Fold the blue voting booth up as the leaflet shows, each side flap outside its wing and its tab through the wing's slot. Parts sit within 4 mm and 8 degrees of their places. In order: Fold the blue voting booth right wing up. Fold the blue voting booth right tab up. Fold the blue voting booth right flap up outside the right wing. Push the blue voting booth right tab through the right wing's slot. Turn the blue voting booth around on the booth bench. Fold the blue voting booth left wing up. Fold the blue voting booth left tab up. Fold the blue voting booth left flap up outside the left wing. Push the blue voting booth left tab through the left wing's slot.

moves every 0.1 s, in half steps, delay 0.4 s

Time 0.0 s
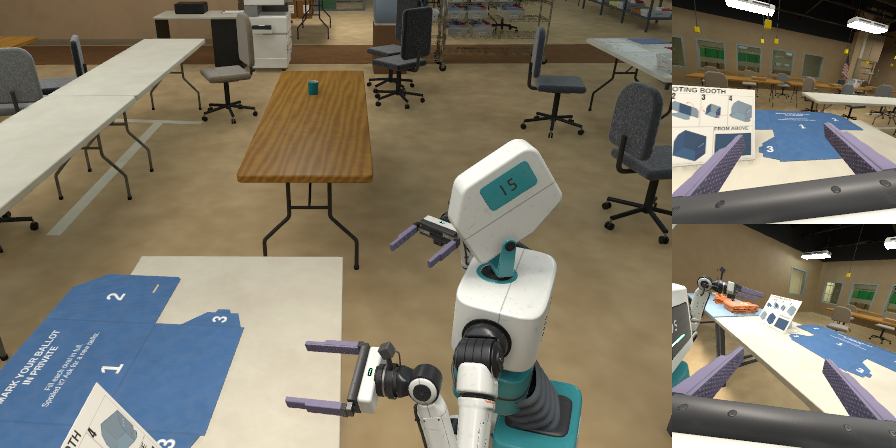C527 R552716620431517430429500570128e619777668 L477707487406515530525474593128e564767450

hold
R500496500 L500496500
R500486500e500486500 L500486500e500486500
R500474500e502474499 L500474500e501474502
R500464500e500464500 L500464500e500464500
R500454500e494456506 L500454500e495454496
R500450500e496452508 L500450500e494450494
R500456500e499456503 L500456500e499456498
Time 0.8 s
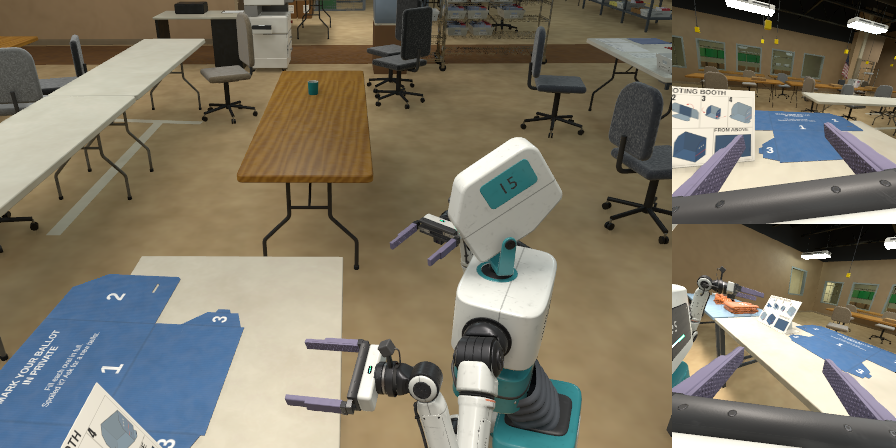C527 R552715620431517430429500570128e619775668 L477706487406515530525474593128e564765450

R500458500e500458500 L500458500e500458500
R500458500e500460500 L500460500e500460500
R500460500e500460500 L500460500e500460500
R500464500e502464496 L500464500e501464502
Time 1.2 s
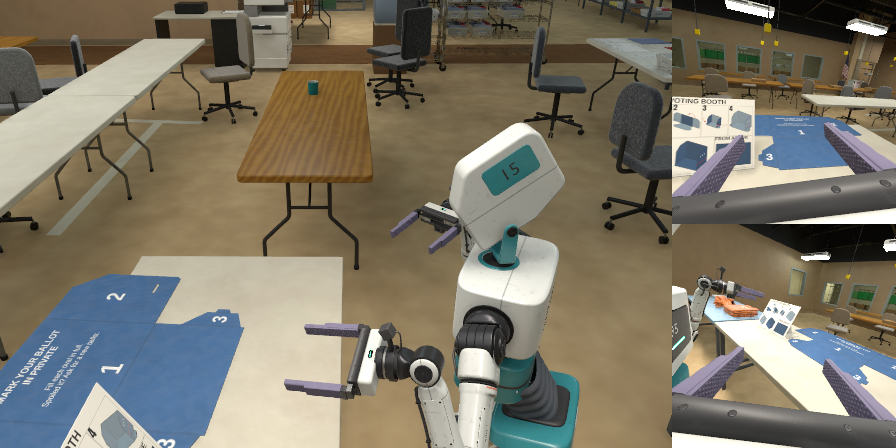C527 R552703620431517430429500570128e619766670 L477695487406515530525474593128e563755449

R500464500e502464496 L500464500e501464502
R500460500e500460500 L500460500e500460500
R500460500e500460500 L500460500e500460500
R500460500e500460500 L500460500e500460500
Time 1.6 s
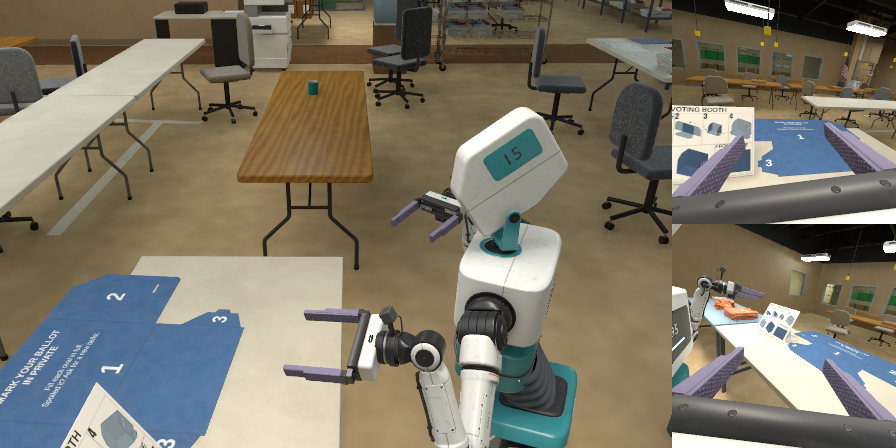C527 R552694620431517430429500570128e618756670 L477686487406515530525474593128e563746449

R500462500e501462497 L500462500e501462502
R500462500e501462497 L500462500e501462502
R500468500e504468492 L500468500e506468506
R500480500e507478488 L500480500e509480506
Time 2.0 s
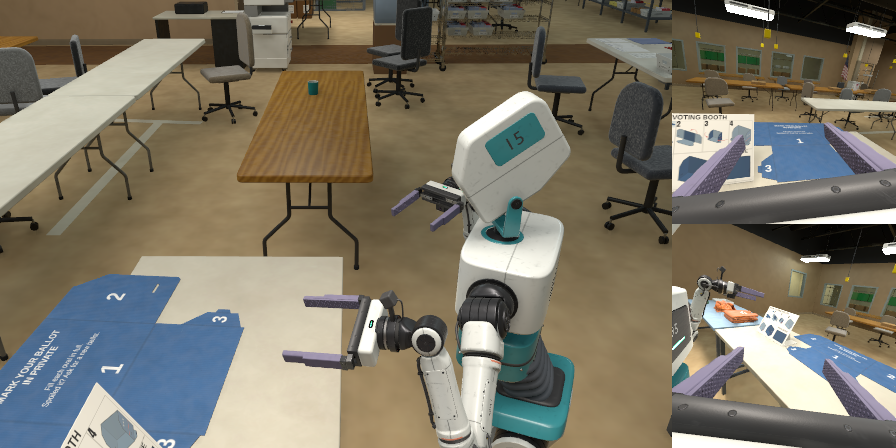C527 R552685620431517430429500570128e619747670 L477677487406515530525474593128e563737449

hold
hold
hold
hold
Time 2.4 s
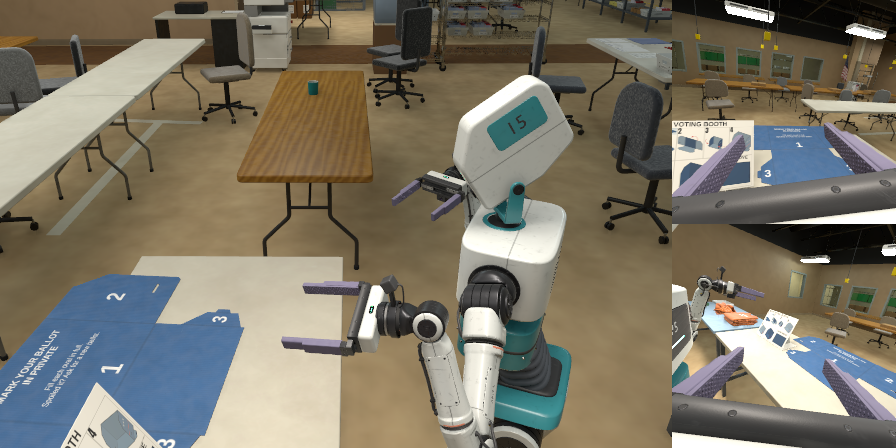C527 R552678620431517430429500570128e619739669 L477669487406515530525474593128e563729450

hold
hold
B500500497
B500500491
B500500485
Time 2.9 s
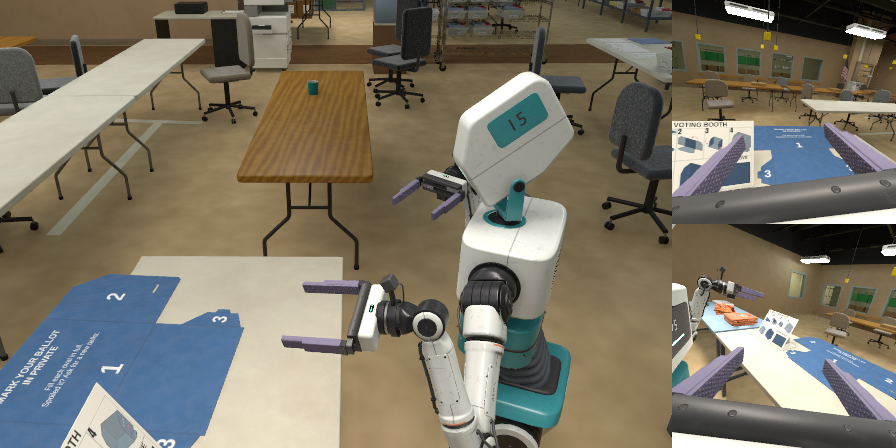C527 R552678620431517430429500570128e619738668 L477669487406515530525474593128e564728450

B500500480
L499500503 B500500474
B500500468
B500500463
B500500458
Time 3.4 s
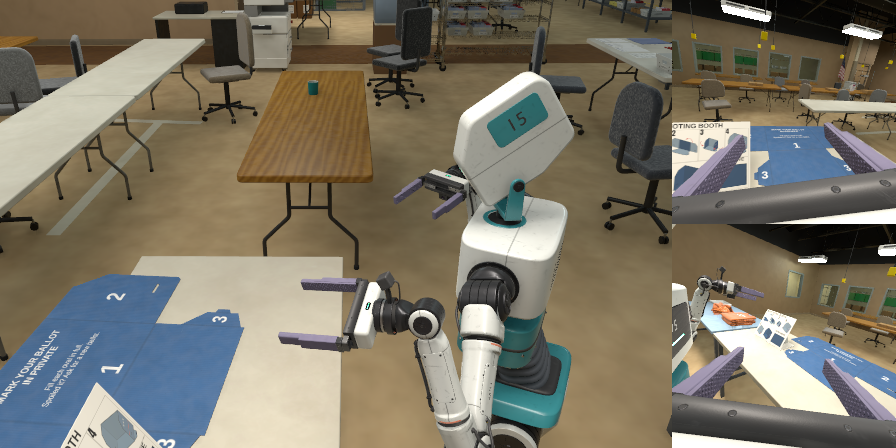C527 R553678622430517431430500572128e622738668 L476669489406515532527474593128e561728452

B500500453
B500500449
R503500501 B500500445
B500500440
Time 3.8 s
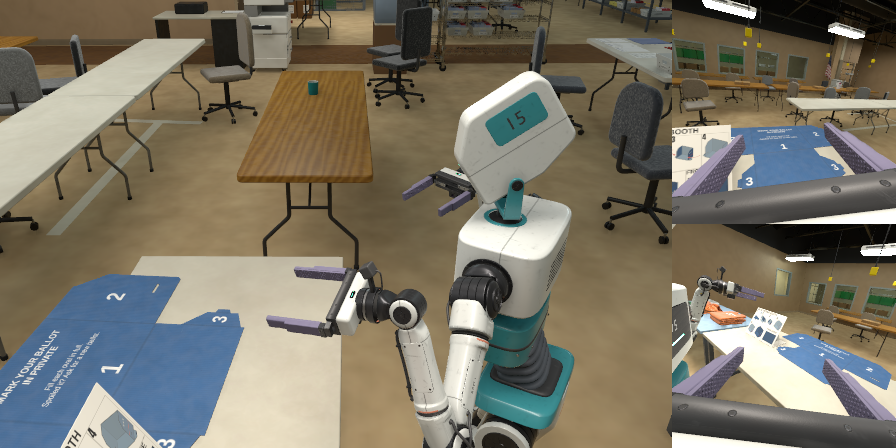C527 R560678628423517439438500578128e633738667 L469669505410515541536474589128e551728457

L501498502 B500500436
B500500432
L500500500 B500500429
L500500500 B500500427
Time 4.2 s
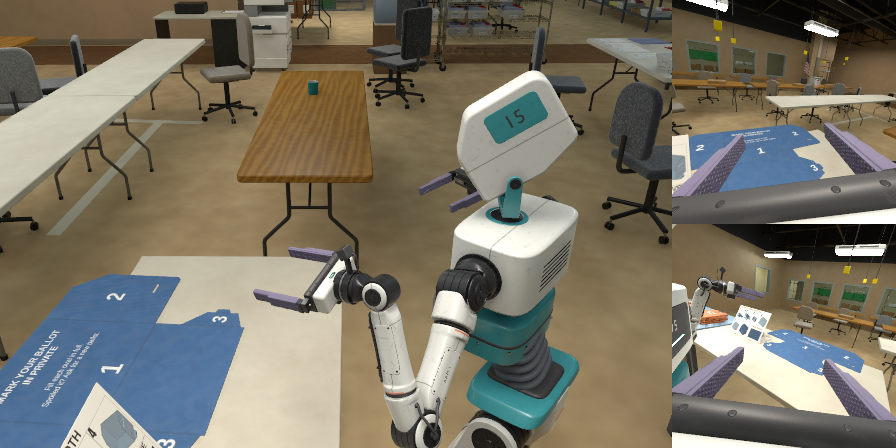C527 R572678636414517452451500587128e650738663 L463669528418515555550474583128e536728469

B500500424
B500500422
B500500420
L500500500 B500500419
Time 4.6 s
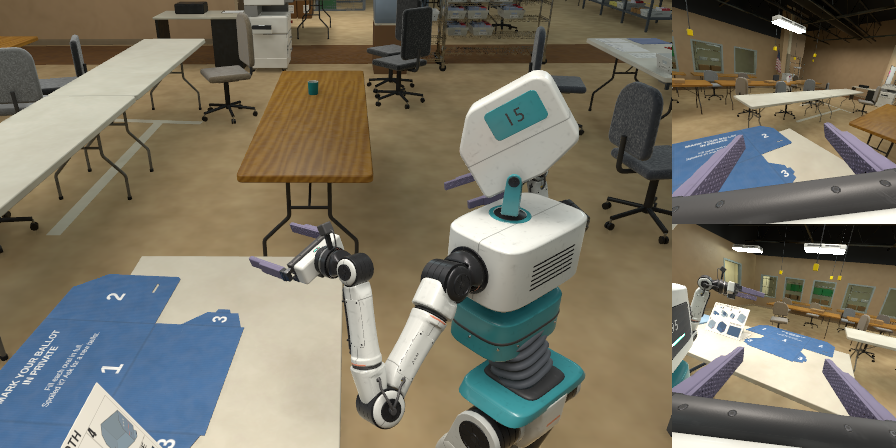C527 R589678643406517471470500596128e671738653 L460669561431515571566474570128e519728487

B500500418
B500500417
B500500416
B500500417
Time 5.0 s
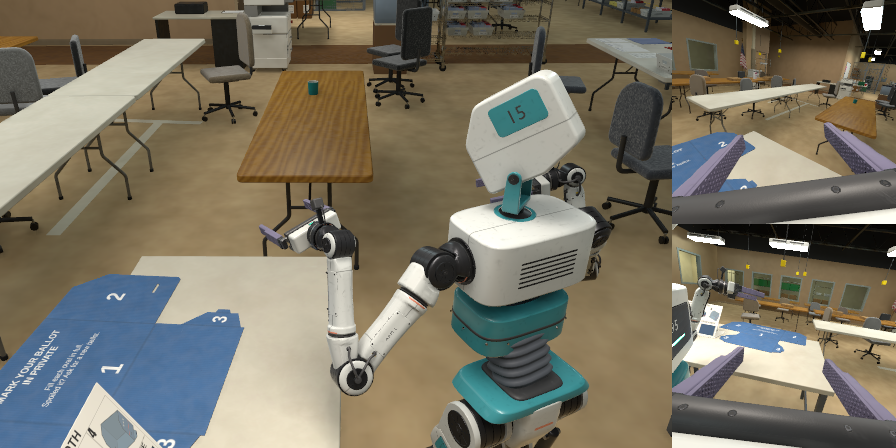C527 R610678647402517494494500600128e692738637 L465669599450515585581474552128e505728513

B500500418
B500500419
B500500420
B500500422
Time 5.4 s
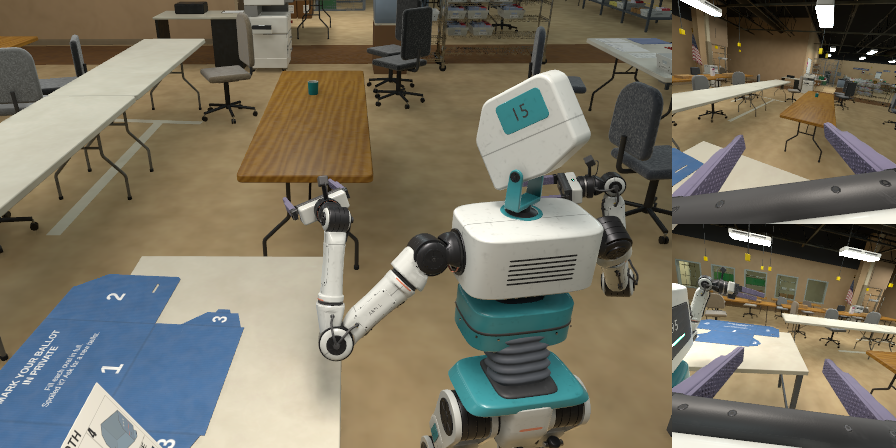C527 R633678646403517520520500598128e710738615 L481669636474515595592474530128e497728543

B500500425
B500500427
B500500430
B500500433
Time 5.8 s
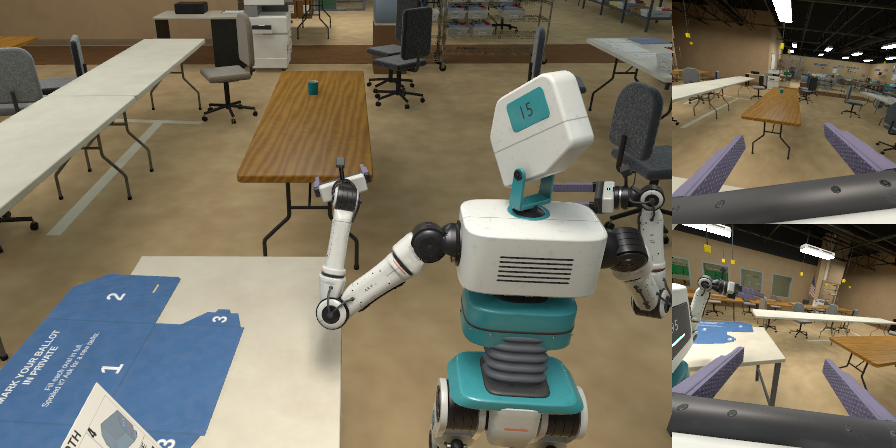C527 R655678638412517544544500590128e721738589 L505669668499515599596474505128e497728573

B500500437
B500500441
B500500445
L499500498 B500500449
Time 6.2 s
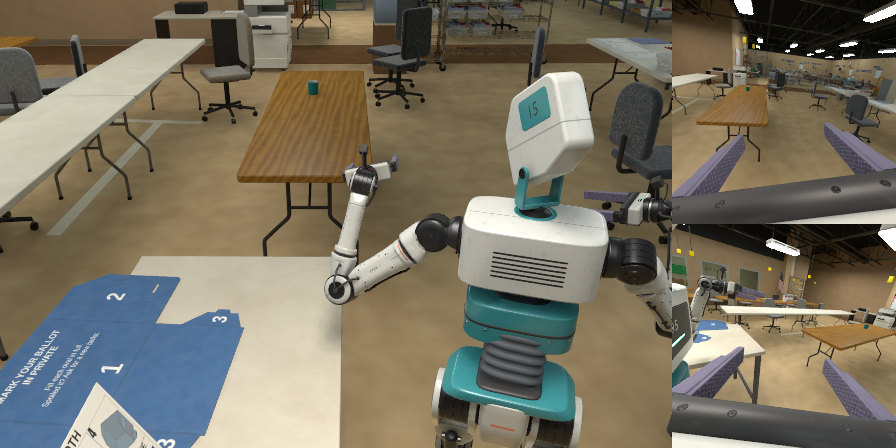C527 R672678627424517563564500577128e725738564 L533669690521515597595474483128e503728600

B500500454
B500500459
B500500464
B500500469
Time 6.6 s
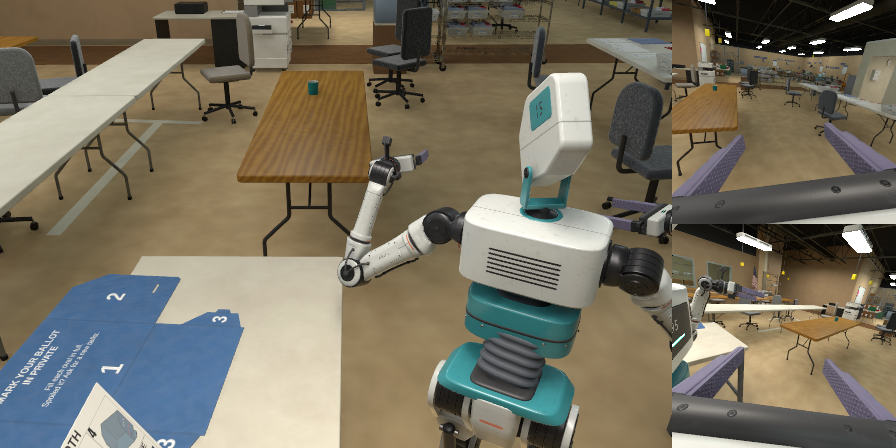C527 R684678616437517576577500564128e724738544 L559669703539515591590474466128e513728620

R499500503 L497500499 B500500475
B500500481
B500500486
B500500492
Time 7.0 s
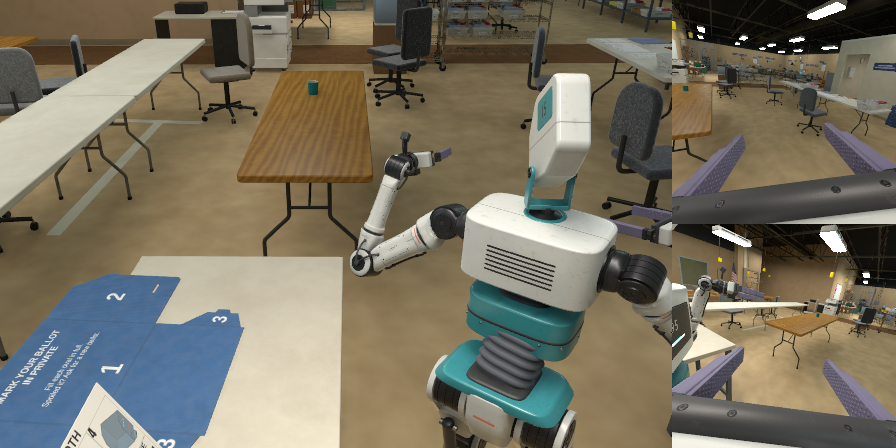C527 R691678606447517583585500553128e722738530 L578669710550515585585474454128e522728633

hold
B504500503
B509500509
B515500514
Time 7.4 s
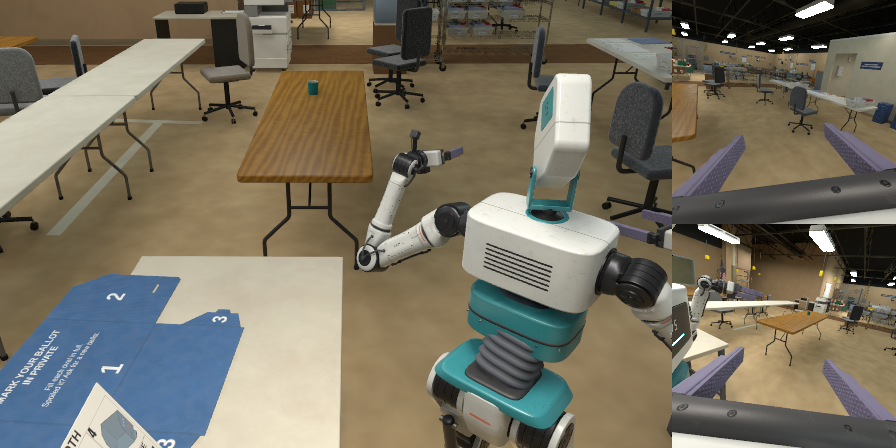C527 R694678602453517587588500548128e720738523 L587669712556515582582474449128e527728639

B520500519
B526501523
R499500503 L498500501 B531501528
B536501533
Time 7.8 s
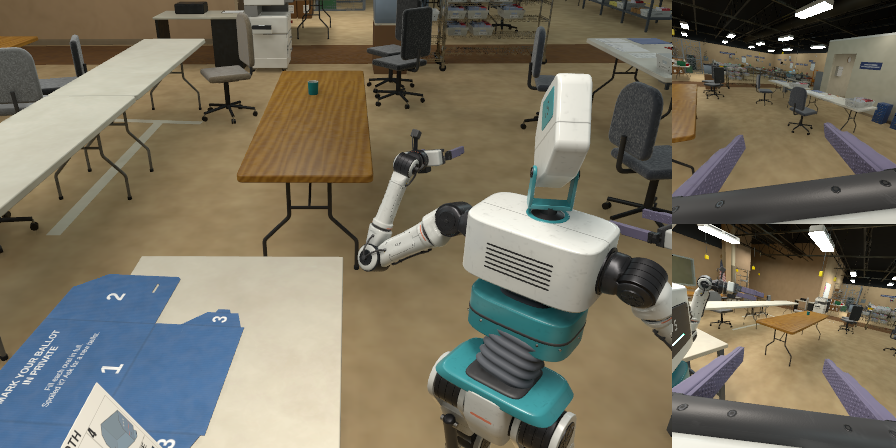C527 R694677603452517586587500549128e721738525 L587669712555515582582474450128e528728639

B540501538
B545502542
L498502501 B549502545
B553502549
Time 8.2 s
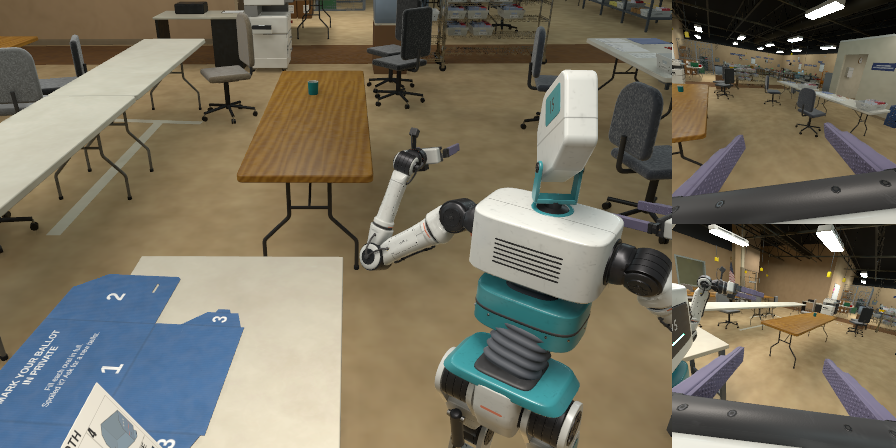C527 R698677617446517583584500555128e730738541 L583669719549515586586474455128e529728641

B557503552
B560503555
B563503558
B565504561
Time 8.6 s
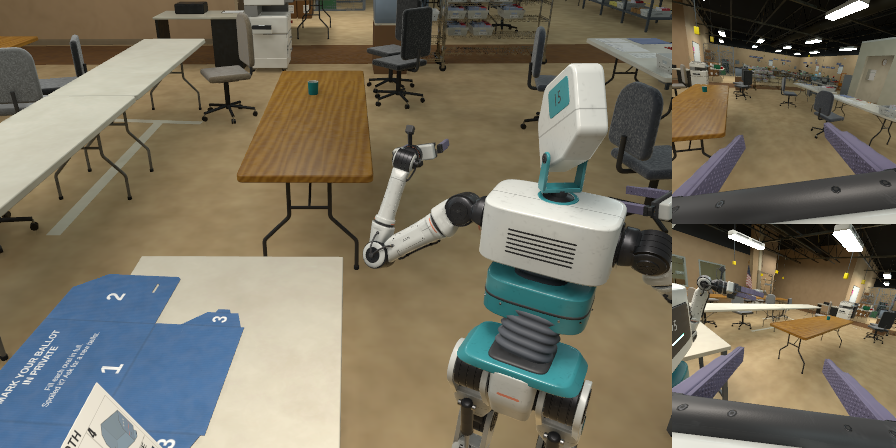C527 R702677643436517575576500565128e744738572 L575669728538515591591474467128e532728645

B567504563
B569504564
B571504565
B571505566
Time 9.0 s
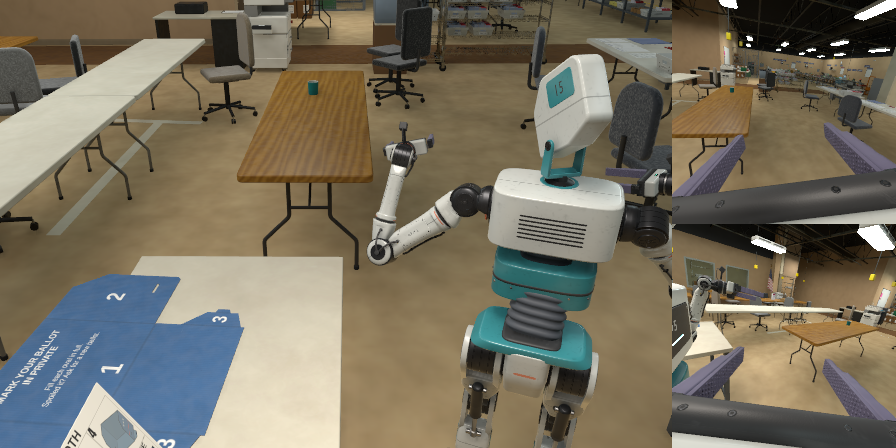C527 R703677678424517563564500577128e756738615 L563669740522515596595474483128e535729651

B571505567
B572504567
B571504566
B570504565
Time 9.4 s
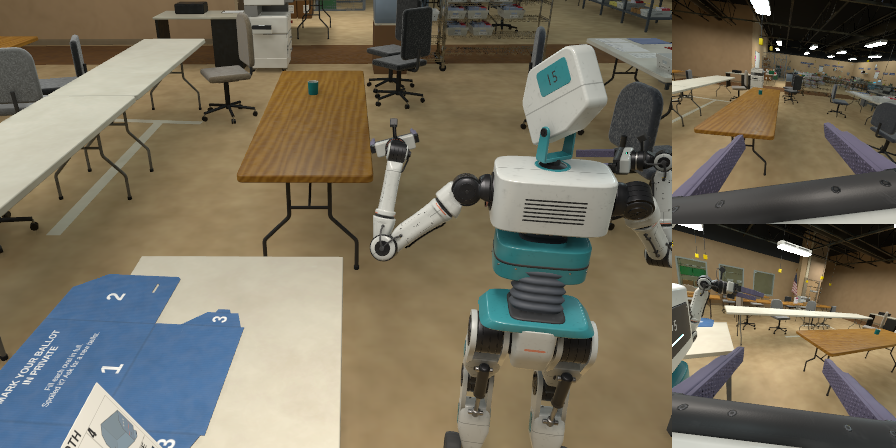C527 R696677718413517546547500588128e761738666 L547669751502515599597474502128e537728657

B569504564
B567504562
L500500500 B565504560
B563503558
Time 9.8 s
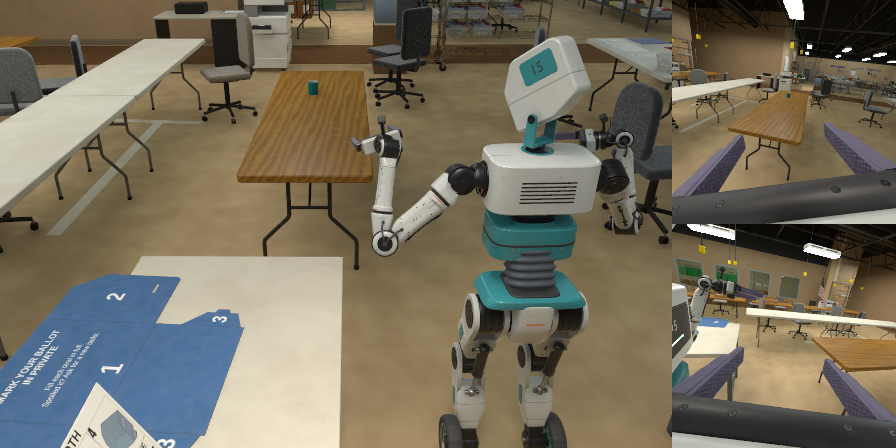C527 R681678757405517527528500596128e755738720 L528669758481515597594474522128e537728665

B560503555
B556503552
B552503549
B549502546
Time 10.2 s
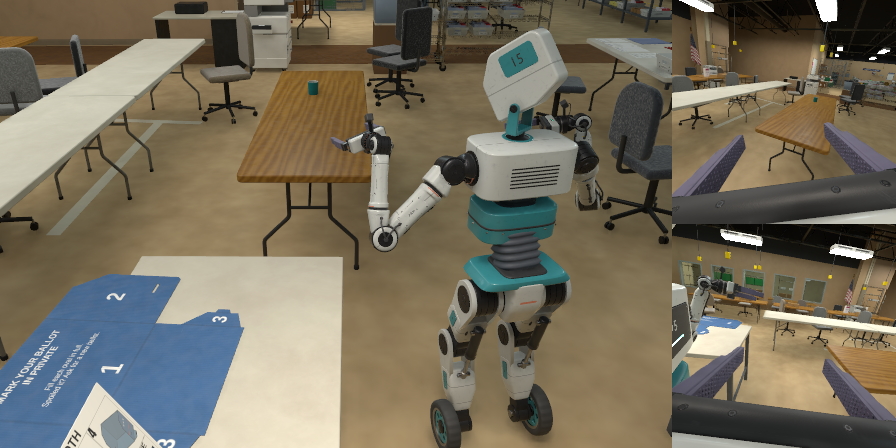C527 R662678786402517511511500599128e739738768 L511669761465515592589474538128e536728672

B545501541
B540501537
B535501533
L500500500 B530501528
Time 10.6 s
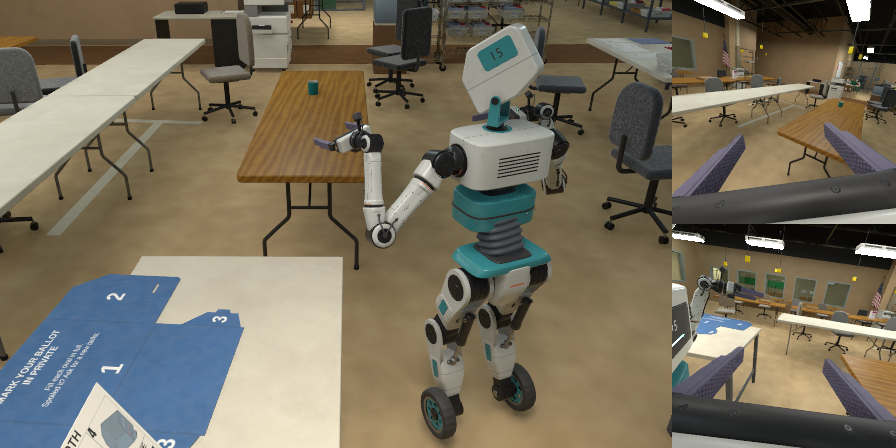C527 R636678814402517492492500600128e718738806 L492669761448515584580474554128e534728677

B525501523
B520500518
R503500498 B514500513
B508500508
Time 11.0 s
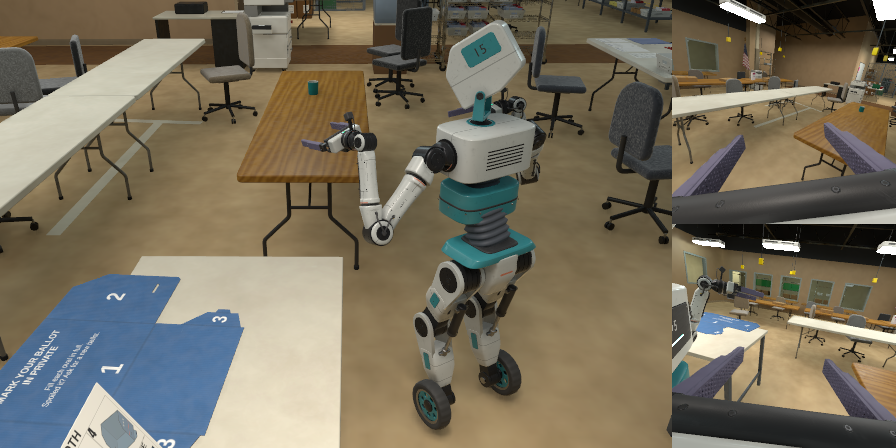C527 R617678829403517480480500598128e700738830 L480669759439515577573474563128e532728681

L502498499
hold
hold
hold
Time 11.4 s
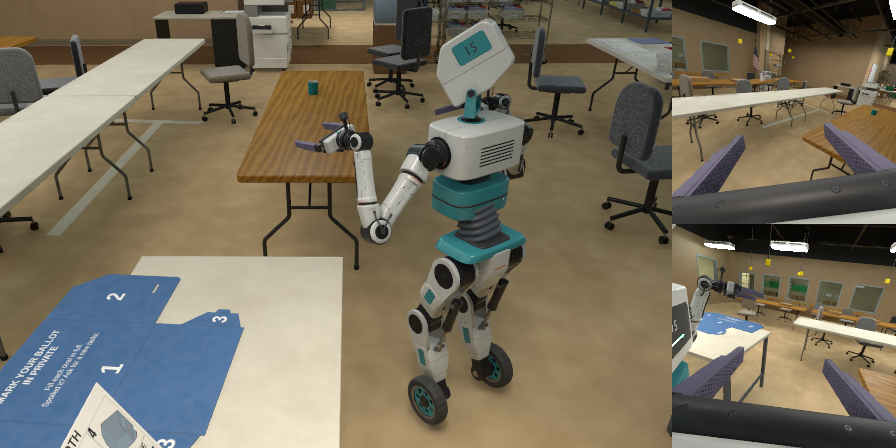C527 R607678835405517475474500597128e690738842 L475669759434515574569474567128e531728683

R498500501
hold
hold
hold
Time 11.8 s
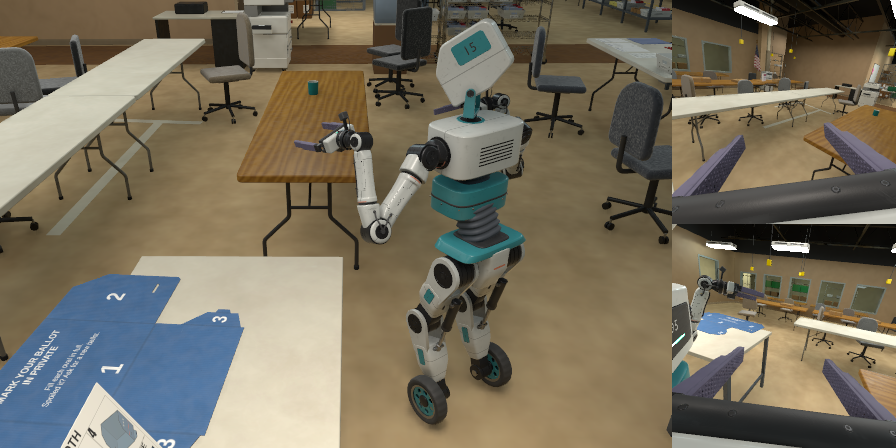C527 R606678835405517474474500597128e689738842 L475669758434515573569474568128e531728683

B505500505
B514500513
B524500523
L497502502 B534501532
B542502539
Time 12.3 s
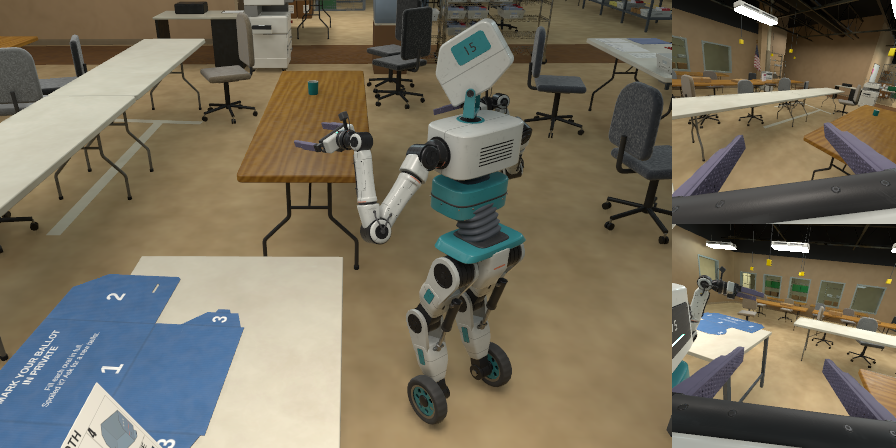C527 R606678836405517474474500597128e689738842 L474669758434515573569474568128e531728683

B549502546
B555502552
R497500499 L500502500 B560503557
B564504560
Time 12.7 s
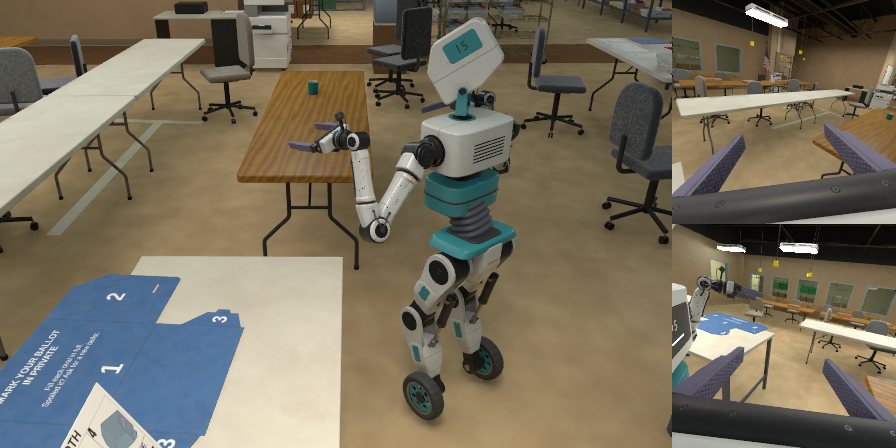C527 R595677842407517468468500595128e677738854 L469669756429515569564474572128e530728684

B565504562
L497500499 B566504563
B565504562
B562504559
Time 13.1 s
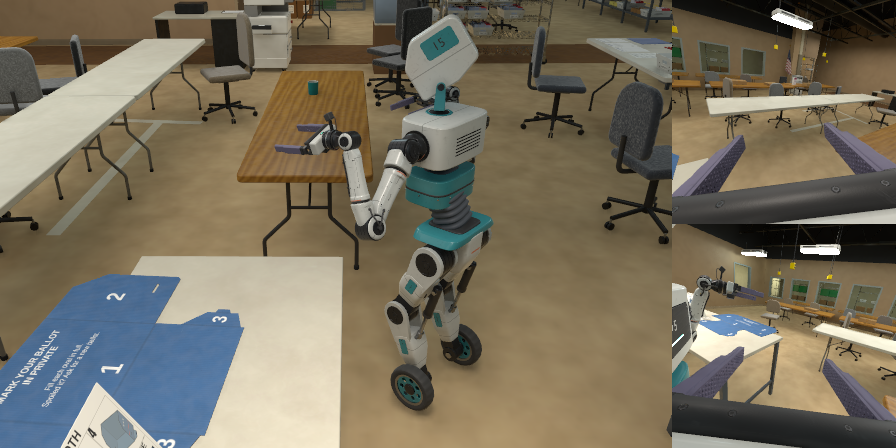C527 R566678854413517454453500588128e645738879 L455669749419515557552474581128e527728688

B558503555
R502500499 B553502550
B547502544
B539502537
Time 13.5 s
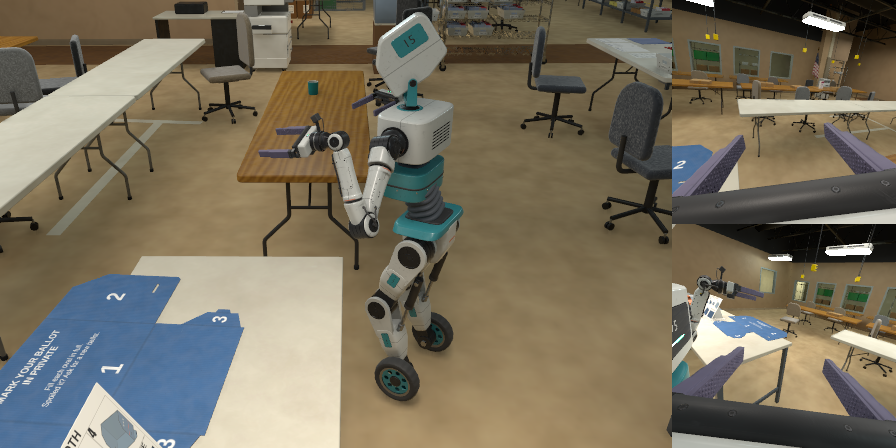C527 R523678863425517436435500576128e600738902 L437669736409515538533474591128e522728692

L502500499 B530501529
B521500521
L501498502 B511500511
R504498502 L499500503 B505500505
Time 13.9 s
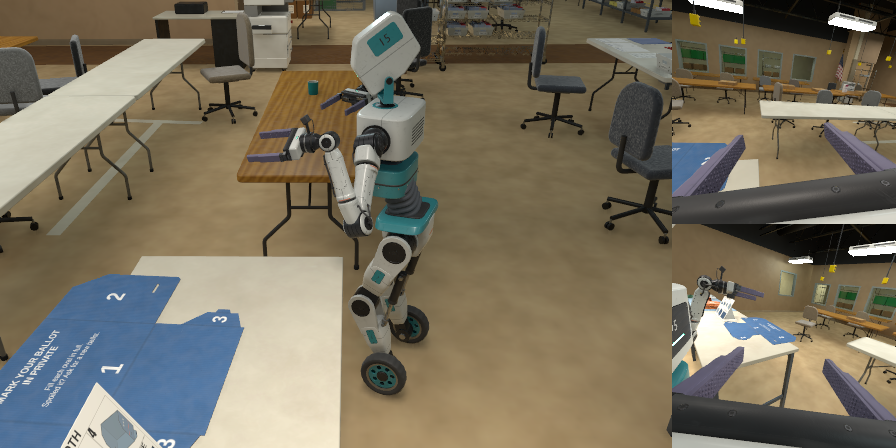C527 R493678863436517425424500565128e561738914 L427669725404515524519474595128e517728694

B508500508
B517500518
B528501528
R494502499 L497502499 B538501538
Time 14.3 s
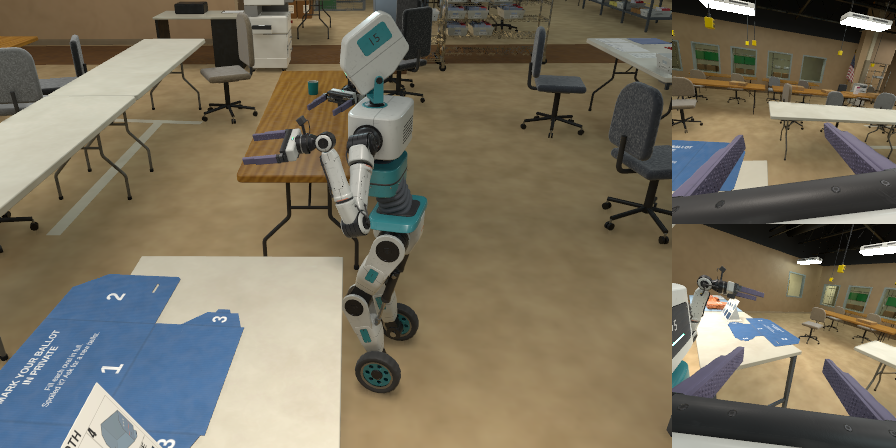C527 R482678862440517422421500561128e544738917 L424669721403515519514474596128e515728695

B546502546
L499500498 B552502553
B557503558
B562503563
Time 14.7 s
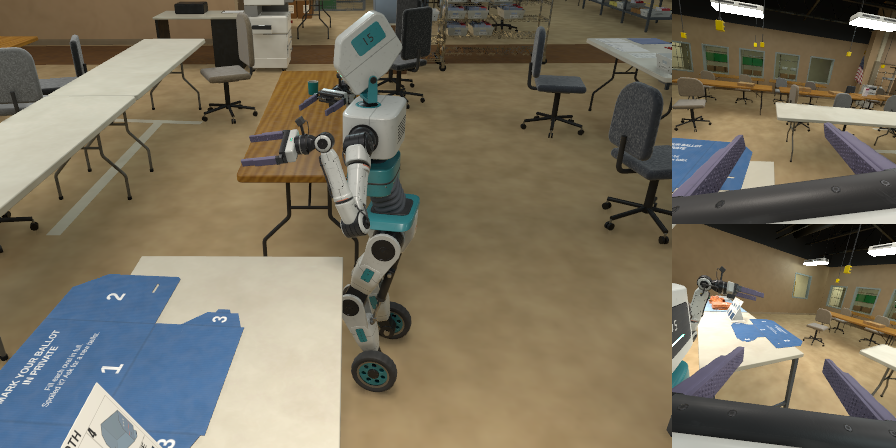C527 R471677860445517418417500556128e532738919 L422669715402515512508474596128e514728695

R499500498 L499502498 B565504566
B566504567
B566504567
L502500499 B564504566
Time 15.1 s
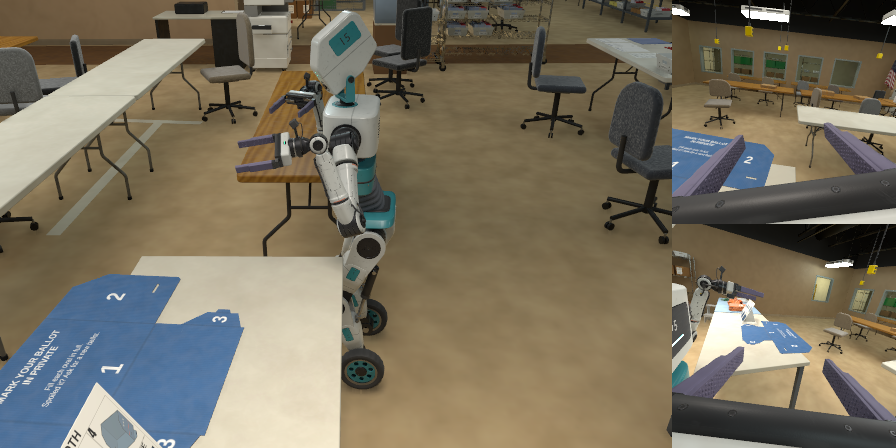C527 R440678851459517410409500541128e493738920 L416669700401515495491474596128e511728696

B561504563
B557504559
B552503553
L500500500 B545502545
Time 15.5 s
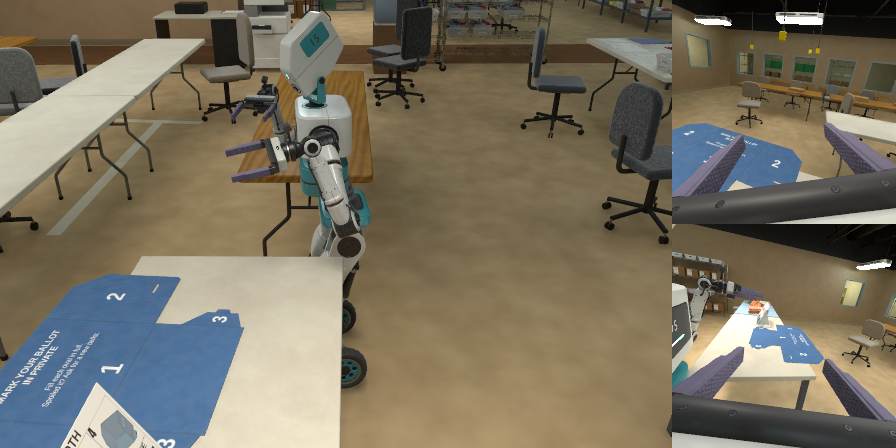C527 R404678833479517404402500521128e442738911 L413669680404515475472474592128e506729696

B536501537
L501498502 B527501529
B518500519
L501500502 B509500509
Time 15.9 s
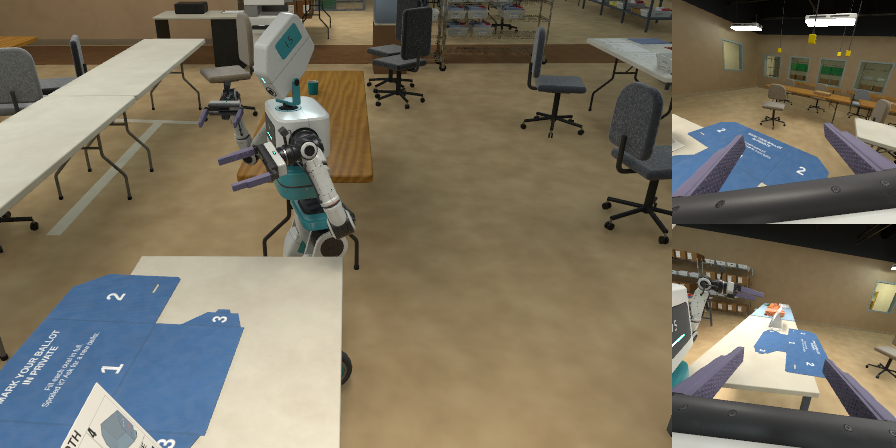C527 R380678814495517402400500505128e400738895 L414669665410515460457474587128e502728696

R502500503 L499498503
hold
hold
hold
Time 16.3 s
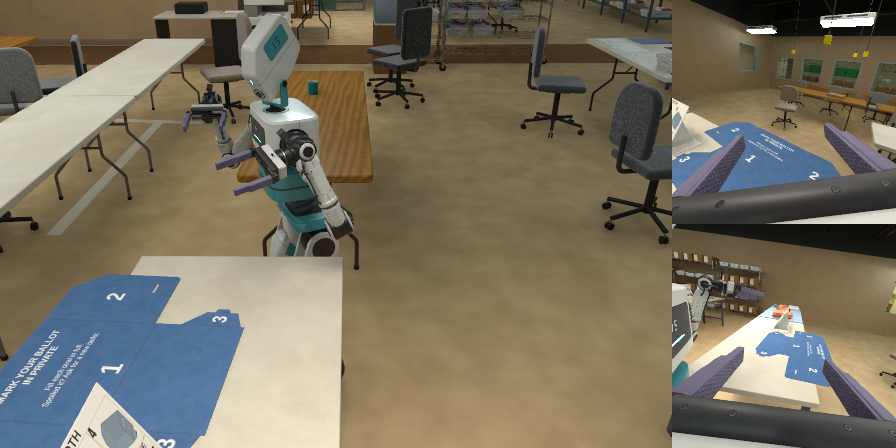C527 R368678801504517402400500496128e380738884 L415669656414515451449474582128e501728695

R483530497498502487460 L475516473512502504492
R466560496497504471460 L447532446526506507500
R450580497496504462460 L427546433531508503500
R443590502497506456460 L415556434533506499500
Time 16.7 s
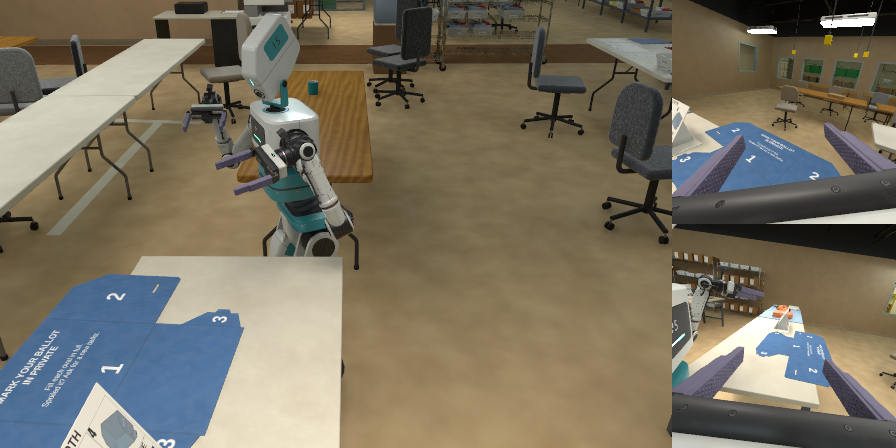C527 R368678801504517402400500496128e379738884 L415669656414515451449474582128e501728695

R442596507497508452460 L406566442532504498500
R440596511497508452462e554524488 L403572452528504496500
R440596514497506452500e538516489 L401576463525504491500
R441592513498506453500e524508493 L404578470522504486500
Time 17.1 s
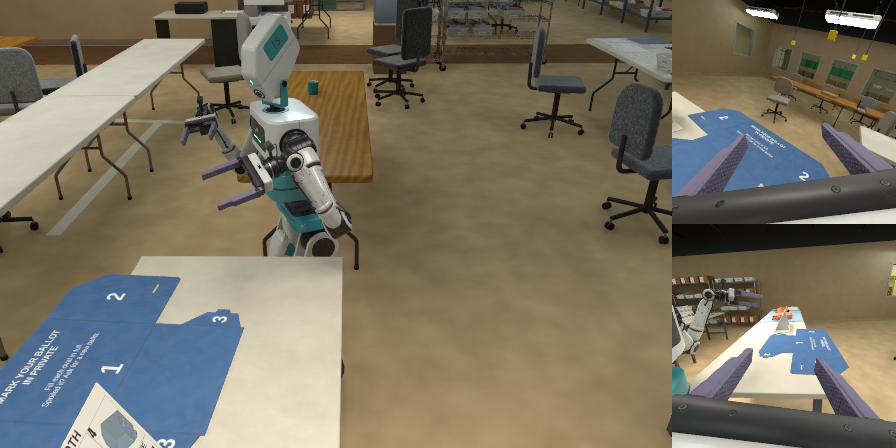C527 R360691801505513401403523498090e390746882 L402677645411522459454457578120e499726691

R449582510498506458500 L417572480516504484500
R457568504498506465500 L433564487511502488500e486428464
R462562504499506469500 L441560491508502487500e487414466
R465554502499504474500 L451556492506500487500e475434473
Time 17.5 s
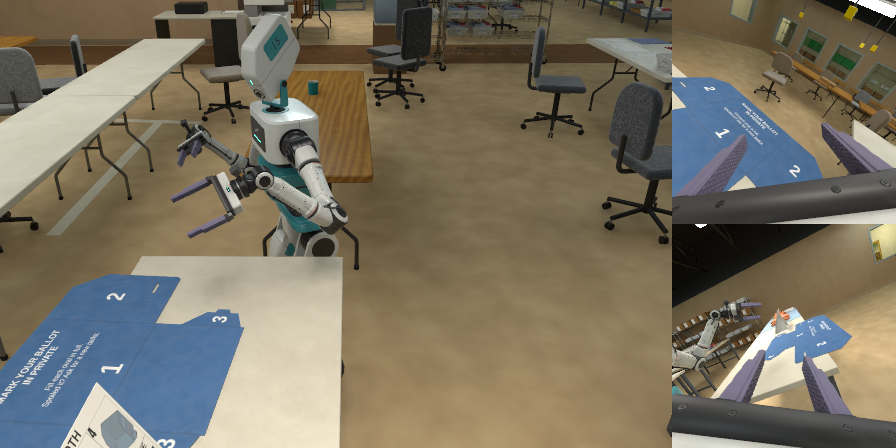C527 R346713803505508400418558501051e403751880 L380693635412535469453444569120e495716683

R470548498500504478500 L462550489504498488500e463478484
R473546496500504478500 L466548492504500488500e448518491
R473546496500504478500 L464548493504500488500e440536497
R465558490499504474500 L458568492502500482500
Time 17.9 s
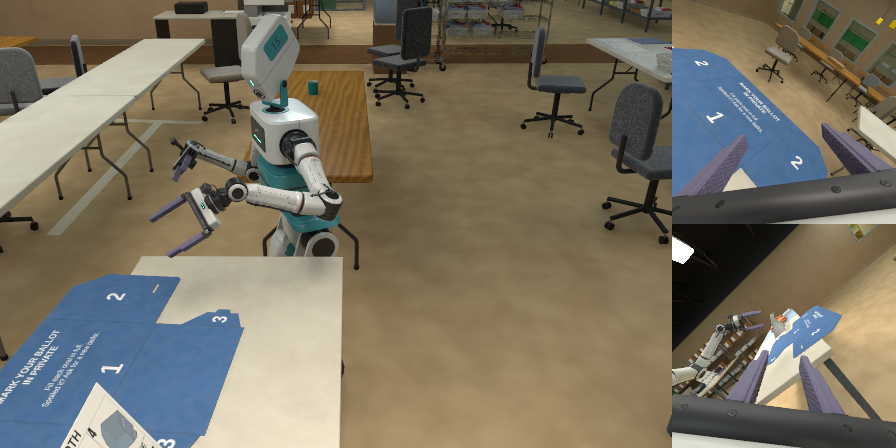C527 R337728805503505400437577502050e405753878 L365707632416547474448444565120e491699674

R453580483498506465500 L452600486500498471500
R448596472497506459500 L457618476493498464500
R450598464498506461500 L472624466488496460500
R452592457498506465500e460494454 L497620449483492461500
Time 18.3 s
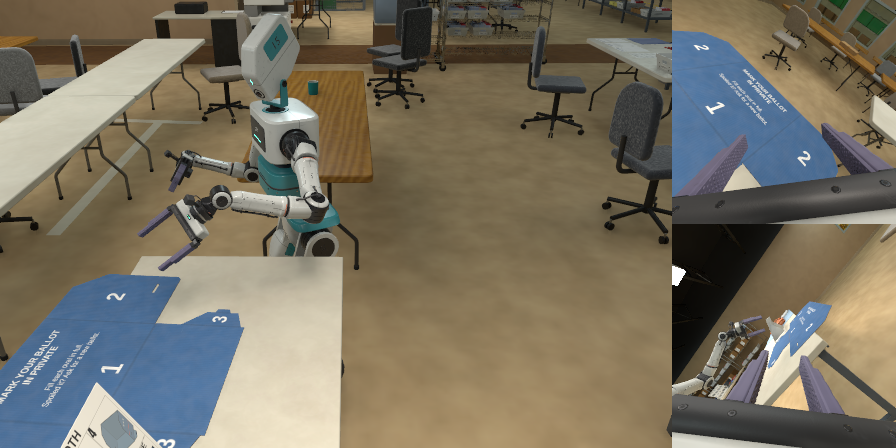C527 R330739804501503400451587502050e403752876 L357719630421557475442448563120e480700672

R456588452499506467500 L517612436479490461500
R463578452500506471500 L531592431478492464500
R471566459502504477500 L536568435478492471500
R482542473502504484500 L529540454484494484500
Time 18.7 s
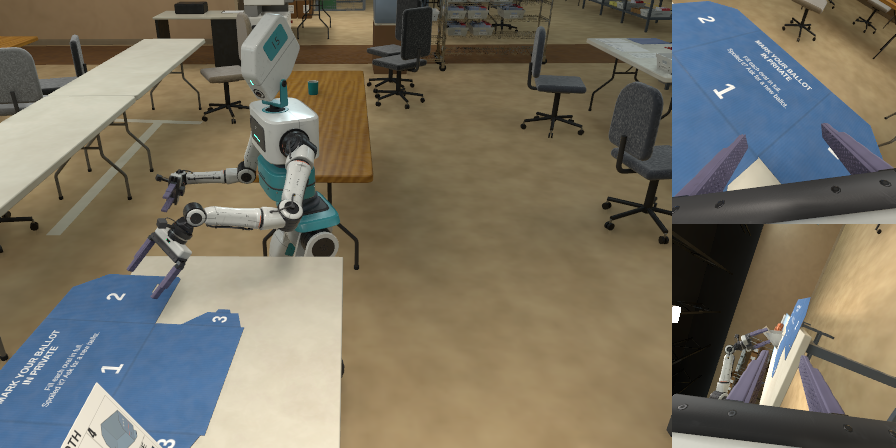C527 R319759797498500400479598501050e396751870 L349745624441575470429470564120e459709674

R492518491 L516516480493496493500
hold
L500500500500500500500
hold
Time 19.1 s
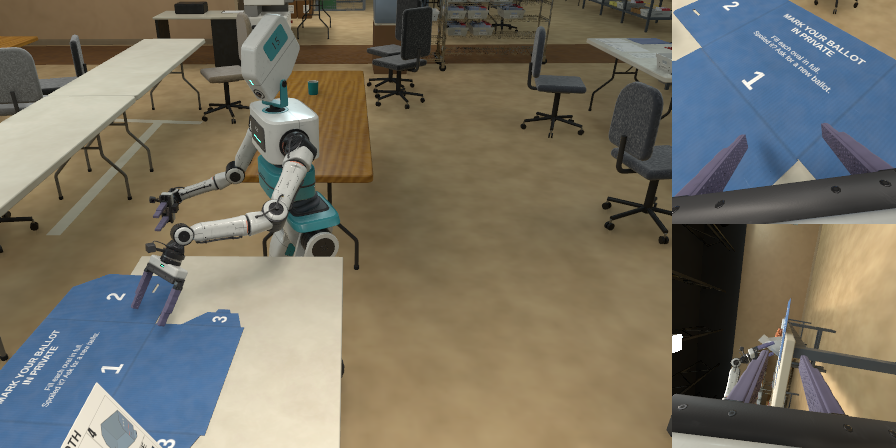C527 R312775787496499400499600499050e385747861 L356763610462581455422498562120e447710677

R500500500
L500508500
L502522499
L501536497
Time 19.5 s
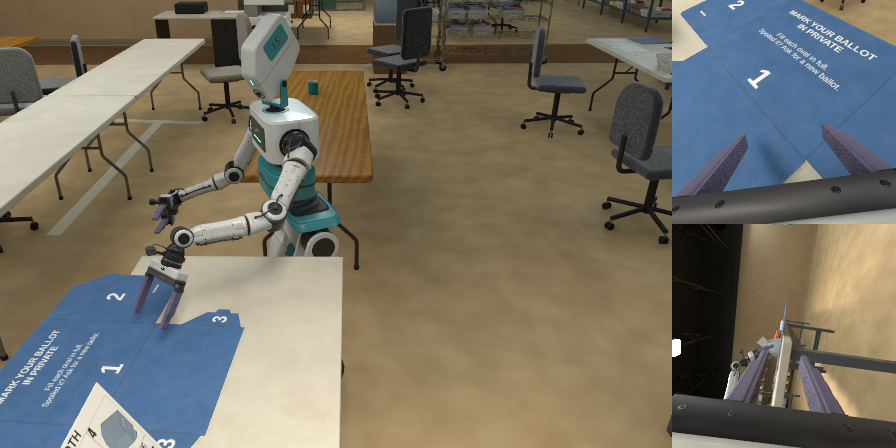C527 R311776787495500400500600500050e384747860 L357764609464581454421500562120e446711677

L502540496
L502536499
L501532502
L503522501
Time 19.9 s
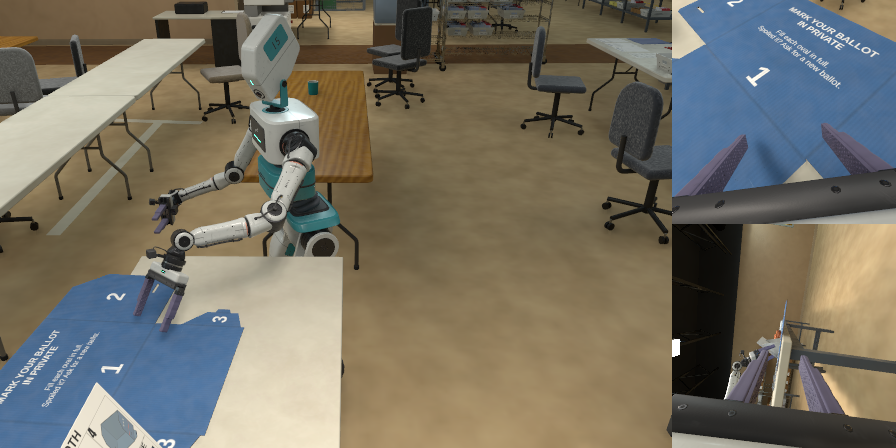C527 R311776787495500400500600500050e384747860 L357766609464581454421500562120e446711677

hold
L501516523
L501516559502498499500
L499516589
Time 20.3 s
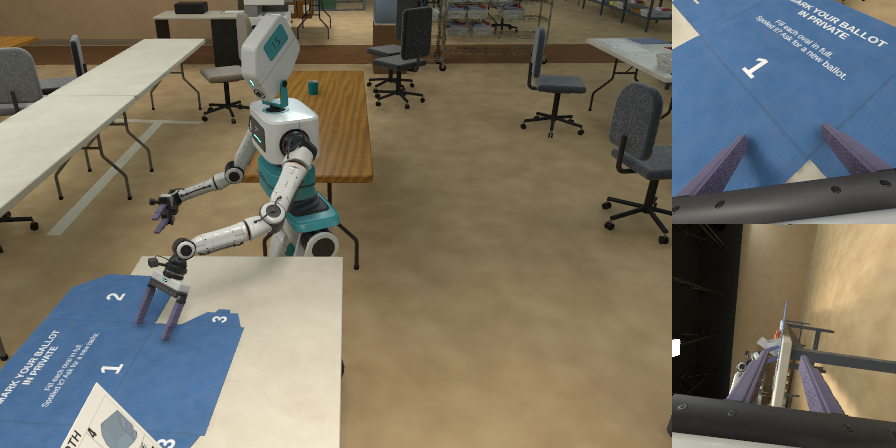C527 R311776787495500400500600500050e384747860 L357774608463581453421500562120e445713679

L499516599503498498500
L500516601
L499516604505498497500
L499516607
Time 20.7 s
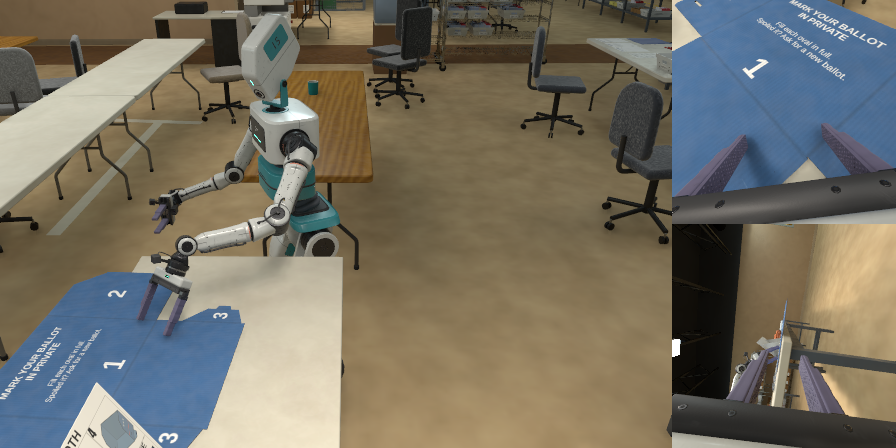C527 R311776787495500400500600500050e384747860 L357774616463580452421500561120e449715679

L499516607505500497500
L498516609
L500514608505498497500
L500514605
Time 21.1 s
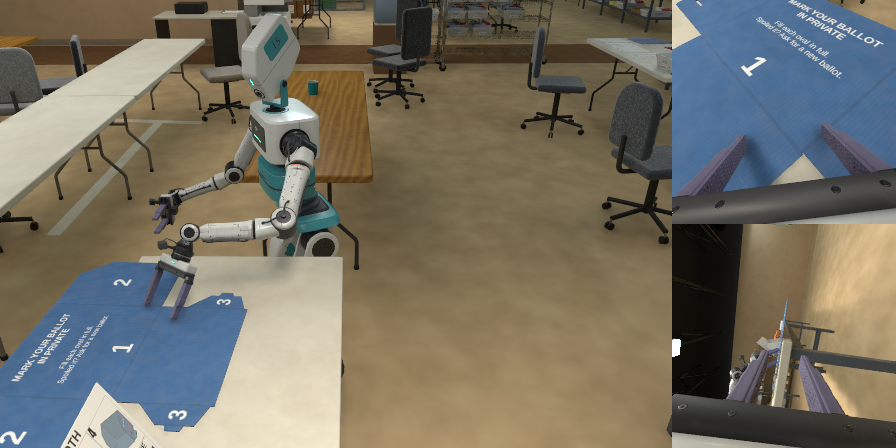C527 R311776787495500400500600500050e384747860 L356774634464579451419500559120e455719679

L499514607503498498500e481518518
L498514609e472502509
L500514608505500497500e465488502
L499514604505500497500e459486503
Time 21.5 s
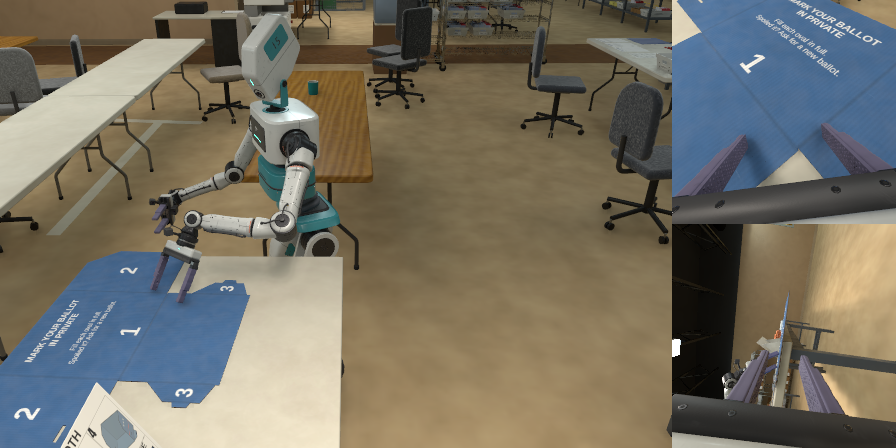C527 R311776787495500400500600500050e384747860 L356774658466580451418500557120e454723682

L500514598505498497500e457488507
L500514591e456488510
L501514588e454488511
L503514565e466492510
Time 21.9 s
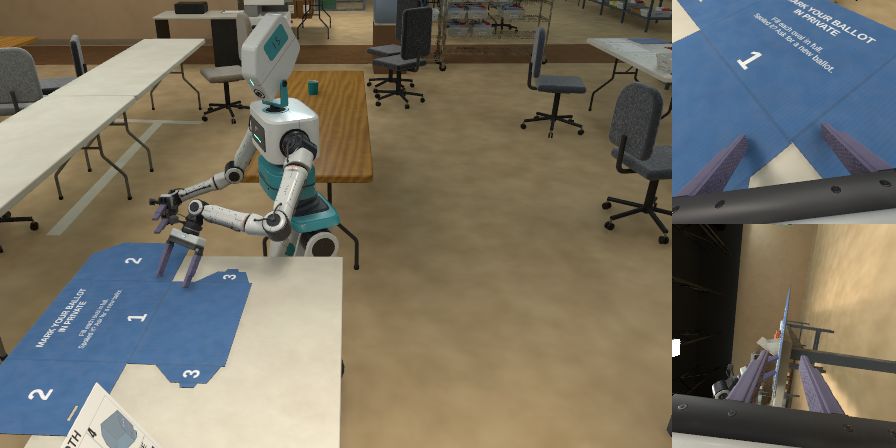C527 R311776787495500400500600500050e384747860 L355774680466579450417500556120e448724684

L505514533505500497500e486498504
L505496511e493486493
L503468505e488462482
L500456500e488458482
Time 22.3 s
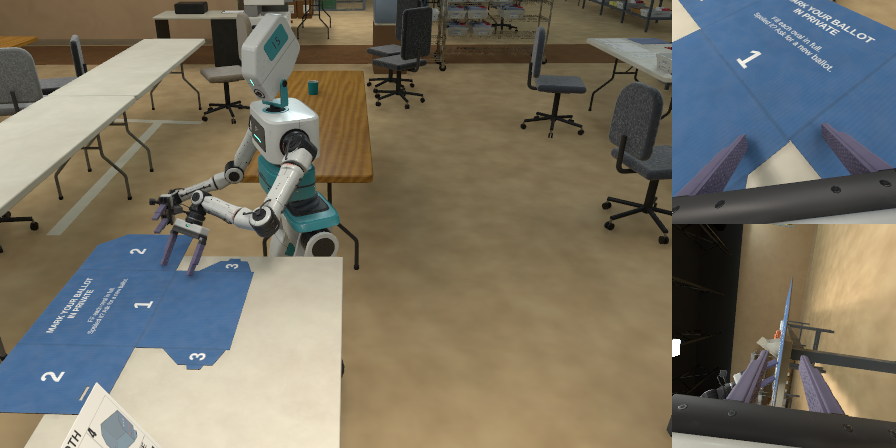C527 R311776787495500400500600500050e384747860 L355774698467579449416500555120e438721686

L500476500
L500496500
hold
L500500500500500500460
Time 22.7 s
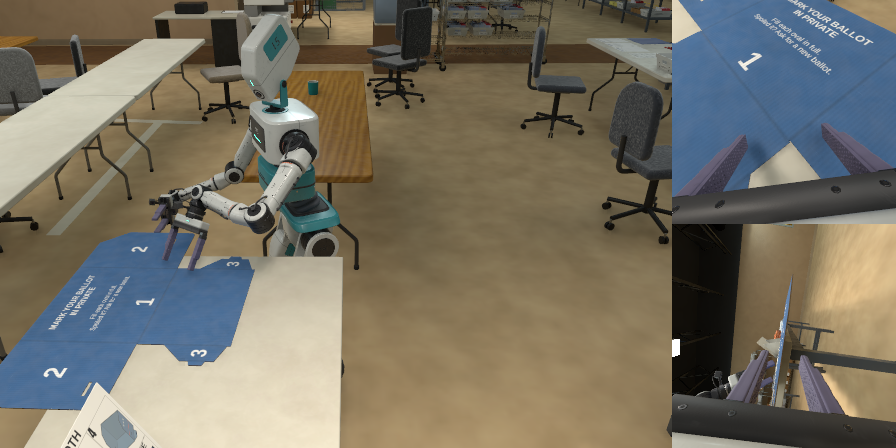C527 R311776787495500400500600500050e384747860 L355769700468581450416500555120e434716685

R502500484 L498472487500496500460e494468487
R506500462500502500500 L496430462500488500460e486430476
R510500443 L494404444500484500460e489422473
R511500430500504500500 L495396441501482497465e491426479
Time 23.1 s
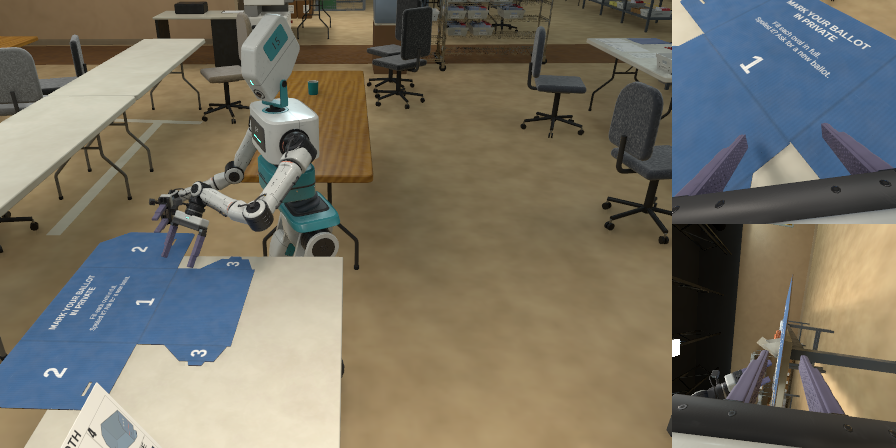C527 R311776787495500400500600500050e384747860 L355768700468581451416500555120e433714684

R508500425 L496394443501482497500e491434487
R505500425 L493394442500482500500e491428489
R502500434e495494460 L493396442500480500500e491428494
R498500446500502500460 L496394443499480498500e493426497
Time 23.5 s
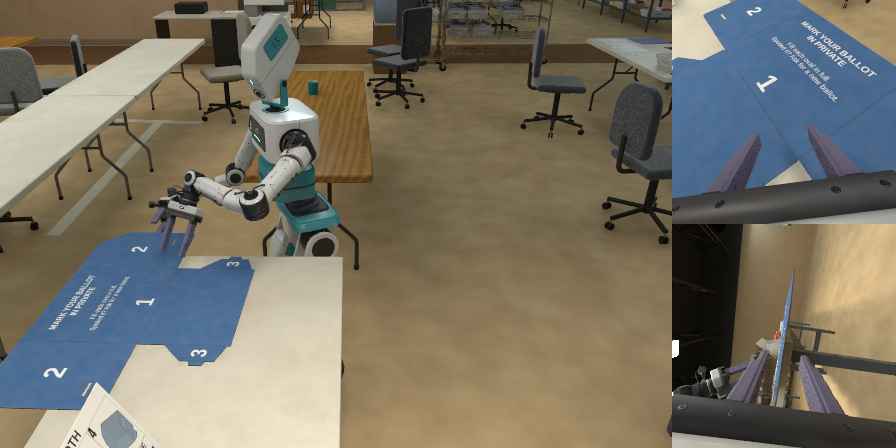C527 R313776777493500400500600500050e386748856 L354752691473581448412500547066e432702680

R497500466500502500460 L495422460499488498500e495440503
R500502486500500500460 L498468482
L499496496498498501500
R500500500500500500460
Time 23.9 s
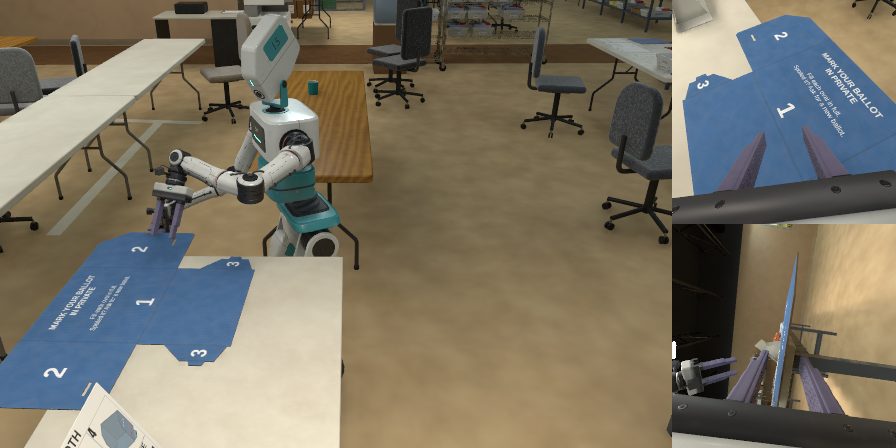C527 R314776762492500400500600500050e387748847 L353728678481581445406501533060e430686677

R501500502500500500478
L500500500
R499496513502500506500 L497472485500496500500e497476502
R501488531502500518500e512510521 L495428460500488500500e496438508
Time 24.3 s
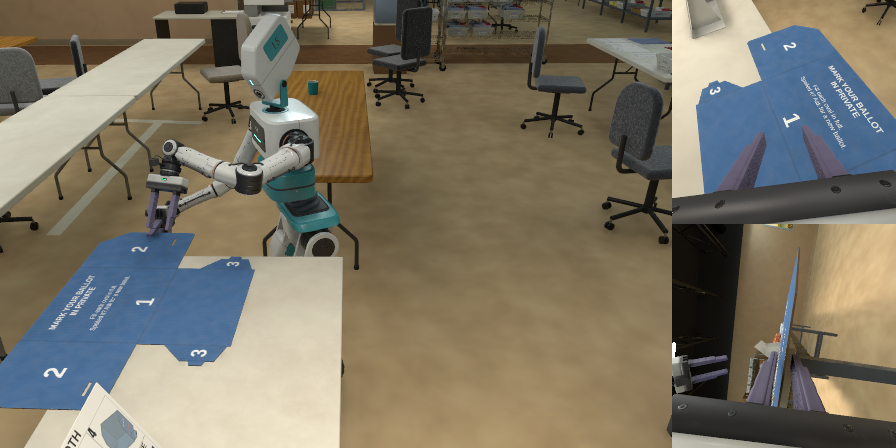C527 R313776758492500400500600500022e385747844 L353721674484581444404501529060e429679678

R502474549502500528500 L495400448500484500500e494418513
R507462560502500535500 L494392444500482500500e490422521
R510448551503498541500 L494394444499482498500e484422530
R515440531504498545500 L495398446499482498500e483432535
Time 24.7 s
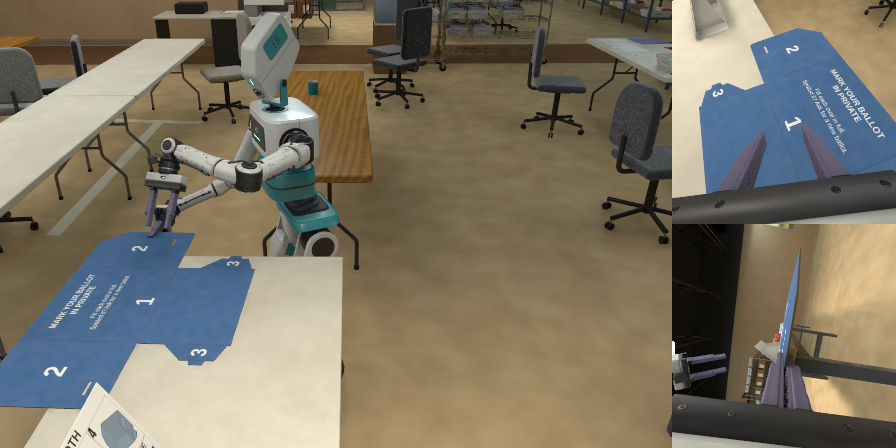C527 R313776759492500400499600500002e386746845 L352718673485581443404501528060e429677678

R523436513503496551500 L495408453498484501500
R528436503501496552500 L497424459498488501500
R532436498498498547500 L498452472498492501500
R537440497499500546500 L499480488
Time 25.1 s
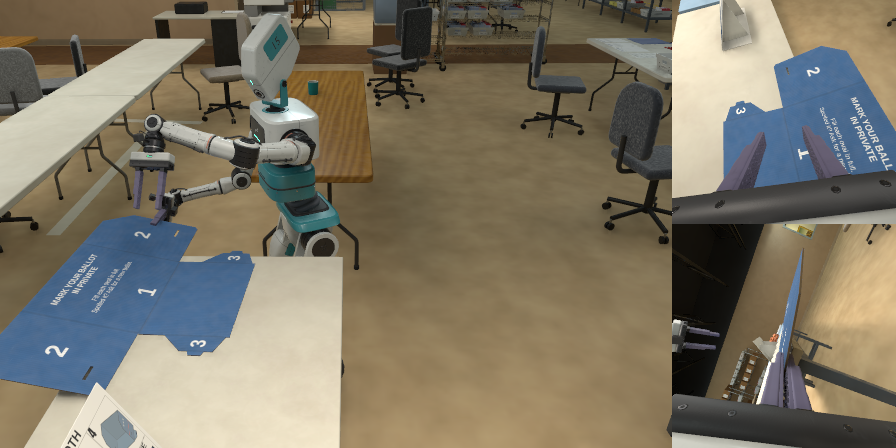C527 R315766771491499400474596502003e393751853 L351693659494581442401502513060e427659682

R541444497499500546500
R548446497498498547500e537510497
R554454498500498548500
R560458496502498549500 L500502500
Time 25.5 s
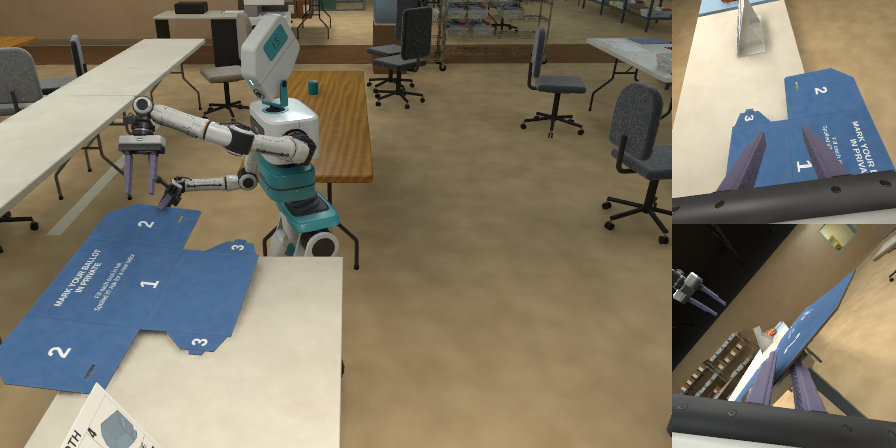C527 R321752772492500400440580504019e399754856 L351678652499581442400502504060e422650690

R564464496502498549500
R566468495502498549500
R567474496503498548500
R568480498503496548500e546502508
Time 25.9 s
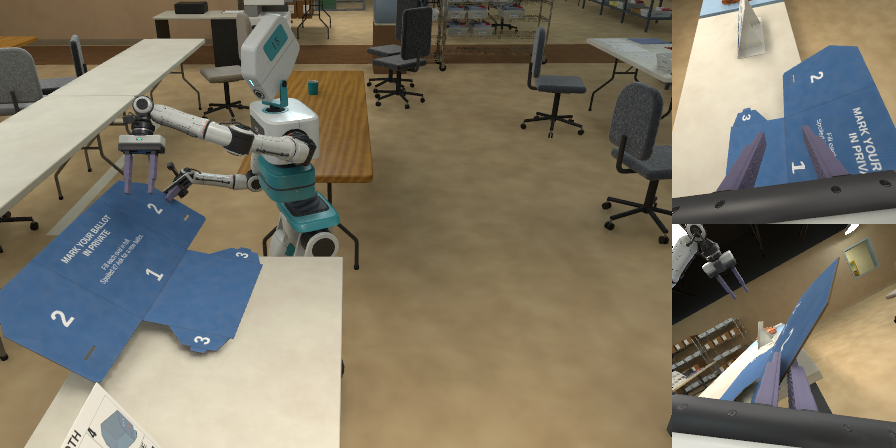C527 R332740772492497400417556505011e407756857 L350678652499581441400502504060e422650690

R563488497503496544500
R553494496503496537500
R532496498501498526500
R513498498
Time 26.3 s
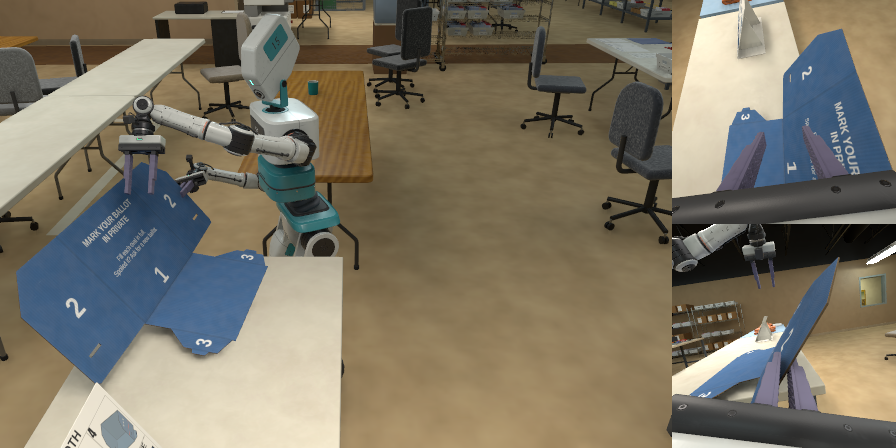C527 R345734771493497400405529506011e419757860 L350678652499581441400501505060e422650690

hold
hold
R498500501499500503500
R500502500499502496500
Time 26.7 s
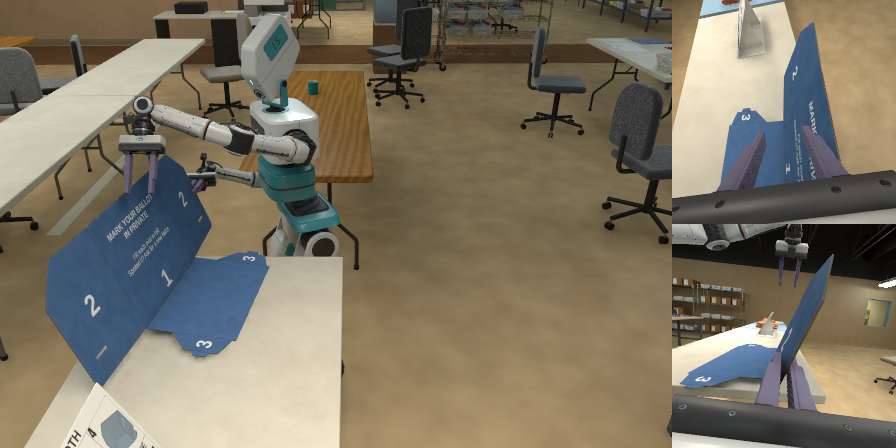C527 R356733770495497400400505505009e427757861 L351678652499581441400501505060e422650690

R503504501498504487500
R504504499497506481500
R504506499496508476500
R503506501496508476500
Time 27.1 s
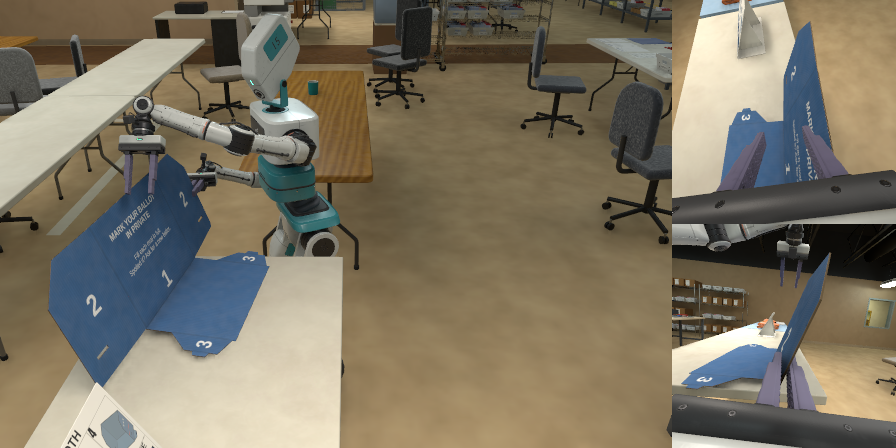C527 R357733770495497400400506504008e427757861 L351679652499581441400501505060e422650690

R504504499496508479500e532496486
R515502497498508489500
R527498494498506501500e537492512
R537492495499502517500e528492532
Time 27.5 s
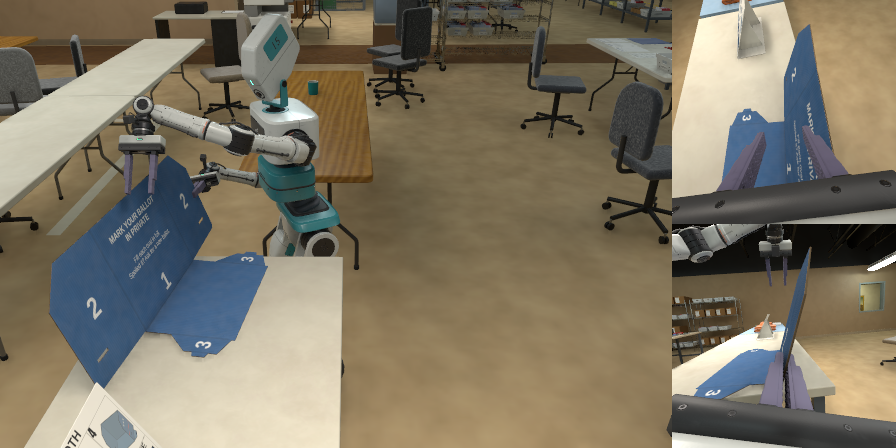C527 R357734770490497401404525509004e432757861 L351678652498581441400501505060e422650690

R544490495503500529500e528492527
R546490493502498532500
R543490493501498531500
R537490495502498528500
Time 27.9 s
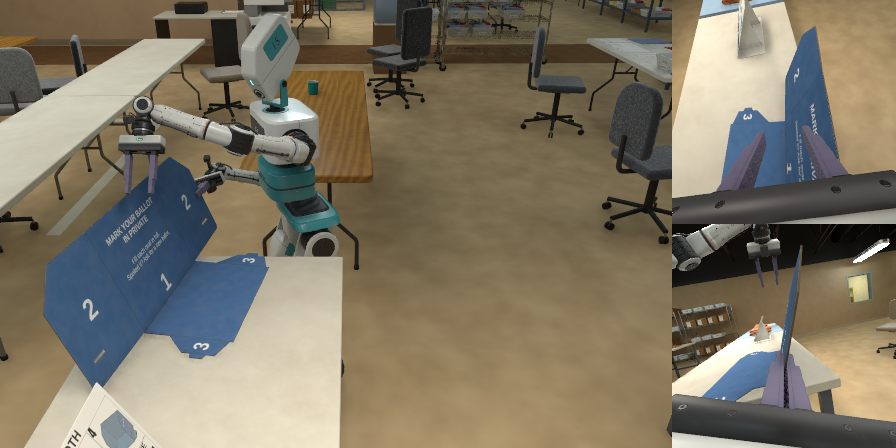C527 R362735769485498401406532514002e439756861 L351678652499581441400501505060e422650690

R528492496500496522500
R515496497499496513500
hold
hold
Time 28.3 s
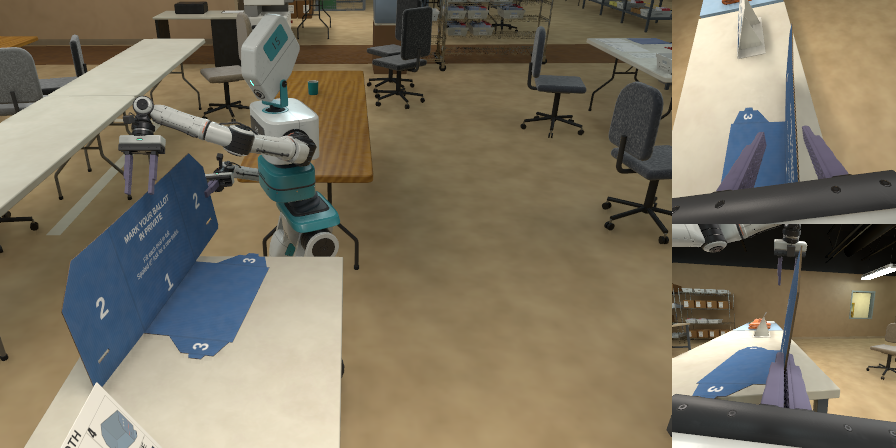C527 R370733768485498401402513515002e446754865 L351679652499581441400501505060e422650690

hold
R502498499496498505500
hold
L504512492499504498500
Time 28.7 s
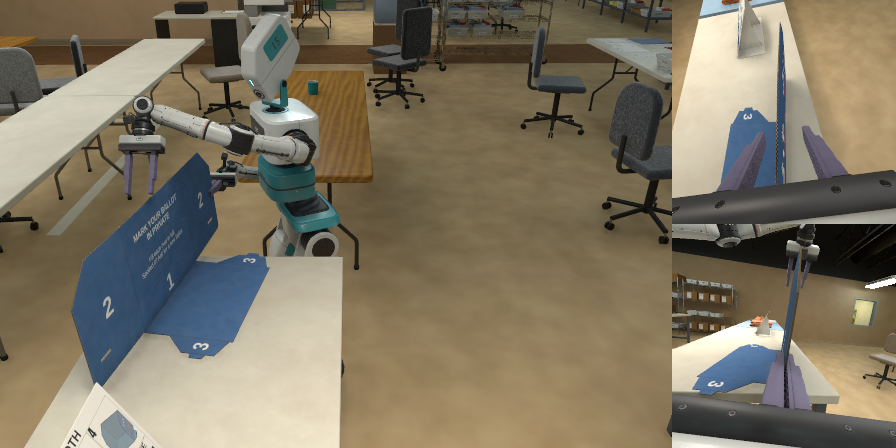C527 R374732768486498401401504514002e449753866 L350678652498581441400501505060e422650690

L514530481499514496500
R500496500495500503500 L517548467499516496500
L513560458501512497500
R500498500 L504560459501508497500
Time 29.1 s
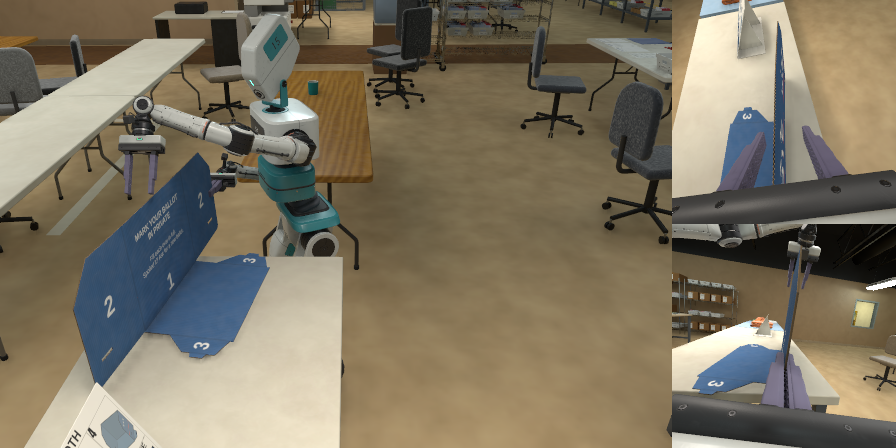C527 R374732768487497401401503513002e448753867 L350678652498581441400501505060e422650690

L500550464
L499534477500500500460
L501514490500500500460
L501502497500500500460
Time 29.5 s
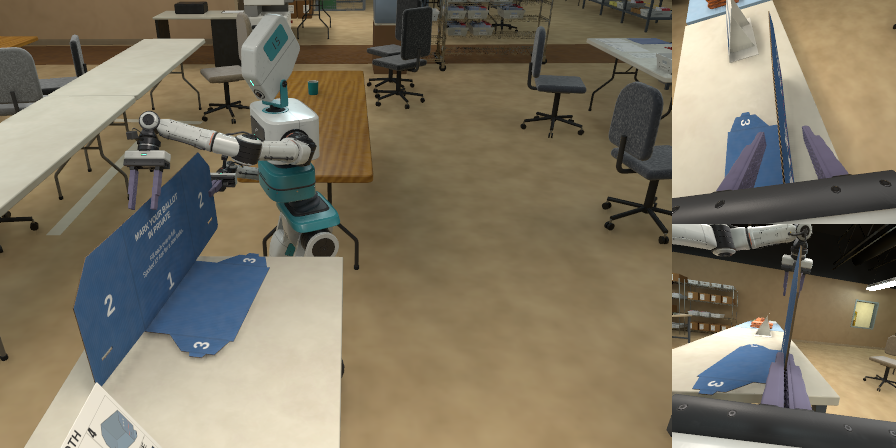C527 R374732768487497401401503513002e448753867 L353690644495581441401505515060e428656682

L500498500499500503460
L500500500499500503464
L500500500500500500500
hold
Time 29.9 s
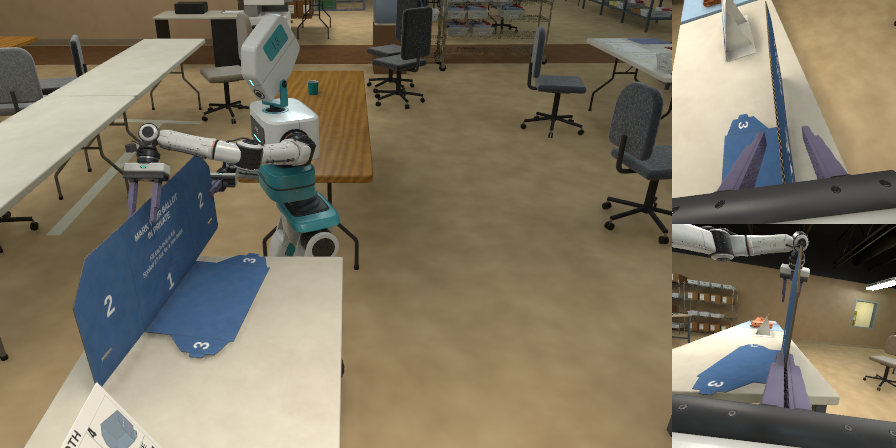C527 R374732768487497401401503513002e449753867 L353696640495581441401505516047e430659680

R500498500495500503500
hold
hold
hold
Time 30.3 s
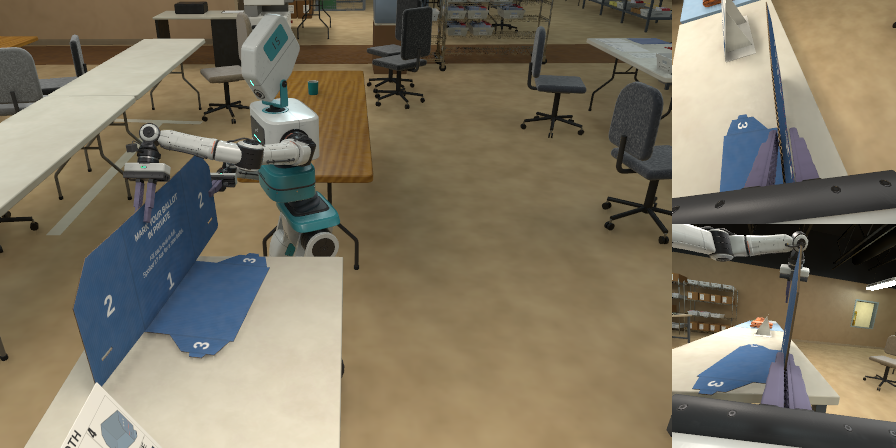C527 R374732768487497401401503513002e449753867 L353696640494581441401504516020e430660680

R502496499
R502496499501500502522
hold
hold
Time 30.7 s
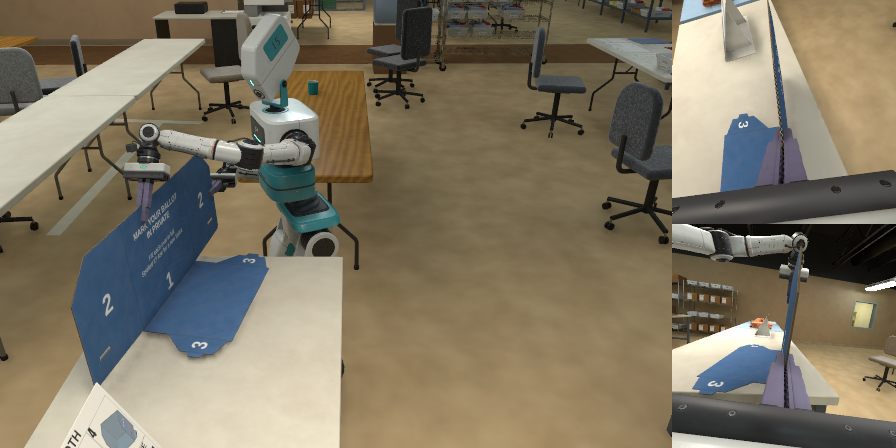C527 R374732768486496401401503514002e449753867 L353696640494581441401504516003e430660680

hold
hold
L500498500
R494500516500498500500 L501496502498498501500
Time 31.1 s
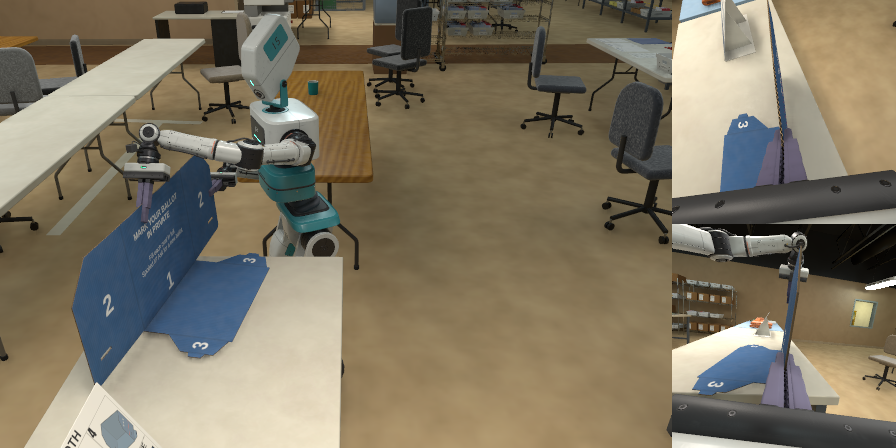C527 R374731768486497401401503514002e449753867 L353696639494581442401504516003e430660680

R482502545500494500500 L504494507498494504500
R470502570500494500500e469502540 L507494510497492507500
R464502584502494496500e469498544 L508496509498490508500
R460504570507498486475e461498543 L508500504500492507500
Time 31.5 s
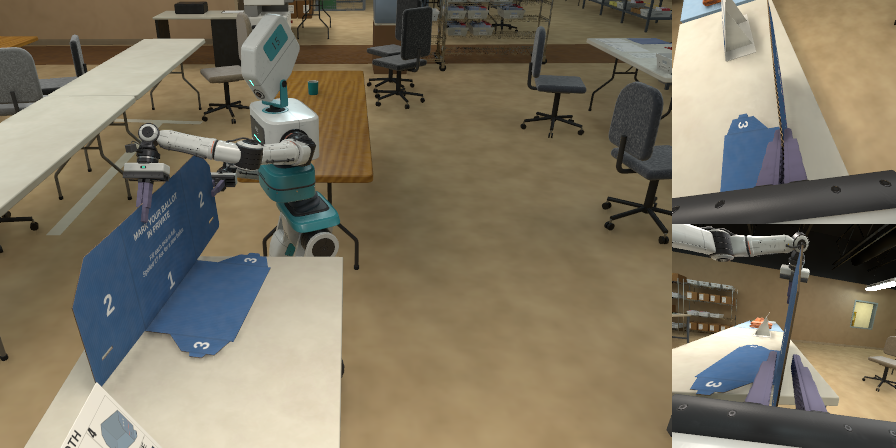C527 R374731768486497401401503513024e449753866 L353696640495581442401505516003e430659680

R453506538512502471500 L503506501501496504500
R458508502516504463500 L499512496501498504500
R474510472518504462500 L498514494
R487508458517506467500 L499510496501498504500
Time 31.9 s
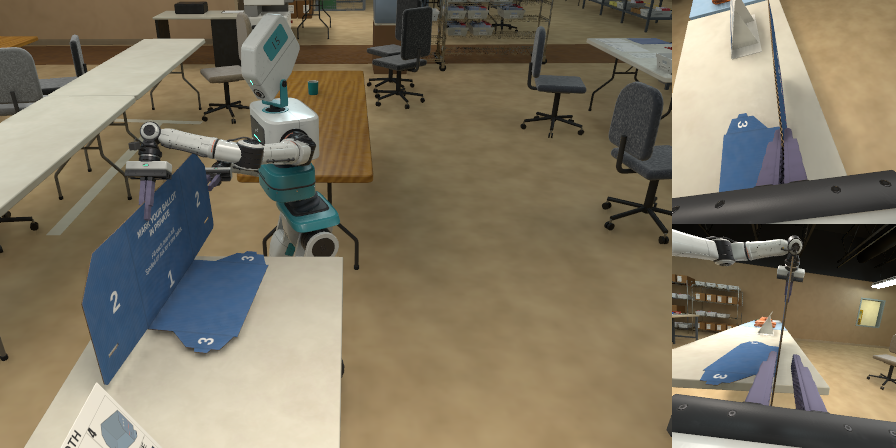C527 R367732784491499400401505509024e443753875 L355695642497580440401503510003e430659680

R496506457513504472500 L499506498
R499504469508502480500
hold
R502502499
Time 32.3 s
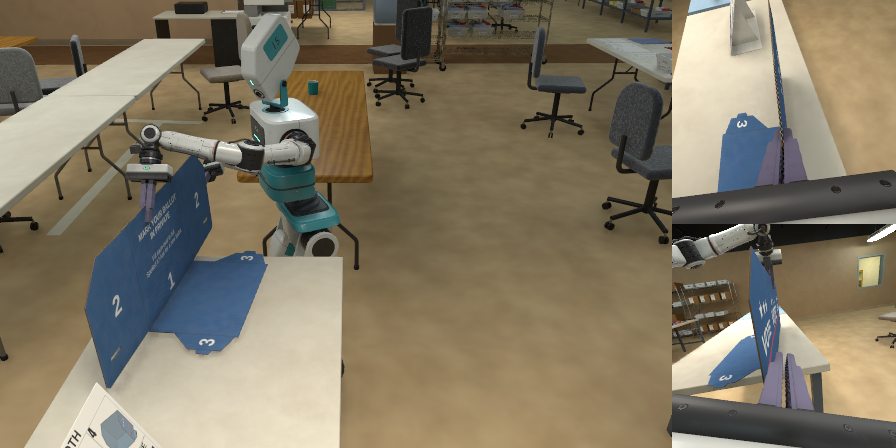C527 R360734782490513401406531514000e430754879 L355698641496581442400502510003e431660679

hold
R500500500
R516500499500502500500
R545500499e549498501
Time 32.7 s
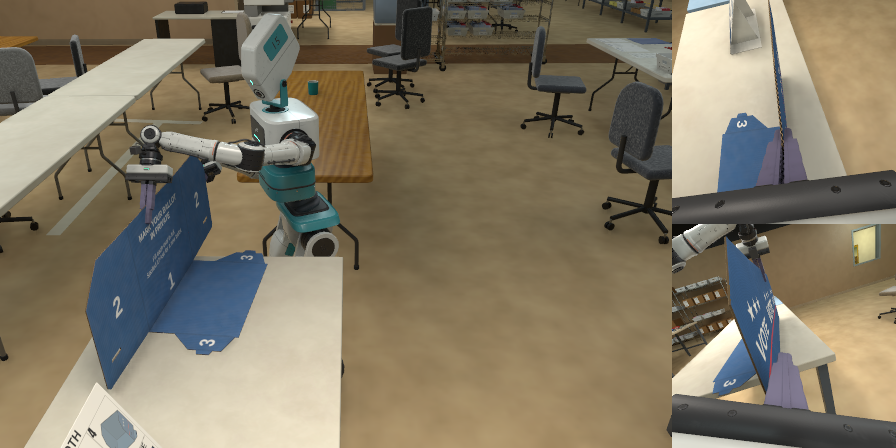C527 R359735777491520402410540517000e424755876 L355698641496581442400502509003e431660679

R566500495503496493500e543496503
R576506488510484479500e503498505
R579510481518476469500e466502499
R580510473521472467500e448506487
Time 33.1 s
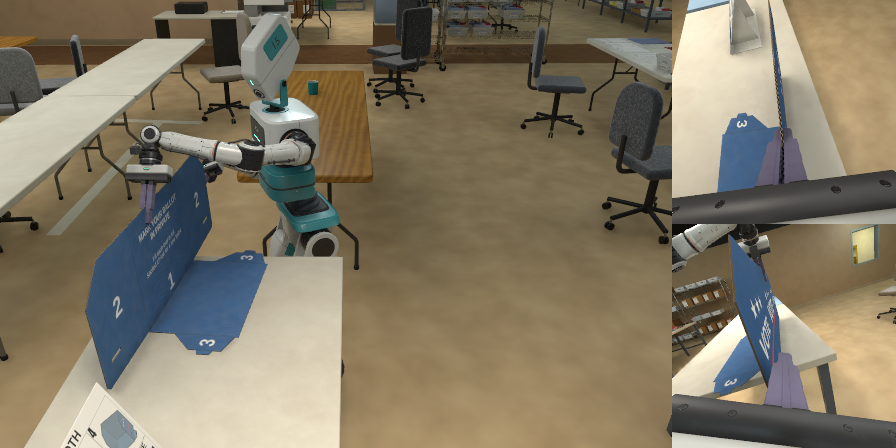C527 R362735777490520403410540518000e426755876 L355698641497581442400502509003e431660679

R580512466524474467500e444508470
R580514459526476466500e444510456
R578512451527478468500e447508439
R575512443529484468500e455504424
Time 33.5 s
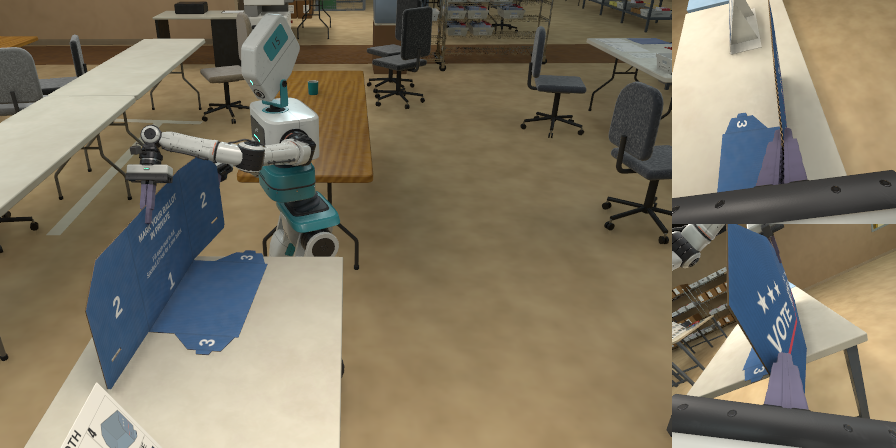C527 R379736774506529405416554511000e429755877 L355698641496581442400502509003e431660679

R571512436531490467500e464502413
R563512432531496467500e472496411
R552510427532502469500e465488425
R544510425532508469500e455482436
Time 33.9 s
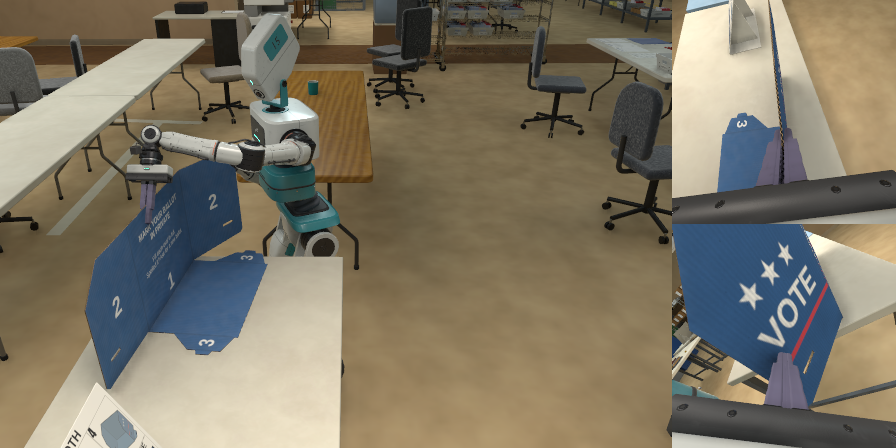C527 R397739764531543415431571511000e417757867 L355698641496581442400502510003e431660679

R537512425529514468500e467482440
R528512426529520468500e477482443
R522512428528524470500e486482447
R516512430526528471500e490484452
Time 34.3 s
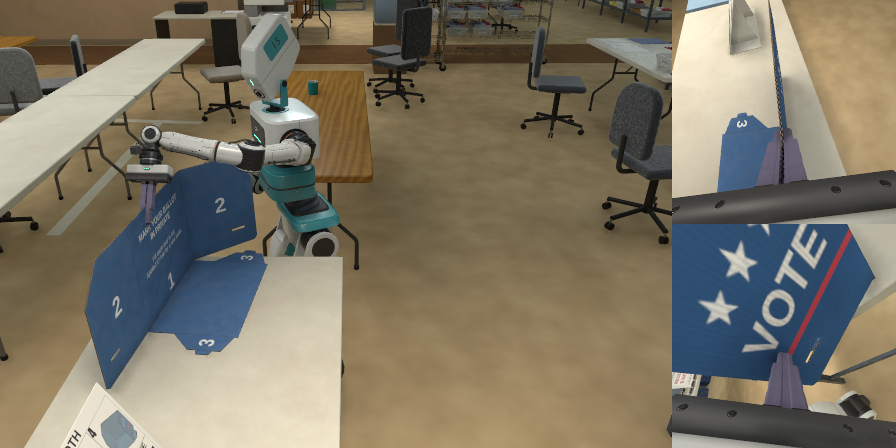C527 R410741748545553428449581529000e408755848 L355698641496581442400502510003e431660679

R508510430520530472500e486484464
R503510428514532478500e481484472
R498510432509532484500e483484478
R493510440504530492500e487488484
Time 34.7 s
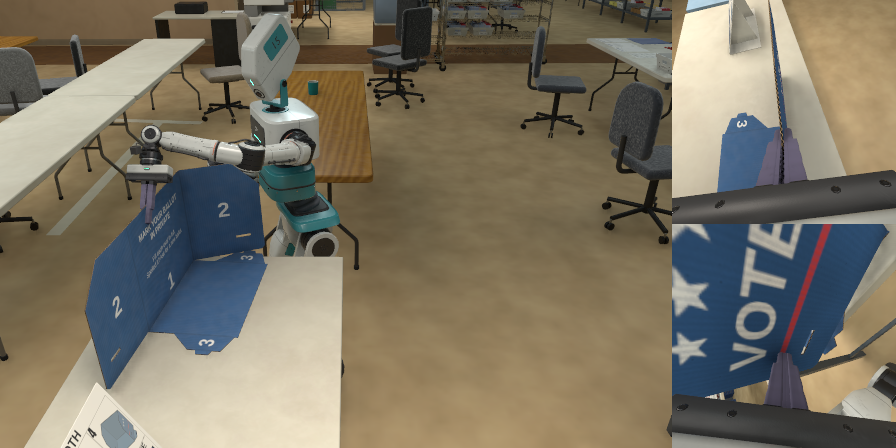C527 R417744732547558434476581553000e402751835 L355698641496581442400502510003e431660679

R494506458501522497500e493492490 L509502496497496507500
R497502481 L527506494498496516500
R498500494498502501500 L533508495498498516500
L517508496
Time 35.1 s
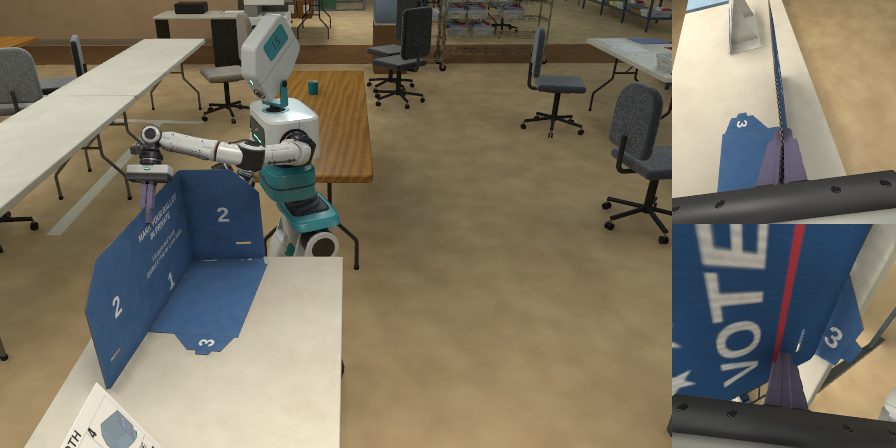C527 R417746717540558430502576564000e399747828 L355698641496581442400502510003e431661679

R496510512501502502524
R498526537504502499500
R507544558509500499500
R508556569512498499500
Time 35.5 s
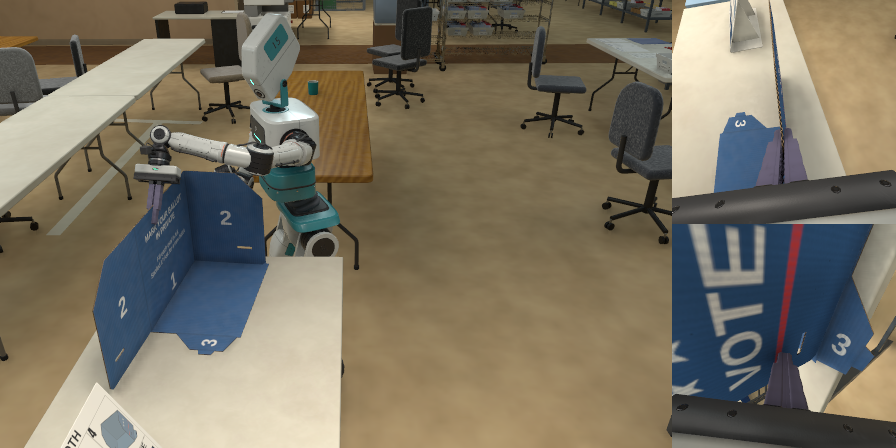C527 R417747713536558427506576564000e398746826 L360698640492581442400497508003e438662676

R508566569513498498500
R507574560518500498500
R507574546518500498500
R504566536516500499500
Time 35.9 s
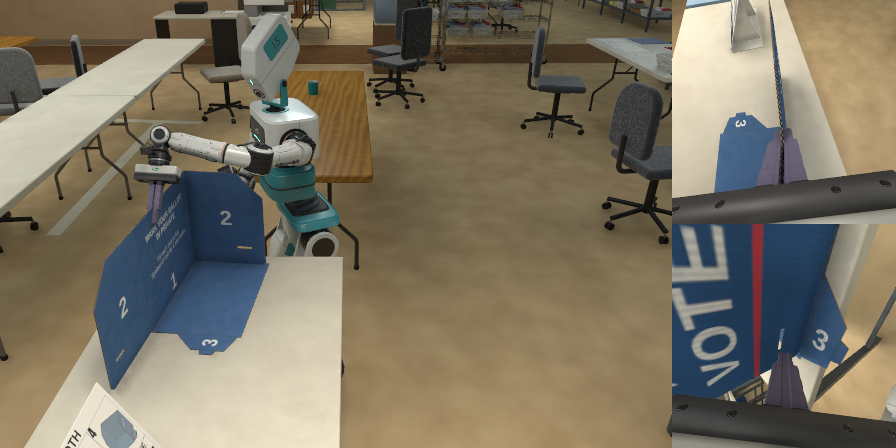C527 R417754722535562430507573568000e398749833 L360698640493581442400497509003e438662676

R503546522512500499500
R500520507
R500504500
hold
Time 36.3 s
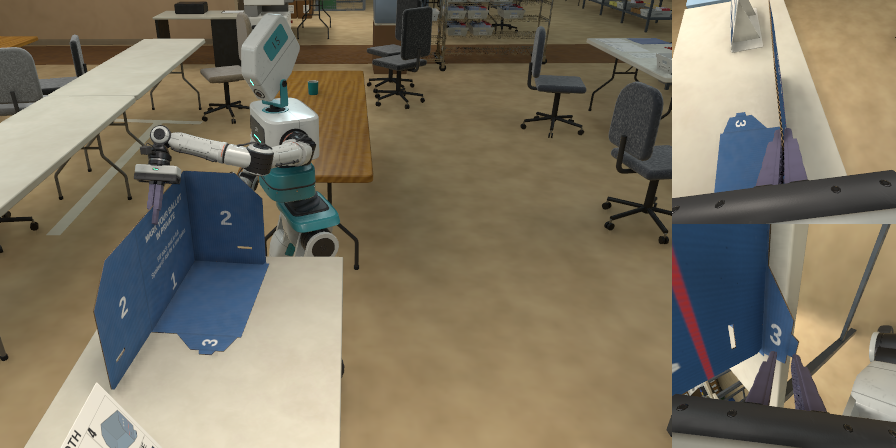C527 R419770734536569437508565576024e400753845 L360698640493581442400497509003e438662676

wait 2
R503500486506498498500
R504500473513498498500
R500498471512500499500
R500496478509500499500
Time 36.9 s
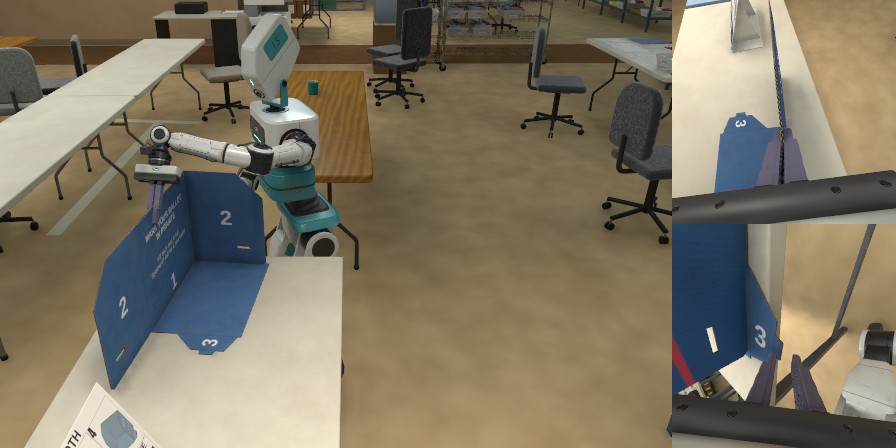C527 R419774736536571440508562578024e401753847 L360698640493581442400497509003e438662676

R499492488
R499486496
R499488496
hold
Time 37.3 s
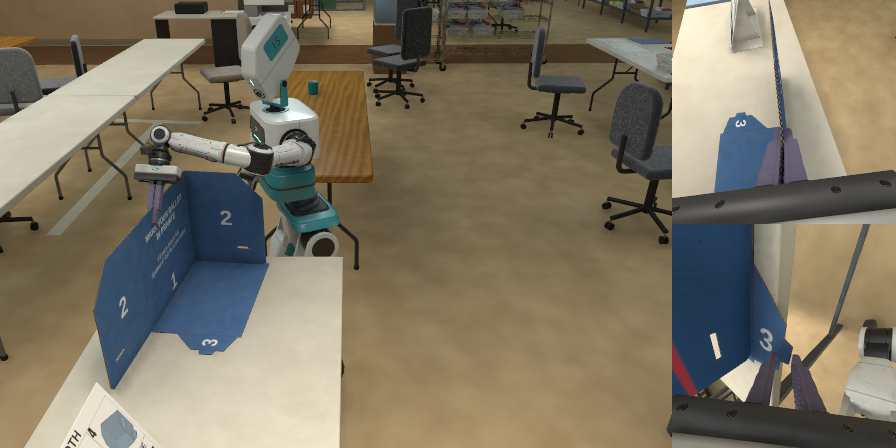C527 R419774731537575446508556583024e399751839 L360698640493581442400497509003e438662676

hold
R498498497500500500475
hold
hold
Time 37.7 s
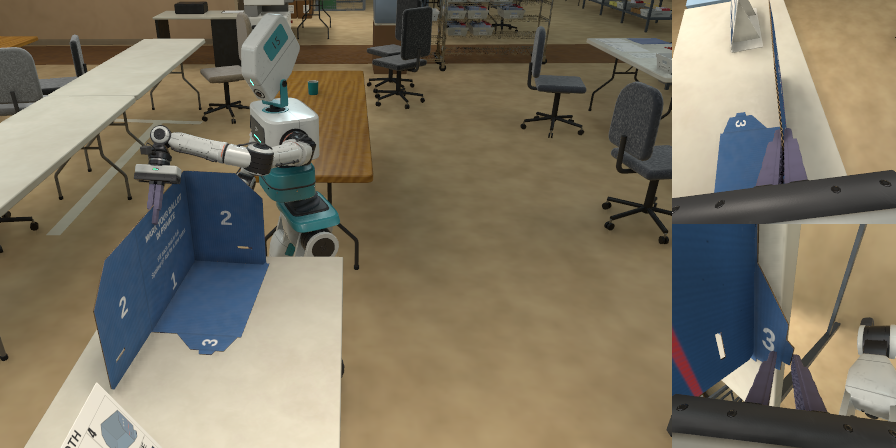C527 R420772731538576447508554584024e398750836 L360698640493581442400497509003e438662676

hold
hold
hold
R501502497501500502500
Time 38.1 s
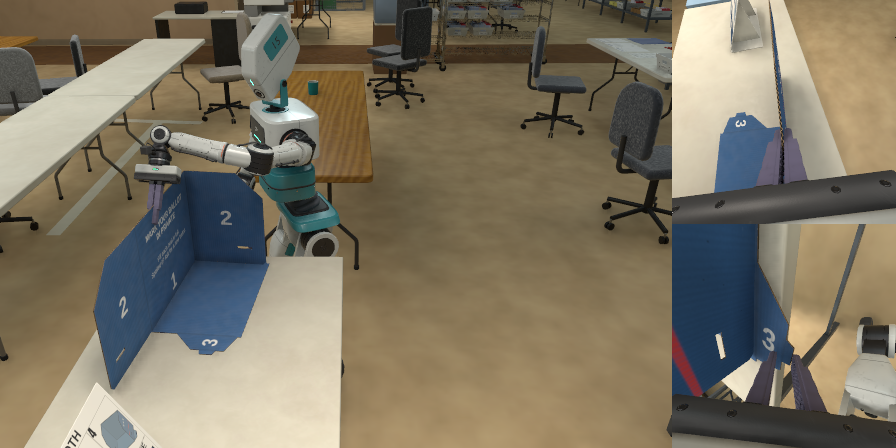C527 R420772731538576448508554584024e398750835 L360698640493581442400497509003e438662676

R499500496514500500500
R499498496525500498514e480474448
R499498496519500499500
hold
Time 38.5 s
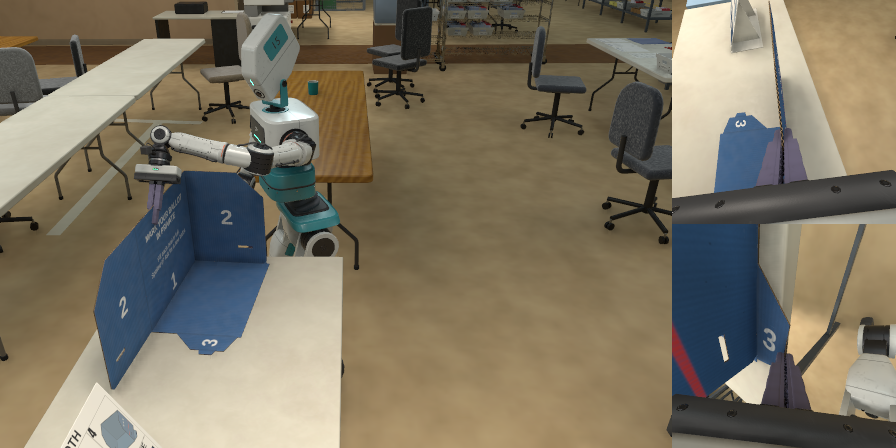C527 R419772731538576448508554584002e398750835 L360698640493581442400497509003e438662675

hold
hold
hold
hold
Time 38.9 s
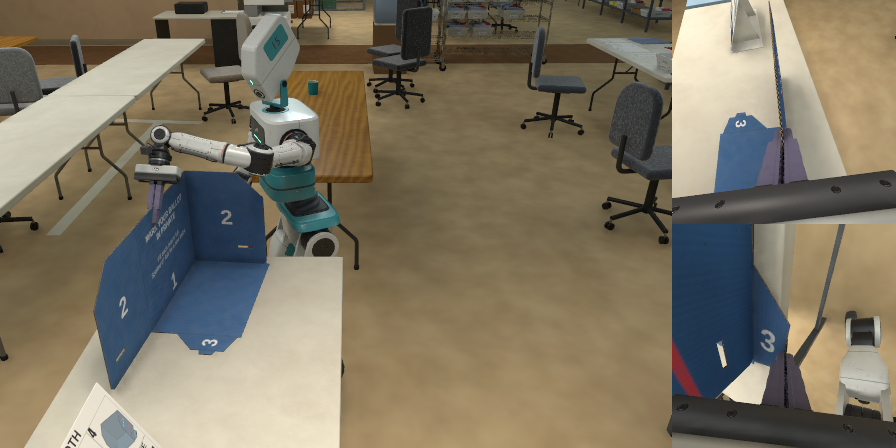C527 R419772730539582458509542590001e396746828 L360698640493581442400497509003e438662676

hold
hold
R500496493496500501500
R498492487491500501500
R497492478486500500500 L499508498
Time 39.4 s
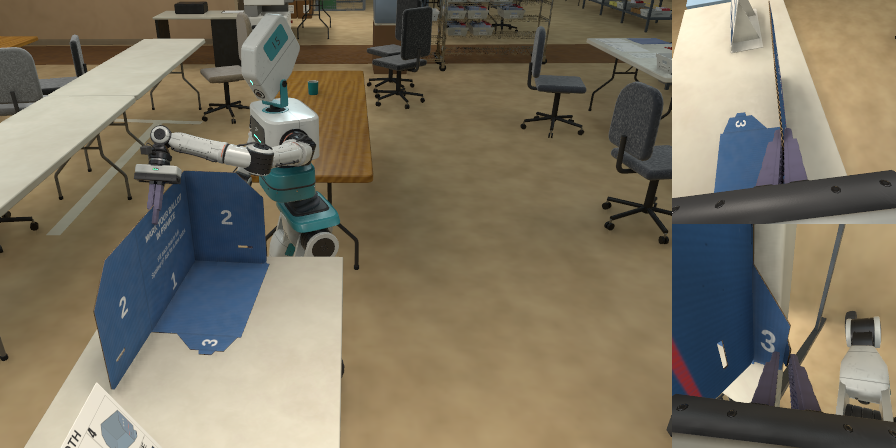C527 R419772730539582458509542590016e396746827 L360698640493581442400497509003e438662676

R497494471481500501500
R496496469481500503500
R497500471482500502500 L502508499
R498508482487500502500
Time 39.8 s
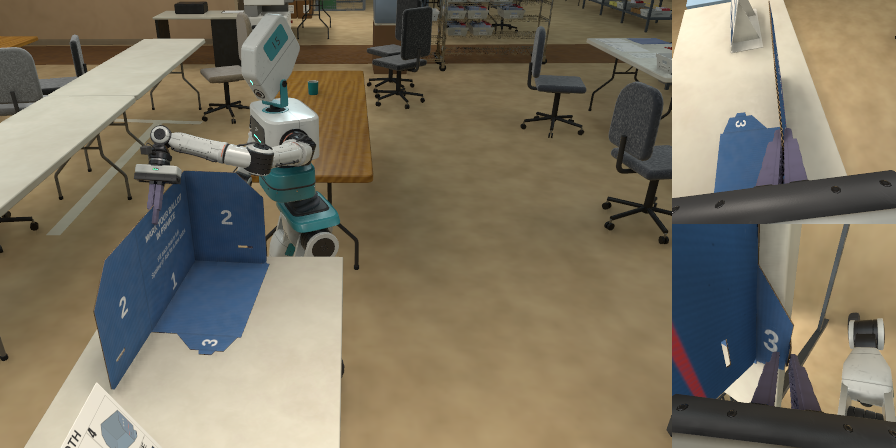C527 R419771729538581456508544589016e396746828 L360698640493581442400497509003e438662676

R499514496491502501500
R500512500493500500500
R501506502493500500519
R502490506484500501500 L503508498
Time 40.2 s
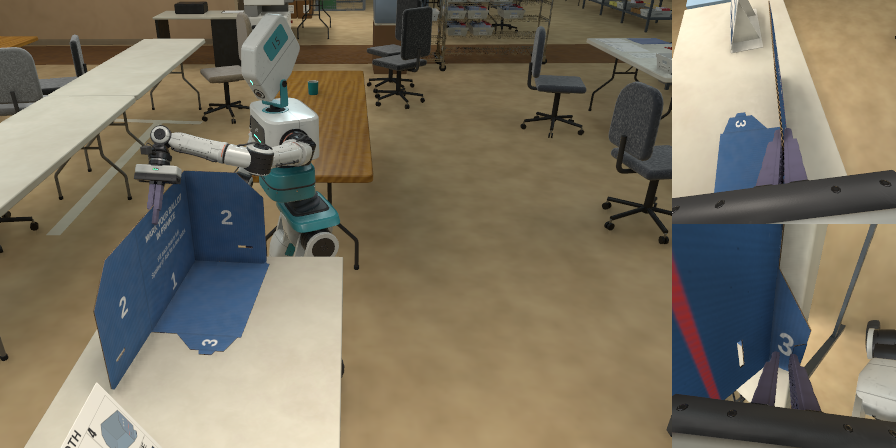C527 R419770723538575445507556582016e397747830 L361698640493581442400497509003e438662675

R502476513473500503500
R501470523469500504500
R504474531466500503500
R505494537465500502500
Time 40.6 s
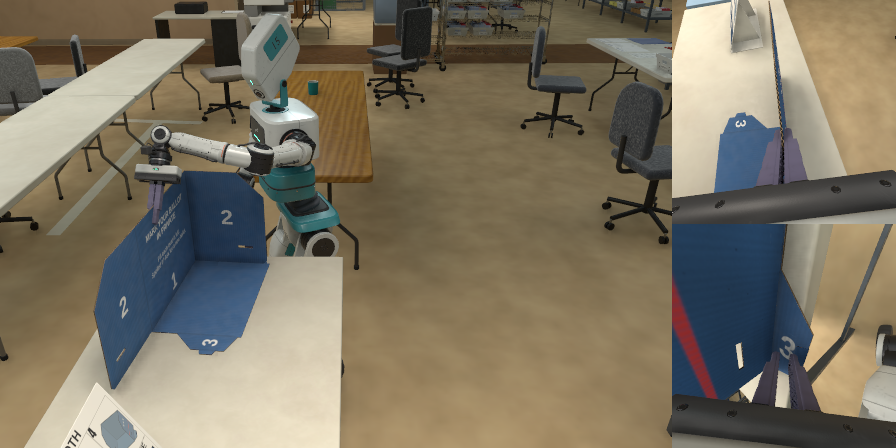C527 R419771723537571440507562578015e398749833 L361698640492581442400497509003e438662675

R505512537463498503500
R503526527463498503500
R502534513463500503500
R500528500465500502500
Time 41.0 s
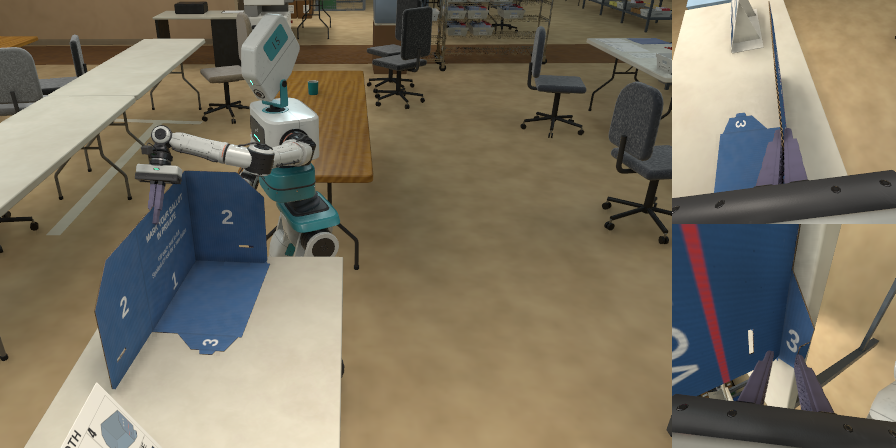C527 R419766728535556425506578562034e401754848 L361698641492581442400497509003e439662675

R499516491471500503500
R494508492482502502500
hold
hold
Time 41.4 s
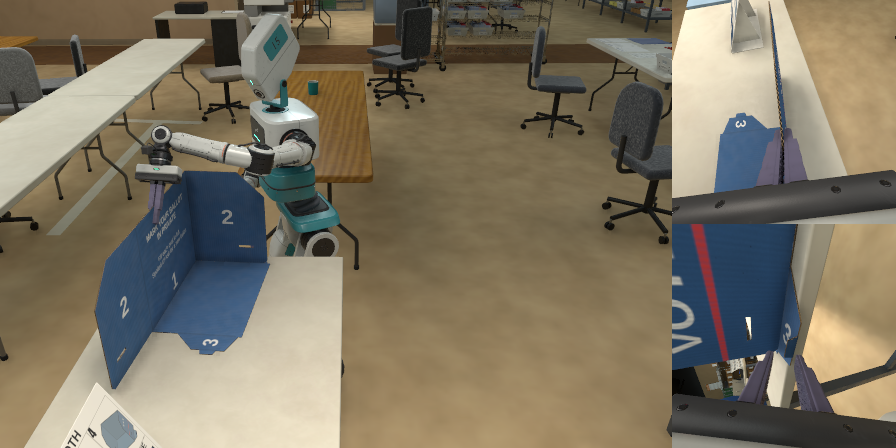C527 R420770734535534413503593538034e405755867 L361698641492581442400497509003e439662675

R502500499
hold
hold
R502500499
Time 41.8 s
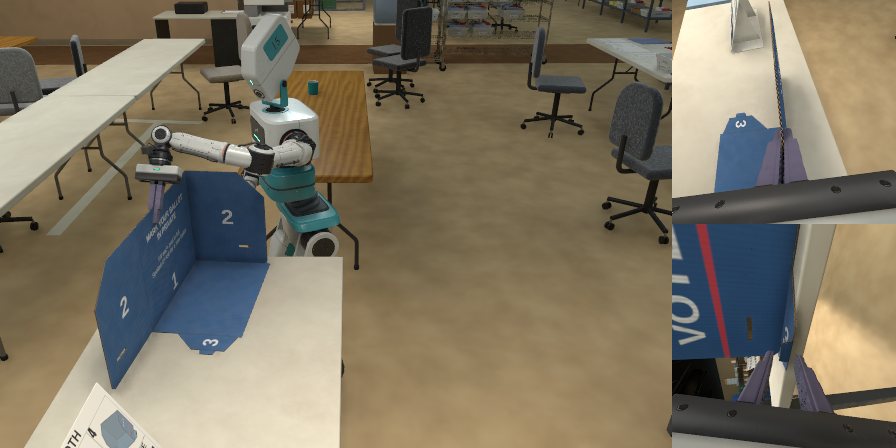C527 R419773733534521408503597524034e404754869 L361698641493581442400497509003e439662675

R503500498
Re493498500
hold
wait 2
R498500479
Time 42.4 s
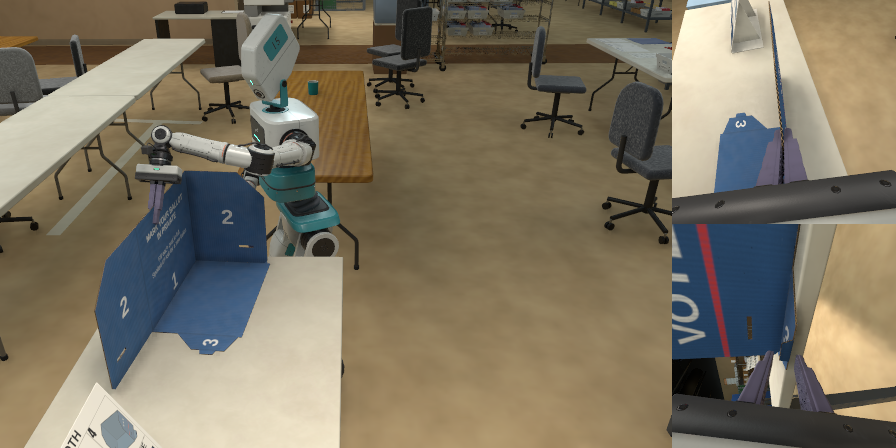C527 R420772732534521408503597524034e404754869 L361698641492581442400497509003e439662675

R499498462
R499484469
R497472485
R498464489
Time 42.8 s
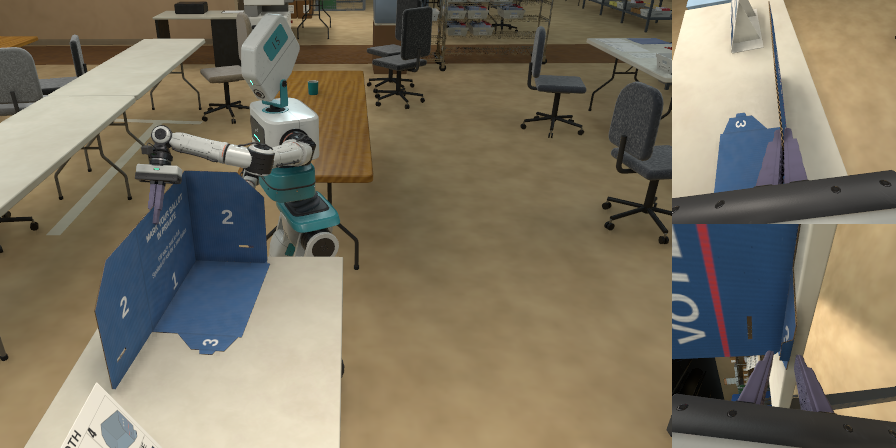C527 R420772732534522408503597524034e403754869 L361698641493581442400497509003e439662675

R500464486
R497468478
R496474472
R495484467 L501510497
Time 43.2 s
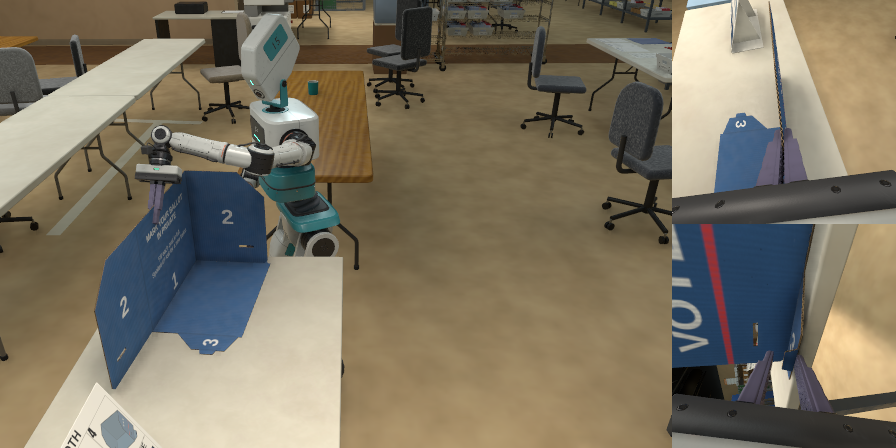C527 R420769727534522409503597524035e403755863 L361698641493581442400497509003e439662675

R497492466
R498496468
R497500471
R496502476 L497508499500498507500
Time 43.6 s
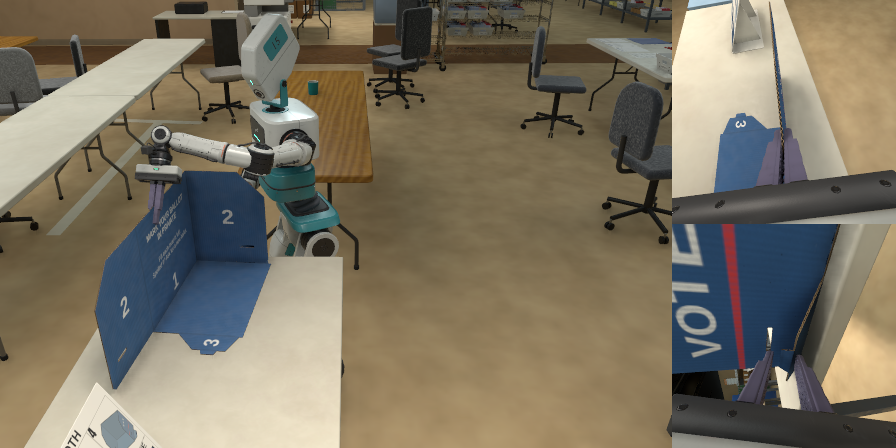C527 R419763723534522409503597525035e403755859 L361698640493581441400498509003e439662675

R498502482
R498500487498500501497
R498502489494500502500
R499496491484500501500
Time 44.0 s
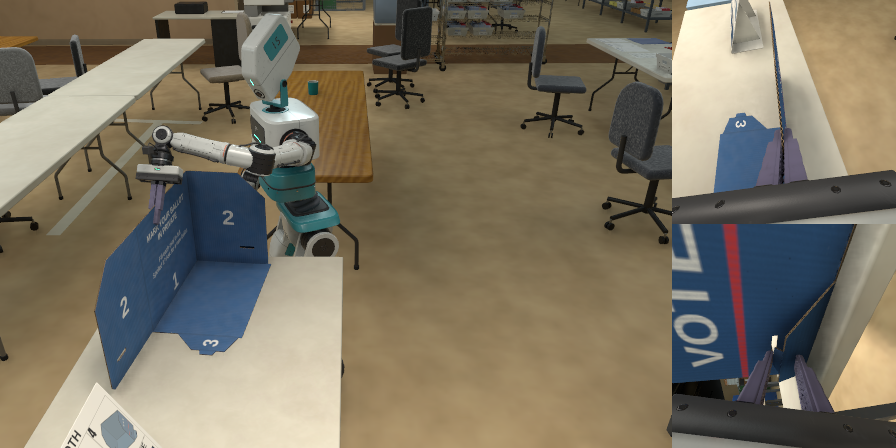C527 R419762716534522409503597524035e403755853 L362698640492581441400497509003e439662675

R498488494478500503500
R499484491478500503500
R498486487479502502500e512502492
R497492485484502501500
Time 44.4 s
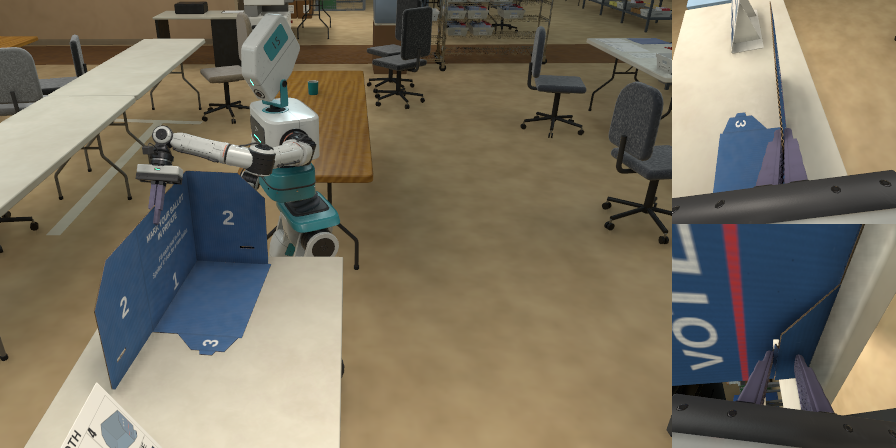C527 R419762714534520408502597522034e402754851 L361698640492581441400497509003e439662675

R498498489
R496498491
R497498495
R499498513503502501500 L500508500
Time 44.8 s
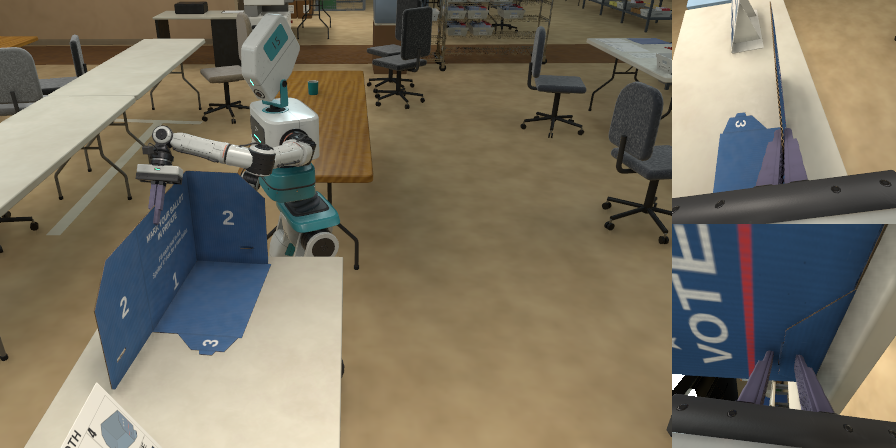C527 R419759712534505406501600506034e403754851 L361698640492581441400496509003e439662675

R501496533507502500500
R505498552512500499500 L498504501499498503500
R504498557513500498500 L497502502500498500500
R504498550513500498500 L497500502
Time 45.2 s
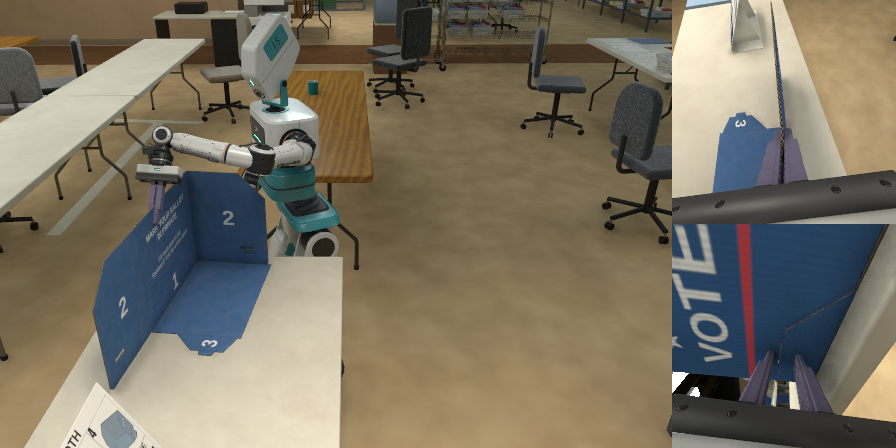C527 R419759712534504406501600505032e404755850 L361698640492581441400496509003e439662675

R505500540511500498500
R503500522 L500500500
hold
hold
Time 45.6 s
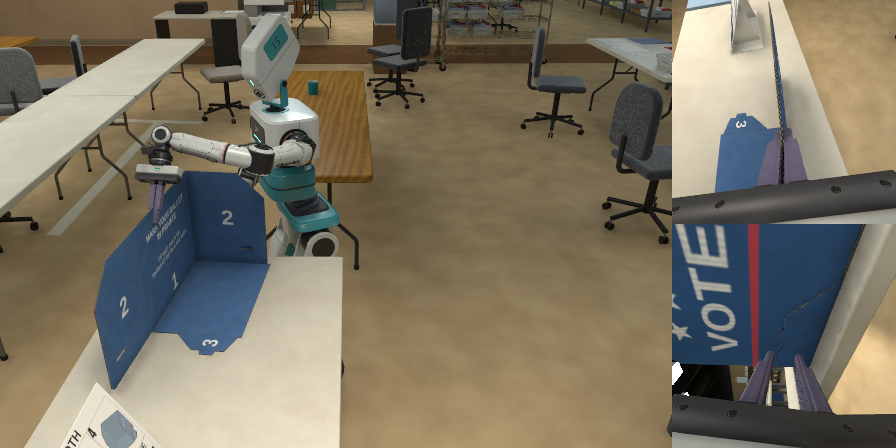C527 R419759723533513407501599514032e399754860 L361698640493581441400498509003e439662675

hold
R484496520509504506468 L474494519498508504500
R465494538519508511500 L447490543495520503500
R451494552525514512500 L421488562495532503500
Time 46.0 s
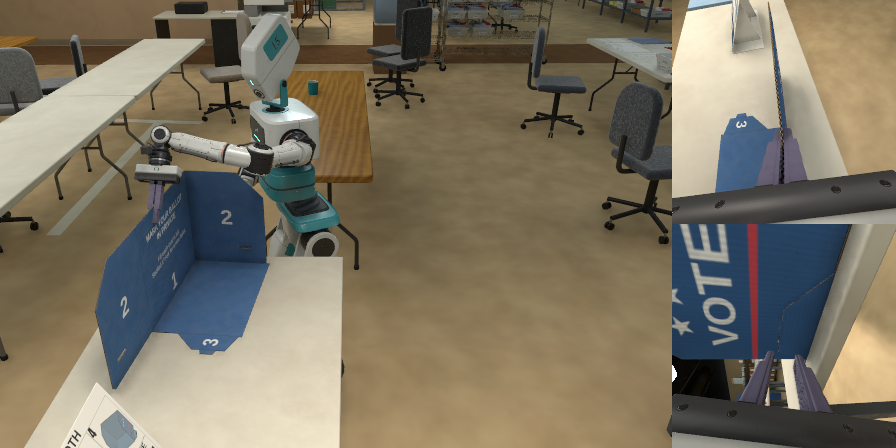C527 R420758727533516407502598517032e400753865 L361698641493581441400498509003e438662675

R442492558529516514500 L409490573497542502500
R437492561532518515500 L407492581497548502500
R436490562533518517500 L408496590497552502500e470490520
R437490564531518518500 L416498597498558501500e477494515
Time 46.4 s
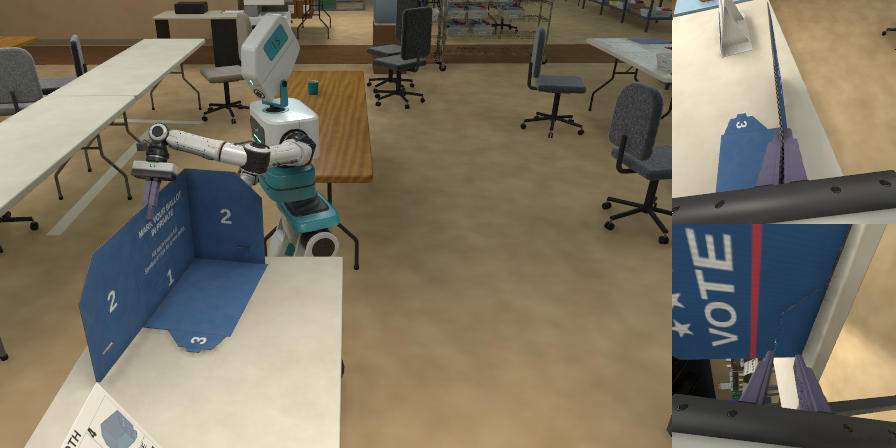C527 R414757733528526408498596526030e401753868 L353697647487580441402498519003e435661677

R438490565530518516500 L424496603498562501500
R439490564530516516500 L444498604500564500500
R442490560530516516500e455486487 L462500602500564500500
R451490552526514514500 L483500590500564500500
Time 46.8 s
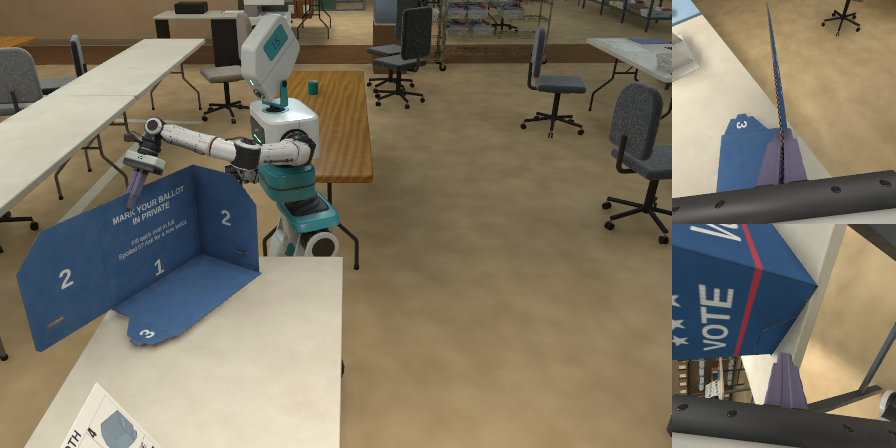C527 R401755747511550414491587549000e402753873 L332696666465579450416498554003e428660682

R463492542521510510500 L500498584500564500500
R479496523513504506500 L520498573500564500500
L536498565500564500500
L550500551499564498500
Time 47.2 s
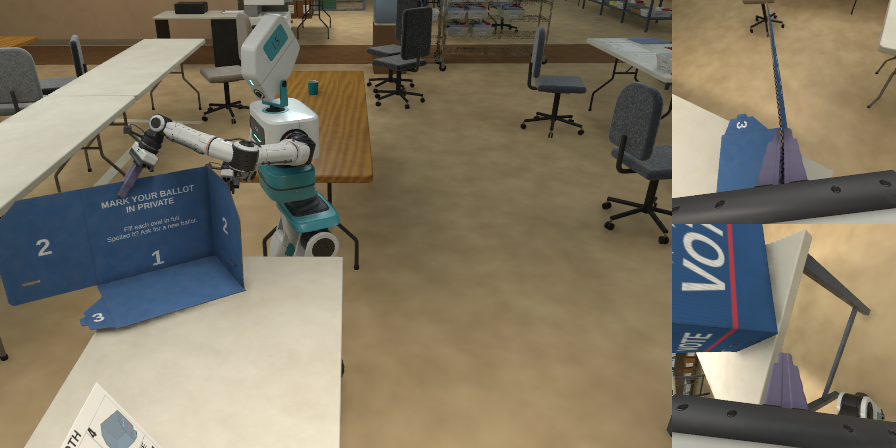C527 R387753761493568427490573568000e395751872 L321696689445579472453498588003e426661682

R502502499500500500500 L563498537499564498500
L578500523499564498500
L587500512499564498500
L594500497498564497500
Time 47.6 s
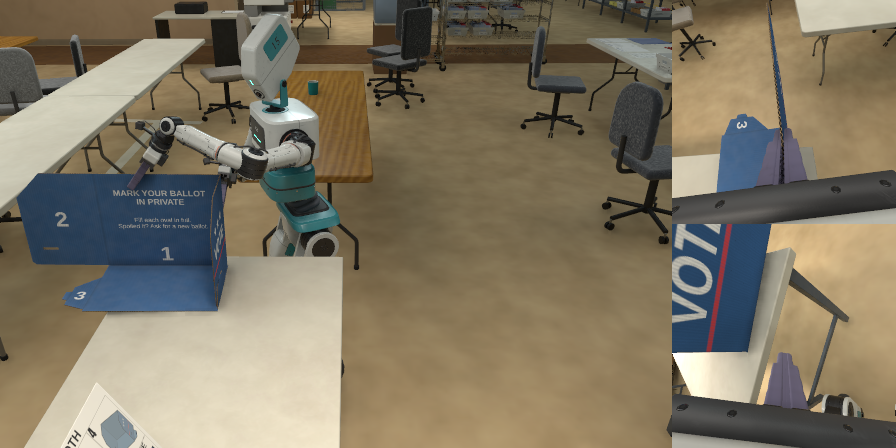C527 R383752765489573432490567574000e390749870 L325696703438579499496499600003e433665677

L599500482498564497500
L602500469499564498500
L603502456496564498500
L602504444496562498500
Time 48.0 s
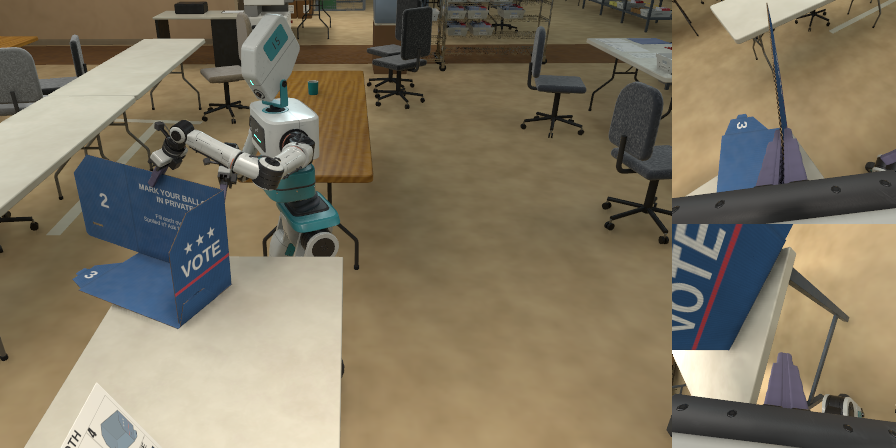C527 R383752765489573432490567574000e390749870 L344696709448579533551499586003e445671671

L595504437496560498500
L580506440496552498500e488492501
L559506448496540498500e487490502
L533510471497522499500e490496499
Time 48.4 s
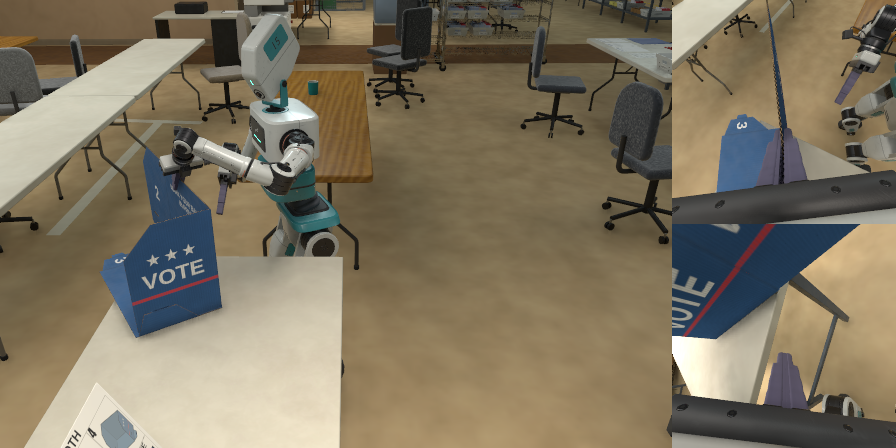C527 R383752765489573432490567574000e390749870 L366696702470579554587499550003e454675669

L512514492497506499500e499500498
L502516503497500499500e503502498
L499518506497500499500e503502498
L499518506
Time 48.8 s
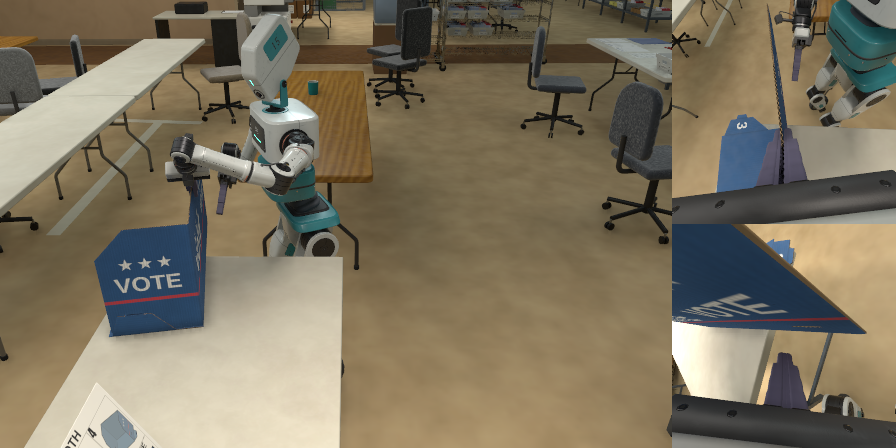C527 R383752765489573432490567574000e390749870 L382697690491579560599499515003e453674669

hold
L498520504
hold
hold
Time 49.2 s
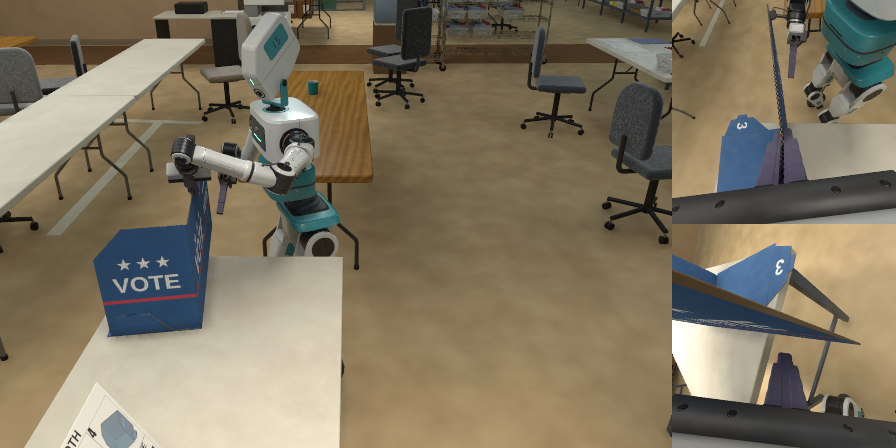C527 R384752765489573432490567574000e391749871 L383698690492580559599500514003e454674669

hold
hold
R497500499
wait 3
R470500494
R439498488
R420496488497500499500
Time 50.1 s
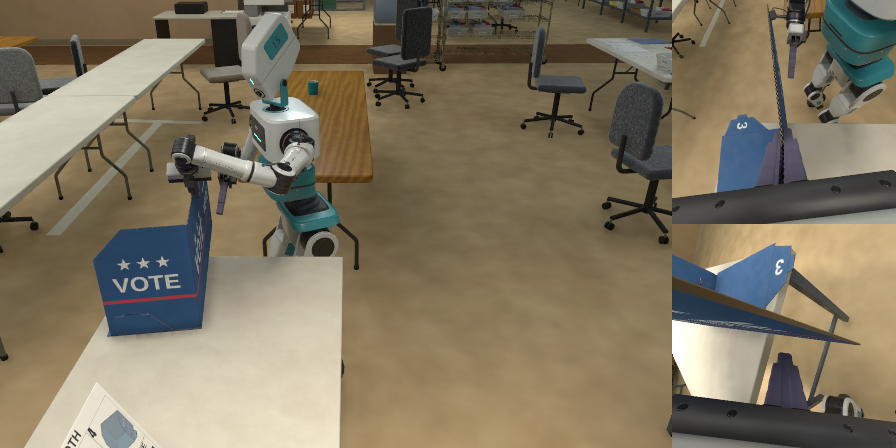C527 R383752765489573432490567574000e391748871 L383698690492580559599500514003e454674669

R412494491494498499500
R409494486493498497500
R410494476494500499500
R411492463494500499500
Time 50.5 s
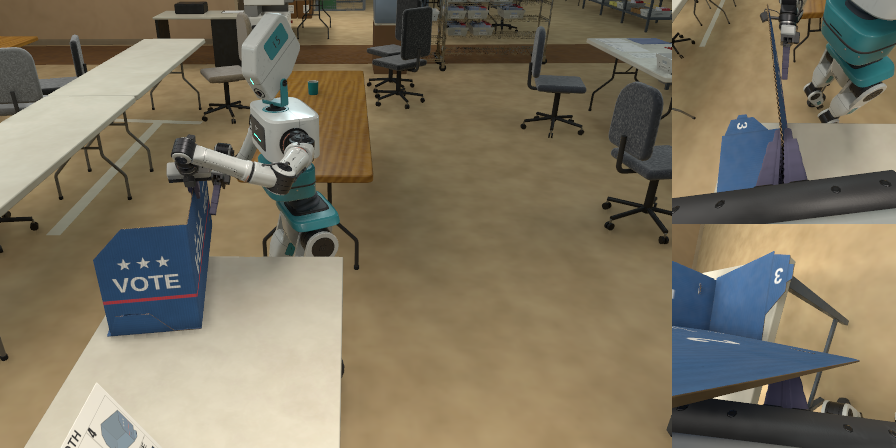C527 R375752763489573432490567573000e388747870 L383698690492580559599500514003e454674669

R414492454494502499500
R421494447494502499500
R430494438496500501500
R436494429496500501500
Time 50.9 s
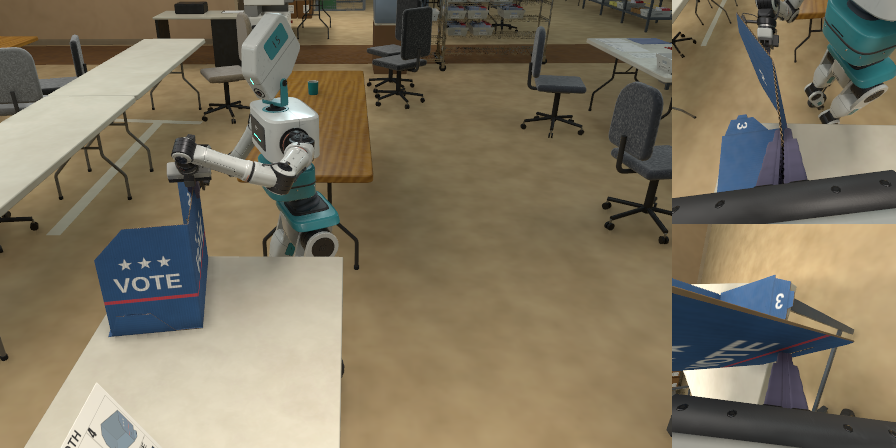C527 R355751759491570429490570570000e381743870 L383698691491580559599500515003e454674669

R445494424494500499500
R453494418494502499500
R462494415494502502500
R476492410494500502500
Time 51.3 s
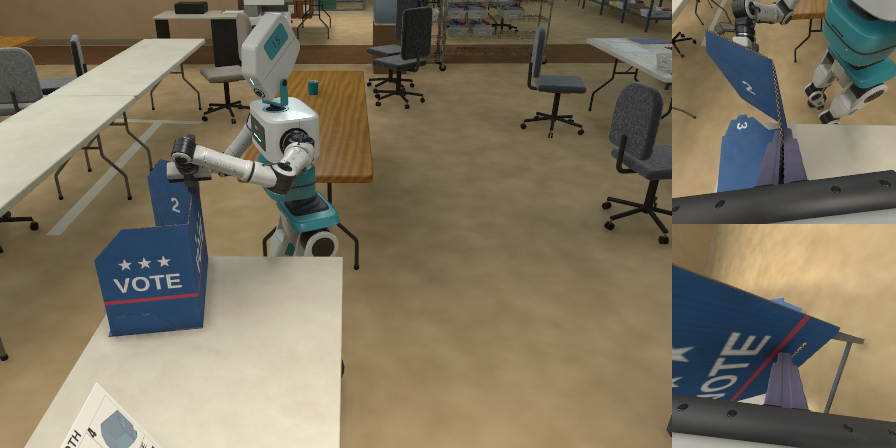C527 R339749747493567426490573568000e373738859 L382698691491580559599500515003e454674669

R491490407493498500500
R505488413
R514486423
R523484444 L491524518506516487500
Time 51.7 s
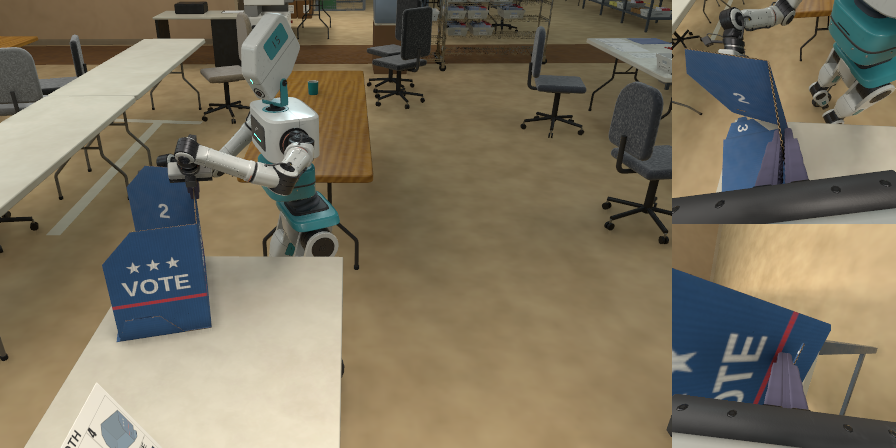C527 R329749732493566425491574566000e368732843 L382698690488580558598502518004e456675669

R529484461 L482528519508516483500
hold
R532486472491492497524
R526504495494492499500
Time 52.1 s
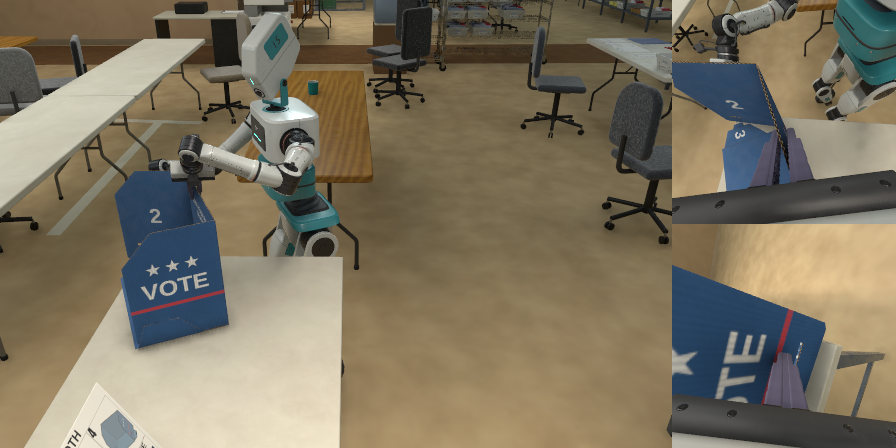C527 R324749718491566426493574567000e367726831 L383698688485582555598504521012e459674668

R519524521499492498500
R506552549506494498500e507532539
R495574568512496499500e507534546
R493584565516496499500
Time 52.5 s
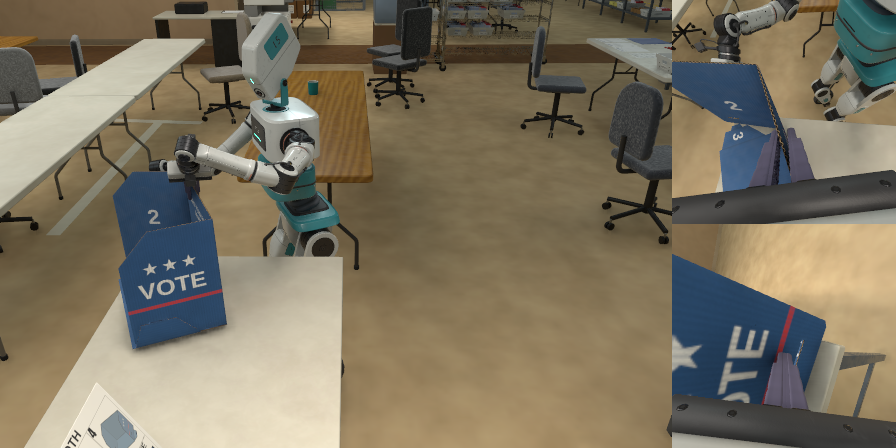C527 R324749718490566425492574567000e367725830 L381698688486582556598502522013e456674669

R493586555519498499500
R496582541520500501500
R497584538522500500500
R496572529
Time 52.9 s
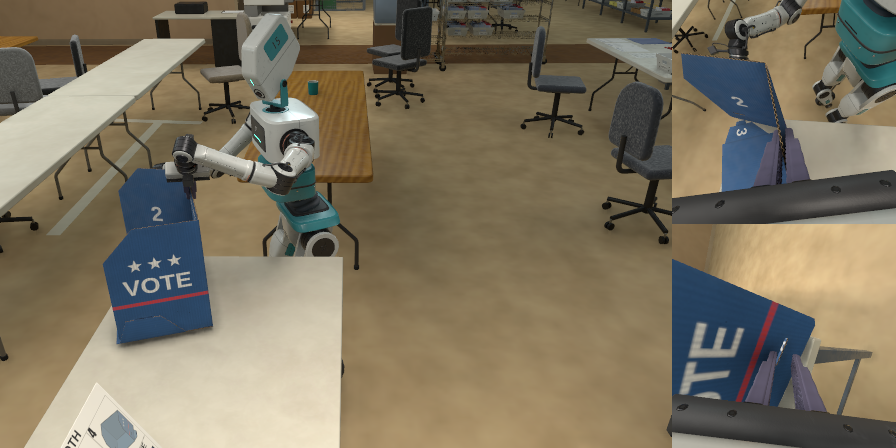C527 R325757728491568428490572569024e368731838 L379698689485581557598503521006e455675669

R497568524
L506524506
hold
hold
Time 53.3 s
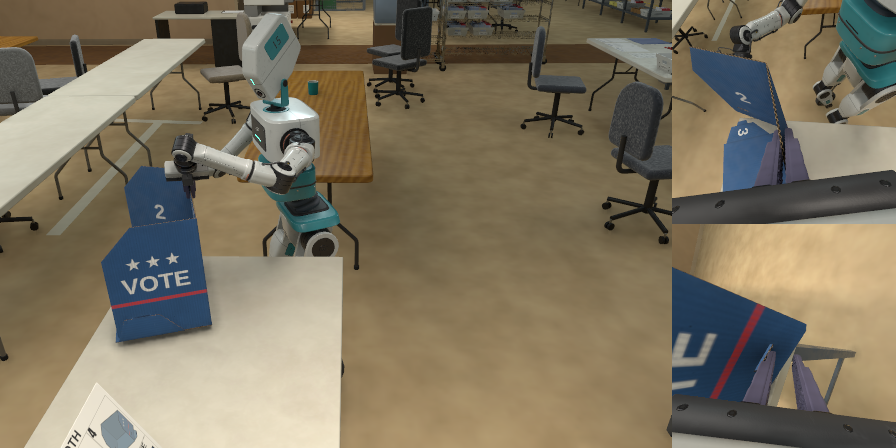C527 R324766735491573432487567573027e369733843 L379697690486581557598503521005e454674669

hold
R492496510498496497476
R485492524494492492500 L509520506
R477490537494490487500 L514510507499506491500
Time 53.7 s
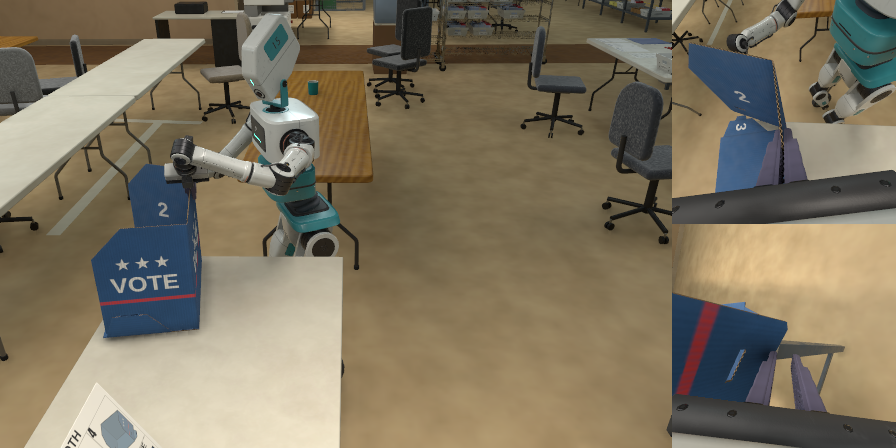C527 R324775738491577437489562578024e369734843 L380698690488580559598501518003e453675669

R473490542493488486500 L519500507496506493500
R471488543493488486500 L517492503
R471488546492488484500 L507488500
R472486545492486484500
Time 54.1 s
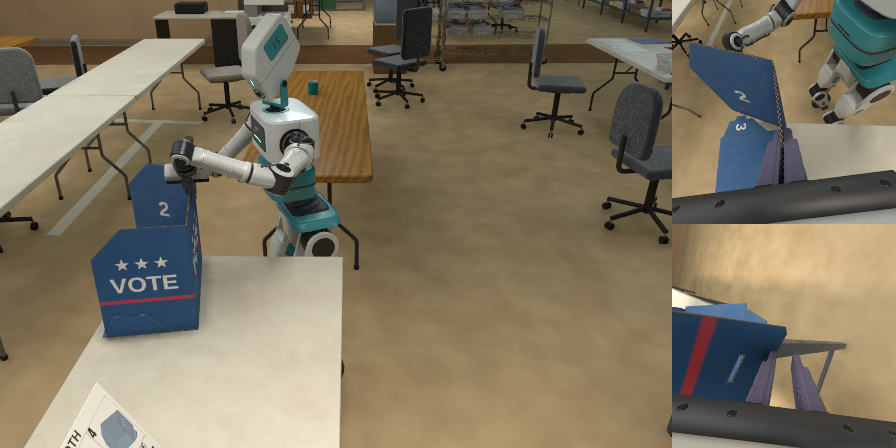C527 R322773741498576435488564576023e368733845 L380699690489580559599501517003e453675669

R473488547493486486500
R476488543493488486500 L500506500501500502500
R476488540493488486500 L500514500
R481490532493490490500 L499514498
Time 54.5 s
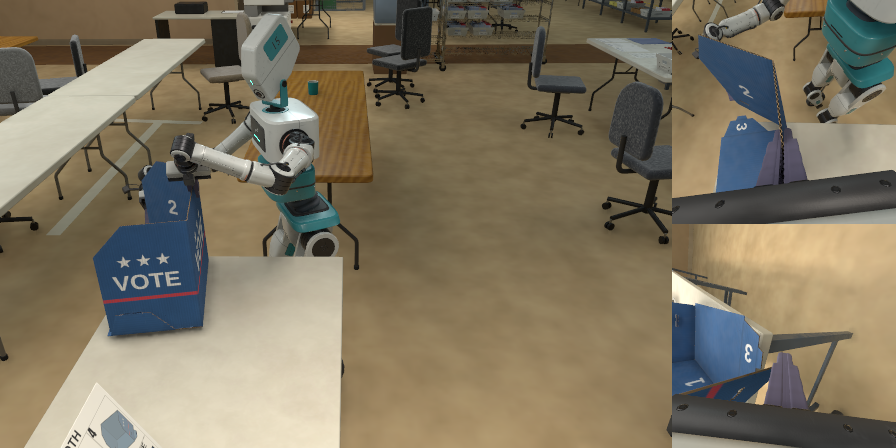C527 R315771751513571431489570571000e363728848 L382697691493581558599498515003e453674669

R486492526494492492500 L501514497
R493496514 L500514500
hold
hold
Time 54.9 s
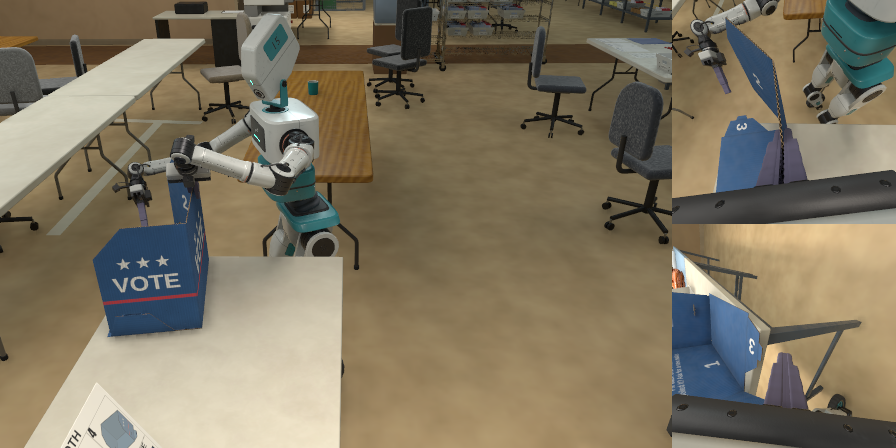C527 R310767761527565429490575565000e358720845 L382698691493580560599499514003e454675669

R498502501
hold
hold
R498504501
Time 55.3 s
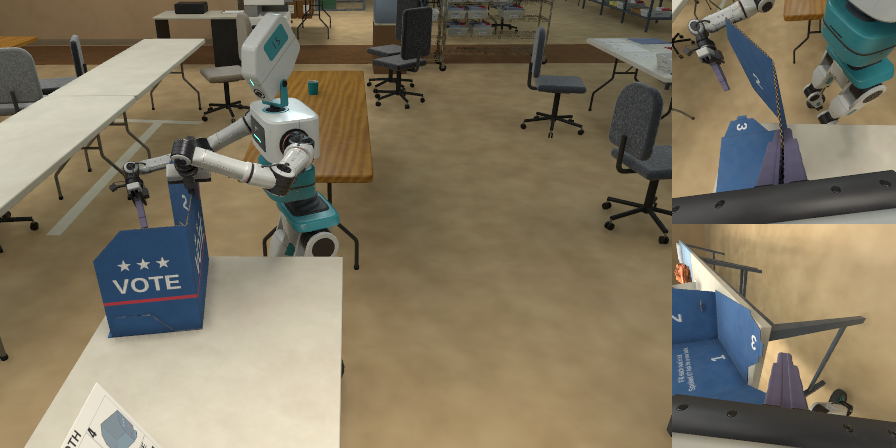C527 R309766763531563429491577563000e355714843 L383699690492580560599499514003e454675669

hold
hold
R500500500
hold
hold
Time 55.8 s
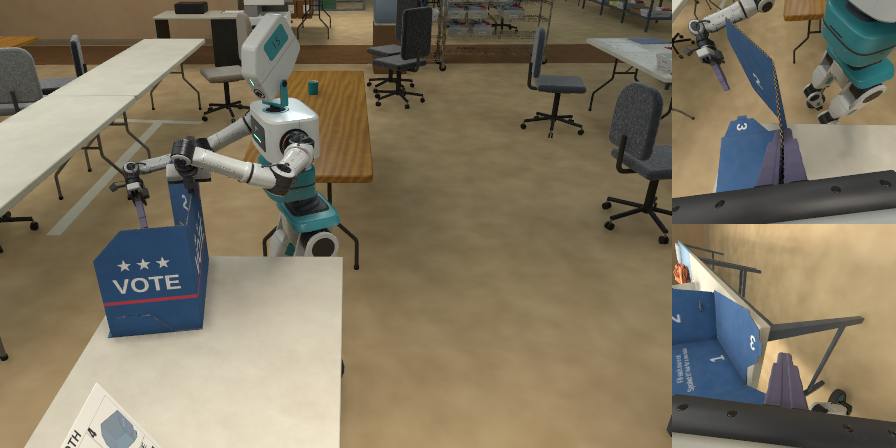C527 R308767763531563429491577564000e355714843 L383699690492580560599499514003e454675669

R514500478
R529500454
R540502437
R543500431
R547500426
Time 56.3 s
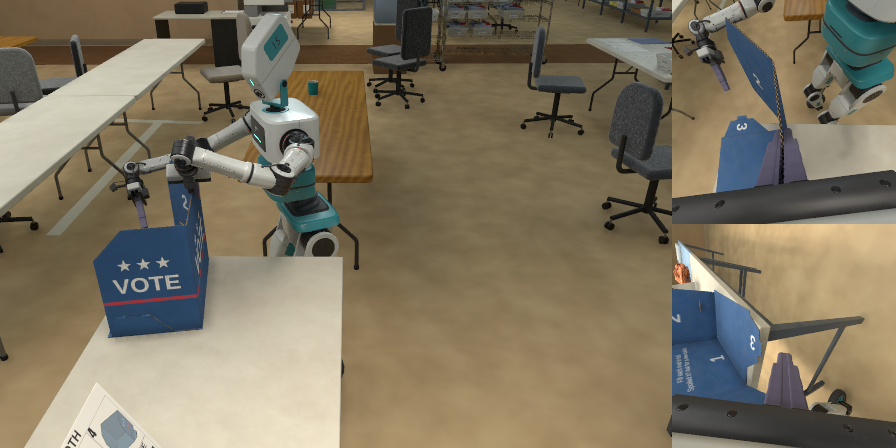C527 R309767763531563429491577563000e355714843 L383699690492580560599499514003e454675669

R547500426e519516463
R545500427e521512460
R543500431
R536500442
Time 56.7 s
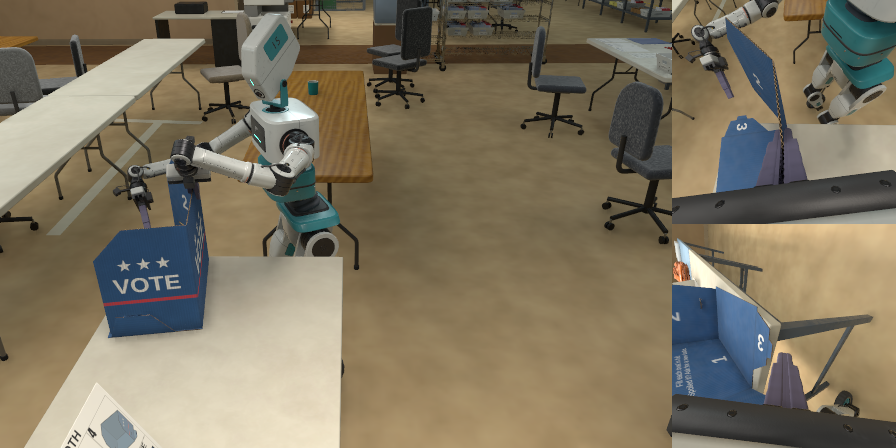C527 R317767751531563429491577564000e358719840 L383699690492580560599499514003e454675669

R528502455
R515510476
R504520492
R500528500
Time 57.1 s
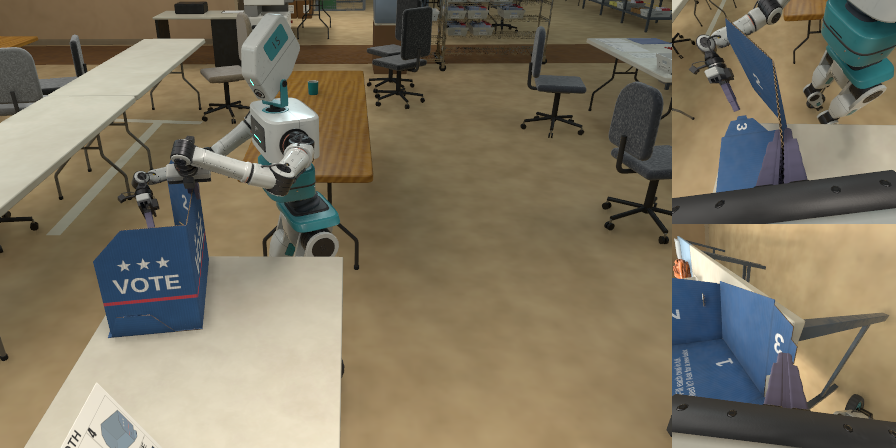C527 R326767736531563429491577564000e363721832 L383699690492580560599499514003e454675669

R500530500
R498528501
R498522501
R500514500
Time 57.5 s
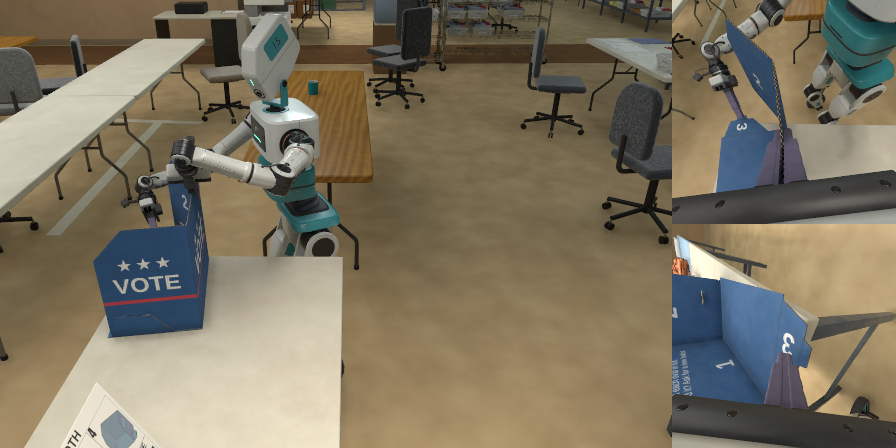C527 R331769728531563429491577564000e365721828 L383699691492580560599499514003e454675669

R498508501
R497486507
R492464517
R481460544
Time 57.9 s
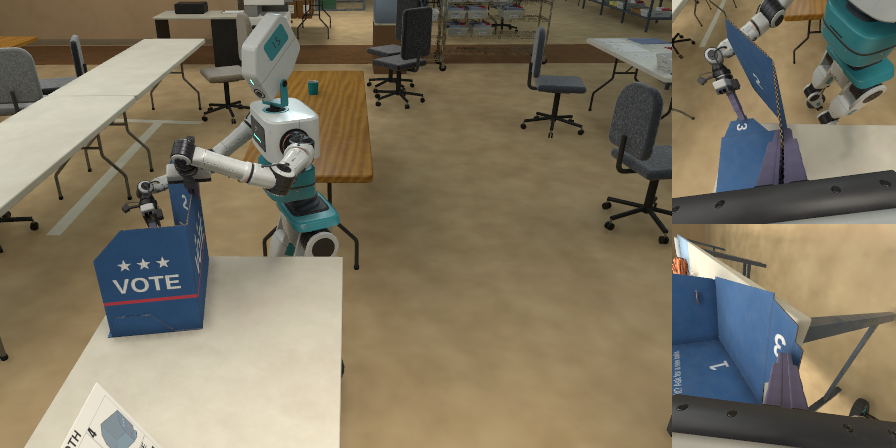C527 R331773728531562428491577563000e365721827 L383699691492580560599499514003e454675669

R470474570
R464486584
R465492585
R467496587e493508550
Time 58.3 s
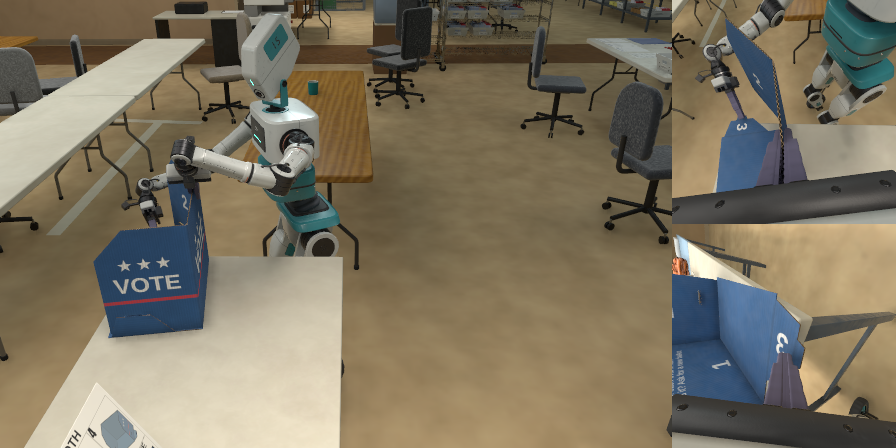C527 R331771730531563429491577563000e364722829 L383699691492580560599499514003e454675669

R470496589e495510551
R482496589501502502500e503516565
R494496588502504506500e514524579
R513500588503508508500e531534590
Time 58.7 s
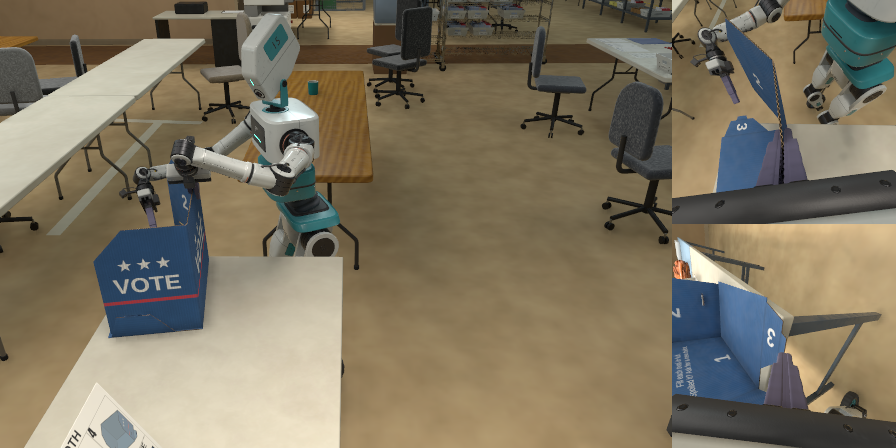C527 R324766745531563429491577564000e361724843 L383699691492580560599499514003e454675669

R533500582504510509500
R551500569505512511500
R562500557504514514500
R574496539506514516500
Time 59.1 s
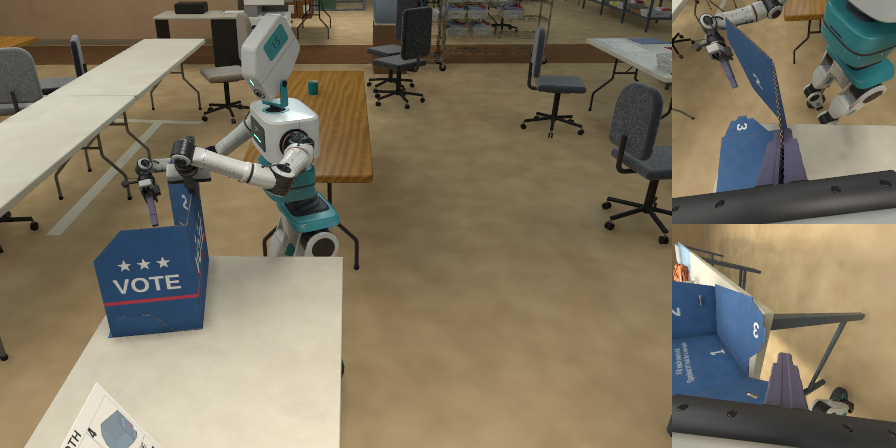C527 R319764768528564428490576564000e363728858 L383699691492580560599499514003e454675669

R579488517506514516500e561520563
R574480485503514512500
R567476456502510511500
R557474434501508509500
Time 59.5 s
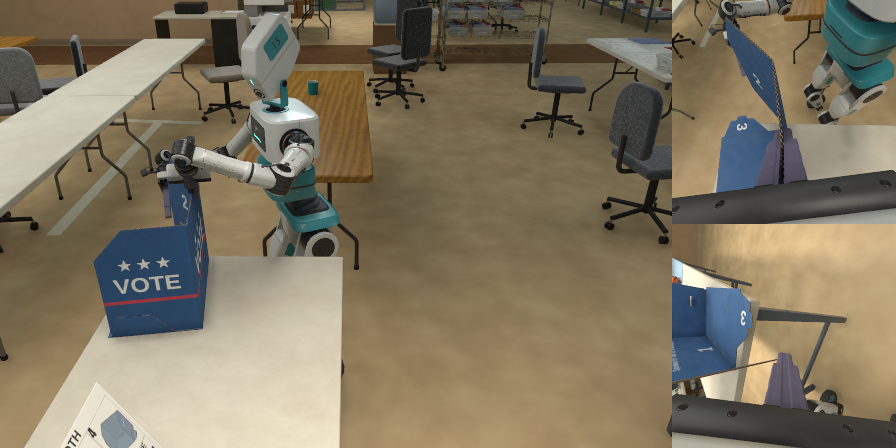C527 R329764784513569429490573568000e375736880 L383699691492580560599499514003e454675669

R547476426502506506500
R541476425502504506500
R538476427502504506500
R533478437502504503500
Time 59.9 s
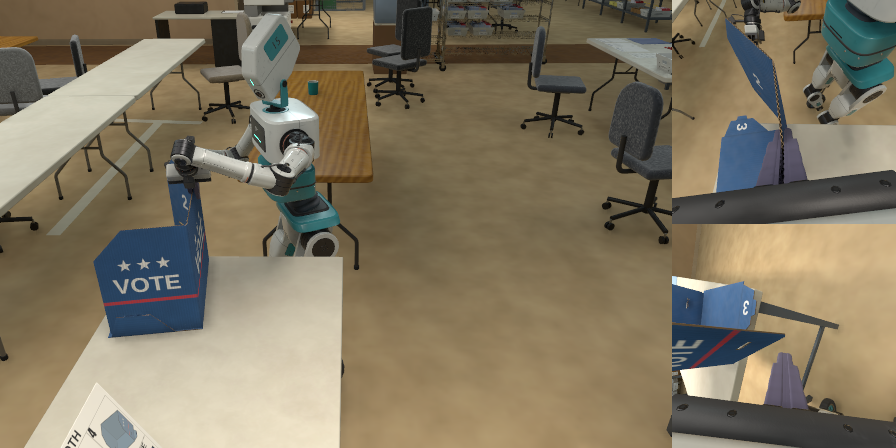C527 R346760782498572430489569571000e385740888 L383699691492580560599499514003e454675669

R526484452501504502500
R513492472
hold
hold
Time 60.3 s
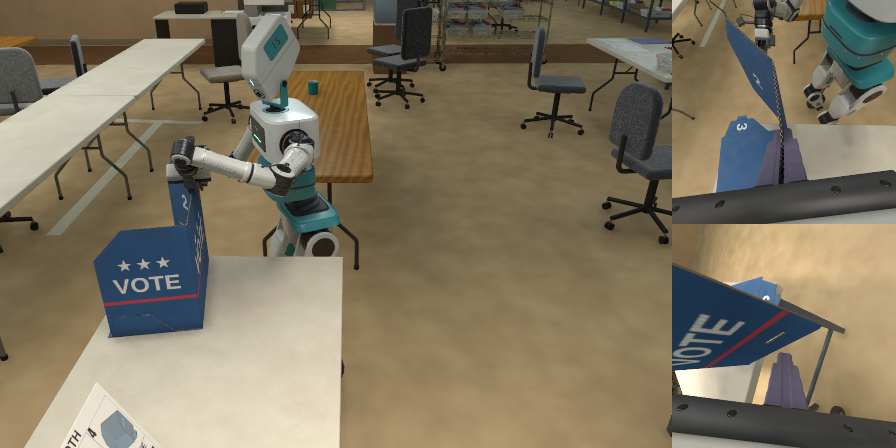C527 R356755766491572432489567573000e382744873 L383699691492580560599499514003e454675669

hold
R473500482
R447498461498500501500
R430494448494498499500
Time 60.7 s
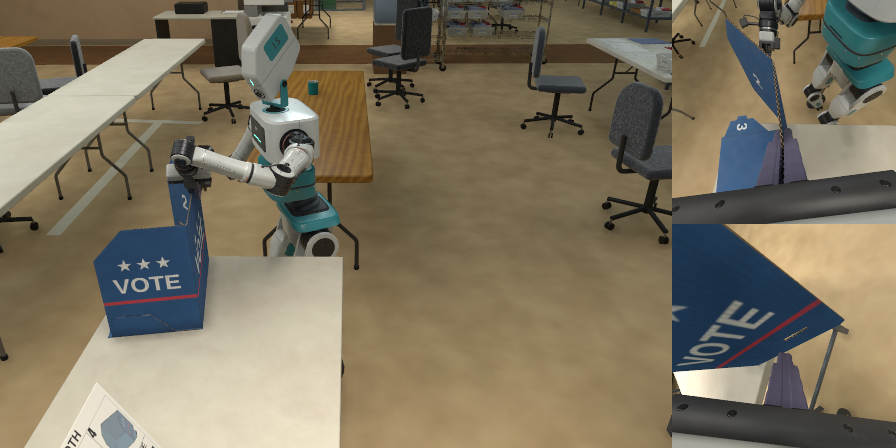C527 R359752759489573432490567574000e381745865 L383699691492580560599499514003e454675669

R424490443492498498500
R425490434492500498500
R432490427492500498500
R441490419492500498500
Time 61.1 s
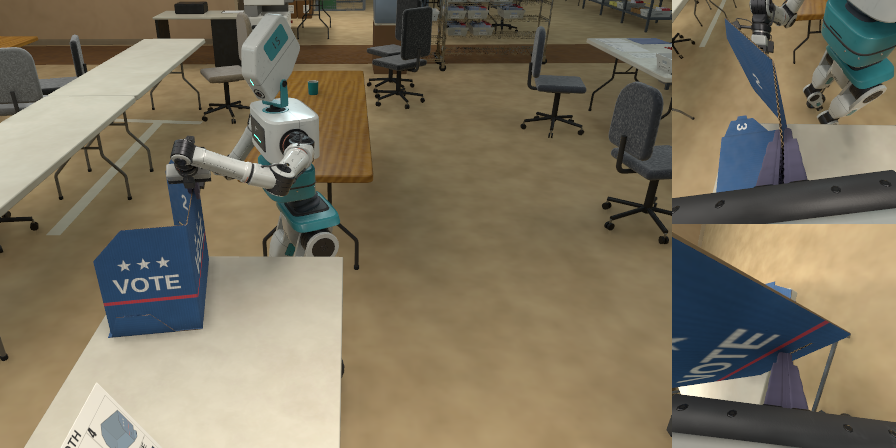C527 R352752753489572432489568573000e379743862 L383699691492580560599499514003e454675669

R451490412492500498500
R462490410490500499500
R473490412490500499500
R483492425
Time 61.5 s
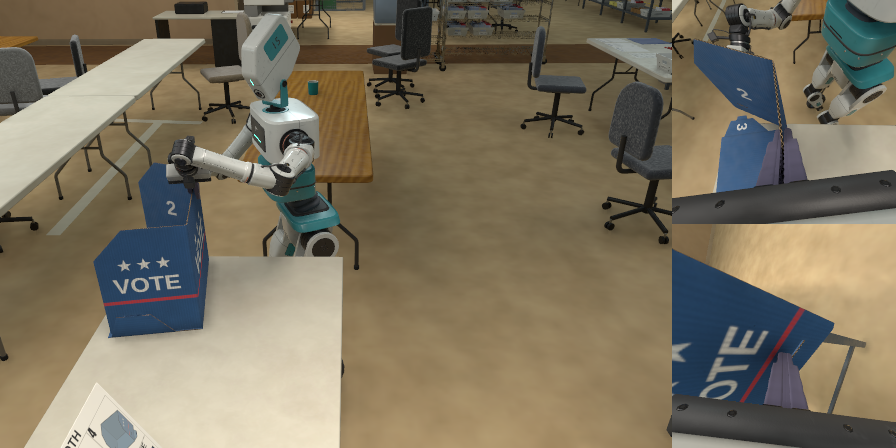C527 R336750738492568427490572569000e372738850 L383699691492580560599499514003e454675669

R491494443 L498514501496500498500
R496496469 L493516500497500495500
L486518500496500493500
R501500497 L487520499
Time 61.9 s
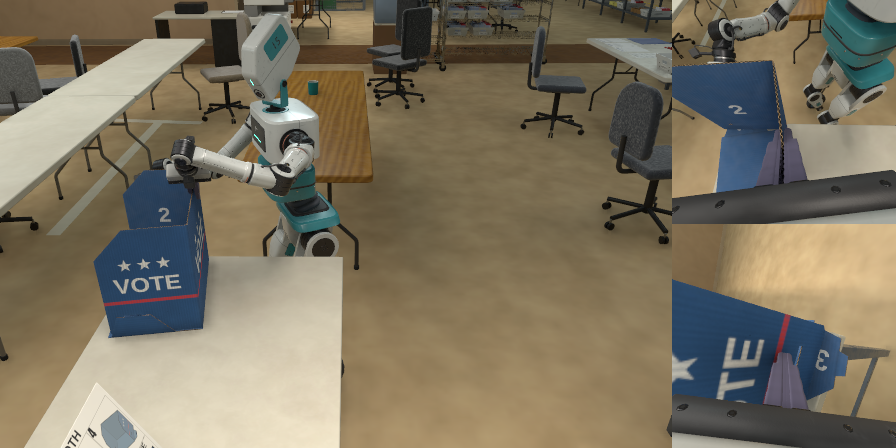C527 R329748719494564423491576564000e369730834 L383699691492580560599499514003e454675669

R503504501499500498524
R499520520502498499500e506516513
R494540545506498498500
R487556564510500501500
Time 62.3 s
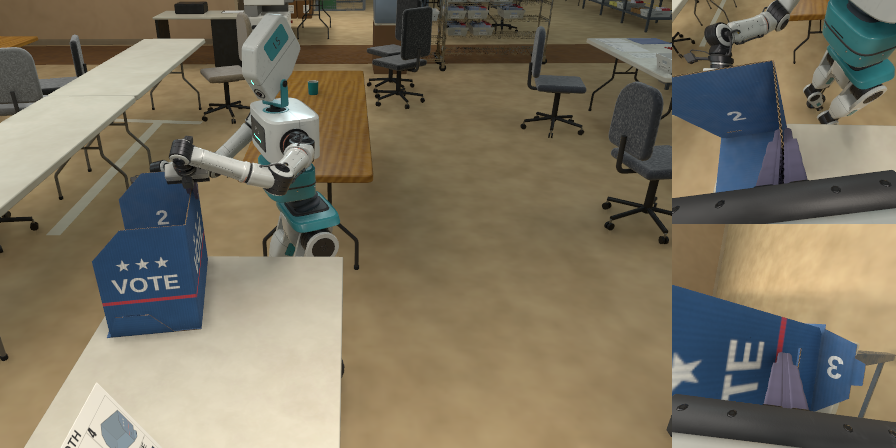C527 R328747713493564423490576564000e368726827 L381699691493580560599498514003e452675669

R485566572513500501500
R487576567516500502500
R490580554518500502500
R492574539517500501500
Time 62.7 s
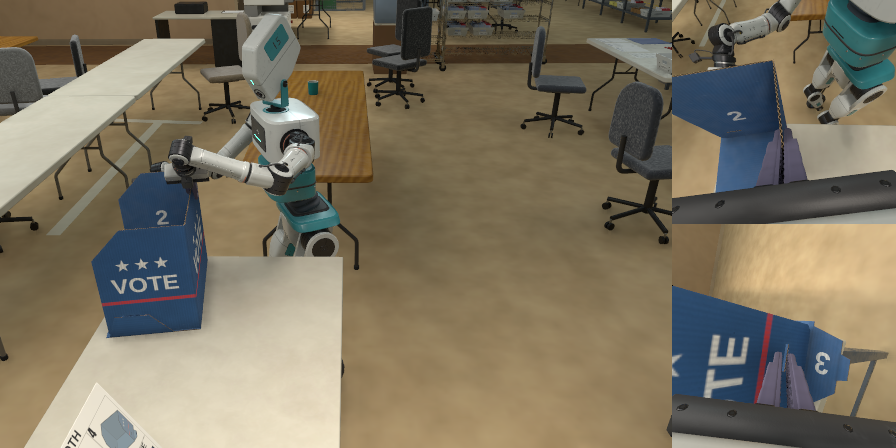C527 R327753720493566425490574566019e369729830 L381699691493580560599498514003e452675669

R493560529514500500500
R496536515508500502500
hold
hold
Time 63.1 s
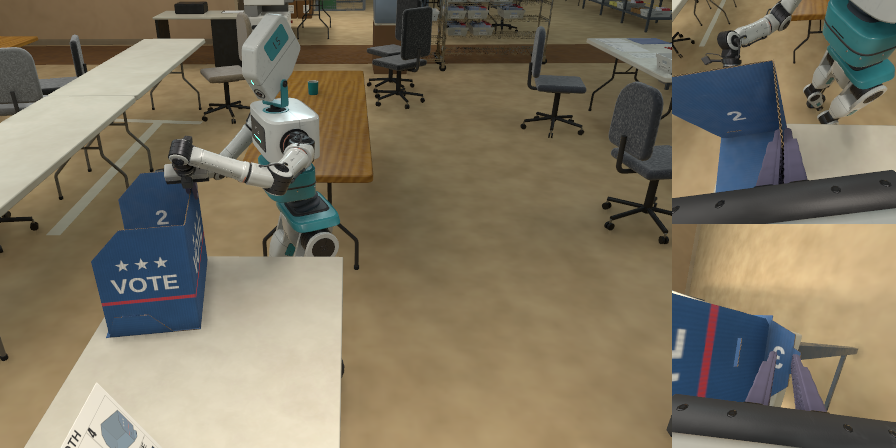C527 R325769734492574433489566575024e370734840 L381699691493580560599498514003e452675669

hold
hold
hold
R498502497
hold
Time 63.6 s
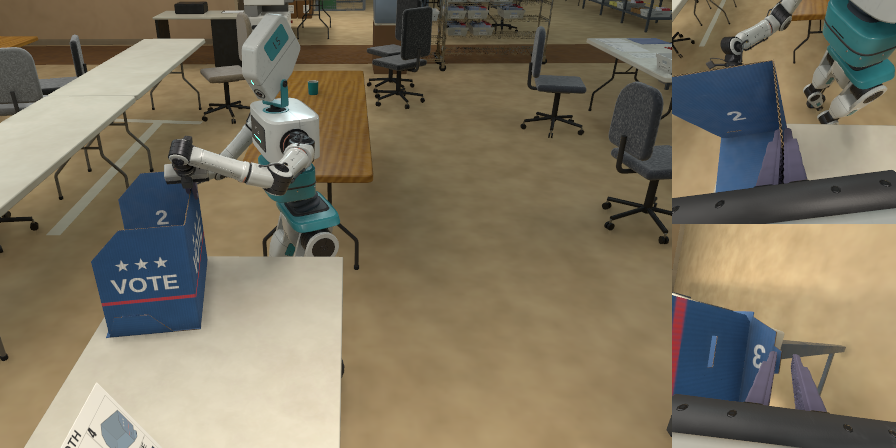C527 R324775737491577437488562578024e370735841 L381699691493580560599498514003e452675669

R498502497
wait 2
R495504489507500500500 L494522499497500492500
R492504477513500501500 L492524498
R495500474513500501500
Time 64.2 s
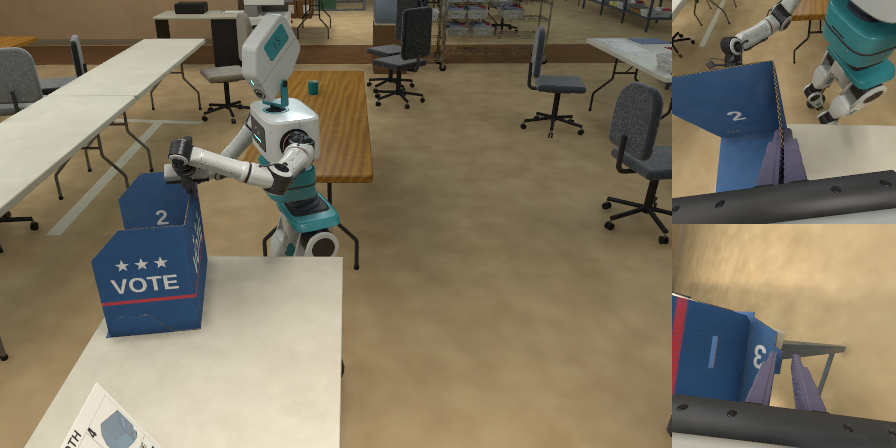C527 R324775736491577437488562578024e370734841 L381699691493580560599498514003e452675669

R500498478510500501500
R498494487
R499488491
hold
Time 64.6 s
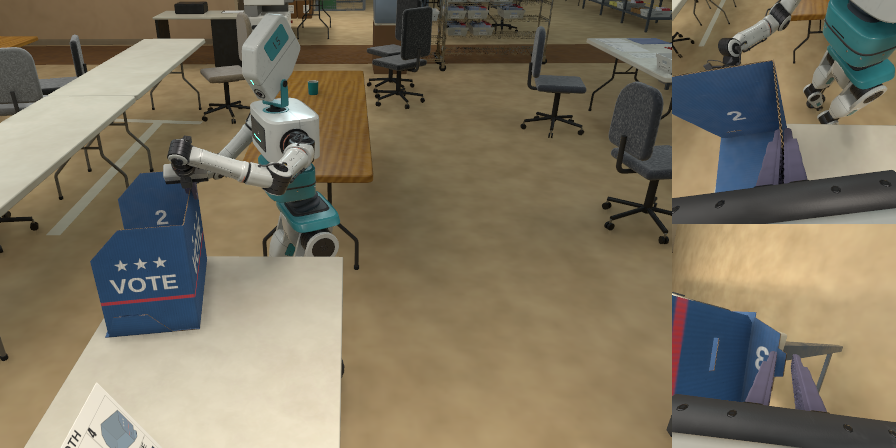C527 R324775734491580441488558580024e369731836 L381699691493580560599498514003e451675669

hold
R500500493497500499475
hold
hold
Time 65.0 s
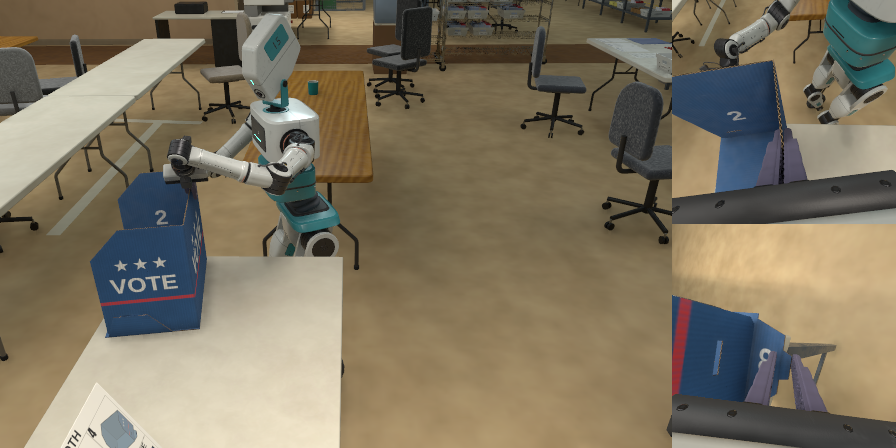C527 R323773732491583445488554583025e368728832 L380699691493580560599498514003e451675670

hold
hold
hold
R502504496502500499500
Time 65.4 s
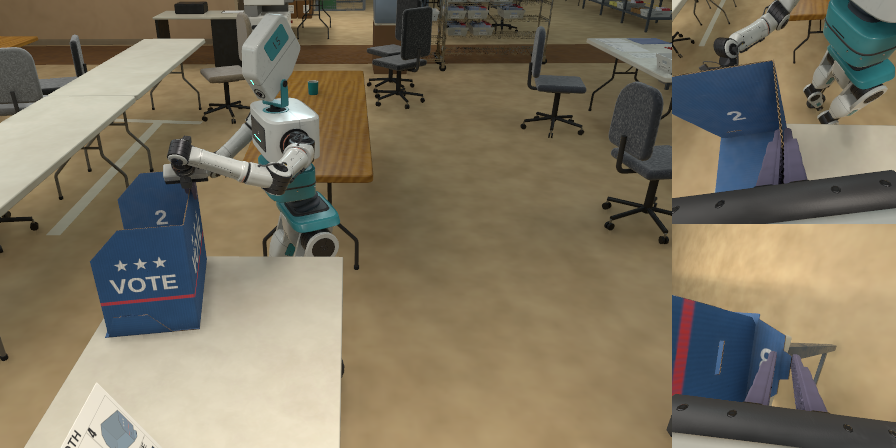C527 R323773732490583445488554583025e368728832 L380699691493580560599498514003e451675669

R503502493516500502500
R503502493527500504514
R503500493518498502500
R502502496
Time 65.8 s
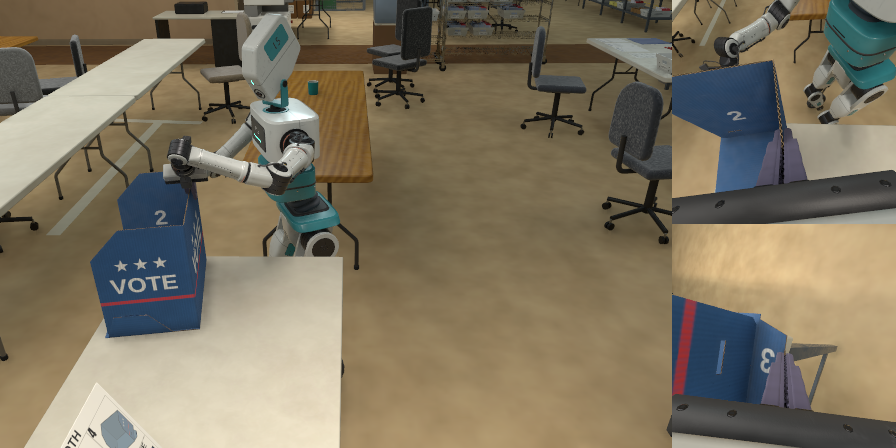C527 R323772731490583445488554583002e368728832 L380699691493580560599498515003e451675669

hold
hold
hold
hold
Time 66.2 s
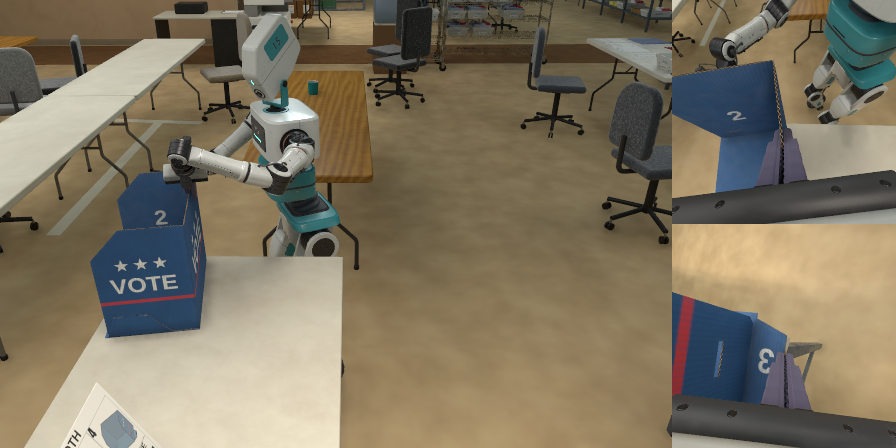C527 R323772731488589456487542590002e366722825 L380699691493580560599498515003e451675669

R500498493496500498500
R502494484492500498500
R502492474484500498500
R502494470481500496500
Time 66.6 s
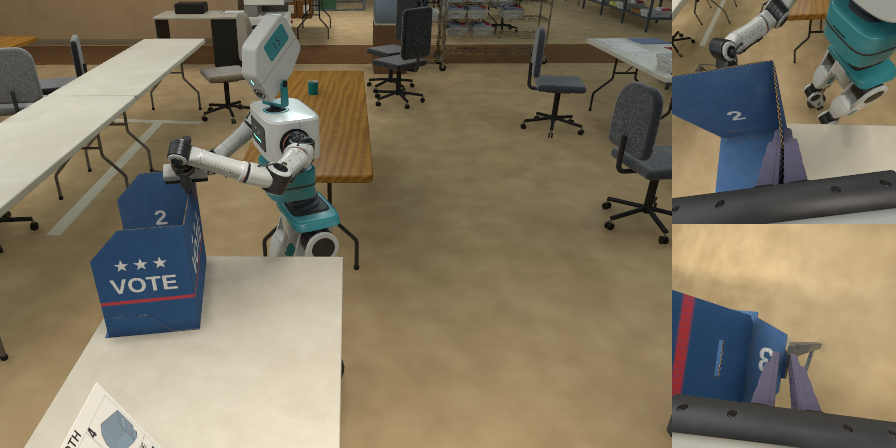C527 R324772731489589456486542590016e366722825 L380699691493580560599498515003e451675669

R504498466481500496500 L497524499
R503504469484500498500
R501510480487500499500 L496524498
R498514494489500498500
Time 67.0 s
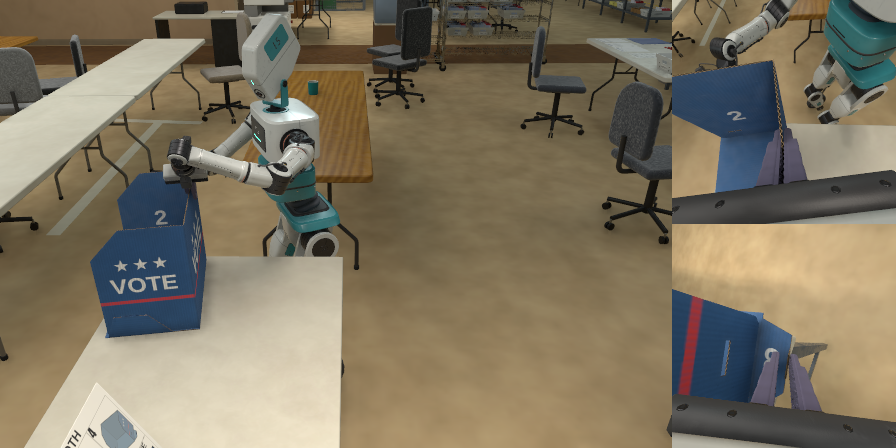C527 R324771729489587451487548587016e367724826 L380699691493580560599498515003e451675670

R499514498492500498500 L494524499
R497508499493500497518
R498494504485500496500
R496478512475500495500e515536541 L493524497
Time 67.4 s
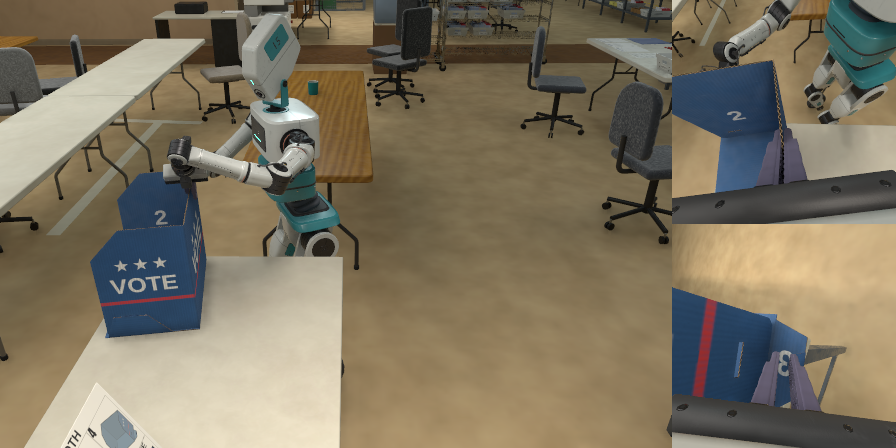C527 R325771723491580441488558581016e369726827 L380699691493580560599498515003e451675670

R494472523468500495500
R491476530465500494500
R492494534465500494500 L494524499
R493514536465500494500
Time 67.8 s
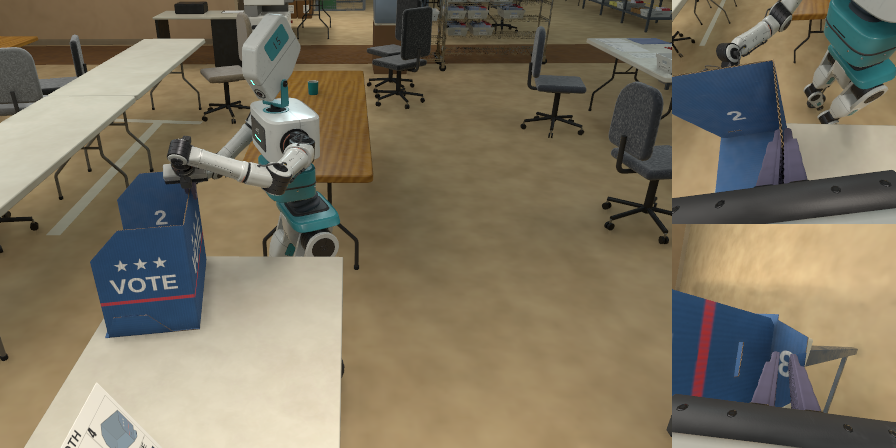C527 R325771723492575434489565575015e370730831 L380699690493580560599498515003e451675670

R493532526465500494500
R495538511465500494500
R496530498465500494500
R499518491471500496500
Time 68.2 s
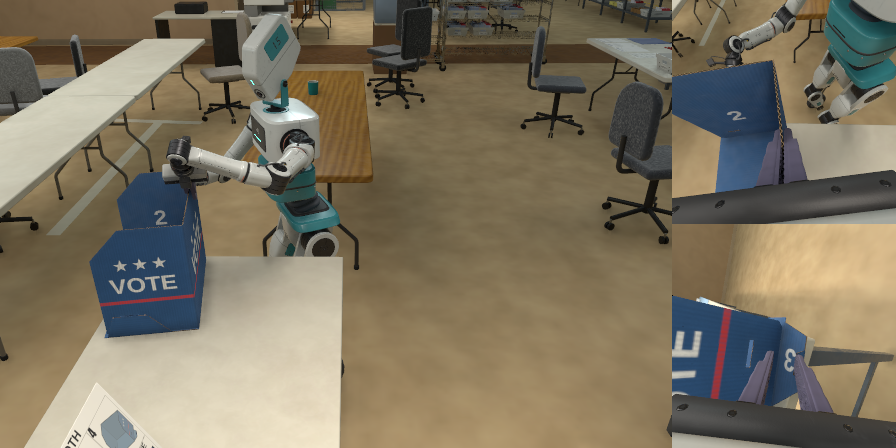C527 R324766730495555417492583556033e375739843 L380699690493580560599498514003e450675670

R499508491482500498500
hold
R499504498
R499504498
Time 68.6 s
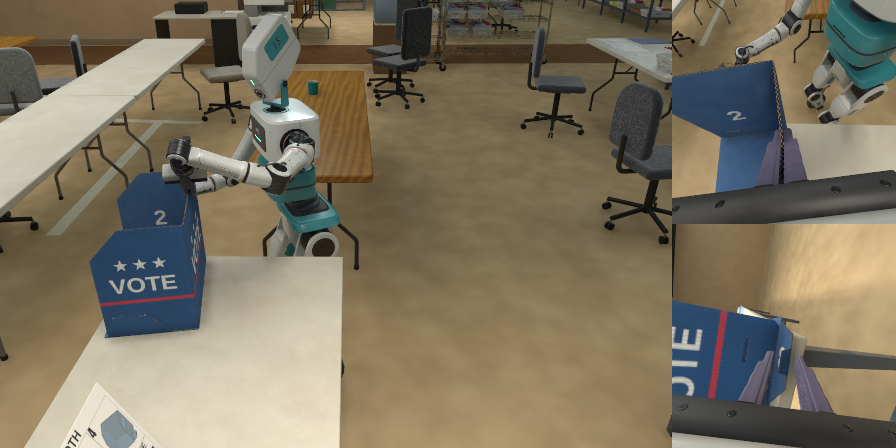C527 R323772733497531405496595531033e383745846 L380699690493580560599498514003e450675670

hold
hold
R497504499
hold
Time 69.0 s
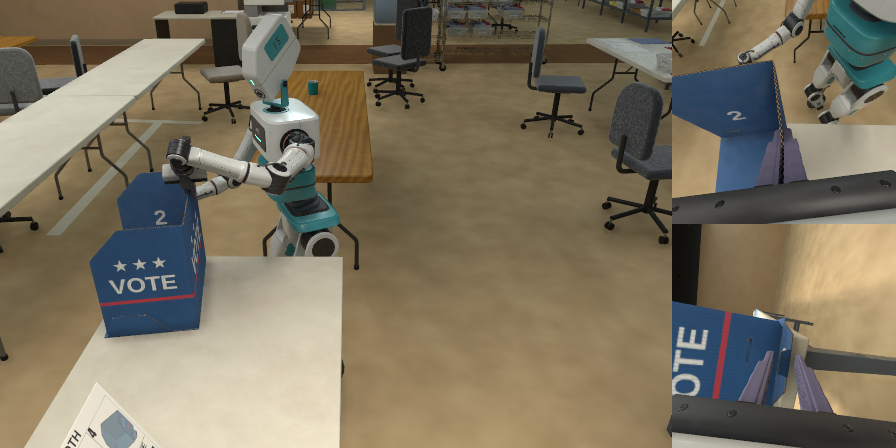C527 R324773732497523403496597523033e384746843 L380699690493580560599498514003e450675670

hold
R496504476
R496502457
R496488464
R496476483
R499468488
R500466486
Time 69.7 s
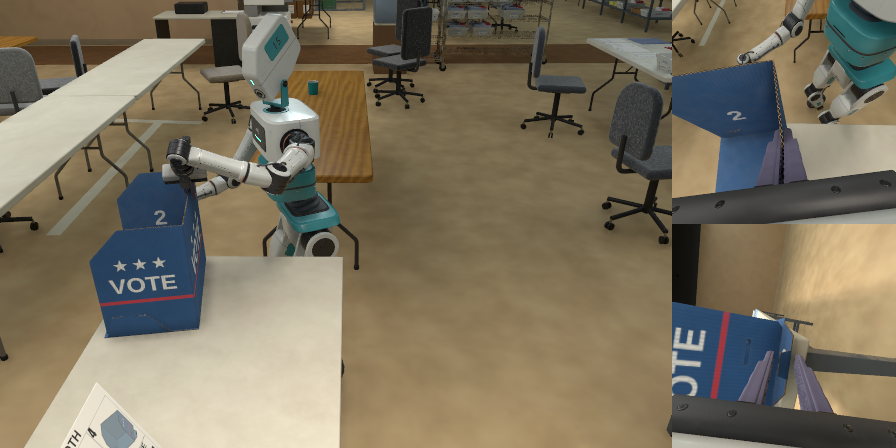C527 R323773729497523403496597523033e384745842 L380699690493580560599498514003e450675670

R500470478
R503476472
R504486466
R504496463
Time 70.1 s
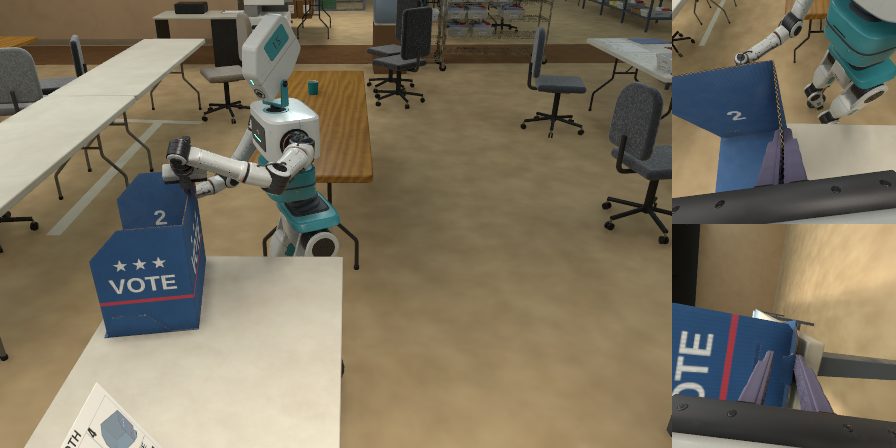C527 R323767726497524403496597524034e382743839 L380699690493580560599498514003e450675670

R504502463
R504502466
R502502474
R504502478
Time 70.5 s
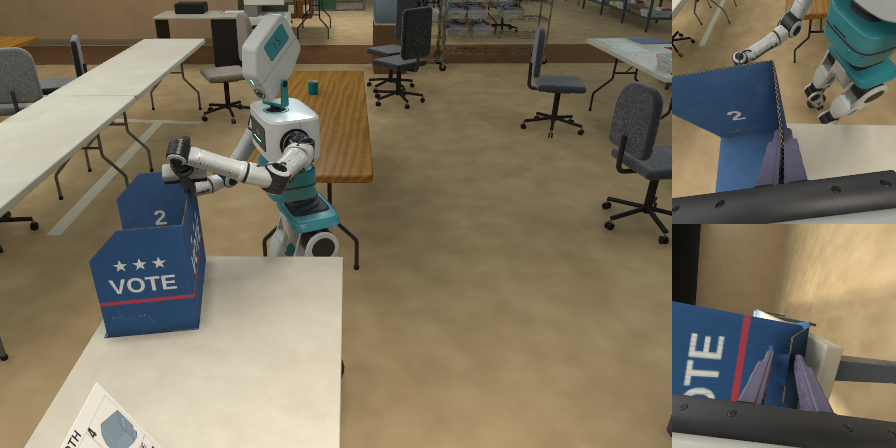C527 R324763720497524403496597524034e381742837 L380699690493580560599498514003e450675670

R503506483497500499500
R502508489494500499500
R502500492486500497500
R502490492478500496500
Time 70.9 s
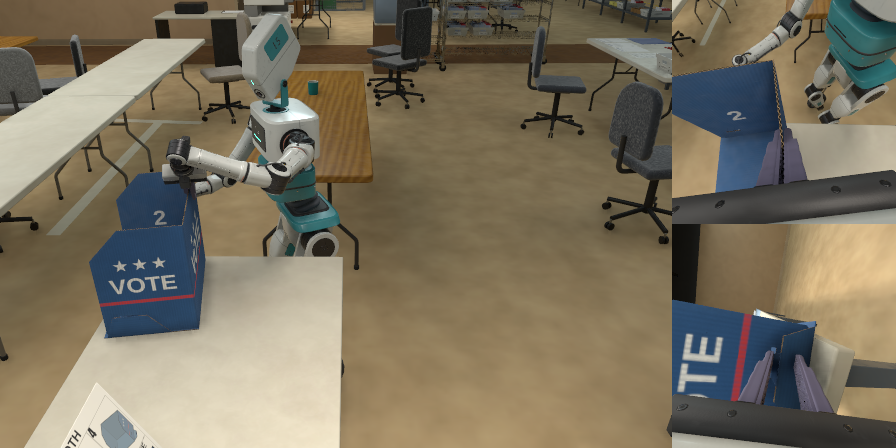C527 R324762716497524403496597524034e380740833 L379699690493580560599498515003e450675670

R502486489478500496500
R501488487481500496500
R500492486486500497500
R501500487492500498500
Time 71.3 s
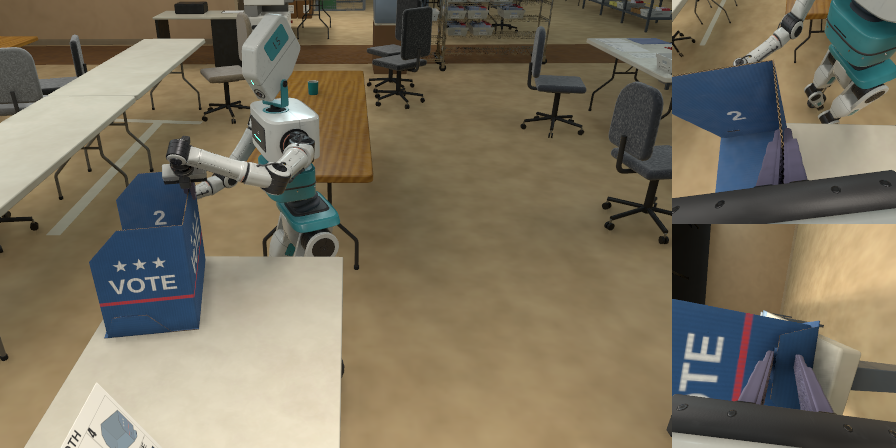C527 R325762714497517401497599517034e381739830 L379699690493580560599498515003e450675670

hold
R501502494
R497498514504500499500
R492494539510500501500 L498522501
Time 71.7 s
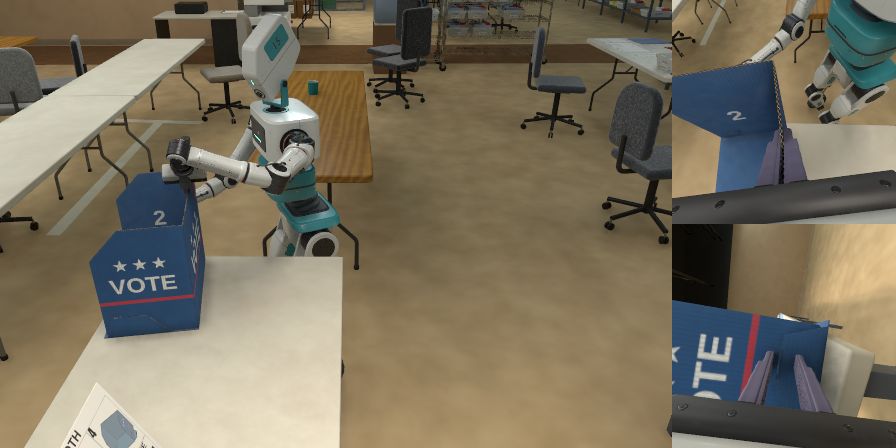C527 R325760712497505400499600505034e382738826 L379699690492580560599498515003e450675670

R488496561513500501500e504528560 L500512500498502497500
R487492571514500503500e501524567 L503502501500502500500
R489490574516500502500e496516570 L503500501
R492488570516498502500
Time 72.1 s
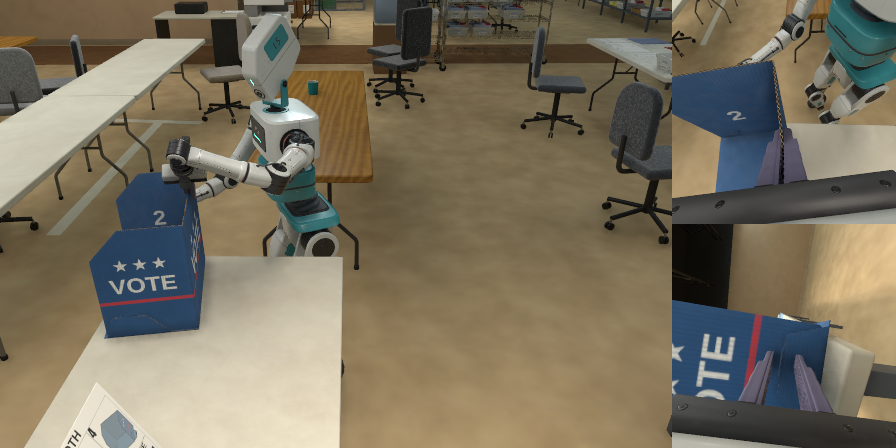C527 R325759714497507400499600507033e383739827 L379699690492580560599498515003e450675670

R492490560513498501500 L501500502500500500500
R493492548508500502500 L500500500
R498496526
hold
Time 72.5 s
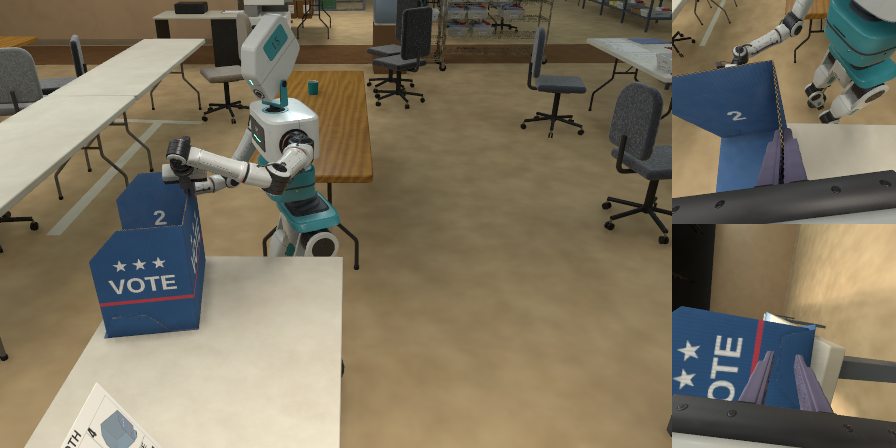C527 R322757730496518402498598518033e383744843 L380699690493580560599498514003e451675670

R500500500500498500500
hold
hold
hold
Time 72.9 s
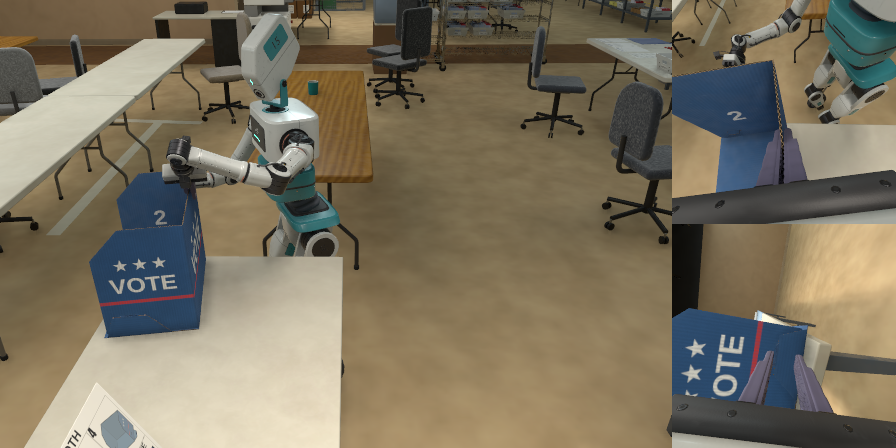C527 R321755738496524403496597524033e381745852 L380699690493580560599498514003e451675670

hold
hold
R501498502
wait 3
L500500500502500499532
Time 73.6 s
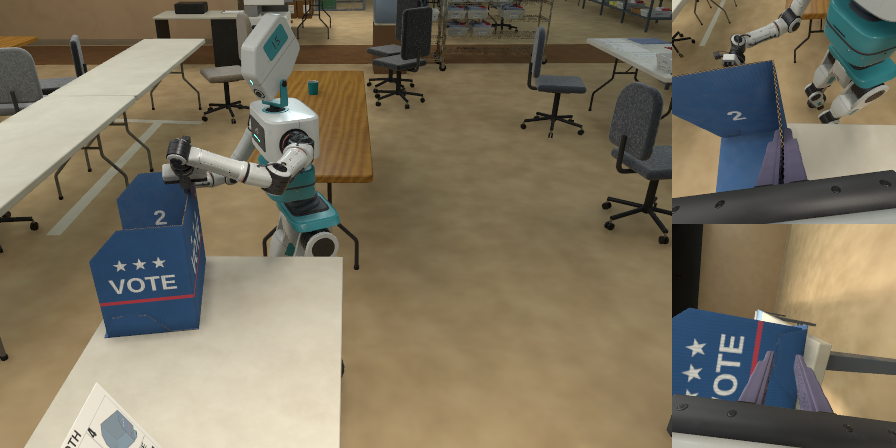C527 R321755738497524403496597524033e381745852 L380699690493580560599498514003e451675670

hold
hold
hold
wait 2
L499486496
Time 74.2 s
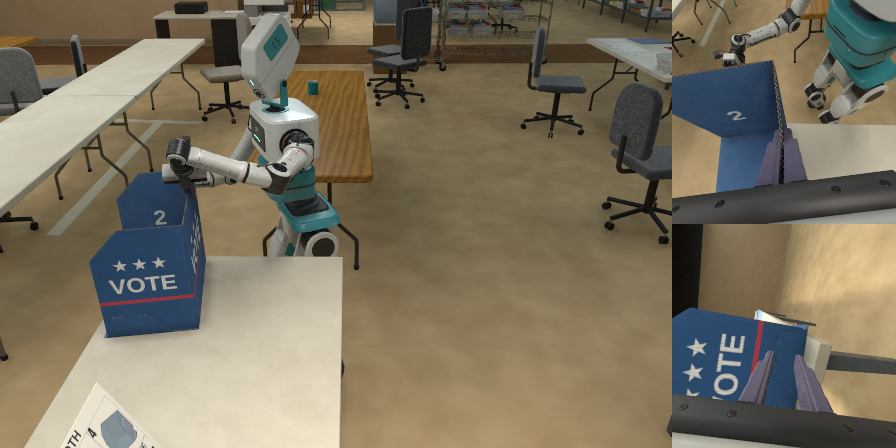C527 R321755739497524403496597524033e381745852 L380699690493580560599498514003e451675670

L501462487e486474504
L502444482e491448508
L504440481e495428511
L502442482e497418517
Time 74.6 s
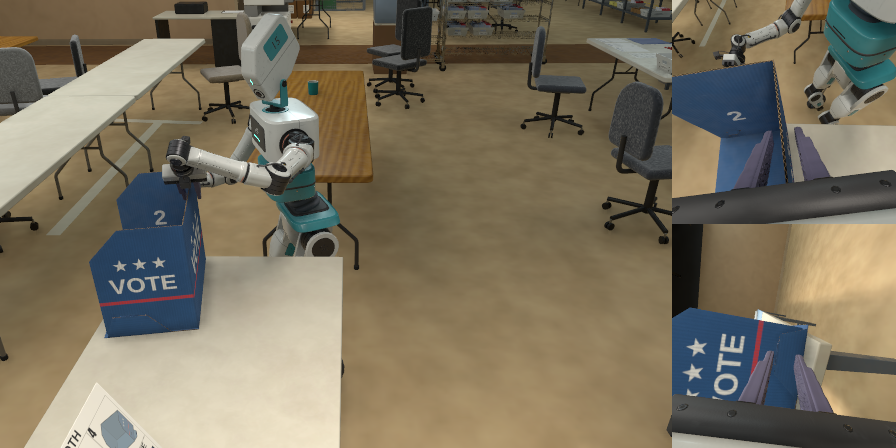C527 R321755739497524403496597524033e381745852 L380698690493580560599498514035e451675670

L502448482e496420522
L502456484e494424528
L501464487e491434530
L501480490497500499500e493462519
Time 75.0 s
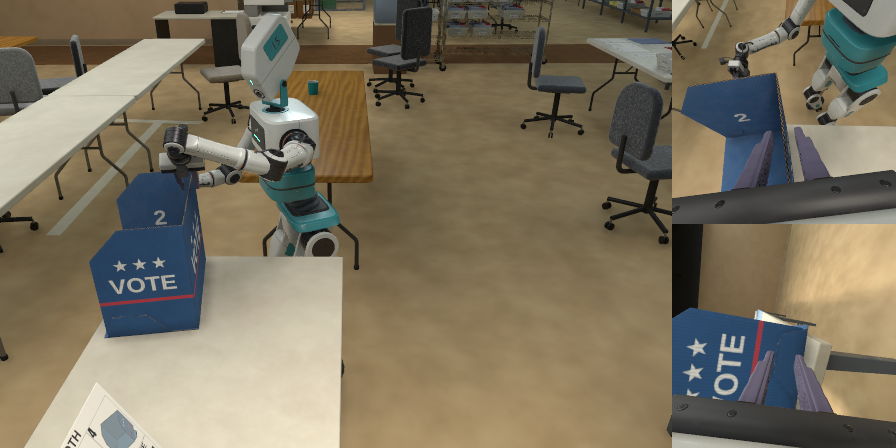C527 R321755739497524403496597524033e381745852 L380686686493579560599498514035e449665671

hold
hold
L502502499
hold
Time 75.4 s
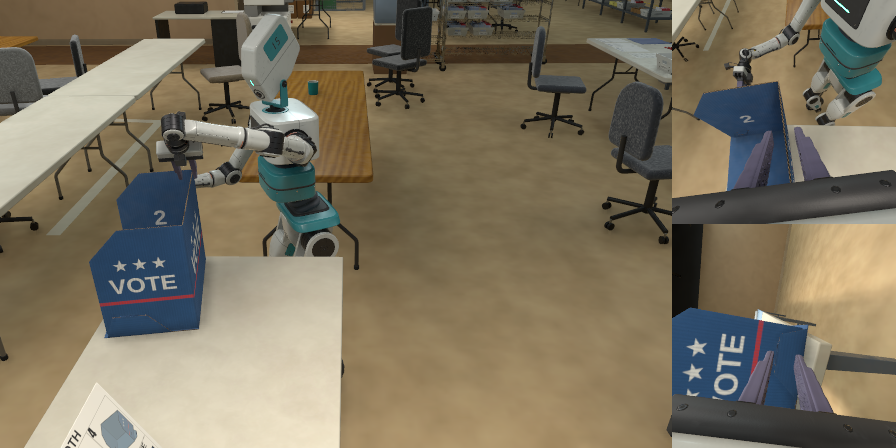C527 R321755739497524403496597524033e381745852 L380677683493579561599498514035e447648677

hold
hold
hold
hold
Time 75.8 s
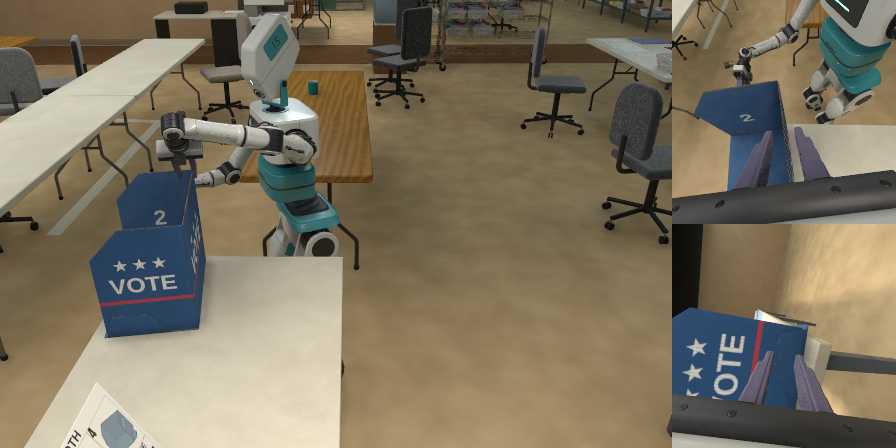C527 R321755739497524403496597524033e381745852 L381677683493580560599498514035e447647678

hold
hold
hold
hold
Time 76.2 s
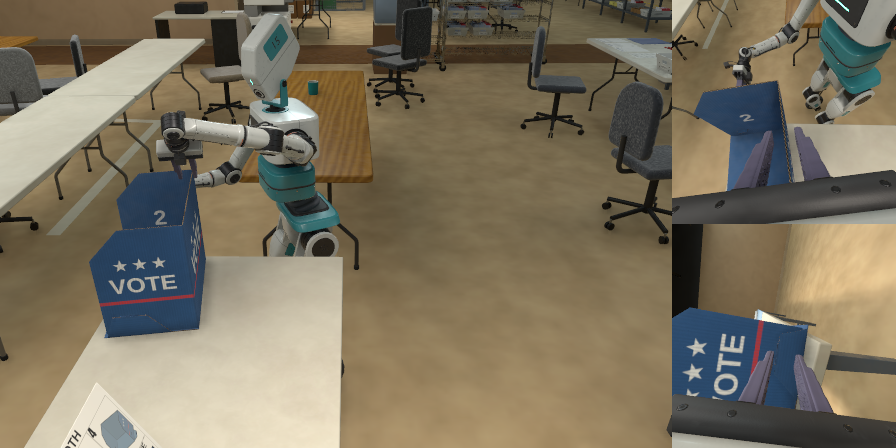C527 R321755739497524403496597524033e381745852 L381677683493580560599498514035e447647678

hold
hold
hold
hold
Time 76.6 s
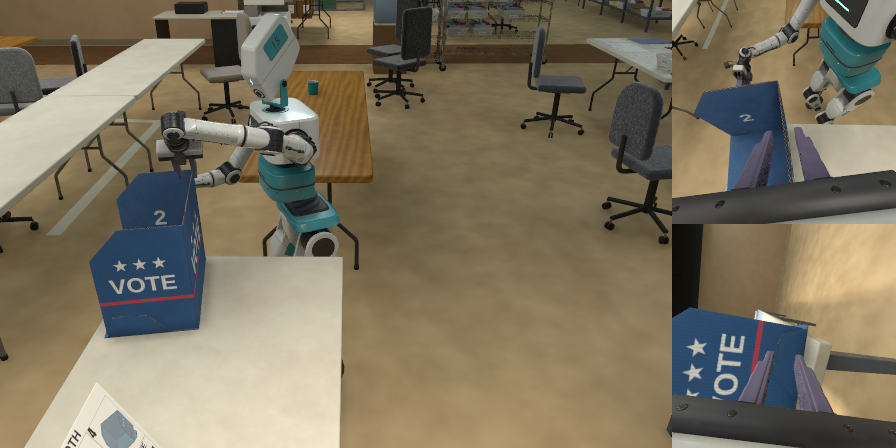C527 R321755739497524403496597524033e381745852 L381677683493580560599498514035e447647678

done
